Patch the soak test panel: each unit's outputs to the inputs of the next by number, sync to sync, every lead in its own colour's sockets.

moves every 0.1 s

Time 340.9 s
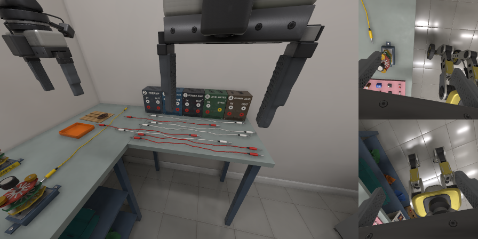C530 R511519284499600499594500466110e574478252 L422524327500600500594500466110e396484262 E520531

hold
R500497500 L500497500
R500490500e500491500 L500490500e500491500
R500482500e500482500 L500482500e500482500
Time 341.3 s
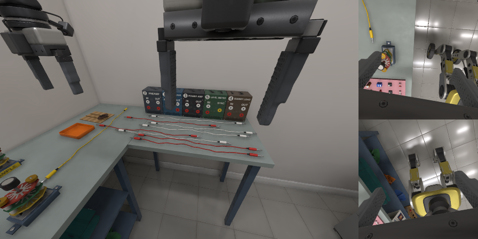C531 R511518284499600499594500466110e574479252 L422523327500600500594500466110e396485262 E520531

R500476500e500477500 L500476500e500477500
R500475500e499477500 L500475500e501477500
R500477500e499478500 L500477500e501478500
R500482500e501480500 L500482500e499480500
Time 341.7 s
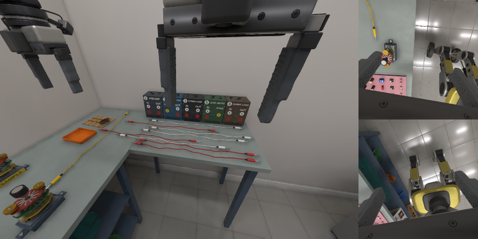C530 R511517285499600499594500466110e574479252 L422523327500600500594500466110e396484262 E520531

R500491500e502485501 L500491500e498486500
R500498500
hold
hold
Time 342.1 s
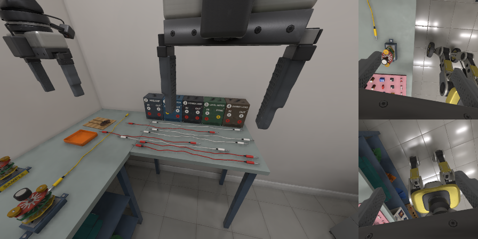C530 R511519284499600499594500466110e574478252 L422525327500600500594500466110e396484262 E520531

hold
hold
L499500500
L495503500500498500500
L489509499500496499500
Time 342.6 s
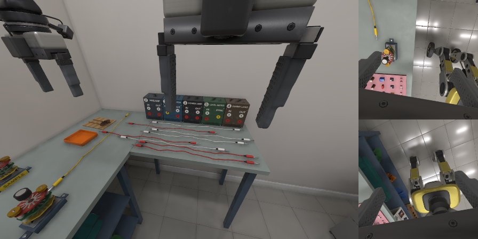C530 R511519284499600499594500466110e574478252 L420525327500600500595500468110e395484261 E520531

L483515499501493499500e485516496
L479521499501491499500e480524497
L479528499500490498500e478529497
L481535500500490498500e477534499
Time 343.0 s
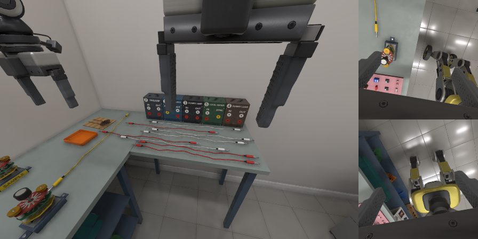C530 R511519284499600499594500466110e574478252 L412536327503600501598497481110e388493260 E520531

L485541502500490498500e477539502
L493546505501491498500e479544506
L503548508501493498500e483548511
L515547512502496499500e489548518
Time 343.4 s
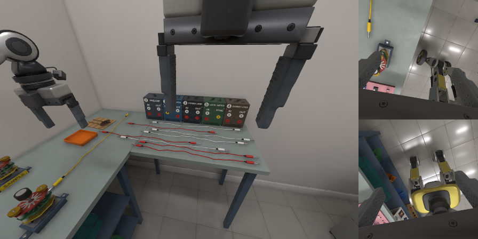C530 R511519284499600499594500466110e574478252 L410556330506600503600494493110e379512262 E520531

L526543515504498499500e495548524
L537538518506500500500e500545528
L546530519508502500500e507540533
L552521519509504500500e512535536
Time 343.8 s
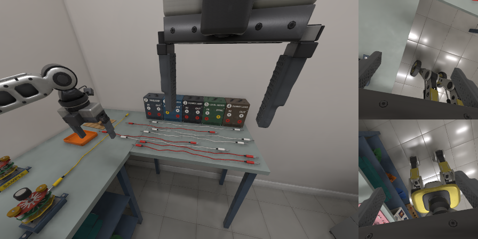C530 R511519284499600499594500466110e574478252 L427571337506599512599495491110e379531274 E520531

Re501499500 L555512519511505500500e517527537
L556505517512505500500e519517535
L554499513513506500500e522513533
L550495510512506500500e522508530
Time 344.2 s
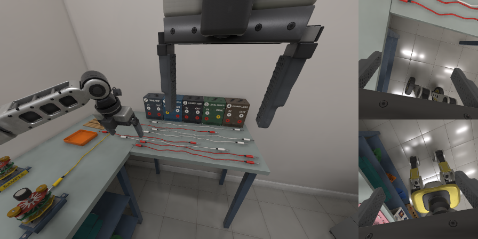C530 R511519284499600499594500466110e574478252 L451572344507595529598498482110e387541290 E520531

L543492507511505499500e519504524
L534491504510504499500e514500517
L525494502507504499500e511498512
L515496501504503500500
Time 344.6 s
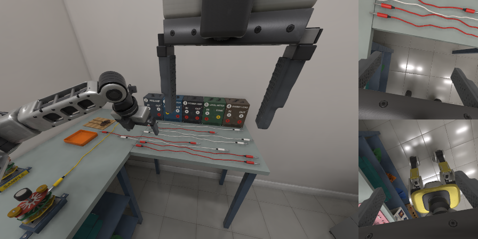C530 R511519284499600499594500466110e574478253 L465570345510591540597500476110e394542298 E520531

L507498500502501500500
hold
hold
hold
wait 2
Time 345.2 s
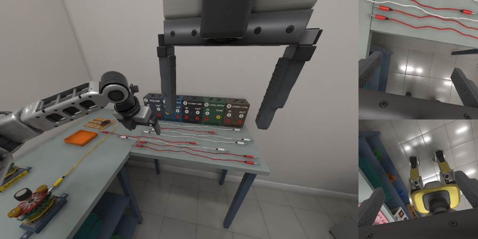C530 R511519284499600499594500466110e574478253 L466569345510591541597500476110e395542299 E520531

R499500500500501501500
R496500499499502503500
R493501497498503507500
R489501496496505510500
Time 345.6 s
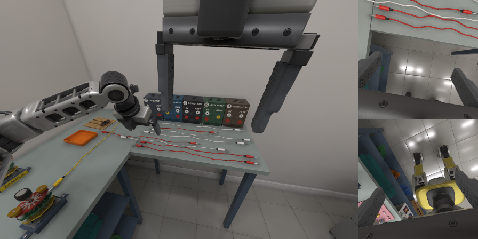C530 R509519284492600497592506462110e575479253 L466569345510591541597500476110e395542299 E520531

R486501495495507513500
R482499494493509515500
R480496493491511518500
R477492492489513521500
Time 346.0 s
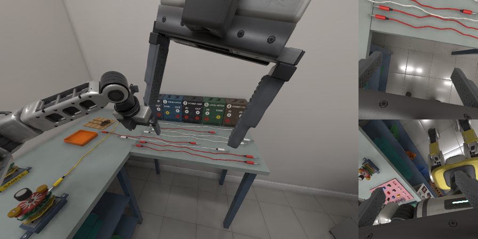C530 R501518281468594489582522448110e580482255 L466569345510591541597500476110e395542299 E520531

R476488492486516523500e517512500
R476483492483518525500
R477476494480520526500
R480469497476521527500
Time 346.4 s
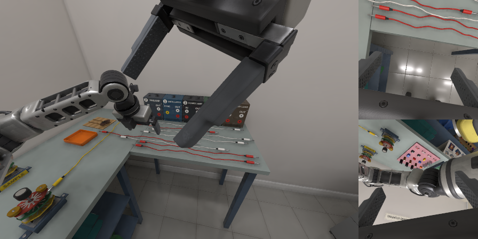C530 R490509278432571481553530421110e588488255 L465569345510591541597500476110e395542299 E520531

R484463502471522528500
R489458508467523529500
R497455514463524529500
R506454522459524530500
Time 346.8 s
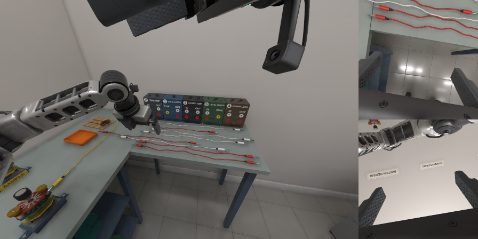C530 R487491283404525486514496401110e597497255 L466569345510591541597500476110e395542299 E520531

R515456530456524530500
R525460538452523530500
R535468545450521531500
R544479551448520532500
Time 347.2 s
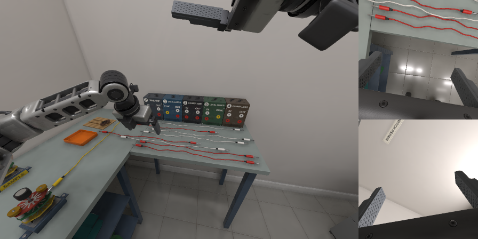C530 R500476300404481518500432427110e608508252 L466569345510591541597500476110e395542299 E520531

R552492555447519533500
R558507555446519534500
R562524552446518534500
R565539547447518534500e517526481
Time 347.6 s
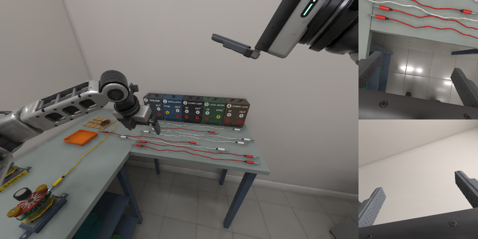C530 R525482323429471564533406494110e616520246 L465569345510591541597500476110e395542299 E520531

R567548541451520532500e514521480
R567552534456523530500e512518481
R567557526459524527500e510519483
R566560516462525526500e508517484
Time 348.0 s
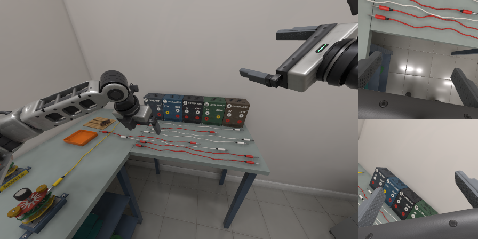C530 R554505336464500593574439529110e621529237 L466569345510591541597500476110e395542299 E520531

R562563505465525524500e507514483
R557564494467525522500e507513482
R552563485468525520500e505514484
R547560478470524517500e504510485
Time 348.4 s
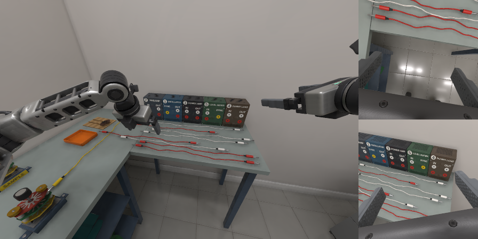C530 R578533332493539592597480516110e624535230 L465569345510591541597500476110e395542299 E520531

R541556472472523515500e503508486
R535551467475522513500e503507485
R530546465477521511500e502506487
R526539464478520509500e502504489
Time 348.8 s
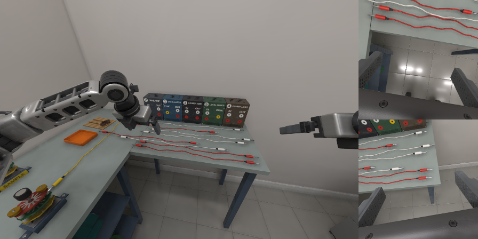C530 R592554317509570571599500488110e626539223 L465569345510591541597500476110e395542299 E520531

R522533464480518507500e501504491
R518528466483516506500e501505490
R514522470486513504500e501502491
R511517473488511503500e501502492
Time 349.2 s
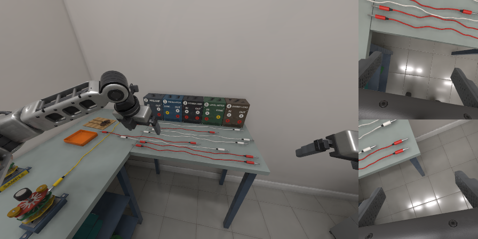C530 R600565303516585549594502466110e626540218 L465569345510591541597500476110e395541299 E520531

R508513478490509502500e500502496
R506509483492507502500e500502497
R505506488494505501500
R503503494
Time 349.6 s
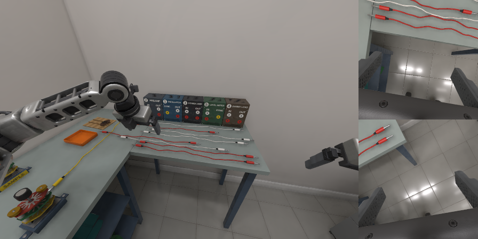C530 R602569296518591538590500457110e627541216 L466569345510591541597500476110e395542299 E520531

hold
R500500500500500500500
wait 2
E496503
E477515
E450531
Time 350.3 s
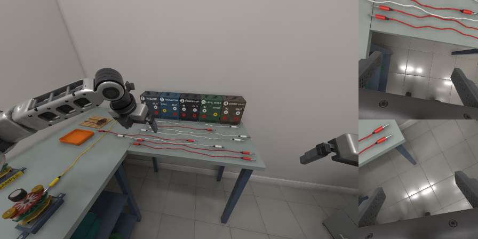C532 R599568301516591539592500461110e627541222 L460568344508591542598500480110e392541295 E517532

E429545
E427546
E448533
hold
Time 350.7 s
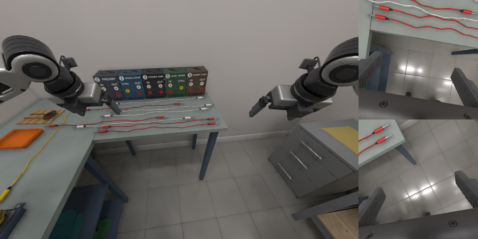C542 R574564327505591542599500488110e623537259 L429564330497591542600500508110e377537264 E501542

hold
hold
hold
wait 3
B502500507
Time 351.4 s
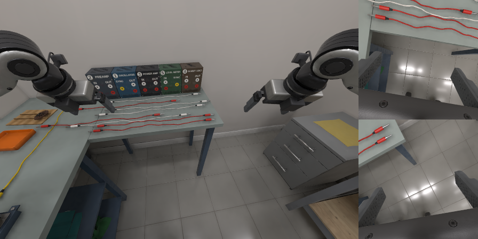C543 R572564329504591542599500490110e622536262 L427564329496591542600500510110e377537262 E500543

B507500520
R499500501 B512500535
L498501501 B517501548
R499500501 B521501559
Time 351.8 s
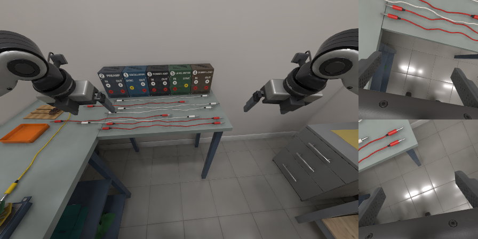C543 R572564329504591542600500490110e622536262 L427564329496591542600500510110e376537262 E500543

B524501567
R499501501 B525502571
L500500500 B525502572
B524502570
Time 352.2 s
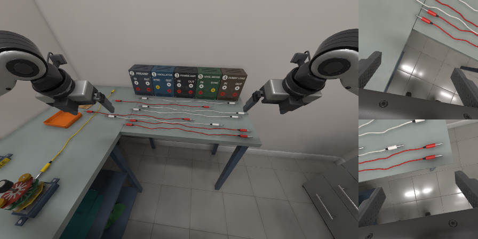C543 R572564329504591542599500490110e622536262 L427564329496591542600500510110e376536261 E500543

B522501564
B519501555
B515501543
R501499499 B511500530
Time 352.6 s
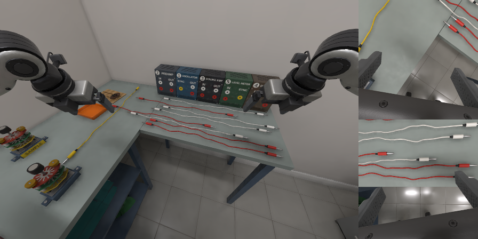C543 R572564329504591542599500490110e622536262 L427564329496591542600500510110e376536261 E500543

B505500514
R502499498 L502499500 B505500500
B513500489
B527499480
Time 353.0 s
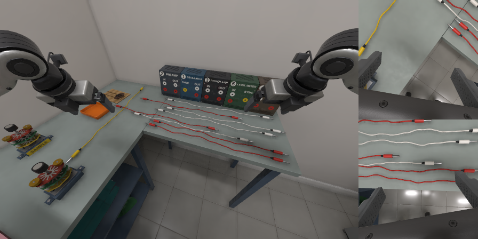C543 R572563329504590542599500490110e623536262 L427564329496590542600500510110e377537263 E500543

L500502503 B540499472
R501502503 L501502503 B550499465
R501501501 B557498460
B562497456
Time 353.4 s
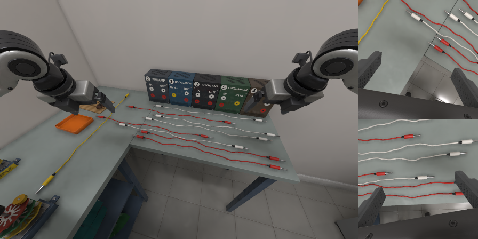C543 R573564329504591542599500490110e623536262 L427564329496591542600500510110e377537262 E500543

L501500501 B564497454
B563498454
B559498457
B553498462
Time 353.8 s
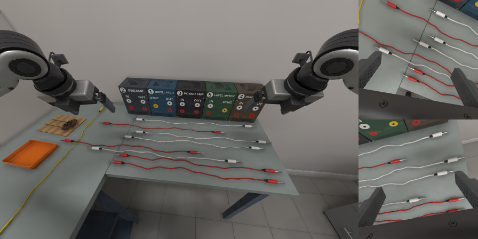C543 R573564329504591542599500490110e623536261 L427564329496591542600500510110e377537262 E500543

B545498468
B534499475
B522499483
R499499499 L498499497 B509500493
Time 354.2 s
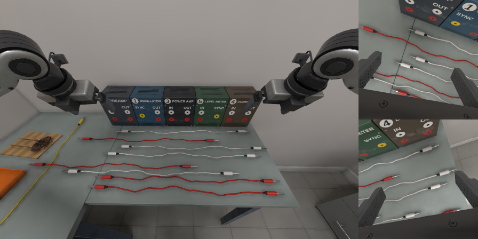C543 R572564329504591542599500490110e623536261 L427564329496591542600500510110e377537262 E500543

R499499499
hold
L500500500
hold
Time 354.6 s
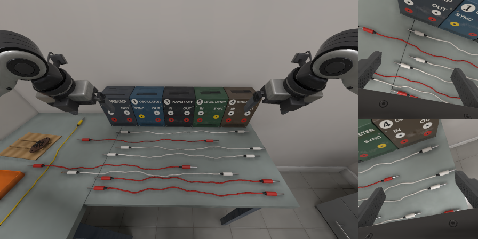C543 R572564329504591542599500490110e622536262 L427564329496591542600500510110e377537262 E500543

hold
hold
R500503504501504500460 L501503504500495500460
R501507509501510501460 L503506509500489499460
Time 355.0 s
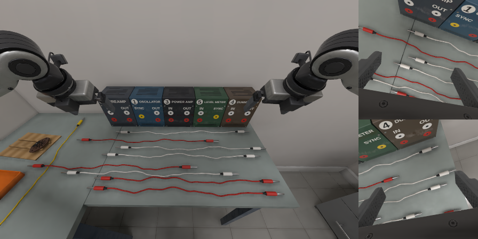C543 R572564330505590543599500488099e622537262 L427565330495591542599500513102e377537263 E500543

R501514513502515501460 L504514513500483498460
R501521515503519501461 L504521516501478498460
R502527517503522502500 L504526518501475498466
R502531519504523502500 L505529520501474498500
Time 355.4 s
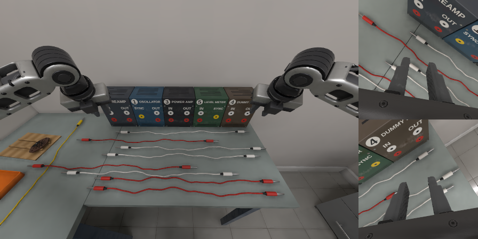C543 R573572336515589543592503462031e619541268 L429573336485591539591497542028e383542271 E500543

R503533520504523501500 L505532520501473498500
R503534520504523500500 L505534520502473498500
R503534519504524500500 L505535519502473499500
R503535519504524500500 L504535519502473499500
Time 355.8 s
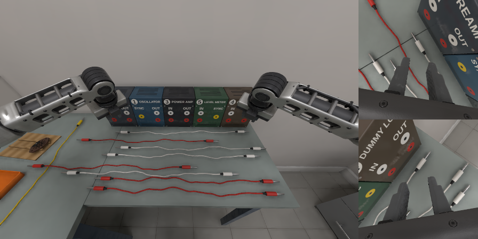C543 R574587344530587540573506432031e612549275 L431587345472590532567494574028e392550281 E500543

R503536519504523499500e479516517 L504535519502473499500e526514518
R503535518504522499500 L503535519502473499500
R504532516503521499500 L501532517502476499500
R505529513503518499500 L500529513502479499500
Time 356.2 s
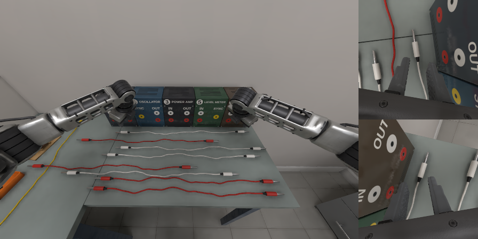C543 R576602352543585531547509412031e602556282 L432602353462590521533492594028e404556288 E500543

R505523510502512499500 L499524509502485499500
R504518506501507500500 L498518506502491499500
R503509503501504500500 L498509503501496500500
R501503501 L499503501
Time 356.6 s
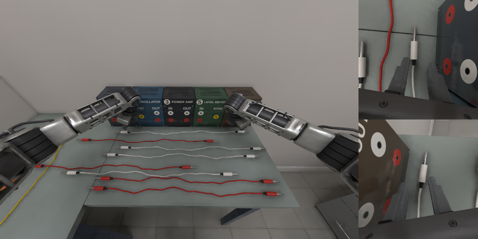C543 R578610355548583527534510407031e597560284 L431610356460590517517489598028e409559289 E500543

L500500500500500500500
hold
R501502500 L498502500
R509514503 L490514500
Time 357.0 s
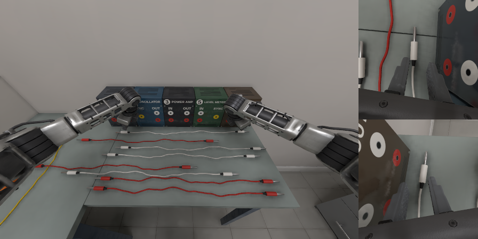C543 R578611355548583527534511407031e597560284 L431611356460590517517489598028e409560289 E500543

R517526505 L482526501
R516527505 L483528501
R509521503 L490522501
R503513501 L496513501
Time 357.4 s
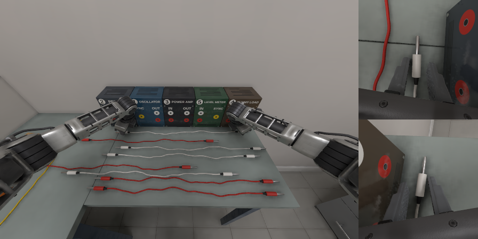C543 R584621357548583527534511407031e596563283 L425622356460590516517490598028e408563287 E500543

R501508500e499500501 L499508501
L501503500
hold
R500501500
R500501500500500500469 L501501500500500500472
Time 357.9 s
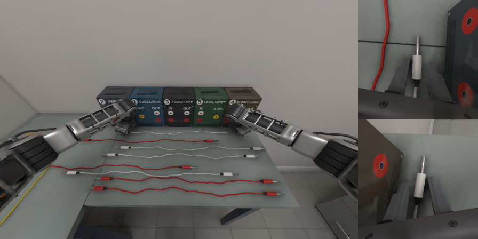C543 R584623357548583527534511407031e596563283 L425623356460590517517489598028e408564287 E500543

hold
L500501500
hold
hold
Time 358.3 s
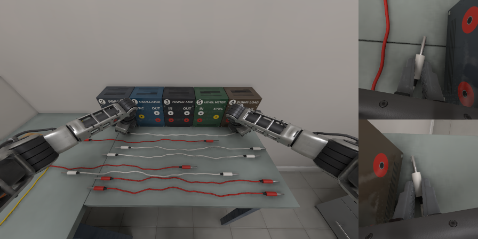C543 R584623357548583527534511407013e596563283 L425623356460590517517489598012e408564287 E500543

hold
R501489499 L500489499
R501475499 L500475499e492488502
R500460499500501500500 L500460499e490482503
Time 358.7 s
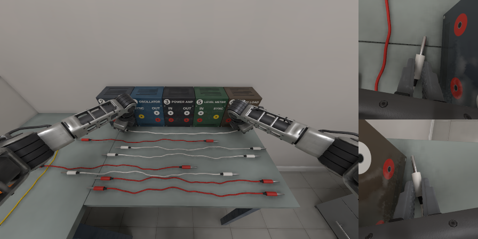C543 R584616356548583527534511407012e598561283 L425615356460590517517489598012e407561287 E500543

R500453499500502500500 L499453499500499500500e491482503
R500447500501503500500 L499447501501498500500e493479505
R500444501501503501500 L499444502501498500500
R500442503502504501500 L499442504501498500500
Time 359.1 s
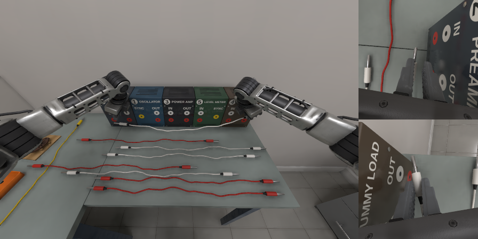C543 R584592357548583526530512405012e600553284 L425592356460590517515488598006e404553289 E500543

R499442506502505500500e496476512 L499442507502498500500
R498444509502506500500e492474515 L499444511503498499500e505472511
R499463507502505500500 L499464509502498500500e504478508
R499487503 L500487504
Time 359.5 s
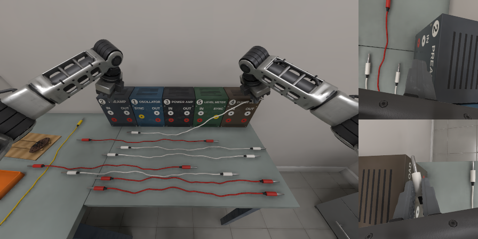C543 R583574360550583525523515404012e598544290 L424574360460590519512485598000e405542293 E500543

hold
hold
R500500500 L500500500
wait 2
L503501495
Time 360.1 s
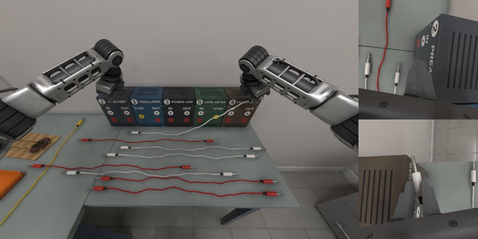C543 R583574360550583526523515404012e598544290 L424574360459589519512485598000e405542293 E500543

L508504487500499501500e495498497
L514511480499499502500e494495497
L519520476499499503524e495493498
R500500500 L523530477499499504500e501494502
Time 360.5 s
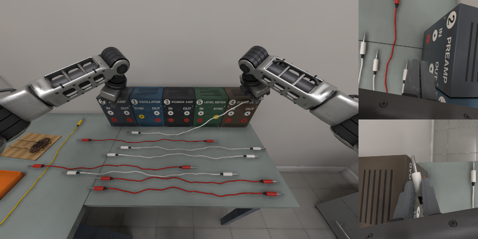C543 R583574360550583526523515404012e598544290 L430578352457588518511486598015e403541292 E500543

L526537483499498504500e511501507
L527541493498498504500e522511511
L526542504498498504500
L521540512499498504500
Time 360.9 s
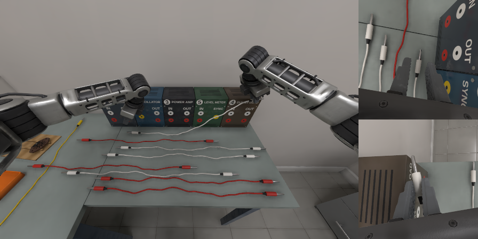C543 R583574360550583526523516404012e598544290 L441595349450586515509488599024e412544296 E500543

L516536516499499504500
L510529515
L504523510500500501500
L500515505
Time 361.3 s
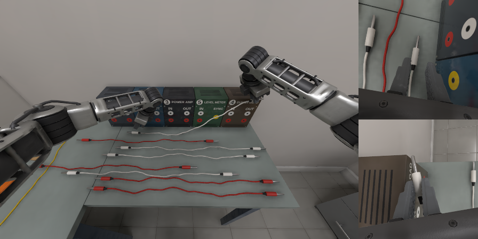C543 R583574360550583526523515404012e598544289 L446609354447584513508490599024e423551299 E500543

hold
L500501501
hold
hold
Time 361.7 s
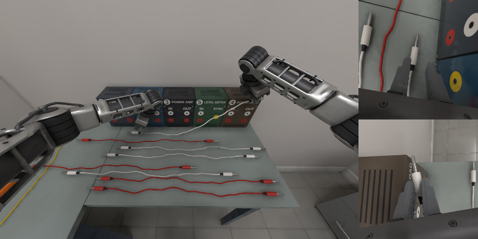C543 R583574360550583526523515404012e598544290 L445610355447584513508490599024e423551299 E500543

L498504500500499496500
L493512500500499490500
L490517500499500486500
L489518500499500485500e478503491
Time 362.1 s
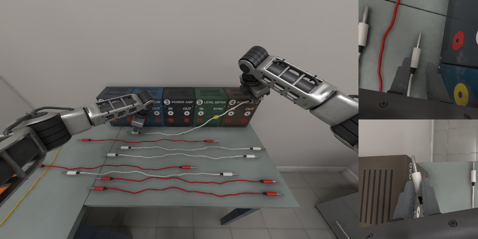C543 R583574360550583526523515404012e598544289 L443615355460591512506489599024e418553296 E500543

L491518500499500489500
L492518501
L495516500500500499500
L498511500
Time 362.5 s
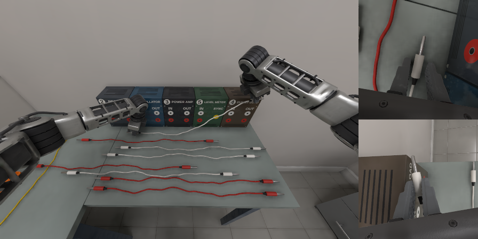C543 R583574360550583525523515404012e598544289 L440622355466593512505490599024e414555294 E500543

L500505500
hold
hold
L500502500500500500476
hold
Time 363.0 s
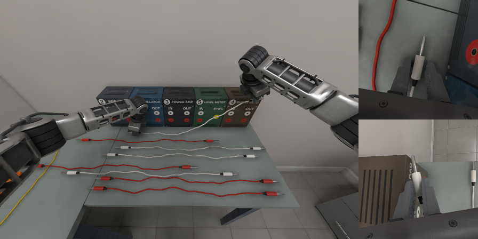C543 R583574360550583526523515404012e598544290 L440623355466593512505489599013e414555294 E500543

L500501500
hold
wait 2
R500497499 L500489499
R500493499 L500474499
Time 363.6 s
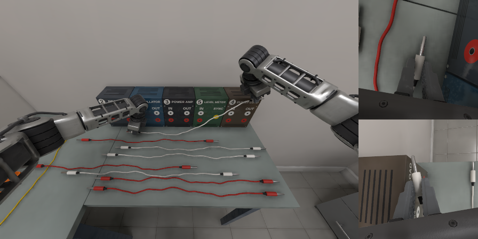C543 R583573359550583525523515404012e598544289 L440620355466593512505489599013e414555294 E500543

R500489499 L499459499
R500487499500501500500 L498452499
R499486500501502500500 L497446501501500500500e490475502
R499485502501502500500 L496442502501499500500e492472503
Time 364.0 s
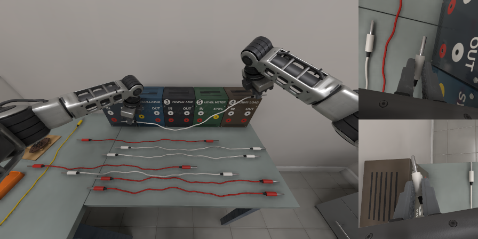C543 R583567359550583525522516404012e598542290 L439599355466593513505488599013e409547294 E500543

R499484504501503500500 L495440505502499500500e495473503
R499484506502504501500e495487506 L493441508502499500500e498474503
R499484509502505501500e494483506 L490442513503499500500e501473504
R499485513502505500500e490485508 L488444517503499500500e505473503
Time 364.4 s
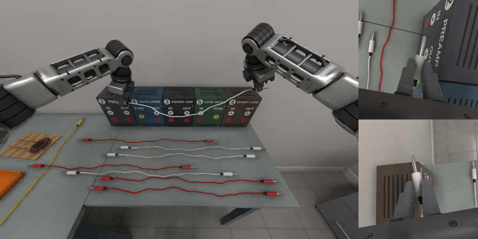C543 R583560363551583524515518403012e595537293 L435573359466593516503484599013e408535296 E500543

R498487519503506500500 L485449524504499500500
R497492525504508500500 L481457532505499500500
R497504531505509500500 L477477541506499500500
R497517534504509500500 L477499545507499500500
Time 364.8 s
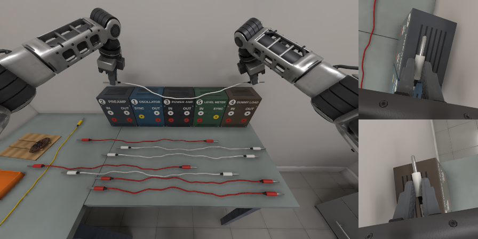C543 R582560374554581522503524403012e585533299 L427558374467592522502478597013e414526299 E500543

R498527530503506500500 L482521538505499501500
R498530521 L489533526503500501500
R499526512501500500500 L495532514
R500519506 L498523507
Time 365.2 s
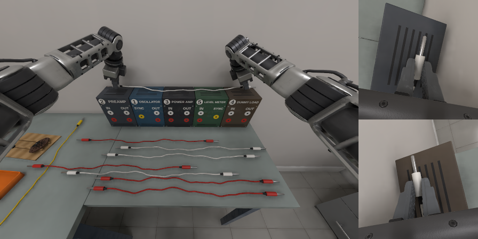C543 R581571382555581521499526403012e574535302 L423570384466591525501474597013e421529301 E500543

R500512502 L499515504
R500507501500500500512 L500509502500500500511
hold
hold
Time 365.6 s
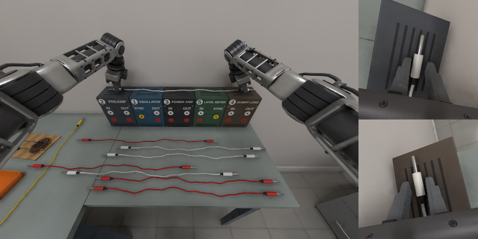C543 R581573382555581521499526403024e573537302 L423573385466591525502474597024e422531302 E500543

hold
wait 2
R500488500 L500488500
R500477498 L500477498
R499480488501500501500 L500480488e483490493
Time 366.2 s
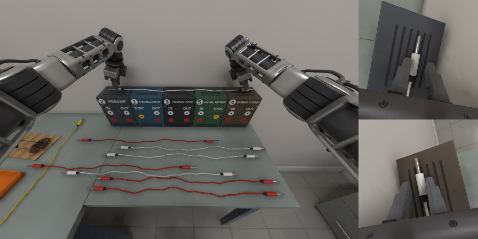C543 R581568382555581521500526403024e573534302 L423568384466591525501474597024e422529302 E500543

R499493475500500502500e532504490 L500493475
R498502463498499505500 L501502462498500500500
R497507454497498508500 L503507454497500501500
R496513448497498511500e546514473 L504513448496499501500
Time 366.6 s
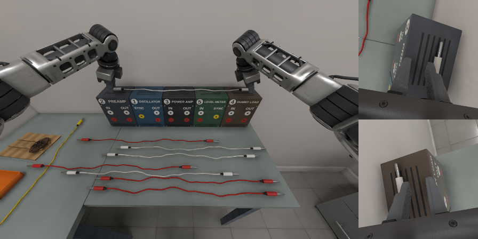C543 R580567368549585521500524403024e589538296 L423567370465591524502476597024e407530295 E500543

R495520446495497513500e546503470 L506519445495499501500
R493527446493497513500e542492470 L507526446494499502500
R492533448493499512500e535494471 L507531449493500502500
R492537450492500508500e525505475 L507535452492500502500e486514486
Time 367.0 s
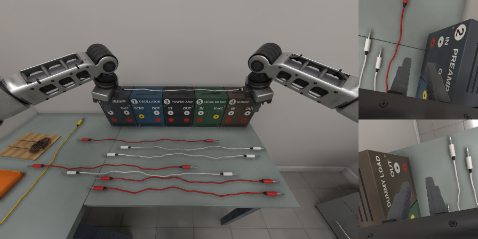C543 R577577345532593516499517401024e607538283 L425577347463591517502483598024e396537287 E500543

R492540453492500504500e515513481 L507539454492499502500e491515489
R492544458492500498500e507516488 L507543458492499502500e494517491
R494545463492501494500 L505545463492500502500e496518492
R496543470493501492500 L503543471493500502500
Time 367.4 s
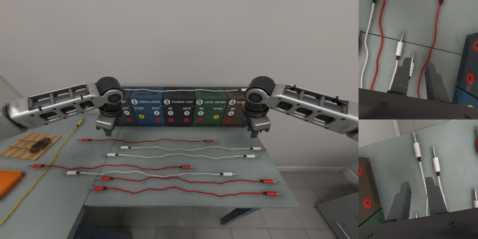C543 R574596327534594505499506400024e611544278 L428595329459591506502494600024e392544283 E500543

R499539478495501492500 L501540478495500502500
R501532486497500495500 L499533486496500501500
R502524493498500497500 L498524493
R502514497 L498513498
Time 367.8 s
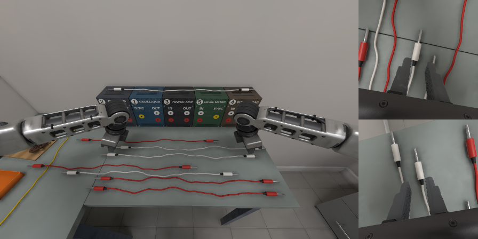C543 R575610320542591500499500400024e609551277 L428609322458591501502500600024e392550281 E500543

hold
hold
hold
R509514500 L491514499
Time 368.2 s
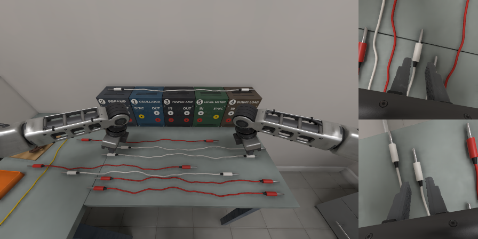C543 R575611319542591500499500400024e609551277 L428611322458591501502500600024e392550280 E500543

R517528499 L483528499
R516529499 L485529499
R509521500 L491521500
R504514500 L496514500e500501499
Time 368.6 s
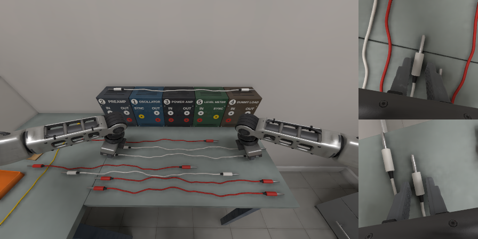C543 R581622319542591500499500400024e610554274 L422621322458591501502500600024e391554277 E500543

R501508500 L499508500
L500503500
hold
hold
R500502500499499500476 L501502500500500500476
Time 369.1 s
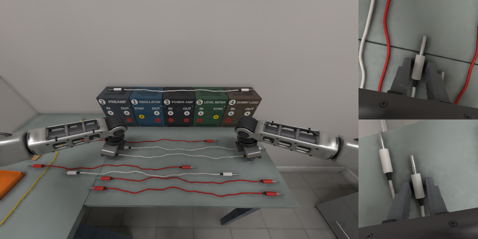C543 R581624319542591500499500400024e610555274 L421623322458591501502500600024e391554278 E500543

hold
R500502500500500500500
R500502502
hold
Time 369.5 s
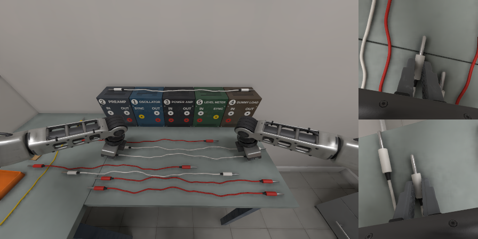C543 R581624319542591499499500400012e610555274 L422623322457591501502500600012e391554278 E500543

hold
R500491500 L500491501
R500478500e506487500 L500478500
R500464500 L500464500
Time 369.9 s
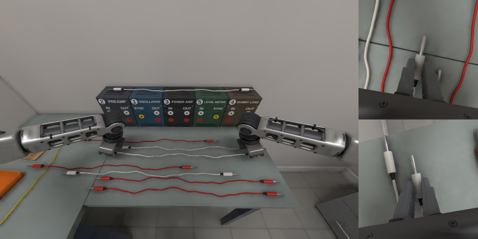C543 R581617319542591500499500400012e611552274 L422617321458591501502500600012e390552277 E500543

R500456500 L500456500
R500451503 L500451503
R500448506 L500448506500499500500e497478504
R501447509e500475507 L500447509e500473508
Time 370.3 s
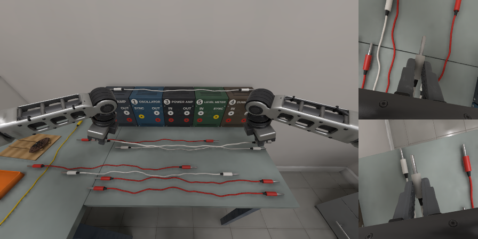C543 R581596321542591500499500400012e613545275 L422595323458591501501499600012e388544278 E500543

R501448512e498467510 L500447513501500500500e501465509
R500449518e495462512 L501450517e504460511
R500451522 L501452522501500500500
R500454528 L500454528502500501500
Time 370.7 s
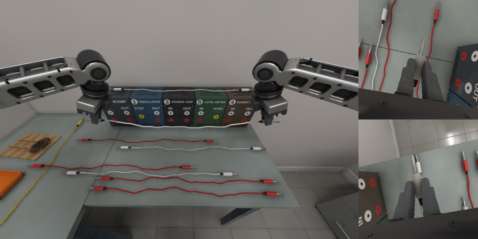C543 R581574329542591499499500400012e611531280 L422574332458591503501498600012e390530282 E500543

R500459533e482454514 L500458532e517453512
R500464539e477446515 L501464538502500500500e522446512
R502468543e471457516 L499468543503500500500e526463513
R500479548e465475521 L500479548503500500500e530485518
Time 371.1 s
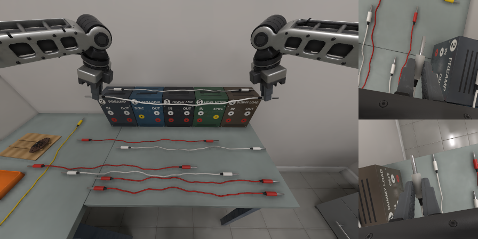C543 R581559346542591499499499400012e601513287 L422559349458590505501495600012e399513288 E500543

R500489552e460490525 L500490552503500500500e534496522
R500504550e458504526 L501504550503500500500e535505523
R500517546 L501516545e536512520
R500526538 L501526536502501501500
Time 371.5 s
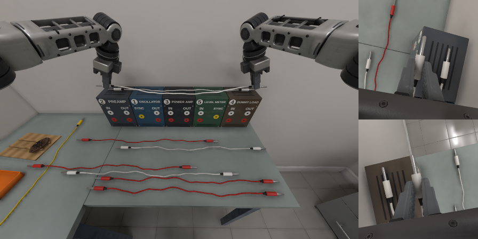C543 R581562367542591499499500400012e583513297 L422561368458590507501492600012e415513297 E500543

R500532528 L500532527
R500529517 L500529517
R500522508 L500522509
R500515503 L500514504
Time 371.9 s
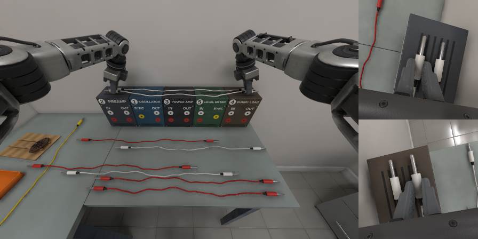C543 R581572373542591500499500400012e572521302 L422572375457590509501491600012e423521301 E500543

R500510502500500500512 L500509501500500499512
R500505501 L501505500
R500502500 L500502500500500500500
hold
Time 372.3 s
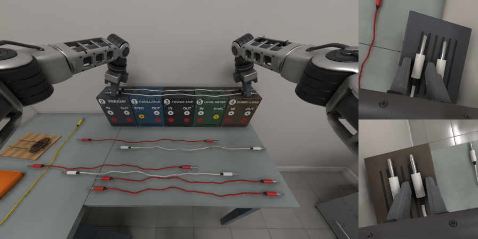C543 R581574374542591500499500400024e571523303 L422574375458590509501491600024e424522302 E500543

hold
hold
R500487500 L500488500
R500477498 L500477498
R498480488 L499480489
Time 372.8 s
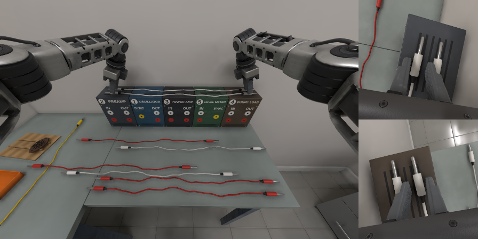C543 R581569373542591500499500400024e572520302 L422569375458590509502491600024e423520301 E500543

R495493477 L497493479
R485504469e534490487 L490503470499500500500
R474511466 L483510466
R463519470 L474520469498500500500
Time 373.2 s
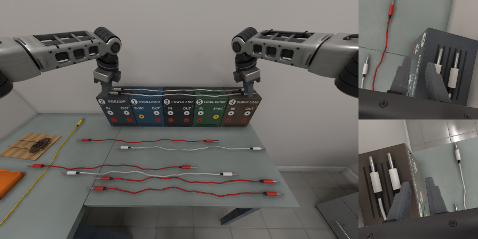C543 R575570361542591500499501400024e585516297 L418569364458590509502491600024e408518295 E500543

R456525477 L468529475497500500500
R453530482 L466534480497500500500
R454532482e482513509 L467535480497500500500
R456534480e481511508 L469535479497500500500
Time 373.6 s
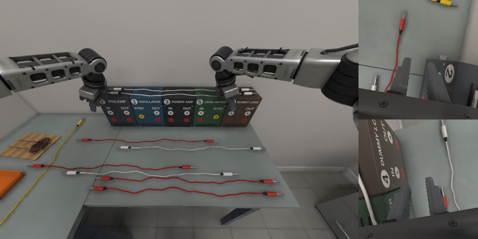C543 R556581352543591500499500400024e580521300 L404582354457590505502495600024e396524287 E500543

R458535478e480513508 L470536478
R460536478e481520507 L471537478498500500500
R463537478e481522506 L472537479
R469537482e481520504 L476535484498500500500
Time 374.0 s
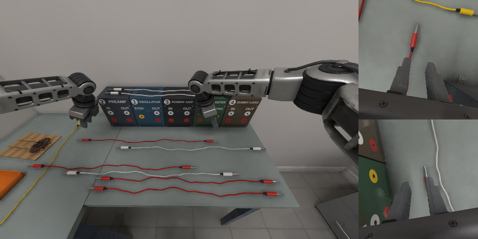C543 R538597343543590499499500400024e572529303 L392598344457590502502498600024e387530279 E500543

R477536488e482518503 L481533490
R487530497 L487527499
R495523503 L491519504
R499513504 L496510504
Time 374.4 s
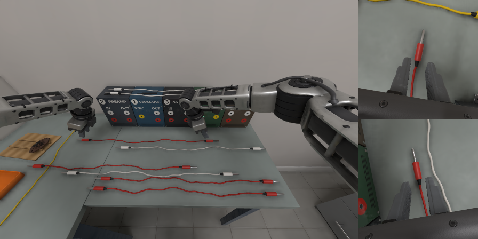C543 R532610340543590499499500400024e565536304 L385610343457591501502500600024e387534278 E500543

hold
hold
hold
hold
hold
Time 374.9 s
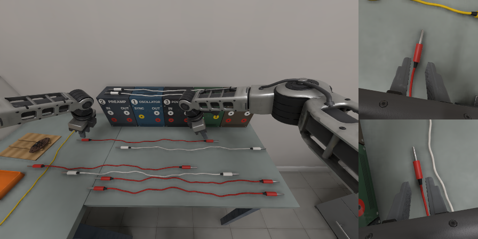C543 R532611341542591499499500400024e565537304 L385611343457591501502499600024e387535279 E500543

R511514499 L492514500
R520528499500501500500 L484528500
R518529499 L485529500499500500500
R510519500 L491521500e504507503
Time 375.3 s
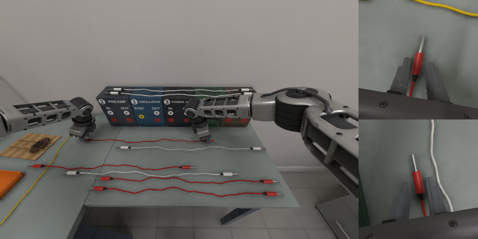C543 R538621340542591499498500400024e568541303 L380620343458591501502500600024e388539279 E500543

R505512500 L496513500e503503502
R502507500 L499507500e502502502
R499503500 L500503500
R499501500
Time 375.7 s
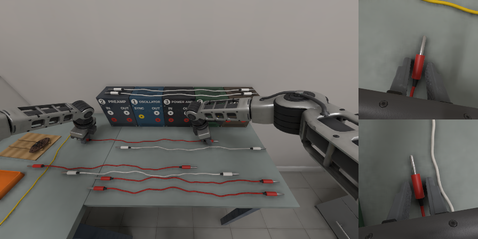C543 R539623341542591499498500400024e568543303 L379623343458591501502500600024e389540280 E500543

hold
R500500500500500500476 L500501500500500500476
hold
hold
hold
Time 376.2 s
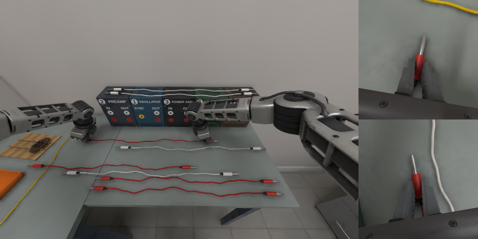C543 R539623341542591499498500400012e568543303 L379623343458591501502500600012e389540280 E500543

hold
hold
R500493500 L500494500
R500486499 L500487499
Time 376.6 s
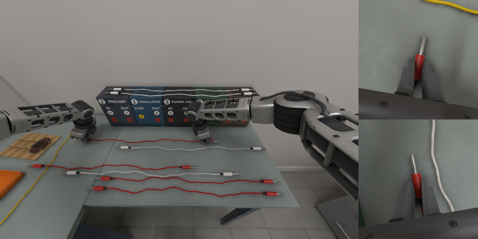C543 R539622340543591499498500400012e569543302 L379622343458591501502500600012e389539280 E500543

R500480494 L500480494
R499476487e511484500 L500476487
R498469481500499500500e514478499 L502468481500501500500
R495462477500496500500e515476498 L504462477500503500500
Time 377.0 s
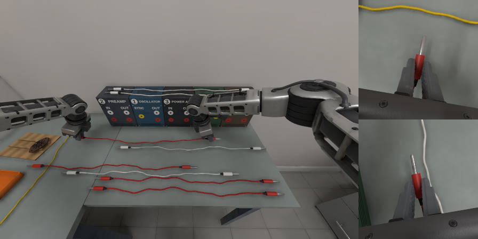C543 R538612336542591500499500400012e573536302 L380612338458591501503500600012e383534273 E500543

R491458474500491500500e513475498 L508458474500509500500
R487458474499485500500e508475498 L512458474499515500500e488490481
R483462478499479499500e503476498 L517462478499521500500e485490468
R480470483500476499500e496480500 L521470482500525500500e488493470
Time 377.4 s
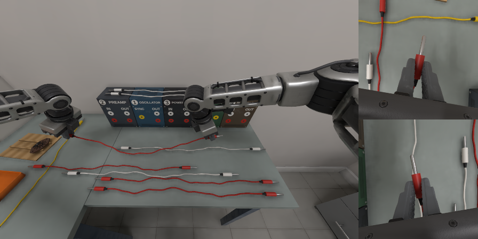C543 R533595325541591509520500402012e577525301 L385595328458590510523500597012e375529260 E500543

R477477488500474499500 L523477487500526500500e491497476
R476482493500474500500 L524482493500526500500e495497484
R476489497499474500500 L525489497499526500500
R475492501499474500500 L526492500499526500500
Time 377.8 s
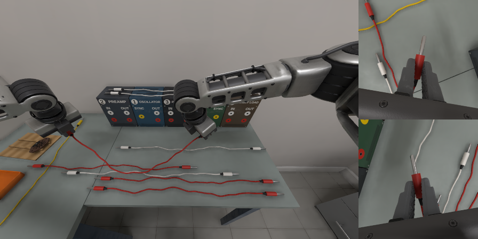C543 R523586322535591524556500417012e573519302 L395586324465590525559500581012e373527252 E500543

R474495504500474500500 L526495503500526499500
R474497506500474500500 L527497505500526499500
R473499508500473500500 L528500507500526500500
R473501511500474500500 L529501510500526500500
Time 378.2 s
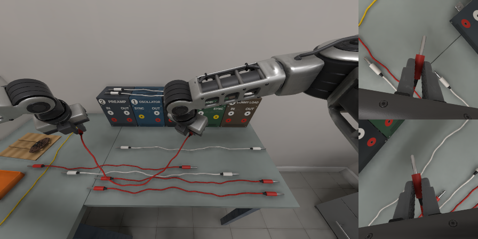C543 R512585324523591535584500445012e569519303 L407585326478591536585500552012e372527251 E500543

R472504513500474500500e491501502 L529504513500526500500
R471508516500474500500e490503502 L530507516500526500500
R470513520500474500500e491505502 L531513519500526500500
R470518524500476500500 L531518523500524500500e511499526
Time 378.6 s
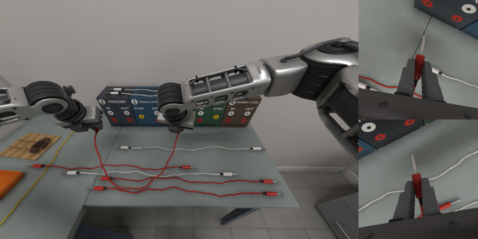C543 R499588331508591541598500481012e564520304 L420588332493591542599500516012e375527258 E500543

R472526529500483500500 L529526528500517500500
R476534531500490501500 L525534530500509499500
R484538528 L518538527
R491536523 L511535523
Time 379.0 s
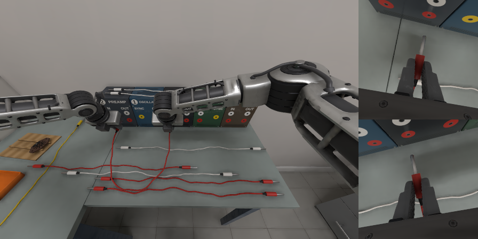C543 R489602343500591542600500499012e556530305 L431602344501591542600500499012e382530272 E500543

R496530517 L505529517501500500500
R498522511 L501522511
R500512506 L500512505e504502505
hold
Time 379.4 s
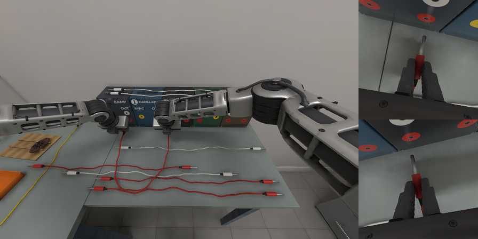C543 R488612349500591542600500499012e552537304 L432612350501591542600500498012e386534277 E500543

hold
hold
hold
R500500502 L500500502
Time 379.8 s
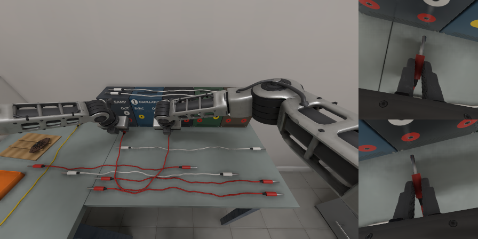C543 R488612349500591542600501499012e552537304 L432611350501591542600500499012e386534278 E500543

R502500509499500500500 L499499510499500500500
R503500516498500500500 L498499517498500500500
R503500517 L498500517
R501500513 L499500513
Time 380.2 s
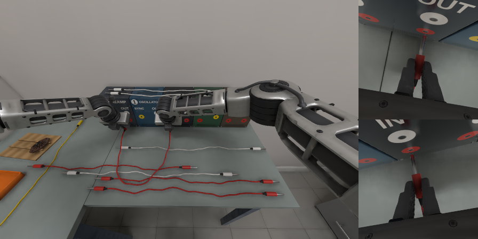C543 R489612354500591540600500498012e551538304 L431611355501591541600500499012e389534281 E500543

R500500514 L500500514
R500500519e489502500 L501500519
R500500525e485501499 L500500526
R501500528 L500500529
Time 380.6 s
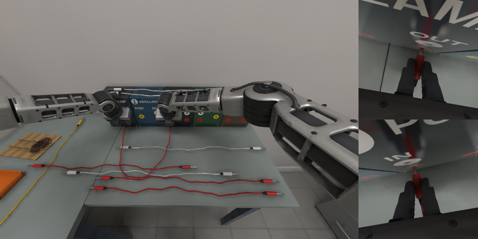C543 R489611362500592540600500498012e547538305 L432611362501592539600500499012e393535286 E500543

R501501524 L500499526
R500501516 L500499517
R500500507 L500499507
R500500502503499500512 L500499502504500500512
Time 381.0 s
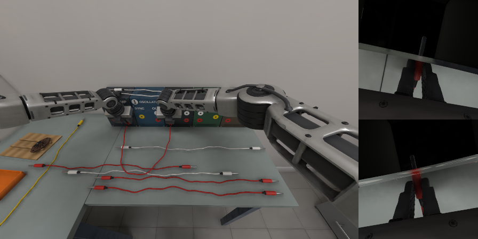C543 R489612364501592539600500498012e545539304 L432611365500592538600500499012e395535288 E500543

R500500500 L500499500
R500501498
hold
hold
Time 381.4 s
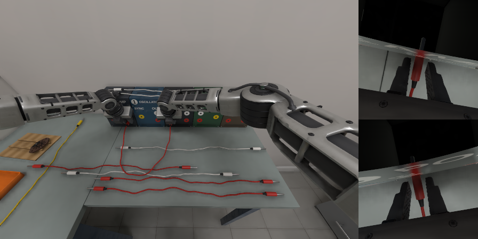C543 R489611363500592540600500499024e546539304 L432611364500591541600500499024e394535286 E500543

hold
hold
hold
R500488492 L500488492e493490494
R500477483500501500500 L499477483e487484489
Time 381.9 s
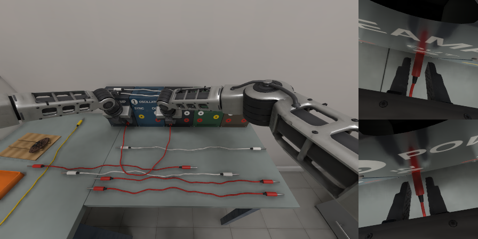C543 R489608361500592540600500499024e548537304 L432608362500591541600500499024e393533285 E500543

R500478480500502500500 L493478479500498500500
R501488479500504500500 L487488478499494500500
R502497477500509500500 L477498476499487500500
R503502472499514500500e501496500 L469503473499481500500
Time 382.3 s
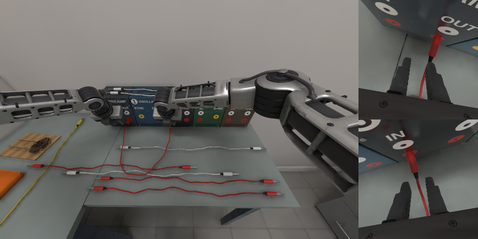C543 R489603351504591540599500489024e552532305 L424603352495591540599500513024e386530277 E500543

R504506469499517500500e497498500 L463507471499477499500
R504509468499519500507e498501499 L459509471499476499500
R505510468499520501500e495506500 L457510471498475500500
R505509468499520501500e495506500 L456509471498474500500
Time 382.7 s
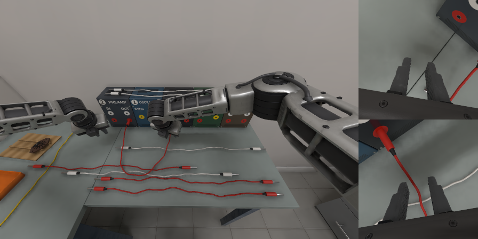C543 R491607337514592536592501462031e551533305 L407607339482592534588500547024e379530267 E500543

R506508469498520501500e495506500 L456507471499474499500
R505505470498521501500 L456504472500475499500
R505505469499521501500 L456504473499475499500
R506504470499520501500 L456504474499475500500e493499479
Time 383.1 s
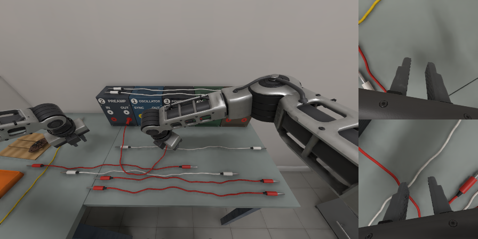C543 R494609324524593529577501436031e549535305 L387608327472593524564499577024e373531255 E500543

R506502472499520501500 L456502474499474499500e494498480
R506501472499521501500 L456500473499474499500e494498480
R506500473499521501500 L456500474499474499500
R507499475499520501500 L458499476499475499500
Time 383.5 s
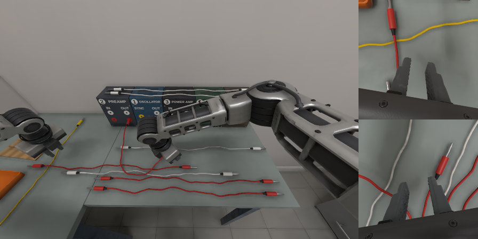C543 R496609312530594519554501416031e549538304 L368609316466594511530500595024e371531246 E500543

R507500479499518501500 L463500480500477499500
R506501483499516501500 L469501484500480499500
R506504488499512500500 L476504488499485500500
R506506493500508500500 L483505492500490500500
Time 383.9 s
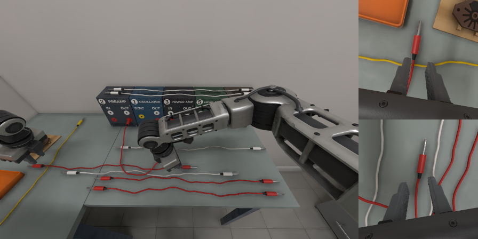C543 R499610305532594512535500406031e551541304 L356610310466594501504500600024e370532242 E500543

R504504497 L491504497
L498501499500499500500
hold
hold
L500500501
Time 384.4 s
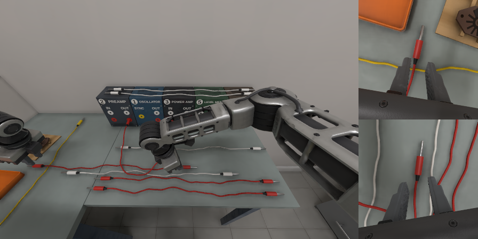C543 R500611305532594512533500406031e552542304 L355611309466594501501500600024e370532242 E500543

hold
R506509502 L494508499500500503500
R517524506500501500500 L485521498500501507500
R520530508e516511498 L482528498500501508500
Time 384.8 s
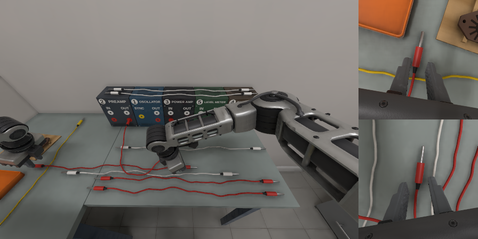C543 R504618307533594511532500405031e554544304 L351617309460592501502500600024e371533244 E500543

R514524506e510508498 L487524499
R507516502e504505499 L493517500
R503510500 L497510500
R500505500 L500505500
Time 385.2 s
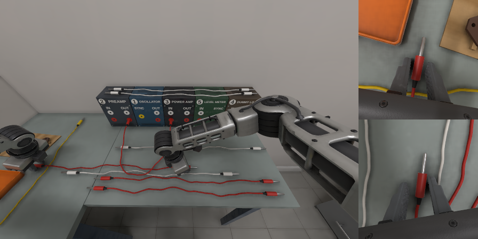C543 R507623308533594512532500405031e557546303 L348623309458591501502500600024e371534247 E500543

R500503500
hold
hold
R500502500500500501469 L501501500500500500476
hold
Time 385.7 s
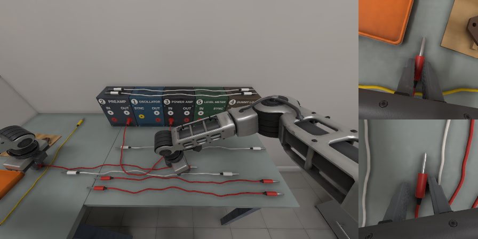C543 R507623307532594511532500405018e557546303 L348623309458591501502500600012e371534247 E500543

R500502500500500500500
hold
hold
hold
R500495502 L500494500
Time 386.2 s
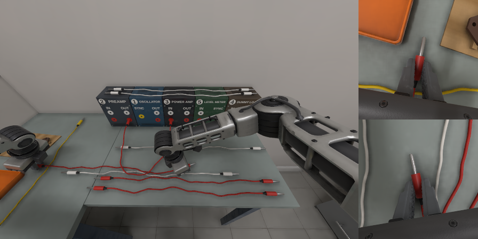C543 R507623308532594511532500405013e557546303 L348623309458591501502500600012e371534247 E500543

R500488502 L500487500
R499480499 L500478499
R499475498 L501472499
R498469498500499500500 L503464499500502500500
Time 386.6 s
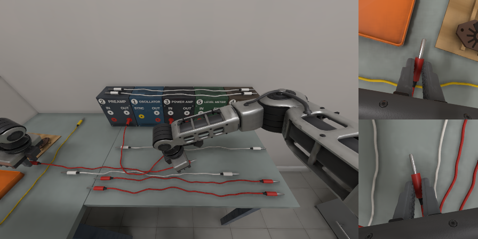C543 R507614307532594511532500405013e558543304 L349613308458591501502500600014e370533243 E500543

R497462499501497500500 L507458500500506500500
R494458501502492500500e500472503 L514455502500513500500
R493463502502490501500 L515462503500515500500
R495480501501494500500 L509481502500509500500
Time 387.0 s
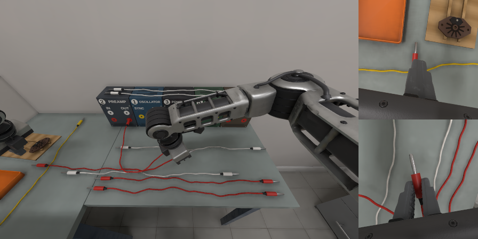C543 R504598308529594517542503410013e558533305 L354596309459591509519499598000e369531234 E500543

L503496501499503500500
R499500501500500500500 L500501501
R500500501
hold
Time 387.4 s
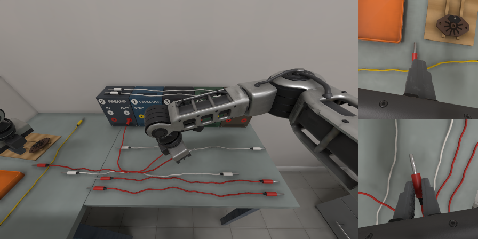C543 R504598308530594517543503410013e558532305 L354596309459591509521500598000e369531234 E500543

R500500500 L500500500
L500500500500500500524
L503504500500498500500
L507510501500494500500
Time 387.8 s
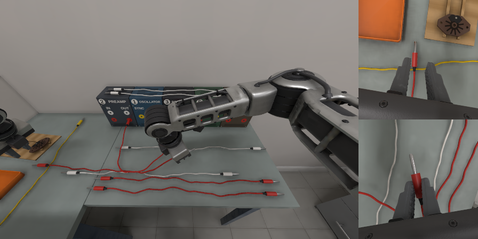C543 R504598308530594517543503410013e558532305 L355597309459591508518500598024e369531235 E500543

L510520502500491500500
L511529502500489500500
L508530501500490500500
L504524501500493500500
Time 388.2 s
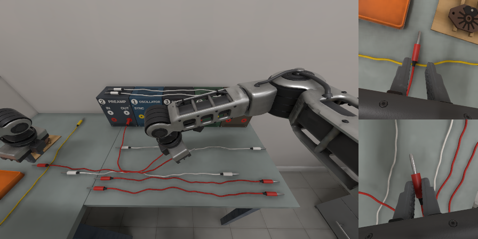C543 R504598308530594517543503410013e558532305 L358608310458591501504500600024e370532242 E500543

L501515501500496500500
L500506501
hold
hold
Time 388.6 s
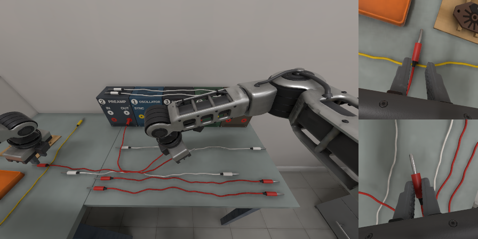C543 R504598308530594517543503410013e558532305 L358611310458591500501500600024e371533244 E500543

L490515498
L481528497500502500500
L483528497
L490520499
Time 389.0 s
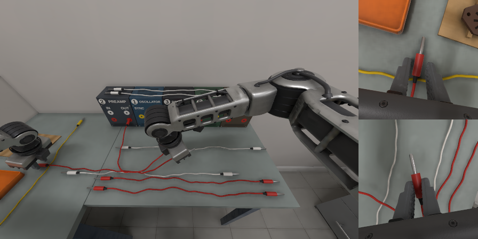C543 R504598308530594517543503410013e558532305 L353620309458591501503500600024e371534246 E500543

L496513500
L499508500
L500503500
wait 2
L500501500500500500476
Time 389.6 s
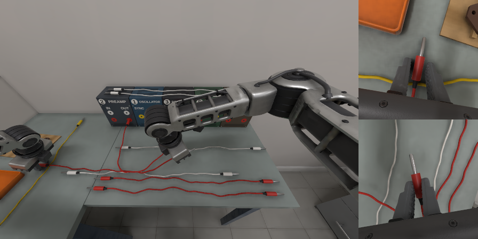C543 R504598308530594517543503410013e558532305 L352623309458591501503500600024e371535247 E500543

hold
hold
hold
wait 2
R499492499 L500494500
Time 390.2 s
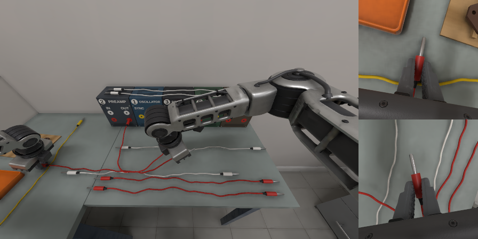C543 R504598308530594517543503410013e558532305 L352623309458591501503500600012e371535247 E500543

R497485498500499500500 L500487500
R495482499501494501500 L500479499
R492484501502489501500 L502473499
R489487505503485502500 L504464499500502500500
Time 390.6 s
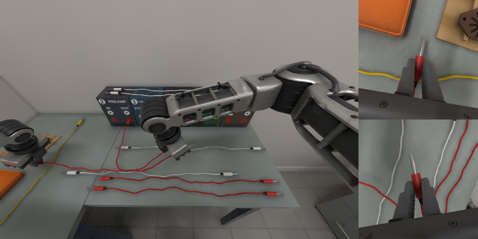C543 R502591308527594521550505414013e558529305 L352615309458591501503500600012e371533243 E500543

R486491507504484502500 L507457500500506500500
R486494508504484502500 L512455501500512500500
R486497509503483503500 L518457504500518500500
R486498511503483503500 L522464508500523501500
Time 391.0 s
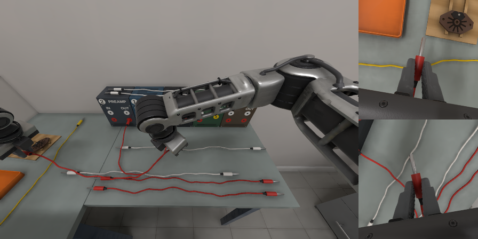C543 R496589311517593531569511429013e557526305 L358596309459591509520500598012e370531235 E500543

R486499512503484503500 L525472510500525501500
R485499513503484504500 L526480511499525500500
R485500513502483504500e505498500 L527486512499525499500
R485501514502483504500e504498500 L528491514500526500500e500500500
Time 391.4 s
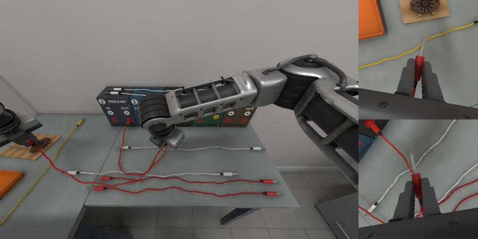C543 R490589317504593538584517449013e558526305 L369587314464591523555501584012e369530232 E500543

R484501515502484504500 L529494515501526500500e500503502
R484502516502484504500 L530496516500525500500
R484501517502484504500 L530497517500525500500
R484504519501484504500 L531501518500526500500
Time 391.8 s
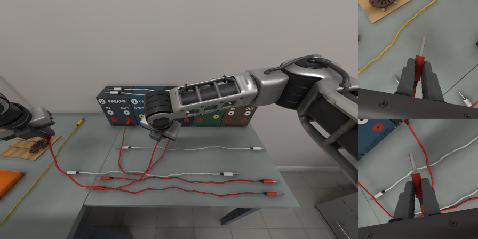C543 R483589323489591539593524471013e560527305 L381584321475590535582500557012e369530234 E500543

R483505521501484504500 L531503519500526500500
R483507522501484504500 L532505521500525499500
R483511523500485503500 L533508523500525499500e502498523
R485515525500489502500 L534513526500524500500e504498529
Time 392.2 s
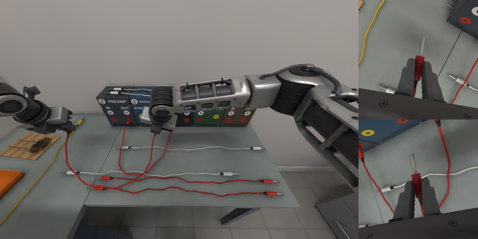C543 R476592333475590536595529493013e560531305 L395587330491591541598500522012e370530242 E500543

R486520526500494502500e493507500 L534520528500522500500e507499534
R489525524500497501500e487518499 L530528531500515500500
R492526522e487521498 L525532532500507500500
R496526518e488518498 L518535527500502500500
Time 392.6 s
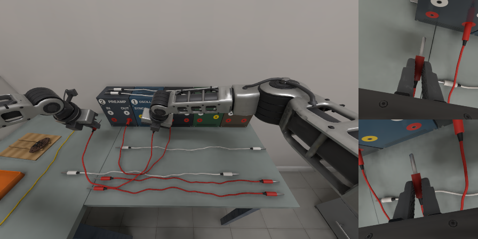C543 R471603343472590534595531499013e554538304 L409598343500591542600500499012e375531258 E500543

R498524515e490513498 L511534522
R499519510 L505529515
R499514507 L502521511
R500507504 L500511506
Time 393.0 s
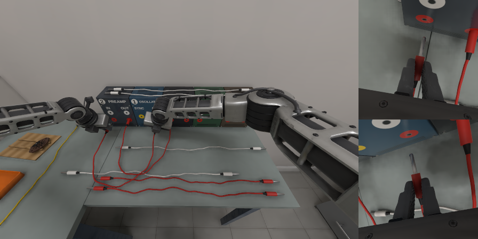C543 R470611349471590534595531499013e550542304 L412610350501591542600500498012e379535268 E500543

R500502501
hold
R500500499
R500500501 L500500501
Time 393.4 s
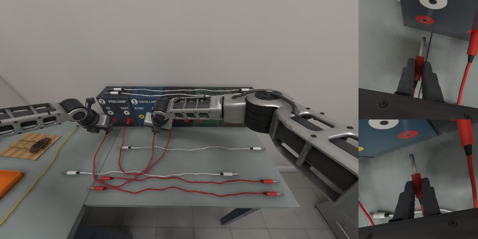C543 R470611349472589534595531499013e550543304 L412611351500591542600500499012e380535268 E500543

R501499507498499500500 L498499507499500500500
R501497513495498500500 L497498513498500500500
R501498514 L498498515
R501499513 L499500513
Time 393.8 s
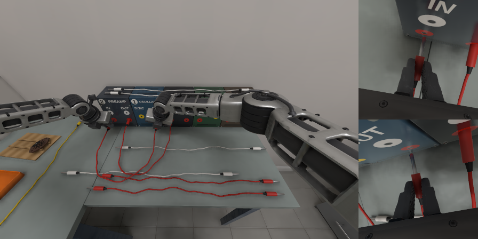C543 R471611354471591530595531499013e548544303 L411611356501591541600500499012e382535271 E500543

R500500515 L500500514
R500500519 L500500519
R500500526 L501499526
R500499528 L501500528
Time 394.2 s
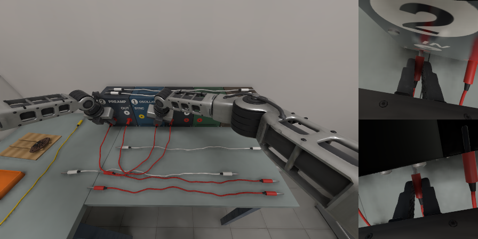C543 R470611361471592528595530499013e542545303 L411611364500592539600500499012e386537278 E500543

R501498524 L501499523
L501499513
R500497509 L500499505
R500497501503501501511 L500499499503500500512
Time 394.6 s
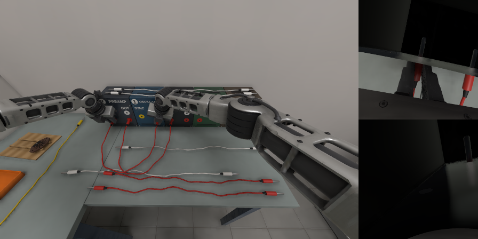C543 R471611363471592528595530499018e539546302 L411611365500592539600500499012e388537279 E500543

R501497500 L501499498
L501499498
hold
hold
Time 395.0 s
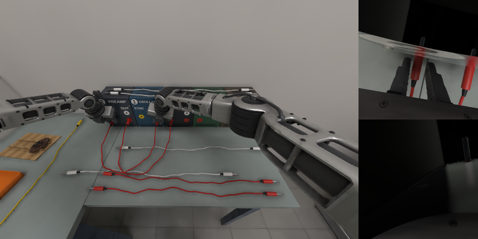C543 R471611362471591529595531499024e542545302 L411611364500592540600500499024e387537278 E500543

hold
hold
R499502499
R499503499500500500476
R499503499
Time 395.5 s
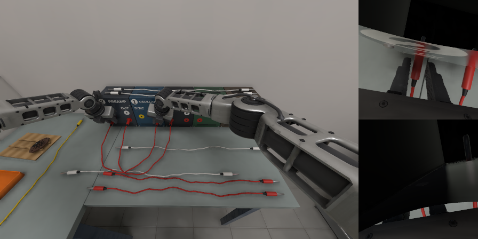C543 R471611362471591530595531499013e542546302 L411611364500591540600500499024e387537278 E500543

hold
hold
R499501501
R499501505
R499501509
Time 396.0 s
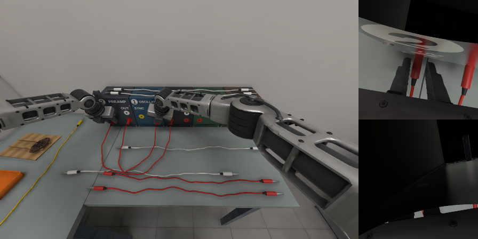C543 R470612363471591529595531498013e540546302 L411610364500591541600501499024e387537279 E500543

R500501513
R500501515
R500501513
R500501512
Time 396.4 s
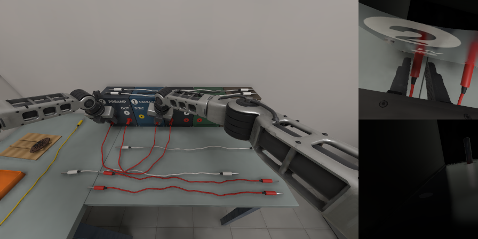C543 R470612364471592528595531498013e538547302 L411610365500591541600501499024e387537279 E500543

R500501507
R500501502502500500511e507496501
R500501501e505496501
R500501500
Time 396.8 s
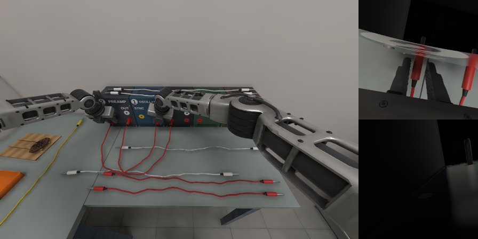C543 R470612363471591529595531498024e540545302 L411611364500591540600500499024e387537278 E500543

hold
hold
hold
R504487493 L499488492
R508476486 L499477483e486486483
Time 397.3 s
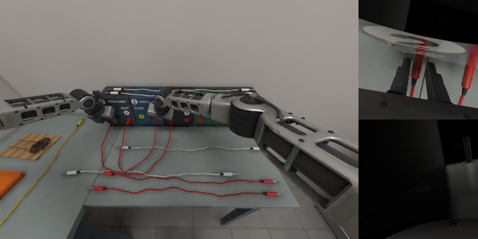C543 R471610362471591529595530499024e543544302 L411609363500592540600501499024e386536276 E500543

R510478482501501500500 L499478478501498500500
R512489479501504499500 L498488477500494500500
R518497474501509498500 L496498474500487499500
R526501470501514497500e526486502 L495503471500481499500
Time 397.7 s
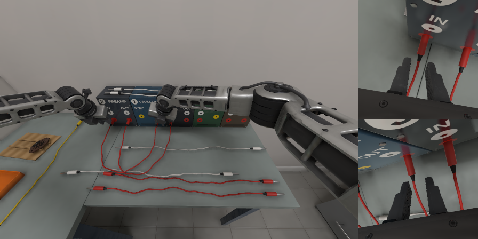C543 R477604353475591533595529493024e555539304 L410603353496591541600500509024e380533268 E500543

R532505466501518496500e525490500 L494507467500477500500
R535508465500520495508e521495499 L493509466500475500500
R537509465500520495500e520498498 L493510466500474500500
R538509465500520495500e518498498 L493509466500474500500
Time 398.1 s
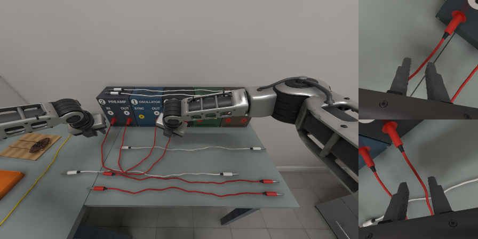C543 R492607338491592539592523467032e565536304 L407607338482591537590500543024e377534262 E500543

R539508465499520495500 L493507468500474500500
R540507465498521494500 L492507468500474500500
R540505466498521494500 L492504469500474500500
R540504465498521494500e513501497 L492503469500474500500
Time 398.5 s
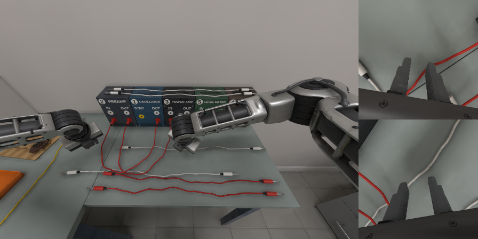C543 R509609323510592538579516441032e572536303 L404609325469591528567500574024e375535258 E500543

R541502466498521494500 L492502469500474500500
R542501467497521494500 L492501470500474500500
R541500467496522495500 L492500471500474500500
R540500468496522495500e519503493 L492499472499475500500e498497495
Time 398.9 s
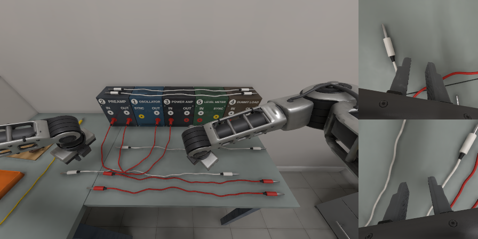C543 R526609309527592529558508419032e580537300 L400609311460591515534500594024e374535255 E500543

R536500473496520495500e519501493 L492500476500477500500
R532501478496517495500 L493501481500480500500
R524504485497513497500 L493504486499485500500
R517506491498508498500 L494506492500490500500
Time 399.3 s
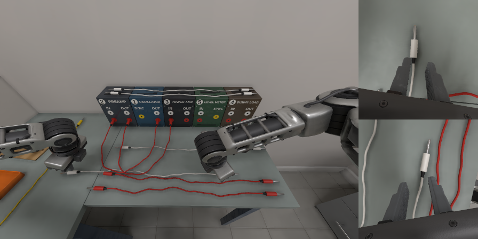C543 R540610299538591516536501407032e587539297 L397610303458591502506500600024e373535253 E500543

R509504496499504499500 L496505496
hold
L500500500
hold
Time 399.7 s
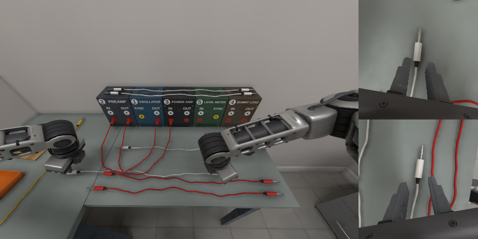C543 R542611298540591514533500406032e589539296 L396611302458591501502500600024e373535252 E500543

R502503501500500500496 L499502500500499500500
R511516504 L491514500500494500500
R520529506 L484527499500490500500
R518528506 L485528499499493500500
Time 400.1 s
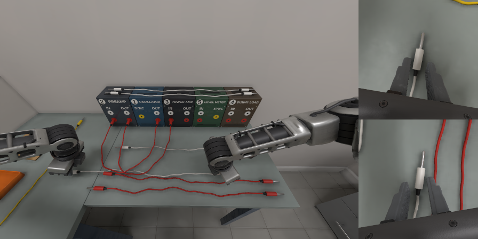C543 R548619299540591513533500405028e592542294 L392618301458591497492500600024e373536253 E500543

R511519503500500500500e505505496 L490521499
R504511501 L495513500
R501507501 L499507500
L501503500
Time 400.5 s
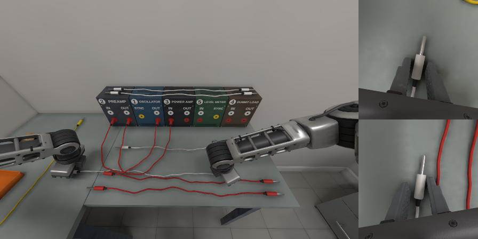C543 R549623300540591514532500405028e593544293 L390623302458591496491500600024e374538254 E500543

hold
hold
R500502500500500500472 L501502500500500500476
hold
hold
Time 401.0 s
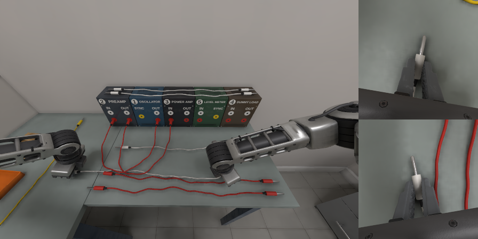C543 R549623300540591513532499405012e593544293 L390623302457590496491500600012e374538255 E500543

hold
hold
hold
R499495501 L500495500
R499487501 L500487501
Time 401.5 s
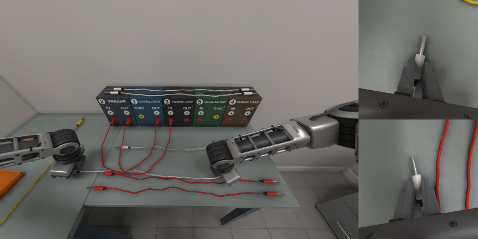C543 R549622300540591514533500405012e593543293 L390621301458590496492500600012e374538254 E500543

R500479501 L500478501
R499474501 L501472501
R496466502500499500500e501480502 L501464503500503500500
R493459504500496500500e498476503 L502456505500506500500
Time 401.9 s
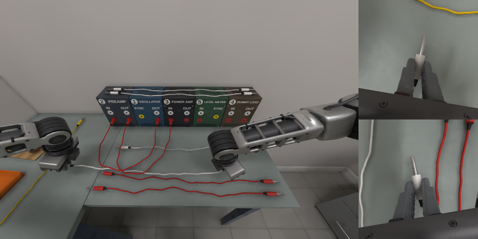C543 R548609301539591514534500406012e595538293 L390608302458591498495500600012e372535250 E500543

R486455507501492500500e494473506 L504452508500513500500
R479456509502488500500 L506454510500520500500e497492490
R472459512502483500500 L507461512500524501500e498492492
R467464515502480501500 L508467514500525501500
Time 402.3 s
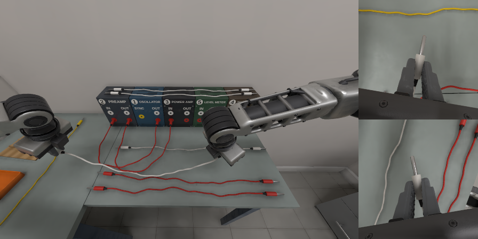C543 R538591305535591524553503415012e590526296 L393590307459590511524500597012e371531246 E500543

R464472516502479502500 L509475515499526500500
R461477517503479502500 L510480516500526500500
R459482518503478502500 L510485516500526500500
R457486519502478503500 L510487517500526500500
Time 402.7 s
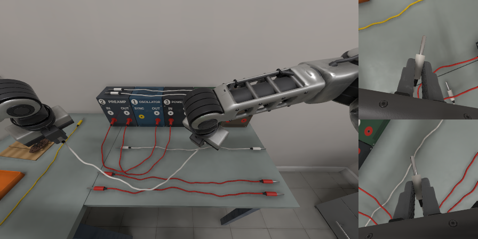C543 R521581313522590537577507436012e581521300 L397581314466591525559500580012e371530244 E500543

R457489520502478503500 L510490517500526500500
R456491521502478503500 L510492518500527500500
R455493522502478503500 L510493518500527500500
R455496523501478503500e480498504 L510495519500526500500
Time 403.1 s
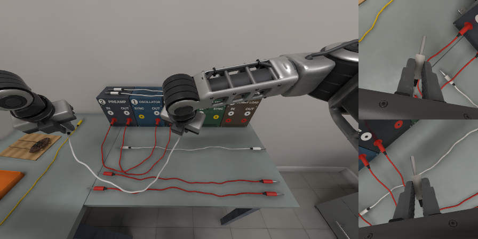C543 R502578322505590543593512464012e572520302 L402578322478591536586500551012e371529244 E500543

R456499524501479503500 L512498521500526500500
R456502525501480503500 L512500523500526500500
R456508527501482503500 L513503526500527500500
R458513530500484503500e485509502 L512509529500525500500e504497516
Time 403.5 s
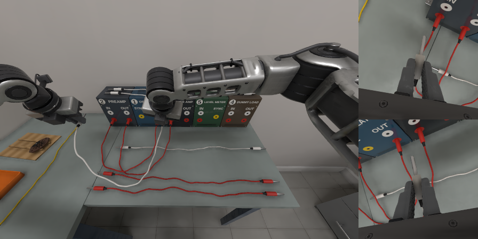C543 R483580333489589543598516492012e562522304 L407578332494591542599500514012e371529248 E500543

R463522530500490502500e472516502 L512519533500519500500
R469528530500496500500 L511528536501512500500e510502531
R479533526500499500500 L508535532500506500500
R488532522 L505534526
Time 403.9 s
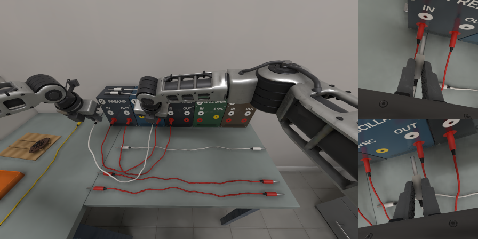C543 R471591345485590542599517499012e549529305 L411591346501591542600500499012e375530260 E500543

R495529516 L503530517
R498521511 L501522511
R500512505 L500512505
hold
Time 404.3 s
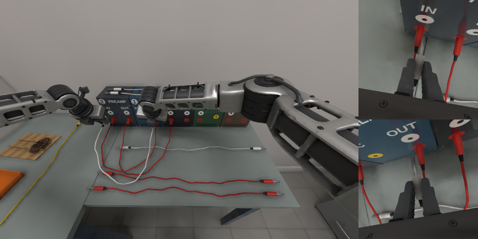C543 R470599349485589542598518499012e546535304 L412599351500591542600500499012e378533265 E500543

hold
R500500500
hold
R500500501 L499500501
R501500508498499500500 L497499508499500500500
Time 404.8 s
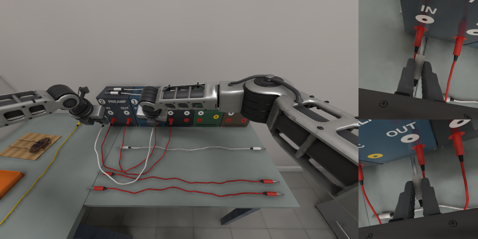C543 R470599350485589542598517499012e545535304 L412599351500591542600500499012e378533265 E500543

R502500515497499500500 L496499514498500500500
R502500516 L498500515498500500500
R501500513499500500500 L499500513
R501499514 L500500515
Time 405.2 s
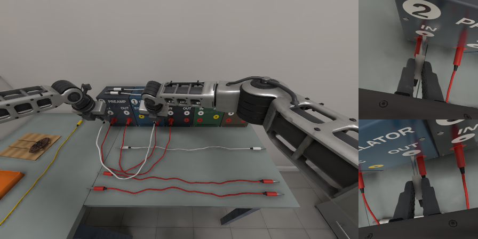C543 R471599356484591539598517499012e543536304 L410598356500592540600500499012e381533270 E500543

R501500519 L500500520
R500500526 L500500526
R500500529 L500500529
R500500524 L500500524
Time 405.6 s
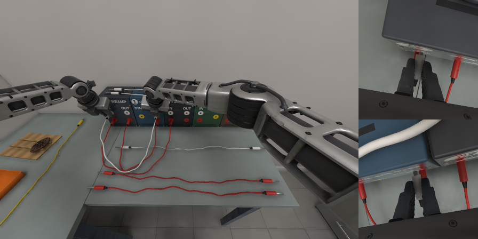C543 R471599364485592537599517498012e537538303 L410598365500592538600500499012e386535279 E500543

hold
R500500506 L500500507
R500500499503500501512 L500500501504500500512e494497493
R500499498 L500500500e495496494
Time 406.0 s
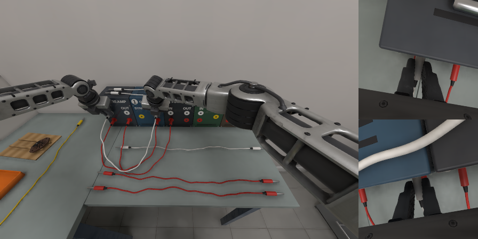C543 R471599364485591538598517499024e538538303 L411599364500592538600500499012e386534277 E500543

R500500498
hold
hold
hold
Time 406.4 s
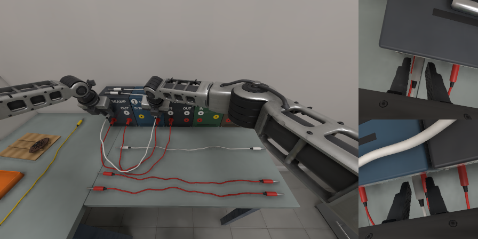C543 R471599364484591539598518499024e539538303 L411598364500592540600500499024e385533276 E500543

hold
hold
R502488492 L500488491
R505477484e518481505 L500477483
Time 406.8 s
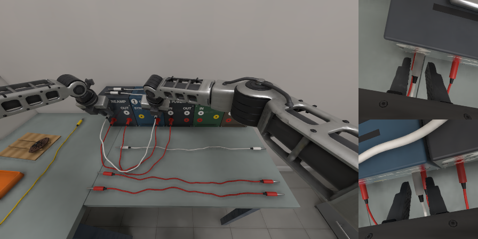C543 R471595361484591539598518499024e541537303 L411595362500592540600500499024e384533275 E500543

R511479481500502500500 L505476481500499500500
R518490483500505499500 L512485484500497500500
R528500485500510499500 L522493485499492499500
R538505485500515498500 L529496483499487499500
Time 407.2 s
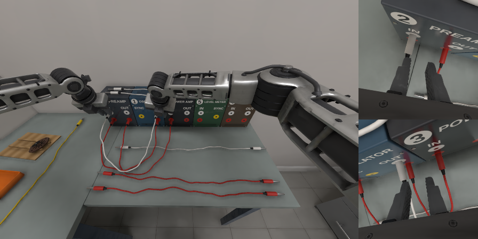C543 R481592354490591541598516488024e551531305 L417589355498592539600500507024e382530271 E500543

R545510485500519498500 L536498483499484499500
R549512486499520498500e531498499 L540500483499482498500e512497517
R551514486499521498500e530499497 L542503484499482498500e516496520
R552513487499521498500e530501496 L542504485500482498503
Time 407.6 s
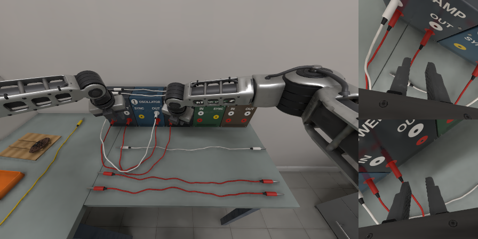C543 R502597348505591542591513460024e565531304 L434590347489592537595498532025e386529278 E500543

R552513487499520498500e529502495 L542504485500482498500
R552512488499520497500 L542505485500482498500
R552511489499520498500 L542505486500482498500
R552511489498520498500 L542505486500482498500
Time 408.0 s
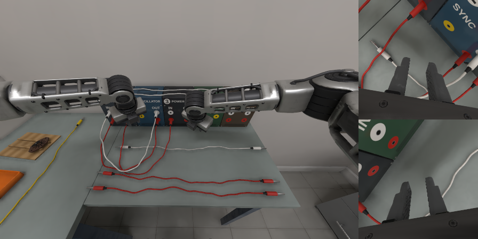C543 R525601342520591537575510435024e578531301 L452591341482592534583495556027e397530288 E500543

R552510489498521498500e528502489 L543506486500482498500e535503525
R552508489498521498500e527501488 L542506487500482498500
R552507489498520498500e528502486 L542507487500482498500
R553507489498520498500e527502485 L542507487500482498500
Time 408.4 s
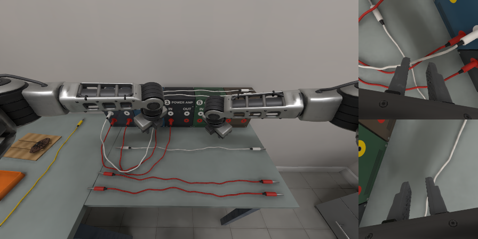C543 R547606337532591526552506415024e591534296 L471595335476593528565493576027e413533298 E500543

R553506489498521498500e528500483 L542507487500482499500
R552504490498521498500e527500482 L542507487501481499500
R551504490498521499500e523500483 L542507487501481498500
R550504491498521499500 L541507488501481498500
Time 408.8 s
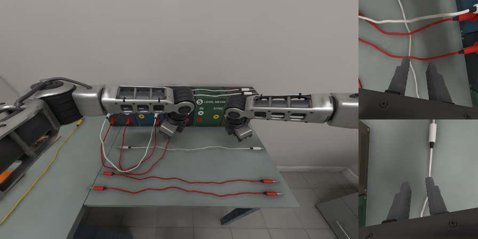C543 R570607333540591512523503403024e602533288 L489597330471593521541492591027e432537304 E500543

R545505492498519499500 L536506489501483498500
R538506493498517499500 L530505491501485499500
R528507495499512499500 L522504494501488499500
R519507497499508499500 L516503496501492499500
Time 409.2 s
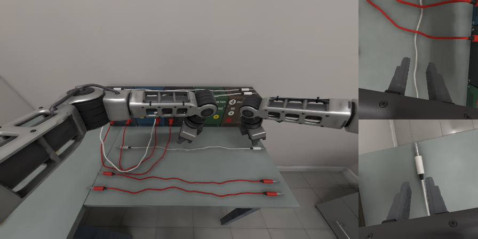C543 R584610330542591501501500400024e608534282 L501599326468593516521490597027e447541304 E500543

R510505499 L508502498501496499500
R503501500500501500500
L500500500500500500500
hold
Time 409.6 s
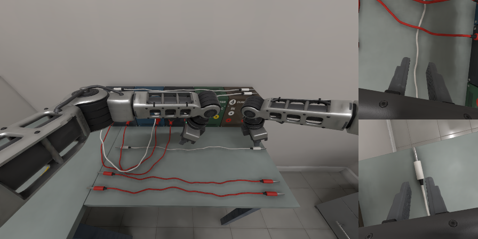C543 R586611330542591499498500400024e609535281 L502599326468593516518489598027e449542304 E500543

hold
hold
R510515498
R520529497
R519529497e503509495
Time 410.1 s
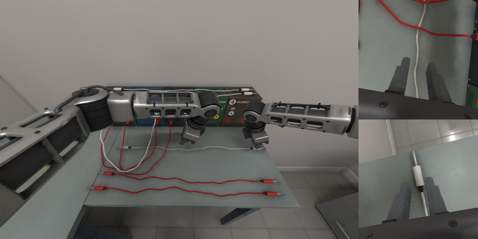C543 R590617329542591499498500400024e610537280 L502599326468593516519489598027e449542304 E500543

R511520499500499500500e500505499
R504512500e498503502 L499500500
R501508500
hold
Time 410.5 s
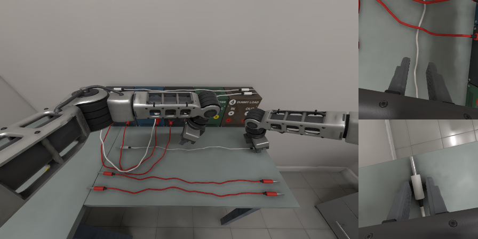C543 R593623329542591500499500400024e610539280 L502600326468593516519489598027e449542304 E500543

hold
R499501500500500500476
hold
hold
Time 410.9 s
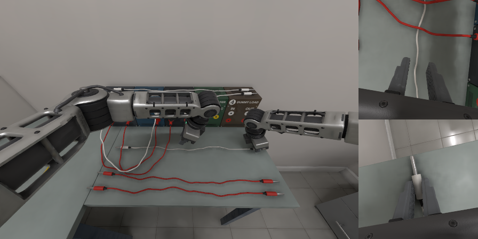C543 R593623329543590499499500400013e610539280 L502599326468593516519489598027e449542304 E500543

hold
hold
hold
R510497500 L506504502
R522492500 L511508505
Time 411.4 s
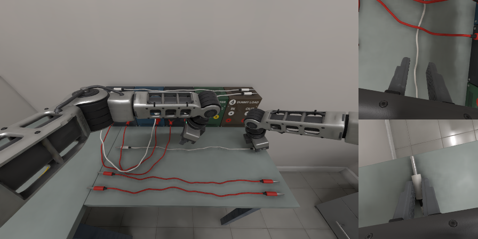C543 R594623329543590500499500400012e611539279 L503600326468593516518489598027e450542304 E500543

R534491500 L515515507
R542493500 L517521507
R549496500 L515524507
R553497499e513493482 L513522507
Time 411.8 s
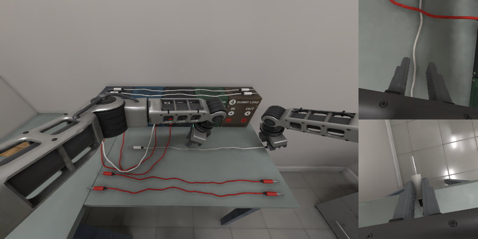C543 R611620329542591500499500400012e617537272 L509608329468593516518490598027e458546302 E500543

R554498498 L507519505
R554498499 L503515503
R554499499 L501508501
R554500499 L500502501
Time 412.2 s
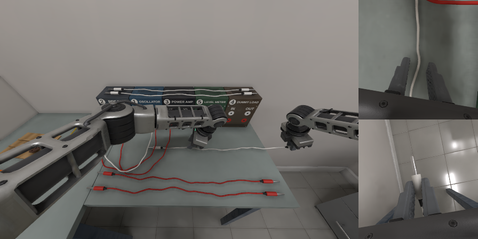C543 R635619328542591500499500400012e621536265 L512614331468593516519490598027e462549300 E500543

R553500499
R553500500
R548501499 L500500500
R541501499500500500500
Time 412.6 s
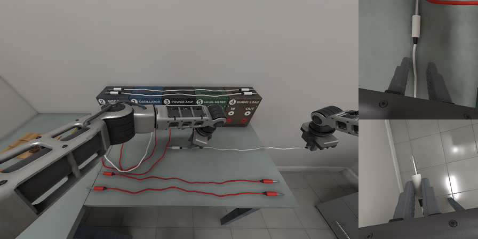C543 R657619328542591500499500400012e621538265 L511614331468593516519489598027e461549300 E500543

R532501500e494504510
R523500501
R513499500
hold
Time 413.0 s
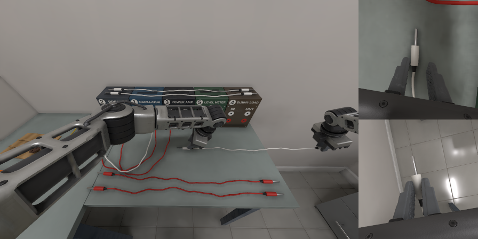C543 R668620328542591500499500400012e619540268 L511615331468593516519489598027e461550300 E500543

R500500500
hold
L500501500
L497506499500501500500
L494513499
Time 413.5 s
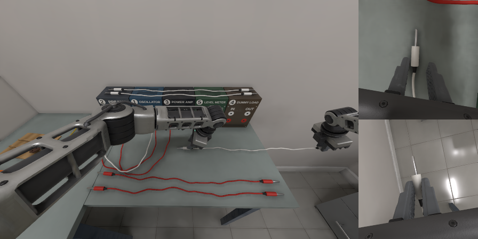C543 R668620328542591500499500400012e619540268 L511616331468593516519489598027e461550300 E500543

L493517500e496505500
L494518501
L496513501
L498508500
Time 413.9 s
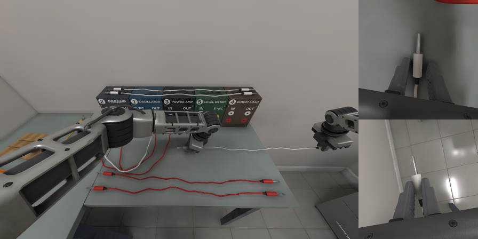C543 R668620328542591500499500400012e619540267 L508622331468593516519490598027e460552300 E500543

hold
hold
L500502500500500500473
hold
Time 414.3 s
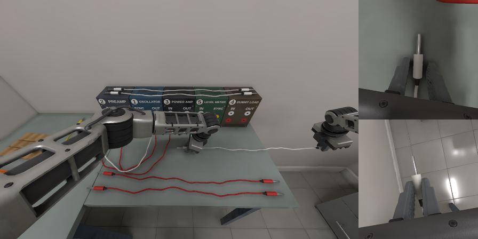C543 R668620328542591500499500400012e619540268 L508623331468593516519490598026e460553300 E500543

hold
hold
hold
hold
R499489495 L500495500
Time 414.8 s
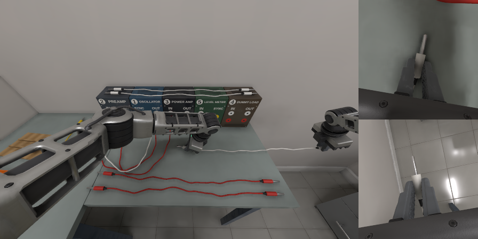C543 R668620328542591500499500400012e619540268 L508623331468593517519489597013e460553300 E500543

R497476490 L500488499
R491465485500498500500 L500482496
R483460483500496500500 L499480492
R472459483499492500500 L498475489
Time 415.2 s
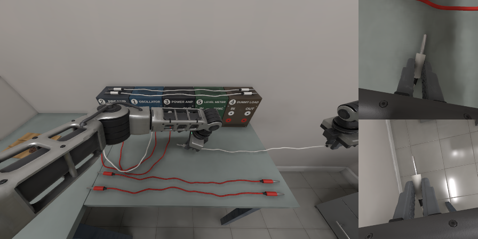C543 R664606322542591501502500400012e625533255 L508616329468593517519489598013e458550301 E500543

R463461485499488500500 L496470487499501500500
R455466489500484500500 L493467486499503500500e485482506
R450471492500483500500 L490465486499507500500e482481506
R446476495499483500500 L486465487499510501500e478481505
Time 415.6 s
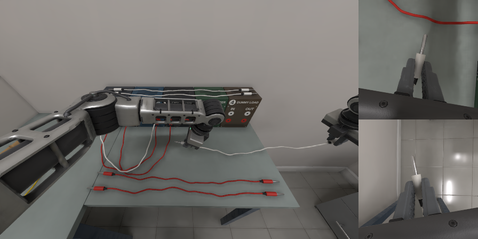C543 R646592317541590510524500403012e629530241 L505603323470594518525490596013e451543304 E500543

R444480498499482500500 L482468488499512501500e475483504
R442483500500482501500 L479471491499514501500e473481503
R442486501500482501500 L477474493499516501500e472475502
R441489503499482500500e498497512 L475477496498517501500e469472500
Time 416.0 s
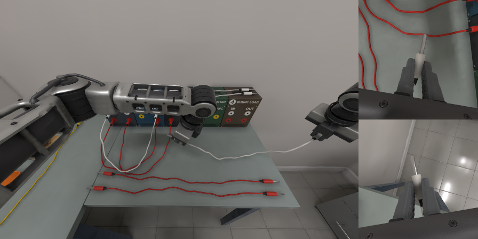C543 R621583317537590521548501412012e629530239 L497589319473593523545491589013e440533305 E500543

R440491504499482500500e497492519 L473481498498518501500e467478496
R440491505500482500500e495490523 L472484501498518501500
R440493505500482501500 L471488502499518501500
R440494507500482501500 L472488504499518501500
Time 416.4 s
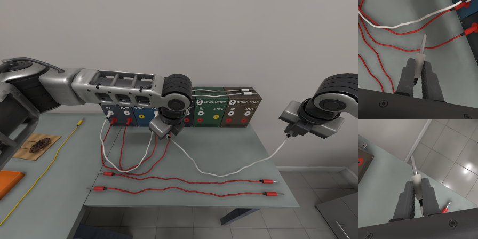C543 R596580319531590530570500428012e627527249 L485582319479594528567493574013e424527302 E500543

R440495507499483500500 L471490505499518501500
R440496508500483500500 L470492507499518501500
R440496509500484501500e480491541 L470493508499518502500
R440497509500484501500e475490542 L470494509499517502500
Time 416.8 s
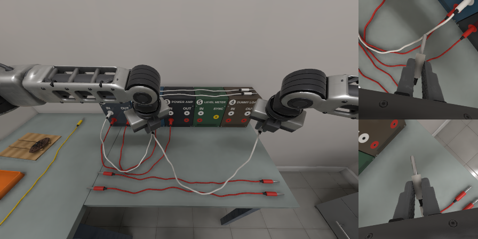C543 R570578322522591536585500448012e620524266 L472578322485594531585496553013e409525296 E500543

R441498510500484500500e469491543 L469496510499517501500
R441499511500484500500e466494541 L468497511500518501500
R440500512500484500500e465496538 L468498512500518502500
R441501513500485501500e461498535 L469500514499517502500
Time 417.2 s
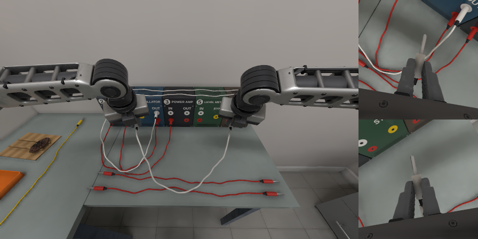C543 R544577327513591540595499470012e606521284 L459577326492594534596498529013e394525286 E500543

R441503513500486501500e459499532 L468502516499516501500
R441504514500486500500e457501529 L468506517500516501500
R441506515500486500500e456502525 L468509519500515502500
R443509517500488500500 L470513521500512501500
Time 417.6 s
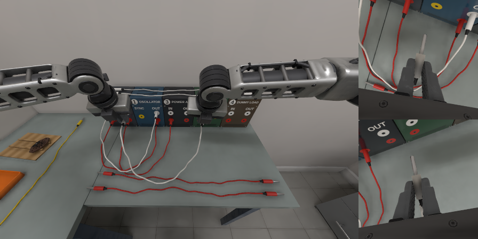C543 R519579333505591542599500490012e587521297 L445579334498594534600500507013e385527276 E500543

R445512519500491500500 L472516522500508501500
R448517521501495501500 L476522522
R453523522501498501500 L481526522
R463528522e459516506 L488528520e502506503
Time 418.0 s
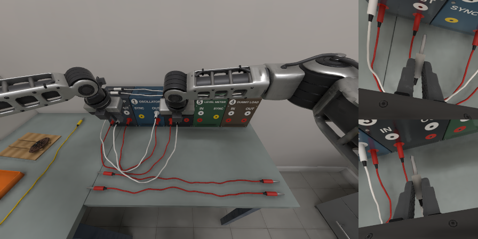C543 R496586341501591542600500499012e565527304 L434588343500594534600500500013e384531274 E500543

R474529521e480509502 L493526517e505510506
R486526517e479516501 L497520512
R494522513e488516500 L499515508
R499514507 L500508504
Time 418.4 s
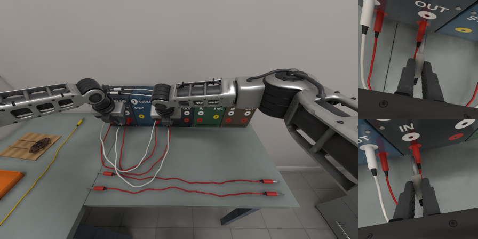C543 R488598349501591542600500499013e555533305 L432598349500594534600501500013e386535277 E500543

L500502501
hold
L500500500500501500500
L500500500
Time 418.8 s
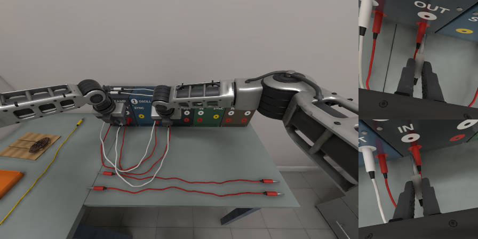C543 R488598349500591542600500499013e555533305 L432598349500594534600501499013e386535277 E500543

hold
R501500501499500500500 L500499501
R502500509497500500500 L499500508
R503501516494500500500 L497500516499500500500
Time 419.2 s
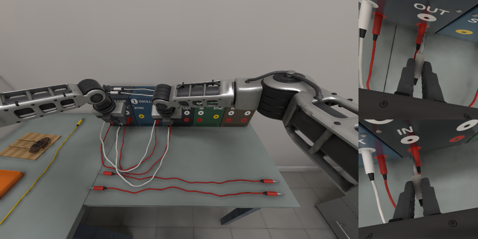C543 R488598351500591541600500499013e555534305 L432598351500594534600501499013e386535278 E500543

R502501516 L498500516
R501500514 L499499513
R500499515 L500499514
R500499519 L500500519e510498510
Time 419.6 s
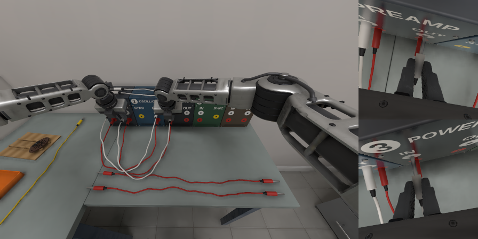C543 R489598357500593537600500499013e552535305 L431598357500594533600501499013e390535282 E500543

R501501528 L501501527e516498516
R501501529 L501501529
R501501523 L500500525
L500500517503500499500
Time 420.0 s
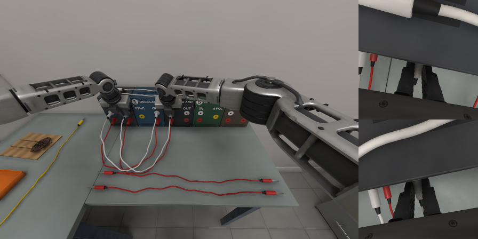C543 R489599365501594535600500499013e546537306 L432599365500595530600501499013e395536288 E500543

R501501508 L500500508
R501501502503500500511 L500500502504500499511
R501501500 L500500501
R500501499 L500502498
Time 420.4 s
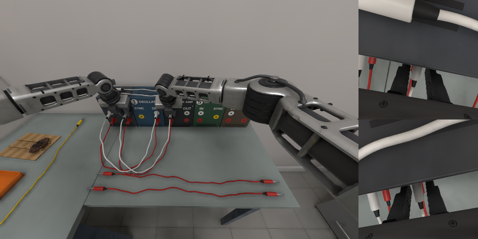C543 R489599364501593536600499499024e548536304 L432598364501594533600500499024e394535285 E500543

hold
hold
hold
hold
hold
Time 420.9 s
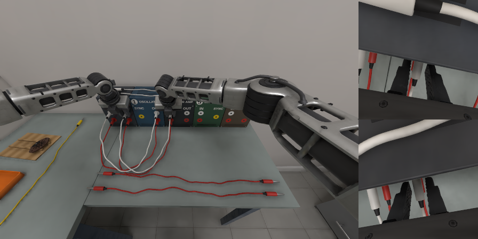C543 R489599364501593537600500499024e548536304 L432599364501594533600500499024e393536285 E500543

R500487492 L500487492
R501476484 L500476485
R506478479500502501500e518483502 L500478481500498500500
R513490477500505500500 L501490479500495500500
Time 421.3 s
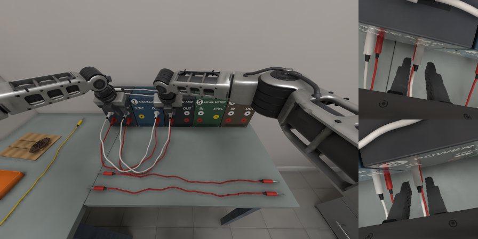C543 R490592358501593537600500498024e553531305 L432592358500594534600500500024e390533282 E500543

R524501474500511500500 L501500476500490500500
R532507471500517500500 L502506473501485500500
R539511468500521500500 L503511470501481501500
R542514466500522500500e532502495 L503514469501478500500e496502495
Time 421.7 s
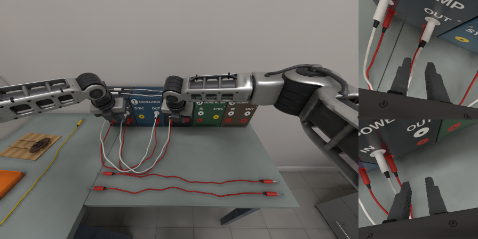C543 R503594346509593537597500476024e565531304 L432593347493594534598500520024e386534277 E500543

R544515466501522500500e531502494 L502515469501477500500
R545514467501523500500 L502514469501478500500
R546514468500523500500 L502514469501478501500
R546513468500523499500 L502513470501477501500
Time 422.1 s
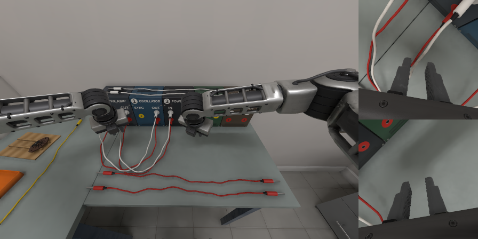C543 R522599331521592533584501445024e580532301 L433599333481593532586500551024e385535276 E500543

R546512467500523499500 L503513471501477501500
R546511468500523499500e531505485 L503512471501478501500e505505505
R547510468500523499500e533504482 L502510471501478501500
R547508468500523499500e534504479 L502508472501477500500
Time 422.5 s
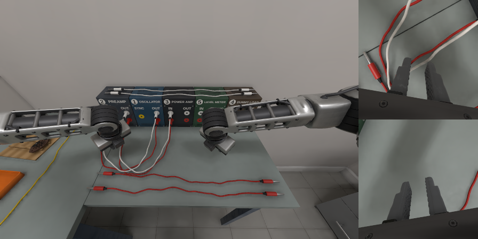C543 R542604317532592524560500420024e593536294 L434604321470592525564500577024e387539277 E500543

R546507469500523500500e533504476 L502507472500477500500
R546506470500523499500e533501474 L501506473500477501500
R547506470500524499500 L501505474500477502500
R545505471500524499500 L501505475500478502500
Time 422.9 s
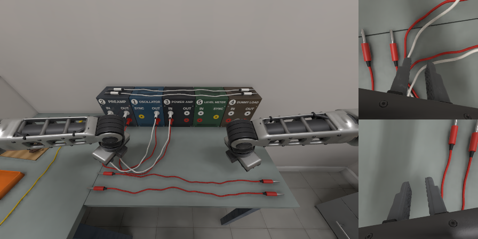C543 R562607303539591512529500404024e608537282 L435607309462591514535500594024e389542279 E500543

R540505474500522499500 L500505478501480501500
R534506479500519499500 L498506482501482501500
R526508485500514499500 L497508488500487501500
R519508490500509499500 L497508493499492500500
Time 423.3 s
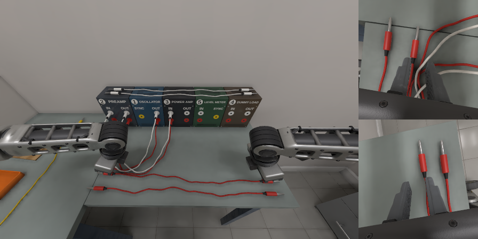C543 R577610294542591501502500400024e618537270 L434609301458590504510500600024e389546279 E500543

R510505495499504500500 L498505497500496500500
hold
R500500501500500500500 L500500500500500500500
hold
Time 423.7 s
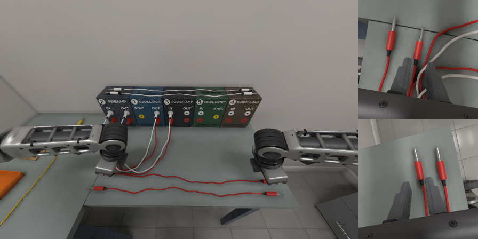C543 R580611293542591499498500400024e619538267 L434611300458591503506500600024e389547278 E500543

R501502500 L498502500
R510514498 L487515498500499500500
R518526497 L477527496
R516527497e503504493 L479527497500499500500
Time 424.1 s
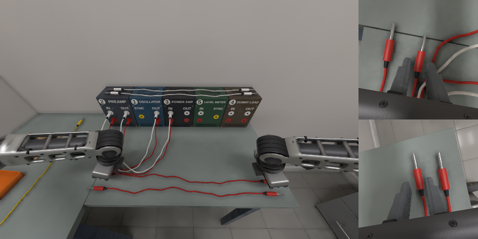C543 R585618292542591499498500400024e621539265 L427618299457590502505500600024e387548275 E500543

R510521499 L488520499
R504513500 L495513500
R501508499 L499508500
hold
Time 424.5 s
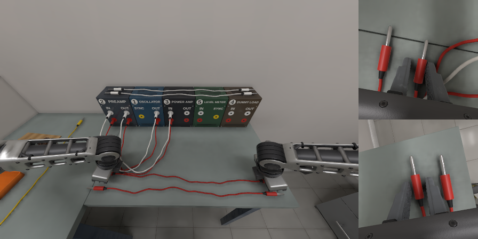C543 R586623292542591499498500400024e621540265 L425623299457590502504500600024e386550273 E500543

L501502500
R500501501500500500476 L501502500500500500476
hold
R500501502
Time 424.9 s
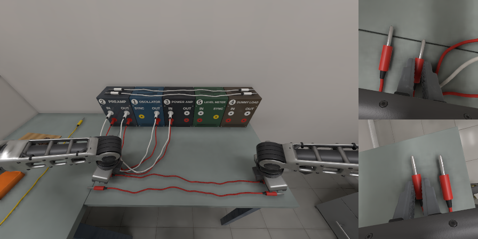C543 R586623292542591499498500400012e620540265 L425623299457590502504500600012e386550273 E500543

hold
hold
hold
R500494502 L500495502e499494501
R500487502 L501488502
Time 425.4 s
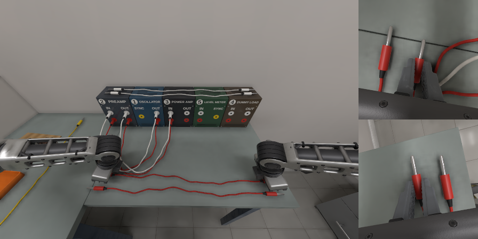C543 R586622292542591499498500400012e621540264 L425622299457590502505500600012e386549273 E500543

R500479502 L501479502
R500473502500499500500 L502472503
R499465506500497500500 L506463506500503500500
R498458509500495500500 L511457509500506500500
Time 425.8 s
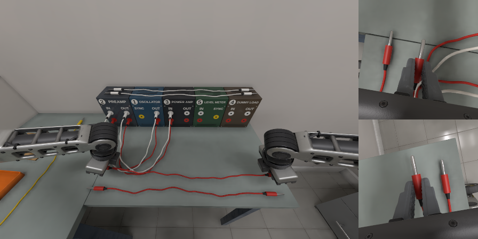C543 R586609294542591501501500400012e623536261 L427608301458591504508500600012e385545273 E500543

R496455513500488499500 L518455512499513500500
R494456516499481499500 L526457515499519500500e514482521
R493464518499477499500 L533464516500523500500e520478526
R492473519500476500500 L537472517500524500500e524471528
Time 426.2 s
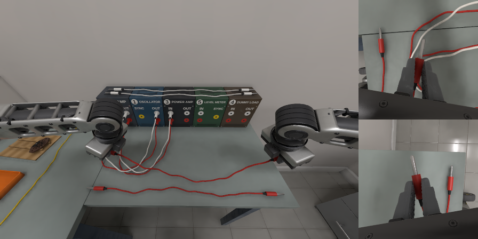C543 R583591301541591512529500404012e623530260 L439591308461591515536500593012e390536281 E500543

R491480519500475500500e499490500 L539481518500525500500e525473526
R490485520500474500500 L540486518500526500500e525480522
R490490520500474500500 L541491518500526500500
R490493520500475500500 L542493519500526500500
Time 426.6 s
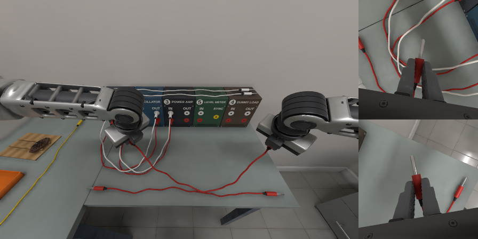C543 R579586309533591526563500422012e623527260 L457586315468591528568501573012e401528292 E500543

R490496521500475500500 L543496519500526499500
R489498522500474500500 L543498519500526499500
R489500522500474500500 L544501520501526500500
R489502523500474500500 L546503521501525500500e528498513
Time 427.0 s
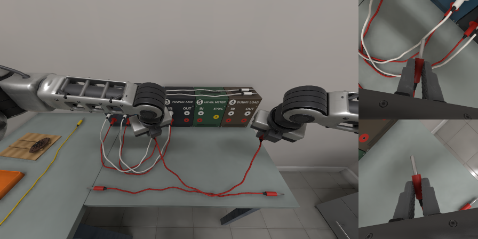C543 R574585319521591536587500451012e623527260 L476585324482590539591501542012e413528298 E500543

R489505525501474500500 L546506522500525499500e528503511
R489508526501474500500 L546509524500524499500e526510510
R488513529500475500500 L546514526500523500500
R488517532500477500500 L545518528500521500500
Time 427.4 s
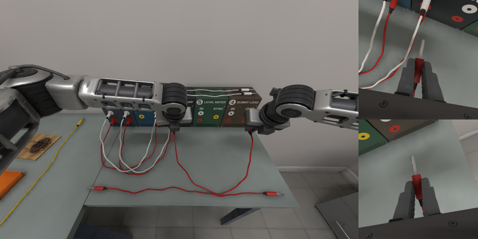C543 R569589331505591542599500487012e622528263 L496590334496591542600501508012e425530303 E500543

R489527534500484500500 L540526529500514499500
R490535535500491500500e484506528 L534532529500506499500
R493537531 L525536527
R496534524 L516535523
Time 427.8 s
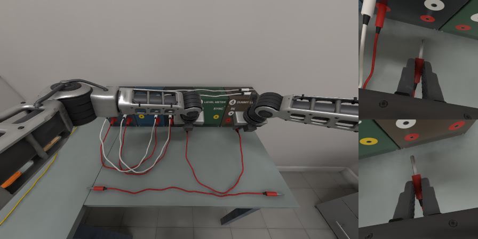C543 R566604345500591542600500499012e616531273 L509603346500591542600501499012e440538304 E500543

R498529516500500500500 L507530517501500500500e514514498
R499521511 L502523511
R500511505 L499513506
R500504501
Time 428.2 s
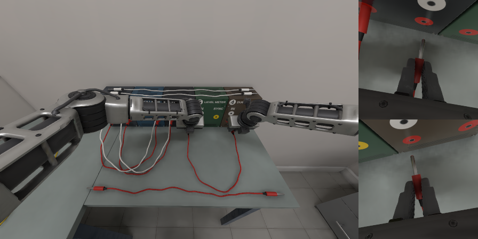C543 R566611349500591542600500499012e612535278 L511611350500591542600501498012e445543304 E500543

hold
hold
R502500507498500500500 L498499508499500500500
R505500514497500500500 L496498515
R504500516 L497499515499500499500
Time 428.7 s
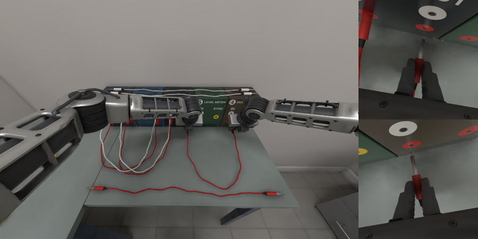C543 R567611352500592540600500499012e611535279 L510611354500591542600501499012e445543304 E500543

R501500513 L499500513
R500500515 L500499515
R500500519 L500499519
R500500525 L500500526
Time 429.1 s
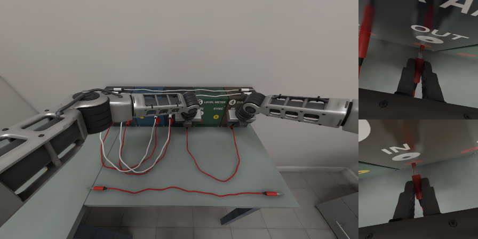C543 R567611359500592540600500499012e608536283 L510611360501591540600500499012e448544304 E500543

R501500528 L500500529
R501500524 L500499525
R500500515 L500499519
R501500507 L500499508
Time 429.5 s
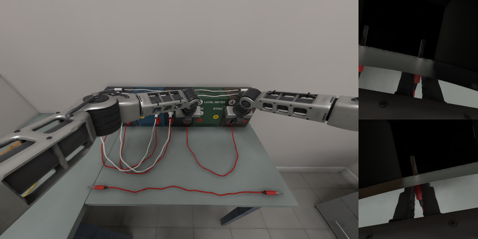C543 R567612364501593537600500499012e604537288 L510611366500592538600500499012e453545304 E500543

R501500501504500500512 L500499501503500500512e492495501
R501500500 L500499499e496494502
Re501497499 Le497499500
R500500499
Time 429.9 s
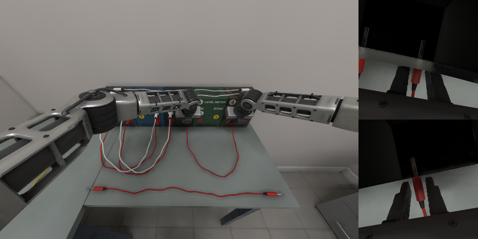C543 R567612363501592540600500499024e605536285 L510611364500591541600500499024e451544303 E500543

hold
hold
hold
R500488491 L500488491
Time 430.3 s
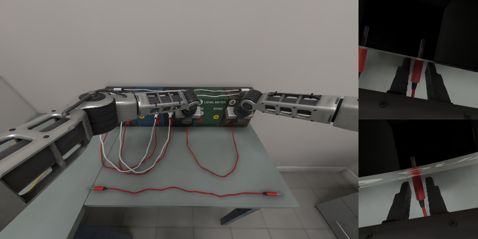C543 R567611362501592540600500499024e605536285 L510611364500591541600500499024e451544303 E500543

R500477483 L499476483
R501477479500502500500 L494476479500498500500
R501488477500505500500 L489484478500496500500e480487502
R502497473499510500500 L481491474499490500500
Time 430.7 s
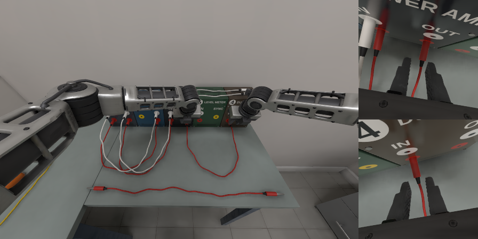C543 R567603353503592540600500493024e611532280 L506602354499591541600500503024e443539304 E500543

R503502467499516500500 L473493468499484500500
R503505463499521500500e508501490 L467495464499480500500
R503507461499523501500e506501492 L463498462499478500500
R503508461499523501500e506503492 L461501462498477500500
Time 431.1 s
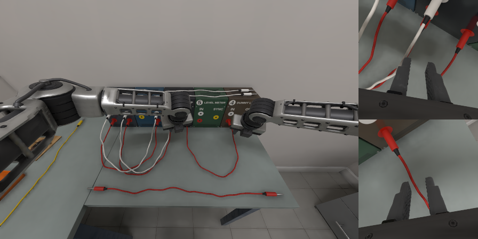C543 R568606337514592536593500464024e615533275 L492600339487592538595500532024e431537304 E500543

R504509461499523501500e505504493 L460502462498477500500
R504507461499523501500 L460502463498477499500
R504507461499524501500 L459504463499477499500e471503490
R505506462499524500500 L459504463499477500500
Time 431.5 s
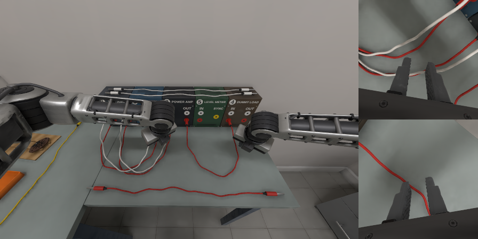C543 R570608320525593528575500434024e617534272 L475601323477592531579499562024e418538300 E500543

R505505462499524501500 L459505463498477500500
R504503463499524501500 L459506464498476500500
R504501463499524501500 L460506464499476499500
R505500463499523501500e504500493 L460507465499477499500
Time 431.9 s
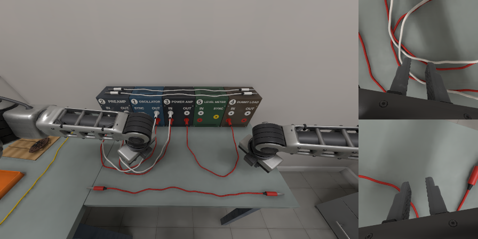C543 R572609303532593517548500412024e618537269 L457603307469593520553499585024e404541293 E500543

R505500464500523501500 L460507466499477499500
R505500466500524501500 L460509466499477500500e468501473
R506500467499524501500 L461509468499477500500
R506500471499522501500 L465510472499479499500
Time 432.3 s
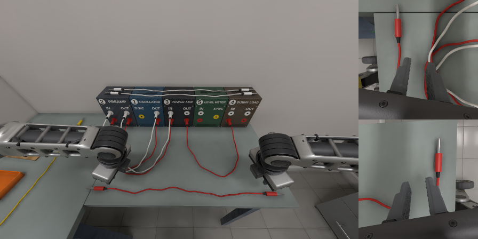C543 R575609289535594505515500401024e621538265 L440607293466594508522500598024e390543281 E500543

R505502476500518501500 L471510477499481499500
R505504483500513500500 L478510484500486500500
R505506489500509500500 L484509490500492500500
L492506495500496500500
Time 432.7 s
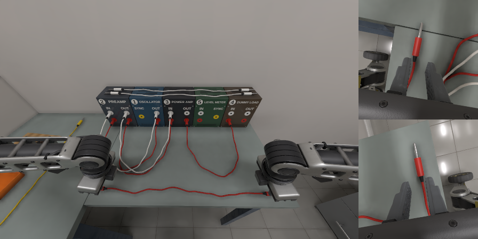C543 R576611282534594499497500400024e623538261 L431611287466594502504500600024e382543270 E500543

R501502499
hold
hold
R510514498 L489514499500500505500
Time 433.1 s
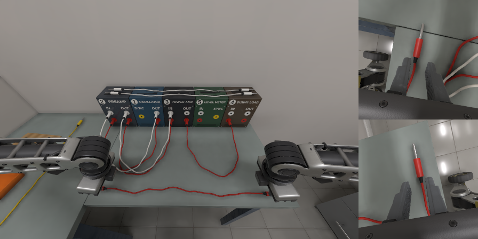C543 R577612282534594499497500400024e623539260 L431611287465594502503499600024e382543270 E500543

R519527497 L479528498500500509500
R517528497 L482528498
R509521499 L490520500500500502500
R504513500 L495513500
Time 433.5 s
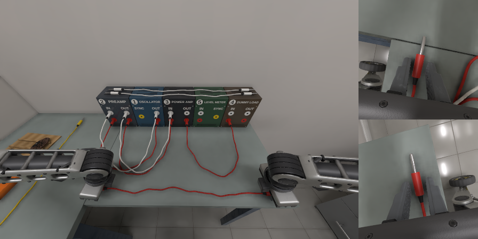C543 R583623281535594499497500400024e624541256 L424622286458591501503500600024e382547268 E500543

R501507500 L499508500
R500503500
hold
R499501500500500501476 L501502500500500500476
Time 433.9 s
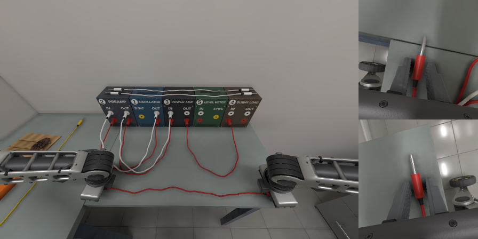C543 R583624281535594499497500400024e624541256 L424623286457590501503500600024e382548268 E500543

hold
R499501500500500500500
R500501502 L500502501
hold
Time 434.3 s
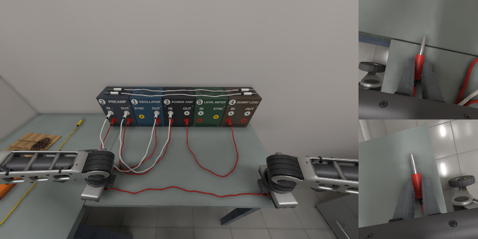C543 R583624281535594499497500400013e624541256 L424623286457590501503500600012e382548269 E500543

hold
R500494502 L500495501e499495501
R500488503 L500488502e498491501
R500483508 L502482509
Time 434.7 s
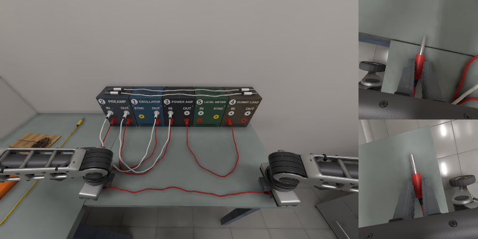C543 R583620282534594499497500400013e625540255 L424620287457590501503500600012e382546269 E500543

R501482515500499500500 L506480517
R501482525500495500500 L516477525501505500500
R502482532500490500500 L525476530501510500500
R502484535500485500500e497491510 L535477532502515500500
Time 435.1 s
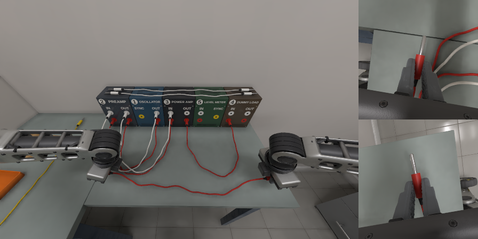C543 R584612293534594503507500400013e624538257 L432610298458590506513499599012e386544276 E500543

R502488535500480500500 L542480532502519499500
R502493533500478499500 L547484530502521499500e535495534
R501496531500478499500 L550488528502521499500e537495532
R501498529500477500500 L551491526503521499500e538496528
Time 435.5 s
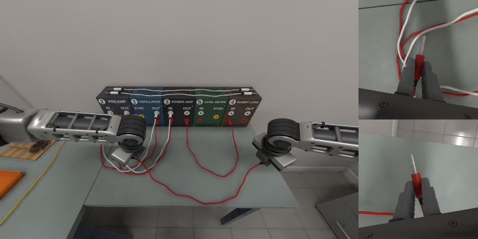C543 R584609307532594513539500408013e623535261 L453603311463590521542496591012e400542290 E500543

R502499528500477500500 L552493525503521498500e538496524
R502499526500477500500 L552495523502522498500
R502499525500477500500 L553497523502522498500
R502498525501477500500 L553498523502522498500
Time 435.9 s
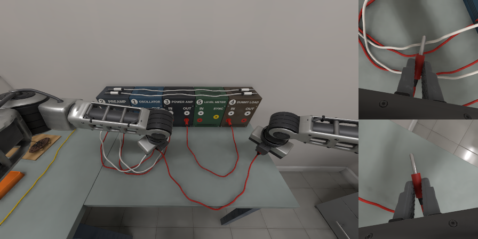C543 R585609318525594523567500426013e623534261 L476602321474590534569492572012e417541299 E500543

R502498525500477500500 L553499522502522498500
R501498524500478500500 L553501522502522498500e534497510
R501498524500478500500 L553503522502522497500e532498507
R501497524500477500500 L553504522501523497500e530500505
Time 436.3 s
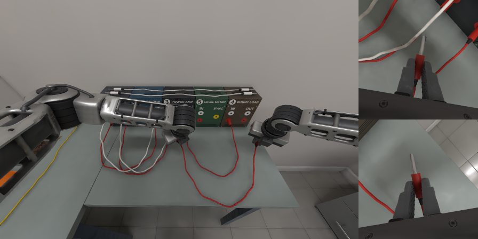C543 R586608329516594530588500452013e623534262 L499602330490590542588489546012e432541303 E500543

R501497524500477499500 L552505523501523497500e529503503
R501499525500477499500 L550508524501523497500e530503502
R501500526500477500500 L548509525501522497500
R501503525500480500500 L542512525501521497500
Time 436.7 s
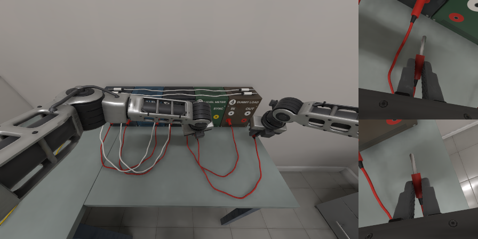C543 R586608340505594534599500484013e621533264 L520605341507590544598485514012e445541304 E500543

R501506523500483500500 L534513524500518497500
R500508520500489500500 L521514521500512498500
R500508516500494500500 L511512517500506499500
R500505509 L504508509500502499500
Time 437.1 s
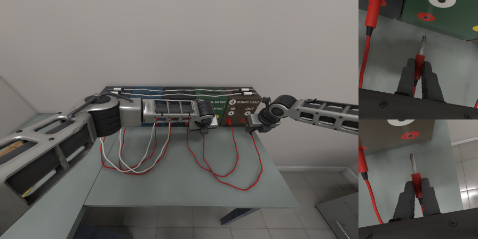C543 R587611348500594534600500499013e618535269 L529611349516589542599483499012e453545303 E500543

L500503503
hold
hold
R503500507e496496507 L498500508
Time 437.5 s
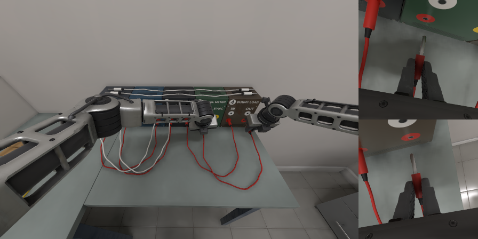C543 R587611348500594534600500499013e618535270 L528611349516589542598483499012e453546303 E500543

R505500513499500500500e493498511 L496499516499500500500
R503499514 L497499516
R501500512499500500500 L499500513
R500500515 L500500514
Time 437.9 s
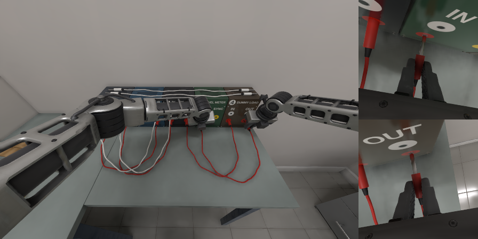C543 R588612355500595533600500499013e615535274 L528611356516590541598483499012e455546302 E500543

R500500519 L500499519
R501500525 L500500525
R501500528 L500500529
R501500524 L500500523
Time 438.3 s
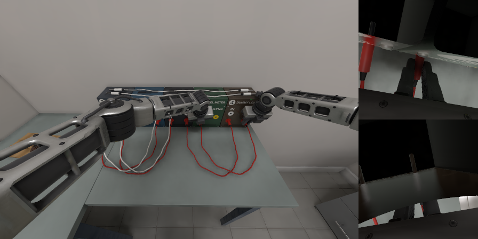C543 R588612363500595531600500499013e610537282 L528611364516591538599483499012e462547302 E500543

R501499514 L500500514
R501499506 L500500507
R500499500503501500512 L500500500503500499512
R500499499 L499500499
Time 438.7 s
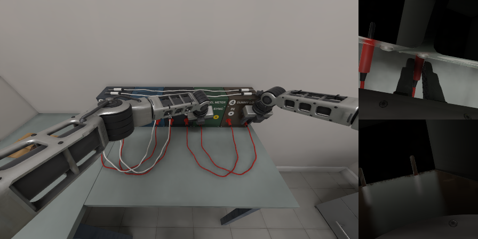C543 R588611362500595532600500498025e610537280 L527611363516590540598483499024e460547301 E500543

hold
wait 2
L500500500
hold
hold
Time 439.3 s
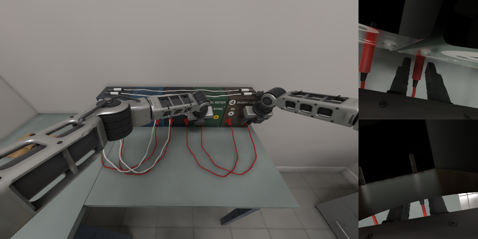C543 R588612361501594533600500498025e611537279 L528611363517590541598482499024e460547301 E500543

hold
R500487493 L498488492e490489505
R500476486e512486487 L495477483
R500475486 L488478479499499500500
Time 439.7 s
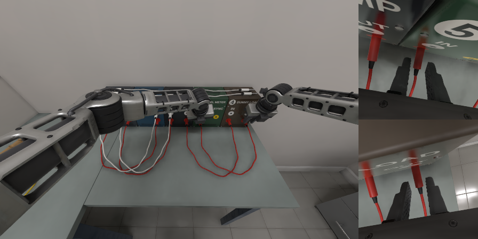C543 R588605358501594533600500498025e613534277 L526605358517590541598482499024e455543303 E500543

R500481490 L481488479498497500500
R499482492500501500500 L472496477497492501500
R498478491500503500500 L463499473496485501500
R497476490500507500500 L456501470496481501500
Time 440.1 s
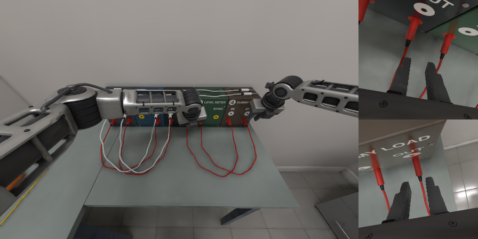C543 R587596354502594533600500495025e617530272 L513603348510592539597483515024e442541304 E500543

R496477491501511500500 L452503469495479500500e462497497
R496479494501513500500 L450504468495478500500
R496482496501514500500e498490502 L450504468495478500500
R495485498501515500500 L450504468495479500500
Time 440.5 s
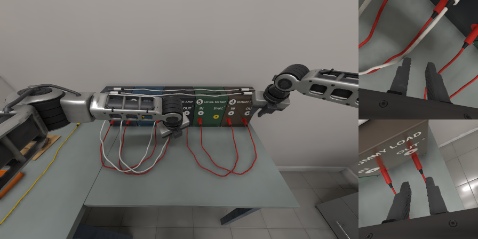C543 R585587351508594534597500475025e617526271 L491604334499594534588485545024e424540302 E500543

R494487500501515500500 L450505468495478499500
R494488501501514499500 L450505468496478499500e462502483
R495488502501514499500 L450505467496478499500e461499480
R495489502501515500500 L451505467496478499500
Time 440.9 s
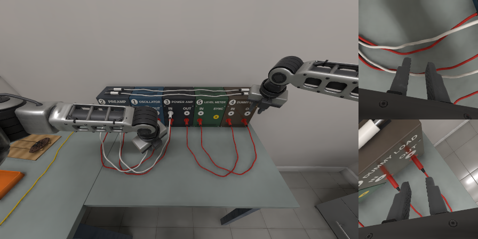C543 R583582352516593532589500455025e615524274 L470606320491596527568486572024e407541294 E500543

R495490503501515500500 L452505467496478499500
R495489504501514499500 L452504468497478499500
R495488505501514499500 L452504467497478499500
R494488505501514500500 L452504467498477500500
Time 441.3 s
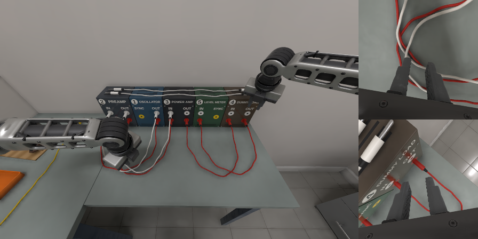C543 R581577354524593529577500436025e611522279 L449607306485597519541489590024e390542281 E500543

R494489505501515500500 L453504467498477500500e467493460
R495489506501515499500 L454503467498477500500
R495488507500514499500 L454502468498477500500
R495487508500514499500 L454502468498476500500
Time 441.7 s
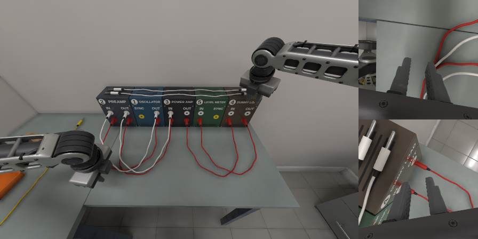C543 R579572356531592523562500421025e605520285 L429609292480597511508491599024e377539262 E500543

R495487509501514499500 L455502468499476500500
R495488509501514499500 L455502468498476501500
R495488510501514499500 L455501469498476501500
R495487511501514499500 L457501467498476501500
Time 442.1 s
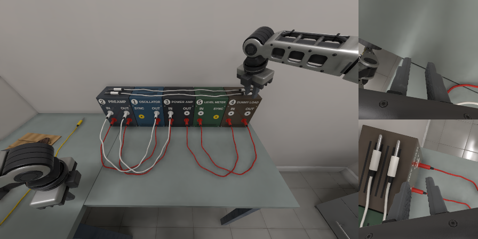C543 R576567361536591517543500410025e598517290 L410609278477597501472493596024e370533237 E500543

R495487512501515499500 L459501464498476502500
R496489515500515499500 L461500462497475502500
R496491516500514499500 L463500461497475502500e508486452
R497494517500512499500 L465500461497475502500
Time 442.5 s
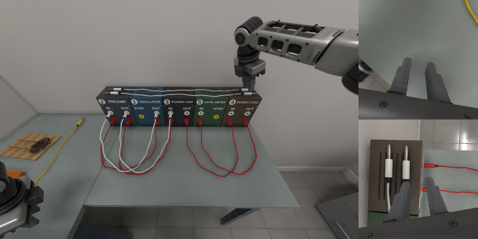C543 R575562367541591509523499403025e586516297 L393609261477597488439495579024e371525215 E500543

R498496517501510499500 L466499462497475502500
R499499515 L466499463496475502500
R499501512500502500500 L468499464495474502500
R500501507 L469499465495474502500e511493479
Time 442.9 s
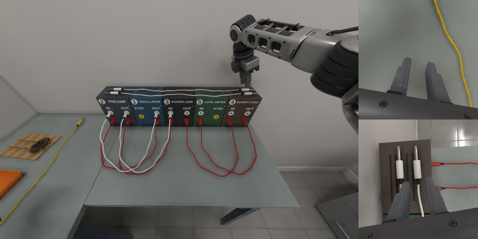C543 R574562373541591506515499401025e575517301 L379609245481595474414497550024e376520200 E500543

L469499466494474501500e510497480
L471500467495474500500
L473500468495475500500
L477501472495477500500
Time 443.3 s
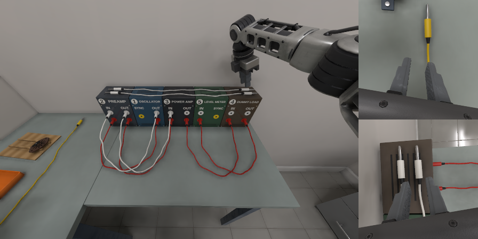C543 R574562373541591506516500401025e574517301 L367609231494592462401499514024e380518193 E500543

L481502477496479500500
L486504482497485500500
L490505486498491500500
L495503493
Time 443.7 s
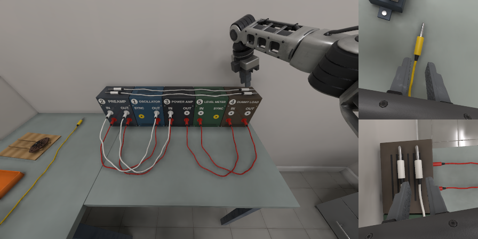C543 R574562373541591506516500401025e574517301 L361610224502591458400500494024e381518193 E500543

hold
hold
L502515487e501503497
L503528475e502505495
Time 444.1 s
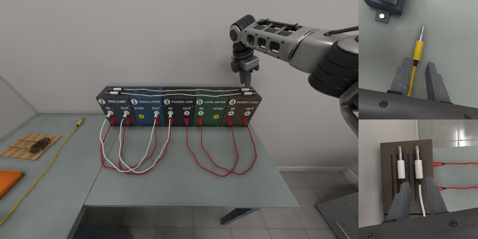C543 R574562373541591506516500401025e574517301 L362615220502591458400500494024e381519192 E500543

L502528477
L501521488500501500500
R500500501 L501513496
L500507499
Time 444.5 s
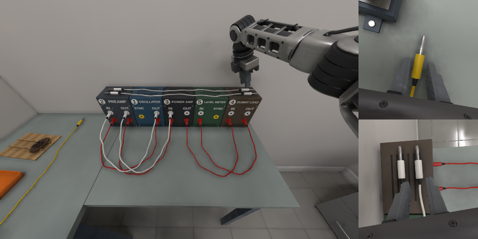C543 R574562373541591506516500401025e574517301 L362623215502591458400500495024e380520193 E500543

L500503500
hold
hold
L500502500500500500476
hold
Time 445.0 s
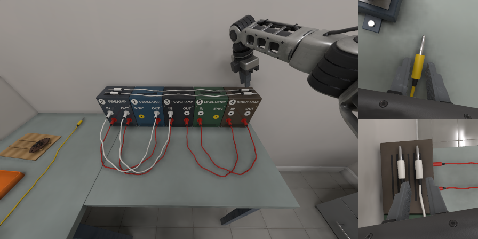C543 R574562373541591506516500401025e574517301 L363623216502591458400500495017e380521193 E500543

hold
hold
hold
hold
L498495500
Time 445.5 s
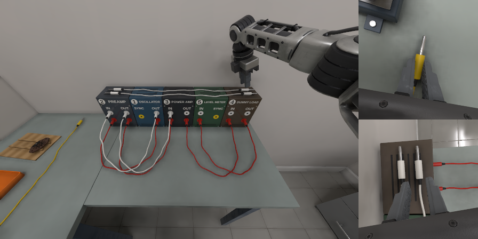C543 R574562373541591506516500401025e574517301 L363623216502591458400500495012e380521193 E500543

L499487501
L503479503
L506474507502502500500
L510472512503510500500e512489486
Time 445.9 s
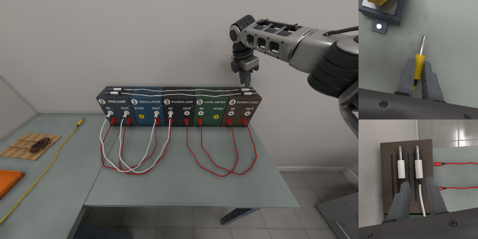C543 R574562373541591506516500401025e574517301 L364615217501591459400499497012e383517190 E500543

L514470516504518499500e513489486
L517469520504523499500e512488489
L519469523505525499500e512488490
L519471526505525498500e509491492
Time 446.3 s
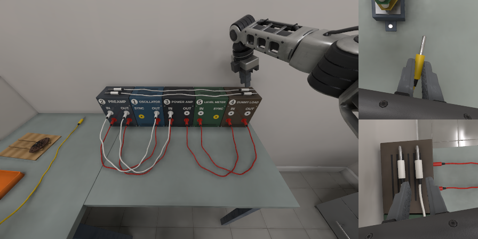C543 R574562373541591506516500401025e574517301 L371602226490594467404500528012e389512184 E500543

L518472527504526498500e506493496
L515475530504526498500e501497500
L513477533504526497500
L511479537503526497500
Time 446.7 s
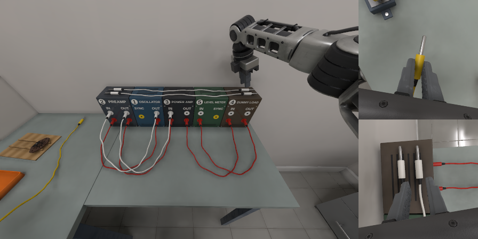C543 R574562373541591506516500401025e574517301 L377591238482596478422500562012e389510184 E500543

L510481541502526497500
L511484544502525497500
L514486546502524498500e477514530
L520488546501524498500e475517538
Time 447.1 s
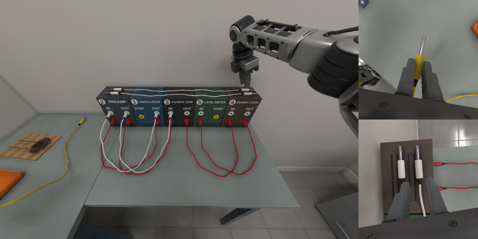C543 R574562373541591506516500401025e574517301 L383583257479597488451500587012e381513194 E500543

L526490547501523498500e475518545
L531492545501522499500
L537495542500521499500
L542496539500521500500
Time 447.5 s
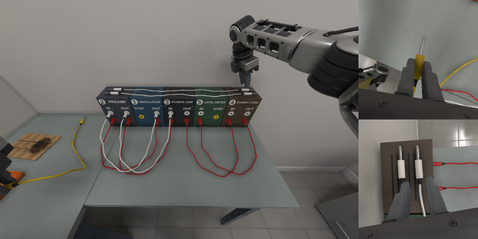C543 R574562373541591506516500401025e574517301 L396579276479598496482500598012e371522216 E500543

L545497536500520500500
L548499531500520500500
L550501526500520500500
L552502521501521500500
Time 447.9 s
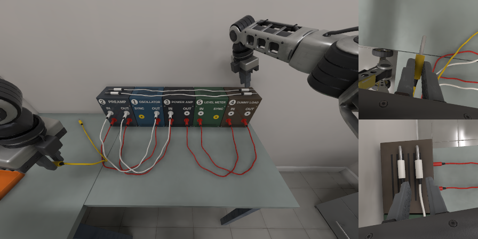C543 R574562373541591506516500401025e574517301 L416579290478597502513501599012e371533245 E500543

L553503518501522501500e523520564
L553505514501523501500e525510558
L551506512501524502500e529498554
L548508511501525502500e530491547
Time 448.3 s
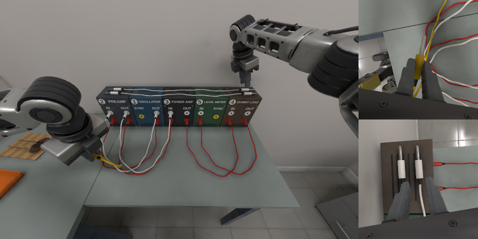C543 R574562373541591506516500401025e574517301 L438580296477597511545500589012e382538271 E500543

L544511512502526502500e531486540
L540513516502526502500e528485533
L537514523503526502500e528491528
L534515530503526502500e527499523
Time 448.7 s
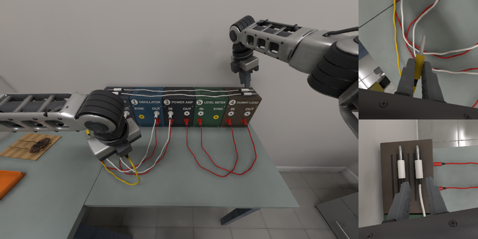C543 R574562373541591506516500401025e574517301 L456586304480595523576500565012e395533287 E500543

Re500497499 L531517534503525502500
L527518539504525502500
L521519542505525501500e510512506
L512520546505524501500e501516500
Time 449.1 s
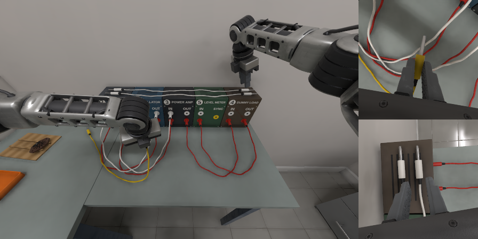C543 R574562373541591506516500401025e574517301 L468594320487593534594501533013e403536293 E500543

L501520548505523500500e494510495
L487519548504521500500e486504490
L474517545503518500500
L467513537502510500500
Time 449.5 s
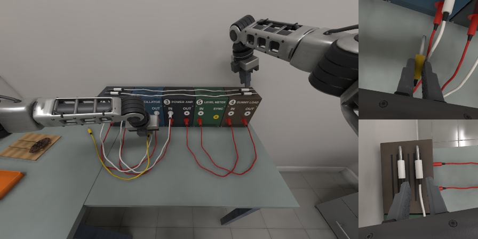C543 R574562373541591506516500401025e574517301 L464602340499591541600501502013e400538290 E500543

L465509529
L470505521501500499500
L477504514
L486502507500500500500
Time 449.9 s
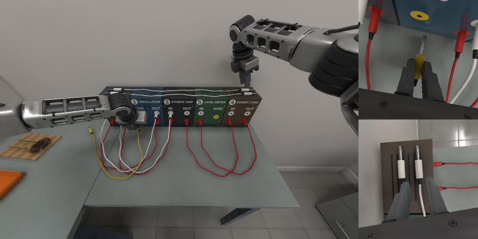C543 R574562373541591506516500401025e574517301 L452605350501591542600500499013e394539285 E500543

hold
hold
hold
hold
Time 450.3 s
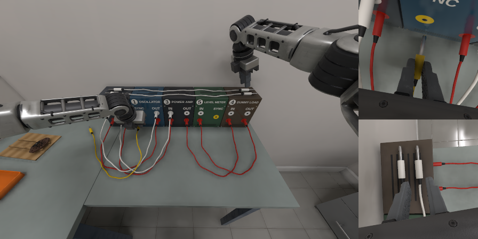C543 R574562373541591506516500401025e574517301 L451605350501591542600500499013e394539285 E500543

hold
L498500508499500500500
L496499516498500500500
L497499516
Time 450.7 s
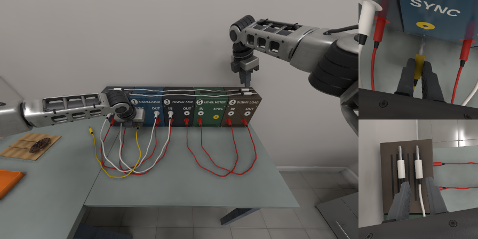C543 R574562373541591506516500401025e574517301 L450605354500591541600500499013e395539286 E500543

L499500513
L500500515e508498507
L500500519e511498509
L500500524e514499511
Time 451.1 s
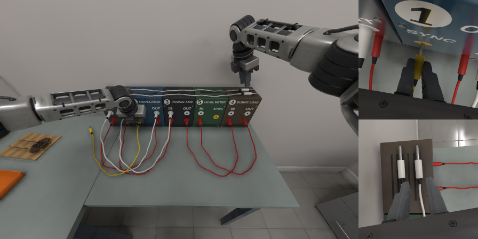C543 R574562373541591506516500401025e574517301 L450605360500592539600500499013e399539289 E500543

L500499528
L500499525
L500499515
L499499508
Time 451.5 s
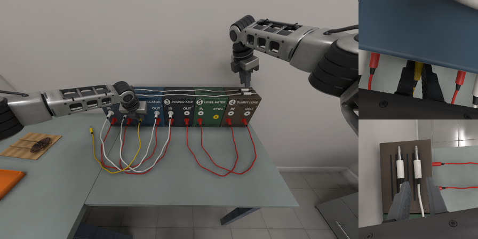C543 R574562373541591507516500401025e574517302 L450605365500593537600500499013e403539293 E500543

L499499502504500500511
L500499501
hold
hold
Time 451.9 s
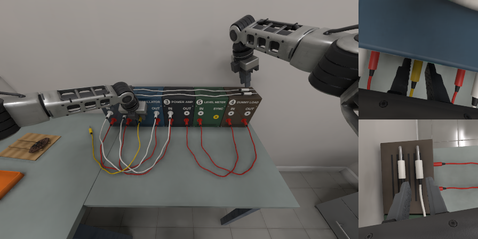C543 R574562373541591506516500401025e574517301 L450605364500592540600500499024e401539291 E500543

hold
hold
L500488491
L499476483
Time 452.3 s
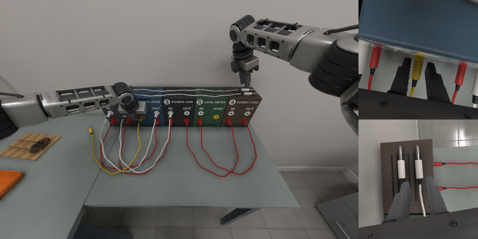C543 R574562373541591506516500401025e574517301 L450603363500592540600500499024e400538290 E500543

L494473482501499500500
L487479485500497500500
L474480488500493500500
L462480489500489500500
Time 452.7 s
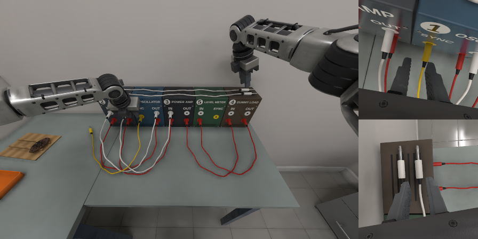C543 R574562373541591506516500401025e574517301 L444593356498591541600500504024e392534284 E500543

L452483491500487500500e477490476
L447489493500486500500e479492476
L444497495500485500500e482497477
L443506496500484500500e485501479
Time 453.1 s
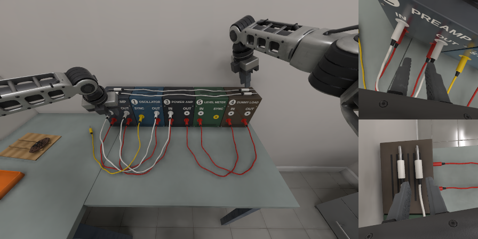C543 R574562373541591506516500401025e574517301 L422588353490591540597500525024e383531274 E500543

L445514498500485500500
L447521498501486500500
L450527500501486501500
L453530501500486501500
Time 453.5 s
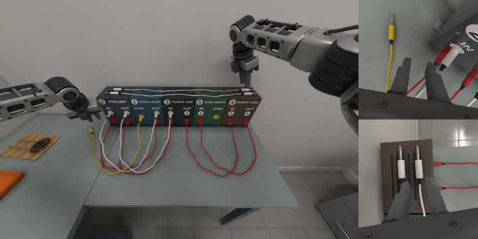C543 R574562373541591506516500401025e574517301 L399596352481591537589500545024e379534267 E500543

L459530502500488500500
L466529502501490500500
L476524503501493501500
L485518503500496501500
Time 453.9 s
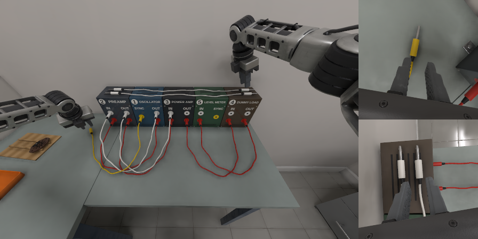C543 R574562373541591506516500401025e574517301 L384608353475591535581500558024e380538267 E500543

L493510502500498500500
hold
hold
hold
hold
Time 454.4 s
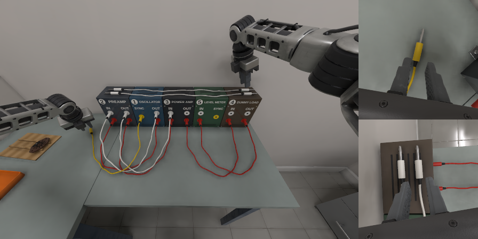C543 R574562373541591506516500401025e574517301 L382611354475591534580500560024e380539268 E500543

L494514507500501500500e505503508
L489528513e511509515
L490529512500501500500
L494521507
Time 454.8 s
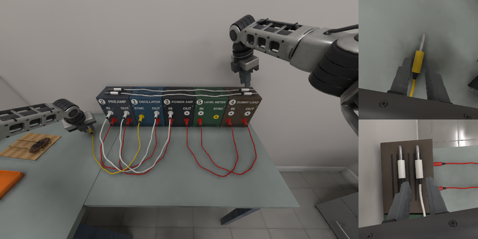C543 R574562373541591506516500401025e574516301 L379620357475591534581500559024e384542273 E500543

L497512503
L500507501
hold
L500501500
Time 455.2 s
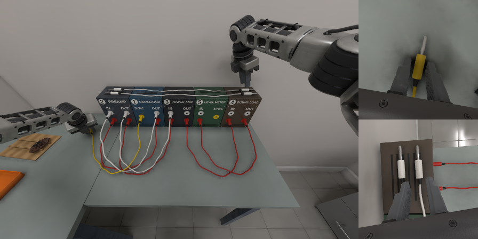C543 R574562373541591506516500401025e574517301 L378623358475591534581500559024e385544274 E500543

L500501500500500500476
hold
hold
hold
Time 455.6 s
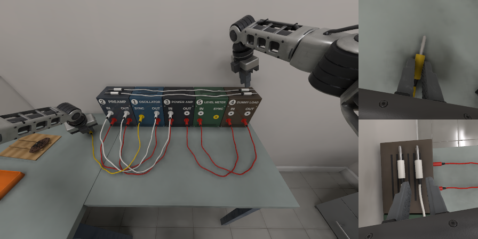C543 R574562373541591506516500401025e574517301 L378623358475591534581500559012e385544274 E500543

hold
hold
hold
L501494500
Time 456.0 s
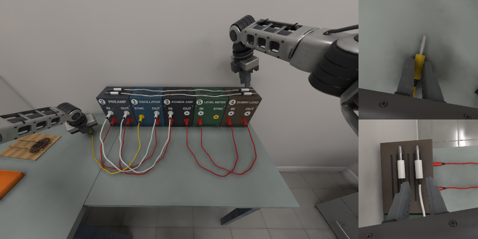C543 R574562373541591506516500401025e574517301 L378623358475591534581500559012e385544274 E500543

L502487500
L505479500
L511475498
L520469497
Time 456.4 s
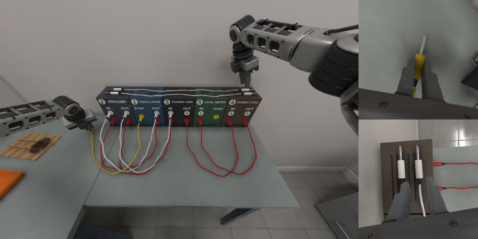C543 R574562373541591506516500401025e574517301 L382614358475591535581500559012e383541272 E500543

L529465496
L537462496e499484502
L541461495
L544463494
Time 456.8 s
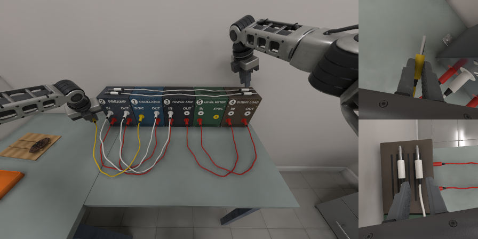C543 R574562373541591506516500401025e574517301 L398597356475590535581500559012e382534272 E500543

L546465494500501499500
L548466494501503497500
L550468494503505495500
Re500500500 L552470494504506494500e505489507
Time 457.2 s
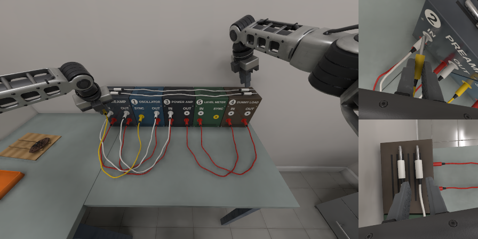C543 R574562373541591506516500401025e574517301 L419583353481590539584494554012e384531275 E500543

L553473494504507493500e507489509
L554475494504508492500e508493510
L556478494504509491500e510496512
L558483494504509491500e511496513
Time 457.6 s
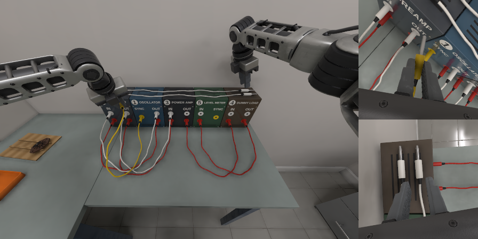C543 R574563373541591506516500401025e574517301 L442573350497589546588481543012e387528279 E500543

L560487494504509490500e514497515
L560490494504509490500
L561493494504510490500
L561498494504510489500
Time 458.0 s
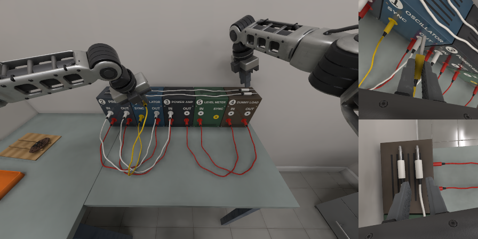C543 R574562373541591506516500401025e574517301 L469569348516585550589466529012e394527286 E500543

L561503495503510488500e521507517
L560508495503510488500
L560512496503510489500
L559516496502509489500
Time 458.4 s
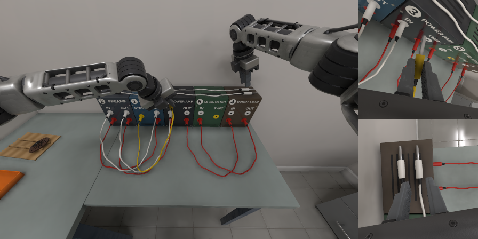C543 R574561373541591506516500401025e574516301 L495572345538579549585450514012e405531294 E500543

L557519496502509490500
L555523497501508490500e529521512
L554526498501508490500e530521510
L552528499501508491500
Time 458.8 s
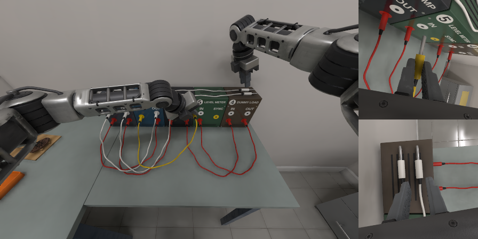C543 R574562373541591506516500401025e574516301 L519583344554571544578438504012e418541299 E500543

L551530499501506493500
L549532501500504495500
L546534503
L540532505e542516500
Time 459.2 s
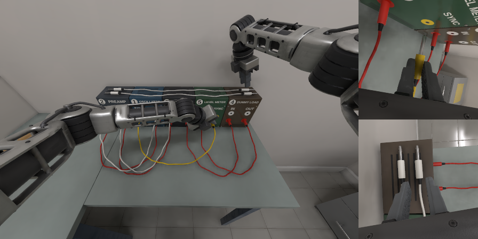C543 R574562373541591506516500401025e574516301 L540596344561568541574433500012e435552301 E500543

L534529507501500500500e538512498
L524522510
L514517512
L505509509
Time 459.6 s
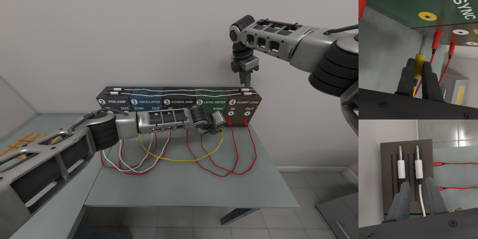C543 R574562373541591506516500401025e574517301 L549605348561567542574433499012e449556300 E500543

hold
hold
L500500500
hold
L499499505
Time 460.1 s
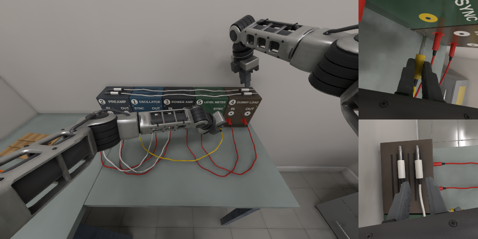C543 R574562373541591506516500401025e574517301 L549605349561567542574433499012e449556300 E500543

L498498513
L498498516
L499499514
L500499514
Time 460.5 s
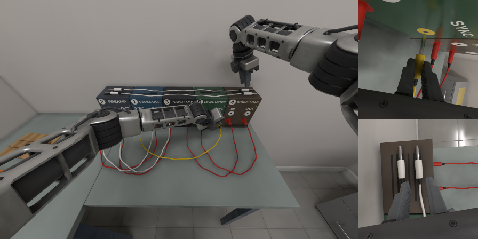C543 R574562373541591506516500401025e574517301 L549605354561567542574433499012e451555300 E500543

L500500517
L500500522
L500500527
L500500524
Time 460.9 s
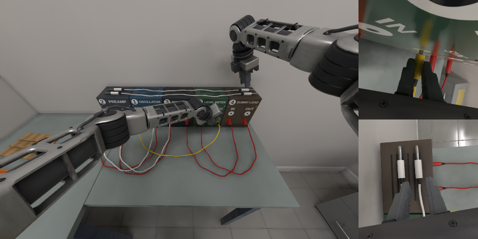C543 R574562373542591506516500401025e574517302 L549605362561568541575433499012e457554300 E500543

L500500517
L499500510
L499500504e495496502
L499500501502499499512
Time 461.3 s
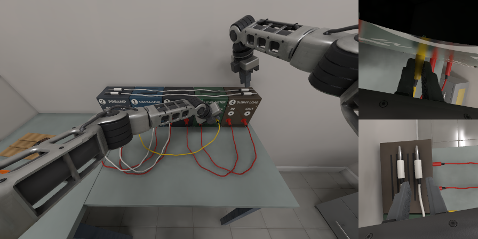C543 R574562373541591506516500401025e574517301 L549605363561568540575433499012e457554300 E500543

L499500500
L499500500501499500500
hold
hold
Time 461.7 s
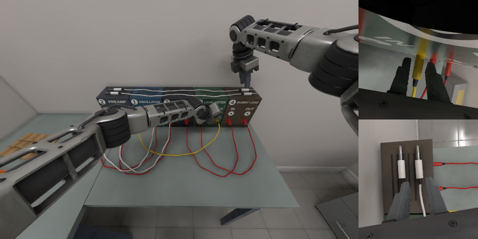C543 R574562373541591506516500401025e574517301 L549605362561567541574433499024e457553300 E500543

hold
L492490492
L485481484
L485476483
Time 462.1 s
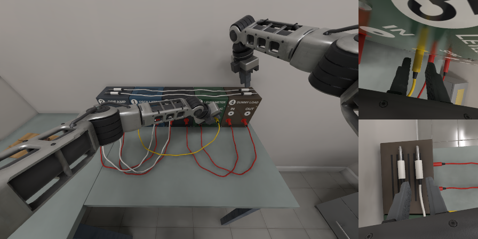C543 R574562373541591506516500401025e574517301 L546601359561567542574433499024e450552302 E500543

L489474486500499500500
L483469488500495503500
L472467489500491505500e475477505
L460467491499486507500e473472504
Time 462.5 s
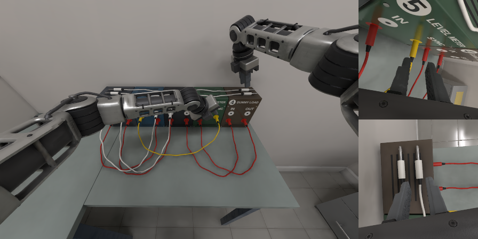C543 R574562373541591506516500401025e574517301 L537588354556569546577436504024e439545303 E500543

L452469494498483509500
L447473498497482510500
L445477500497481510500
L443480502496480510500e480476497
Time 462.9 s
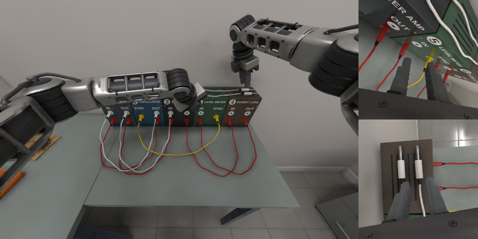C543 R574562373541591506516500401025e574516301 L516576352532577555580447527024e428535303 E500543

L442482504495480510500
L441484505495480510500
L441485506494480509500
L441487508493480509500e485485494
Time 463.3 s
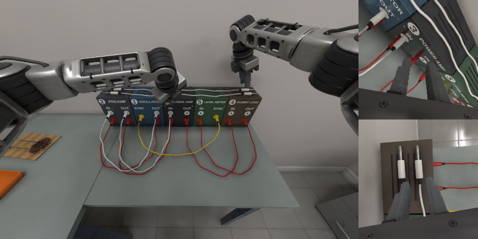C543 R574562373541591506516500401025e574516301 L491568354505583555575460553024e420527301 E500543

L441488509493480509500e487485494
L442489510492480508500e488488494
L442490511492480507500e492491496
L443492513491480506500e493494496
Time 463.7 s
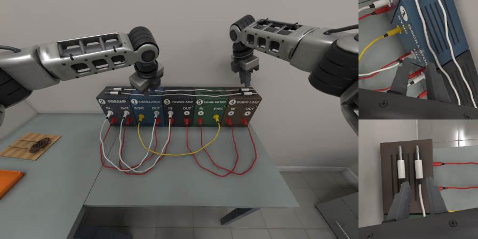C543 R574562373541591506516500401025e574516301 L466563359480588543559475577024e414522298 E500543

L444493514491481506500e499493499
L446495516491480506500e503494500
L449496518491480505500e511495504
L456497520491482503500
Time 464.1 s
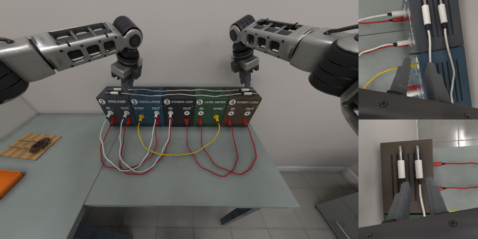C543 R574562373541591506516500401025e574516301 L442561365463590522535491593024e416519299 E500543

L465499521492485503500
L477502521495490502500
L487504519498495501500
L494503512500498501500
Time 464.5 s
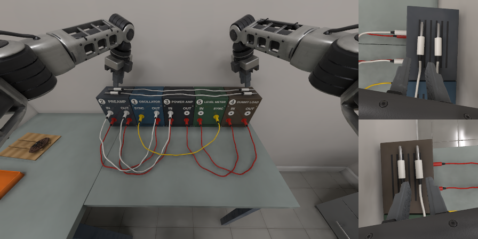C543 R574562373541591506516500401025e574516301 L431561374459591508519500598024e428519303 E500543

hold
hold
hold
R511515501500507500500 L488515501500502500503
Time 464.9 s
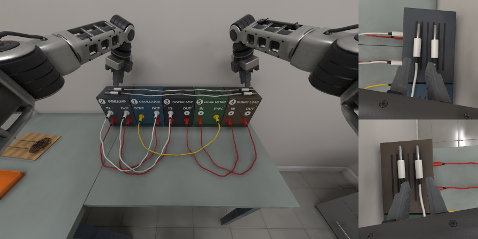C543 R574562373541591506516500401025e574516301 L430562375458591508518500598024e429520303 E500543

R520528501500513500500 L477528501500503500500
R517529501500510499500 L478530501500502500500
R509520501 L489521501
R505513500 L497512500
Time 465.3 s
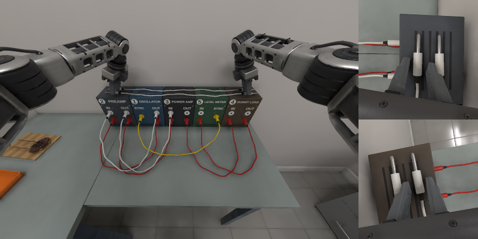C543 R581572373543590501503500400025e573523302 L423572375459591509521500598027e423525302 E500543

R503508500 L499507500
L500504501
R500501500
hold
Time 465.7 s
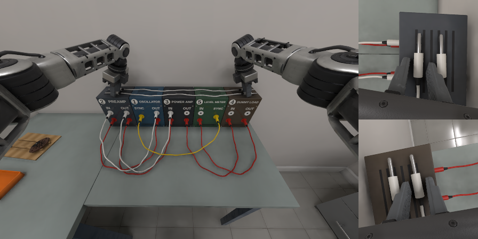C543 R581574374543590501503500400025e573524303 L423574375459591509521500598027e423526302 E500543

R499501501500500500476 L500502500500500500473
hold
hold
hold
hold
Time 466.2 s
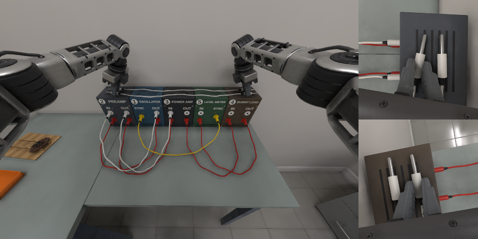C543 R581574374543590501503500400012e573524303 L423574375458591509521500598012e422526302 E500543

hold
R500494501 L500495501
R500488499 L500488500
R500486490 L500485489
R501488478 L502487476e471490488
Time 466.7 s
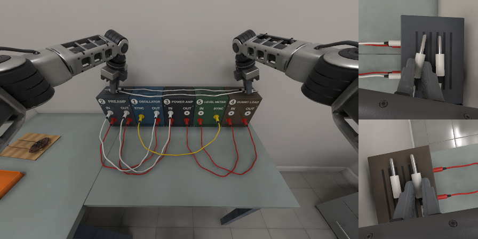C543 R581571372543590501503500400012e576521301 L423570373459591509521500598012e420524301 E500543

R501487466e543484481 L507488465
R501486458 L515487458
R502487453500498501500 L526487456499501500500e479493488
R502489453500495501500 L537489459500503500500e491481492
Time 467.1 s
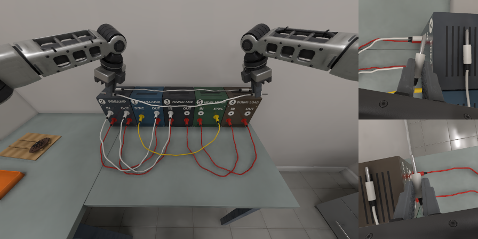C543 R581565355543590503505501400012e595516292 L429565357458590510522499597012e408521295 E500543

R503494461499487500500 L545494465500509499500e500478496
R503499472499479500500 L550498472501515499500e507486501
R503503482499475500500 L553502480501520499500e513495506
R503506488499475500500 L555505485502523498500e515499508
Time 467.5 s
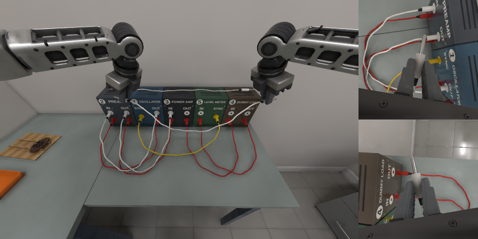C543 R582564342540590514532501405012e608515281 L449564345462590520542497591012e410515295 E500543

R503508490499475500500 L554507488502524498500e517502509
R503509492499475500500 L554509490502524498500e519501509
R503510493499475500500 L553511491502524498500
R502512494500475500500 L553512492502524497500
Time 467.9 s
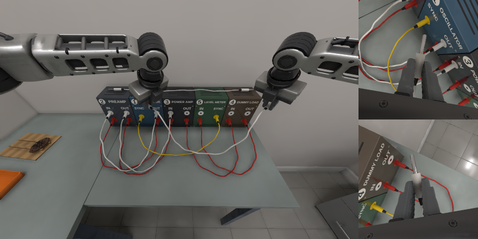C543 R584568338533591527564499423012e616518272 L472567340474590535571493570012e418515299 E500543

R502513495500475500500 L552513493502525497500
R502514496500475500500 L552515495502525497500
R502515496500475500500 L552517496502525497500
R502517497500475500500 L552519497501524497500
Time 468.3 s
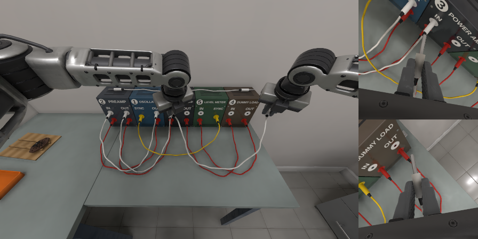C543 R585574336520591537588500452012e622523263 L495574337492590543591489540012e428520303 E500543

R502520498499475500500 L551521498501524497500
R503523501499475500500 L551524501501523496500
R503528506500476500500 L549528506500520497500
R502533512500479500500 L545531512500517497500
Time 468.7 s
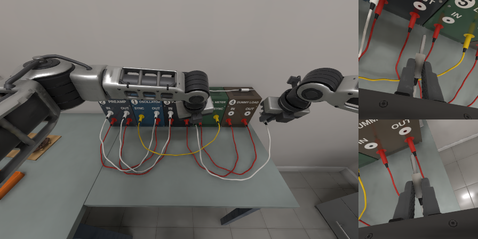C543 R586584337505591542599500487012e625527256 L517584338511590543598484508012e440528305 E500543

R502534519500488500500e495504512 L535532518500510498500
R501531524500496500500 L523530523
R501523522 L512523523
R501516517 L505517519
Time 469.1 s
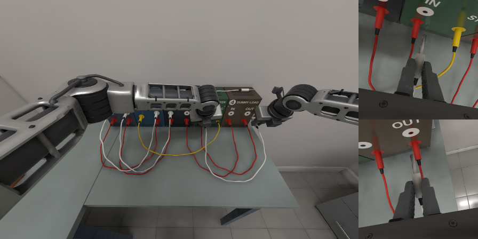C543 R586597346501591542600500498012e622529263 L529597346516590542598483499013e451537304 E500543

R500507509 L501509511
R499502503
hold
hold
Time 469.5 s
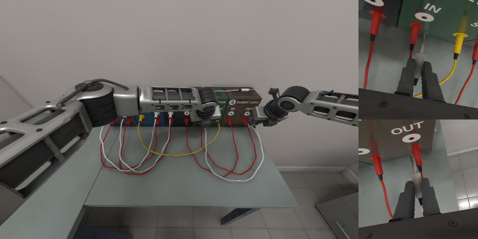C543 R586599348501591542600500498012e621530265 L529599349516589542598483499013e452538304 E500543

R503499508499500500500 L496499508499500500500
R505499515 L494498515e502497501
R503499515499500500500 L495499516499500500500e502498500
R501500512 L498500513e505499500
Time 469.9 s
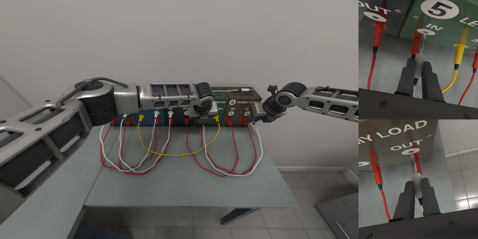C543 R588599354501591541600500498012e619530268 L527599354516590541598483499013e453538304 E500543

R500500514 L500500514
R501500519 L501500519
R501500526 L500500526
R501500529 L500500530
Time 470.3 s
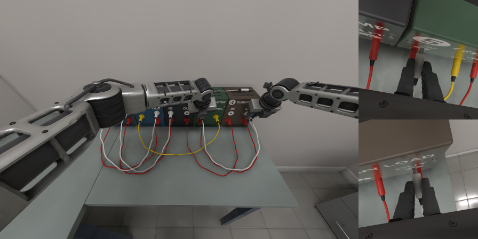C543 R588599362500592539600500498012e615531276 L528598362516591539599483499013e457538305 E500543

R501500525 L500500526
R501500516 L499500517
R501500507e502496498 L499500509
R501500501504500500512 L499500502504500499511
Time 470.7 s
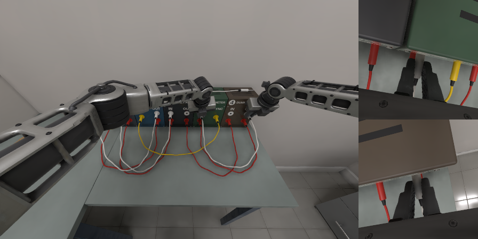C543 R588600363500592539600500499015e613531277 L528599363516591538599483499013e459540303 E500543

R501500500 L499500501
R500501498 L499500501502499500500
hold
hold
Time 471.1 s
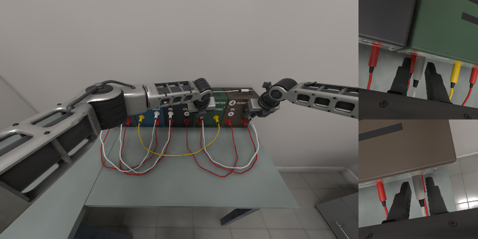C543 R588600362501591541600500499024e614531276 L527599363516590541599483499024e458539303 E500543

hold
hold
R500487491 L498488491
R500476484 L496476484
R500472483 L494471484
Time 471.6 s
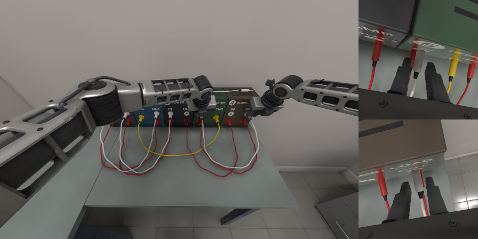C543 R588595359501591541600500499024e617529272 L527594359516590541598483499024e454536304 E500543

R499476487499501500500 L493473489
R498475490499506500500 L485471495499496501500e484481502
R496471490500511501500 L475467499499492501500e481477501
R494473493501517501500e499489500 L464467505500489502500e478478500
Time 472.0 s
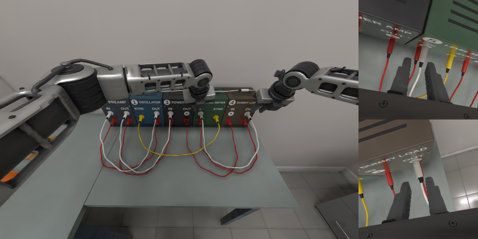C543 R587583354503591541600501490024e619525268 L520581357513590541599484505024e447528305 E500543

R493479498501520502500e494488508 L457471510500487503500e475482498
R492485504500522502500 L452476514500485503500e477484498
R493489506500522502507 L450480516499484502500
R493489508501522501500 L449483516499485502500
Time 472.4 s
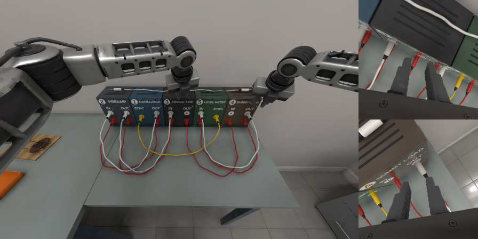C543 R584575354514591539591503460031e616521273 L500570362501590543596487526024e436521304 E500543

R493489510501522501500 L449485515499485503500
R492489512502522501500 L448488514499484503500
R492490514502522501500 L447490514499484503500e482492495
R493489515501522501500 L446491512499484503500e483492495
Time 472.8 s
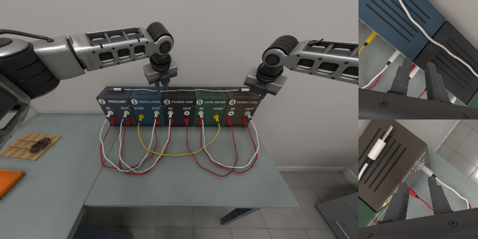C543 R581570359525591534573505432031e608518281 L478564368488591540588491547024e427518302 E500543

R493488516501522501500 L446491511499483503500e483495494
R493487518502522501500 L446493509499483502500e484497495
R492488519502522501500 L445495509499483503500e486498495
R493488522502522501500 L446497509498483503500e489499495
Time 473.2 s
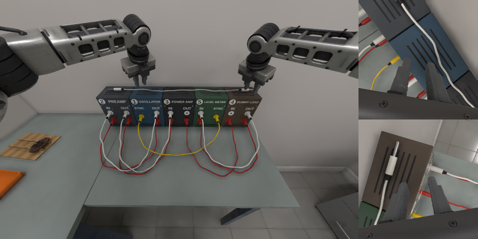C543 R578565367534591526547508412031e596516291 L454561372475591534573495568024e420516300 E500543

R494488524502521500500 L448498509498483502500e494501499
R495491525502519500500 L453500511498484502500e501501501
R496495524502516500500 L462503514498486502500
R498499522501510500500 L476504517499490502500
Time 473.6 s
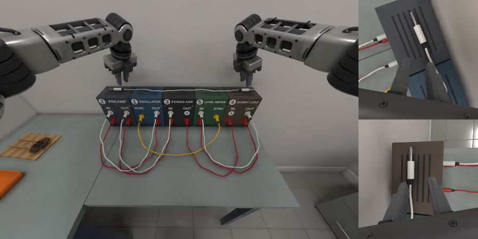C543 R575561377539590517520510403031e578516300 L434561377466591523555499583024e421517300 E500543

R500501518500505500500 L487504516500495501500
R500501511 L495502510
hold
L501500500500500500500
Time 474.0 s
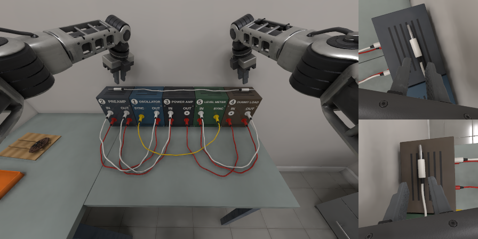C543 R575561382540590515516510402031e566518303 L430562382464591522551500586024e426518302 E500543

hold
hold
R511514501501499500496 L489515505500498500512
R520528501501498500500 L479528509500497500500
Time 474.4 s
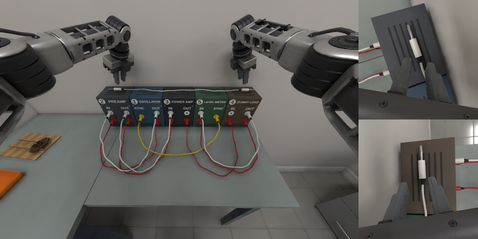C543 R576563382540590516516511402027e569519303 L429564383464591521550500587034e427519303 E500543

R519530502 L482529508
R510521502500499500500 L491520505
R503512500 L496512502
R501507500 L499507501
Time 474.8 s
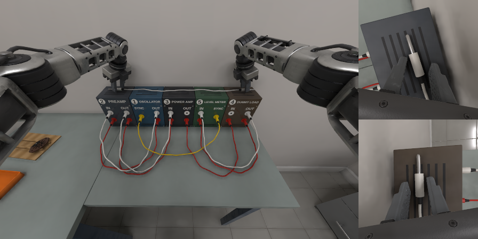C543 R582573383540590517518511402027e573523302 L423573385463591520549500587036e428525303 E500543

R500504500 L501504500
hold
hold
R500501500499500500473 L500502500500500500465
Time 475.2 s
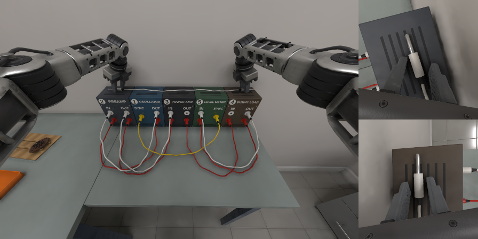C543 R582574383540590517518511402027e573524303 L423574385463591521549500587035e428525303 E500543

hold
R500501501500500500500
hold
hold
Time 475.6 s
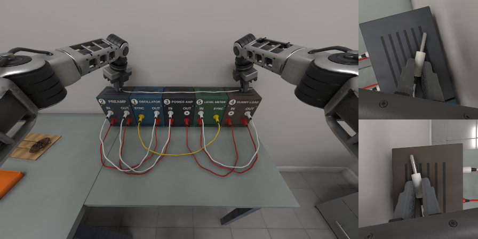C543 R582574383540590517518510402013e572524303 L423574385463591521549500587013e428525303 E500543

hold
R501494500 L500495500
R501487499 L500489499
R500485489e519485493 L500485489
R499488478 L501487477
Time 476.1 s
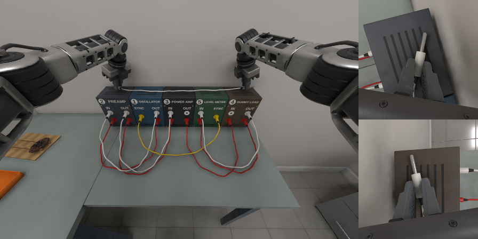C543 R582570381540590517518510402013e576521301 L424570383463591521549500587013e424523302 E500543

R499488465 L505488465e459486484
R497487457 L510487458
R495487451500498500500 L520487453
R493489449499495500500e538489473 L529489454499501500500
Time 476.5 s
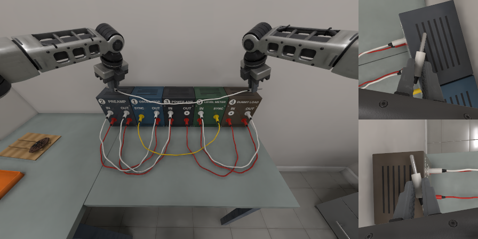C543 R581565364540590518519511402013e595515292 L428565367463590521549499587013e408518295 E500543

R492494456498487500500 L538494459499507500500
R491500465498479500500 L544498465499514500500
R490505475498475500500 L549502472499518500500
R490507481497474499500 L551505477499520500500e510496505
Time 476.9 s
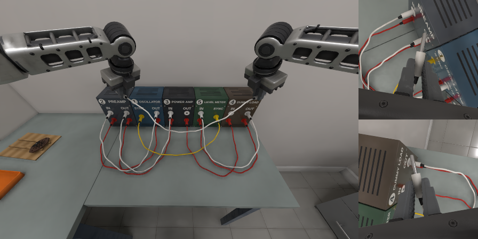C543 R577564349534590526545509411013e607514282 L446564351467590527564500577013e406517294 E500543

R490510485497474499500 L552509480500521500500
R491511486498474499500 L551511483500522499500
R492513488498474499500 L551514485499523499500
R492514490499474498500e512505486 L551516486499523500500
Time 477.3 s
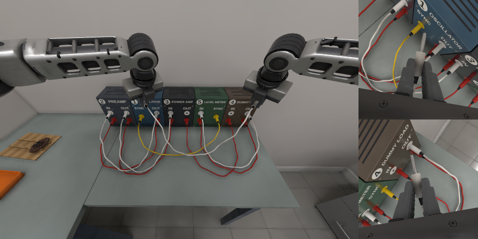C543 R573569343524591535576505435013e613517275 L468568344478591536585500553013e413518298 E500543

R491516490499474498500 L550518488500523500500
R491518491499474498500 L550520489500523499500
R491521493498474498500 L549523491500522499500e525509509
R492524495499475498500 L548527494500521500500
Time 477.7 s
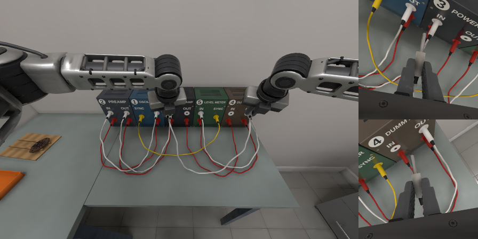C543 R569576339512591541595502469013e618521270 L490577339491591541598500521013e424522302 E500543

R492530500499476499500 L546531501500519500500
R492535507500478499500 L542534507500515500500
R494536516500486499500e494508511 L532533515500509499500
R495533521 L521530520
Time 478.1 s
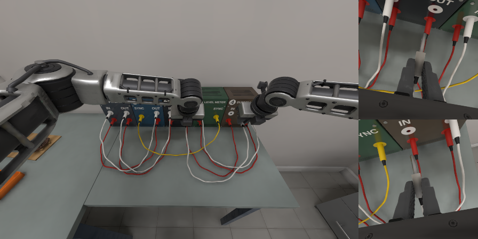C543 R566591342501591542600500498013e617526271 L507591341500591542600501499013e437530305 E500543

R497524522 L511524521
R499517517 L504517518
R500508510 L501508511501500500500
hold
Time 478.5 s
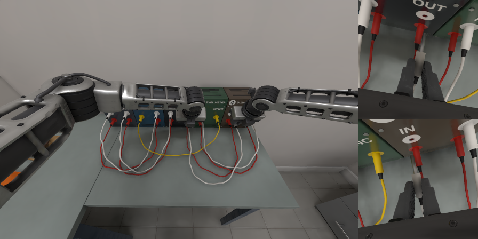C543 R565599349501591542600500498013e614529276 L511599348501591542600500498013e443535305 E500543

L499500501
hold
R501500501 L499500502
R503500507 L497499507499499500500
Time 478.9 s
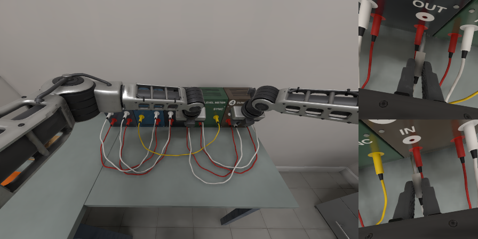C543 R566599349501591542600500498013e614529277 L511599349501591542600500498013e443535305 E500543

R504500513499500500500 L495499513498500500500
R503500514 L496499514
R501500512 L498500513
R500499514 L500500515
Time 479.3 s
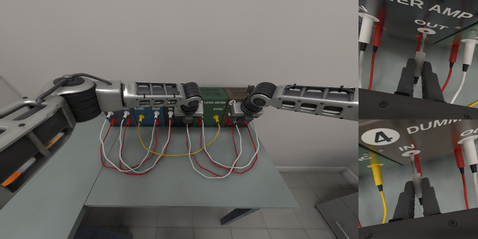C543 R567599354501591541600500498013e611529279 L509599354501591541600500498013e443536305 E500543

R500499519 L501500519
R501500527 L500500527e514499500
R501501529e484499515 L499500529
R501501523e488500512 L499500523
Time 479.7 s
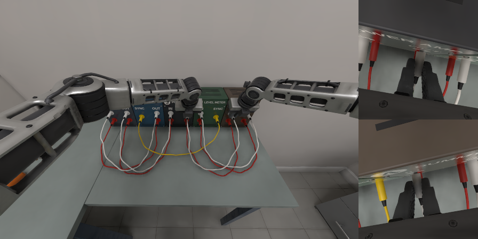C543 R567599363500592540600500498013e606529286 L510599363500592539600500498013e449536306 E500543

R501500515 L499500515
R501500508 L499500508
R501500501504500500511 L499500502503500499511
R501500500 L499500501
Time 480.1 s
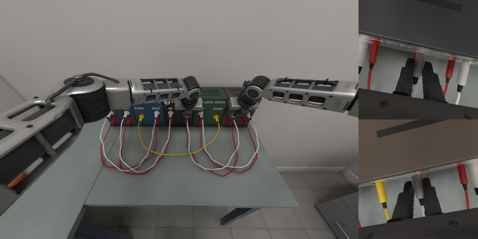C543 R567598363501592540600500499024e607529284 L509598363500592540600500499024e448535305 E500543

L501501498501500500500
hold
L500500499
hold
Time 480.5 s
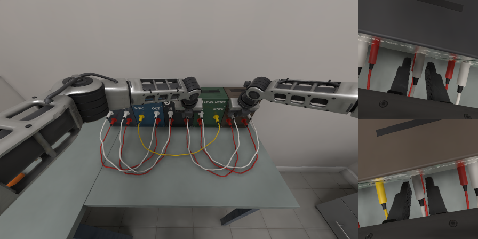C543 R567599362501591542600500499024e607529283 L509599362500591541600500499024e447535305 E500543

hold
hold
hold
R500488492 L500487492
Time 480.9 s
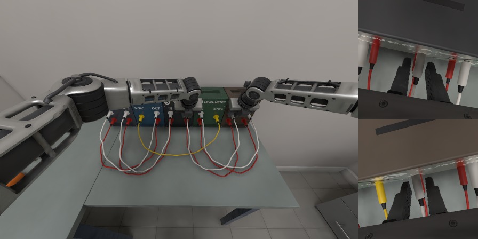C543 R567598362501591541600500499024e607529283 L509598362500591541600500499024e447535305 E500543

R500476483 L499476483
R501476482 L493476480
R502485485 L484483482
R506490484e504498495 L471488483e466488497
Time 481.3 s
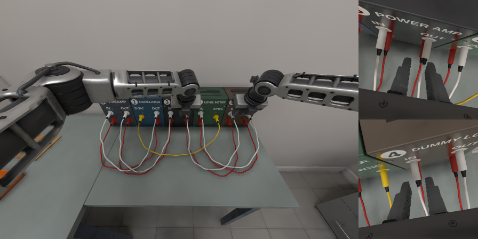C543 R568590355501591542600500499024e612526278 L505589354501591541600500499024e439530305 E500543

R511489480e514494481 L460489481e456488494
R515489476e517495475 L453490479500500500500e450489490
R518490474500500500540 L448492479
R519491475500500500540 L446494481
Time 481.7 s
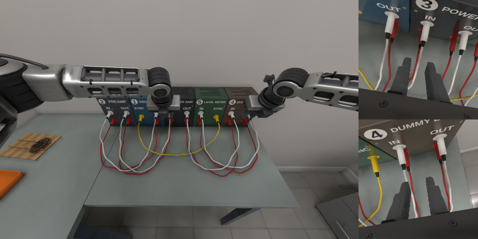C543 R574585344501591542600500498041e619524268 L484585345501591541600500499024e418525300 E500543

R520493475500500500540 L445495481500500500540
R521494475500500500524 L444495482500500500540
R522495475 L444496482500500501540e453497466
R522496475 L444497483500500501524e457495462
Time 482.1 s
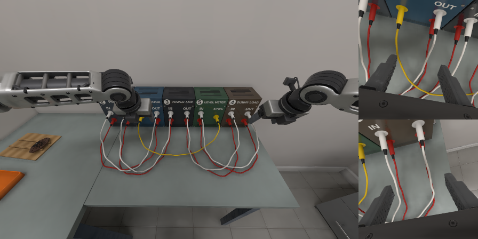C543 R584583334500591542600500499081e626526254 L460583337501591542600500498079e396525288 E500543

R523497475 L444497483
R523497476 L444497483
R522497477 L445497484
R520498478 L444498484
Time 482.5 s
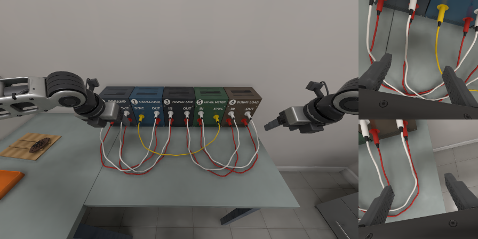C543 R593581323500591542600500499081e629529239 L436581330501591542600500498080e379526267 E500543

R518498481 L444498484
R514499486 L444498484
R511500490 L445498485
R506500494 L449499487
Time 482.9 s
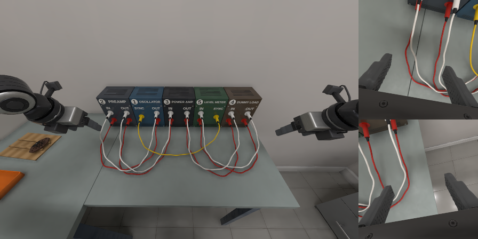C543 R599581317500591542600500499081e630531230 L412580324501591542600500498080e371529244 E500543

L456499488
L466499491
L475500494
L487500497
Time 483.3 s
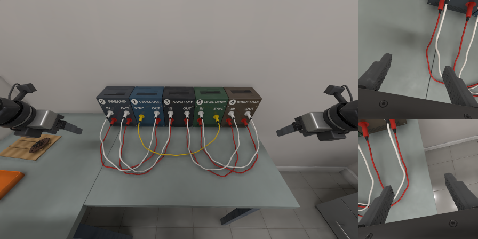C543 R599580317500591542600500499081e630531229 L399580320501591542600500498080e369530231 E500543

L496500499
hold
hold
hold
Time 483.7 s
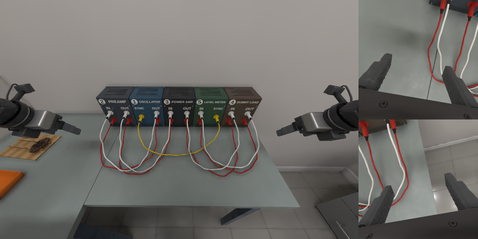C543 R599580317500591542600500499081e630531229 L398580320501591542600500498080e369530231 E500543

hold
hold
hold
hold
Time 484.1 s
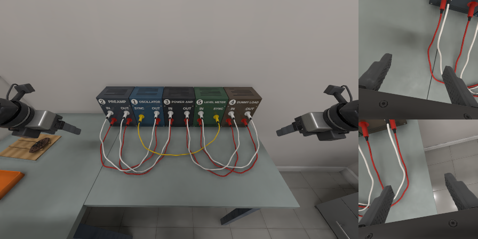C543 R599580317500591542600500499081e630531229 L398580320501591542600500498080e369530231 E500543

done
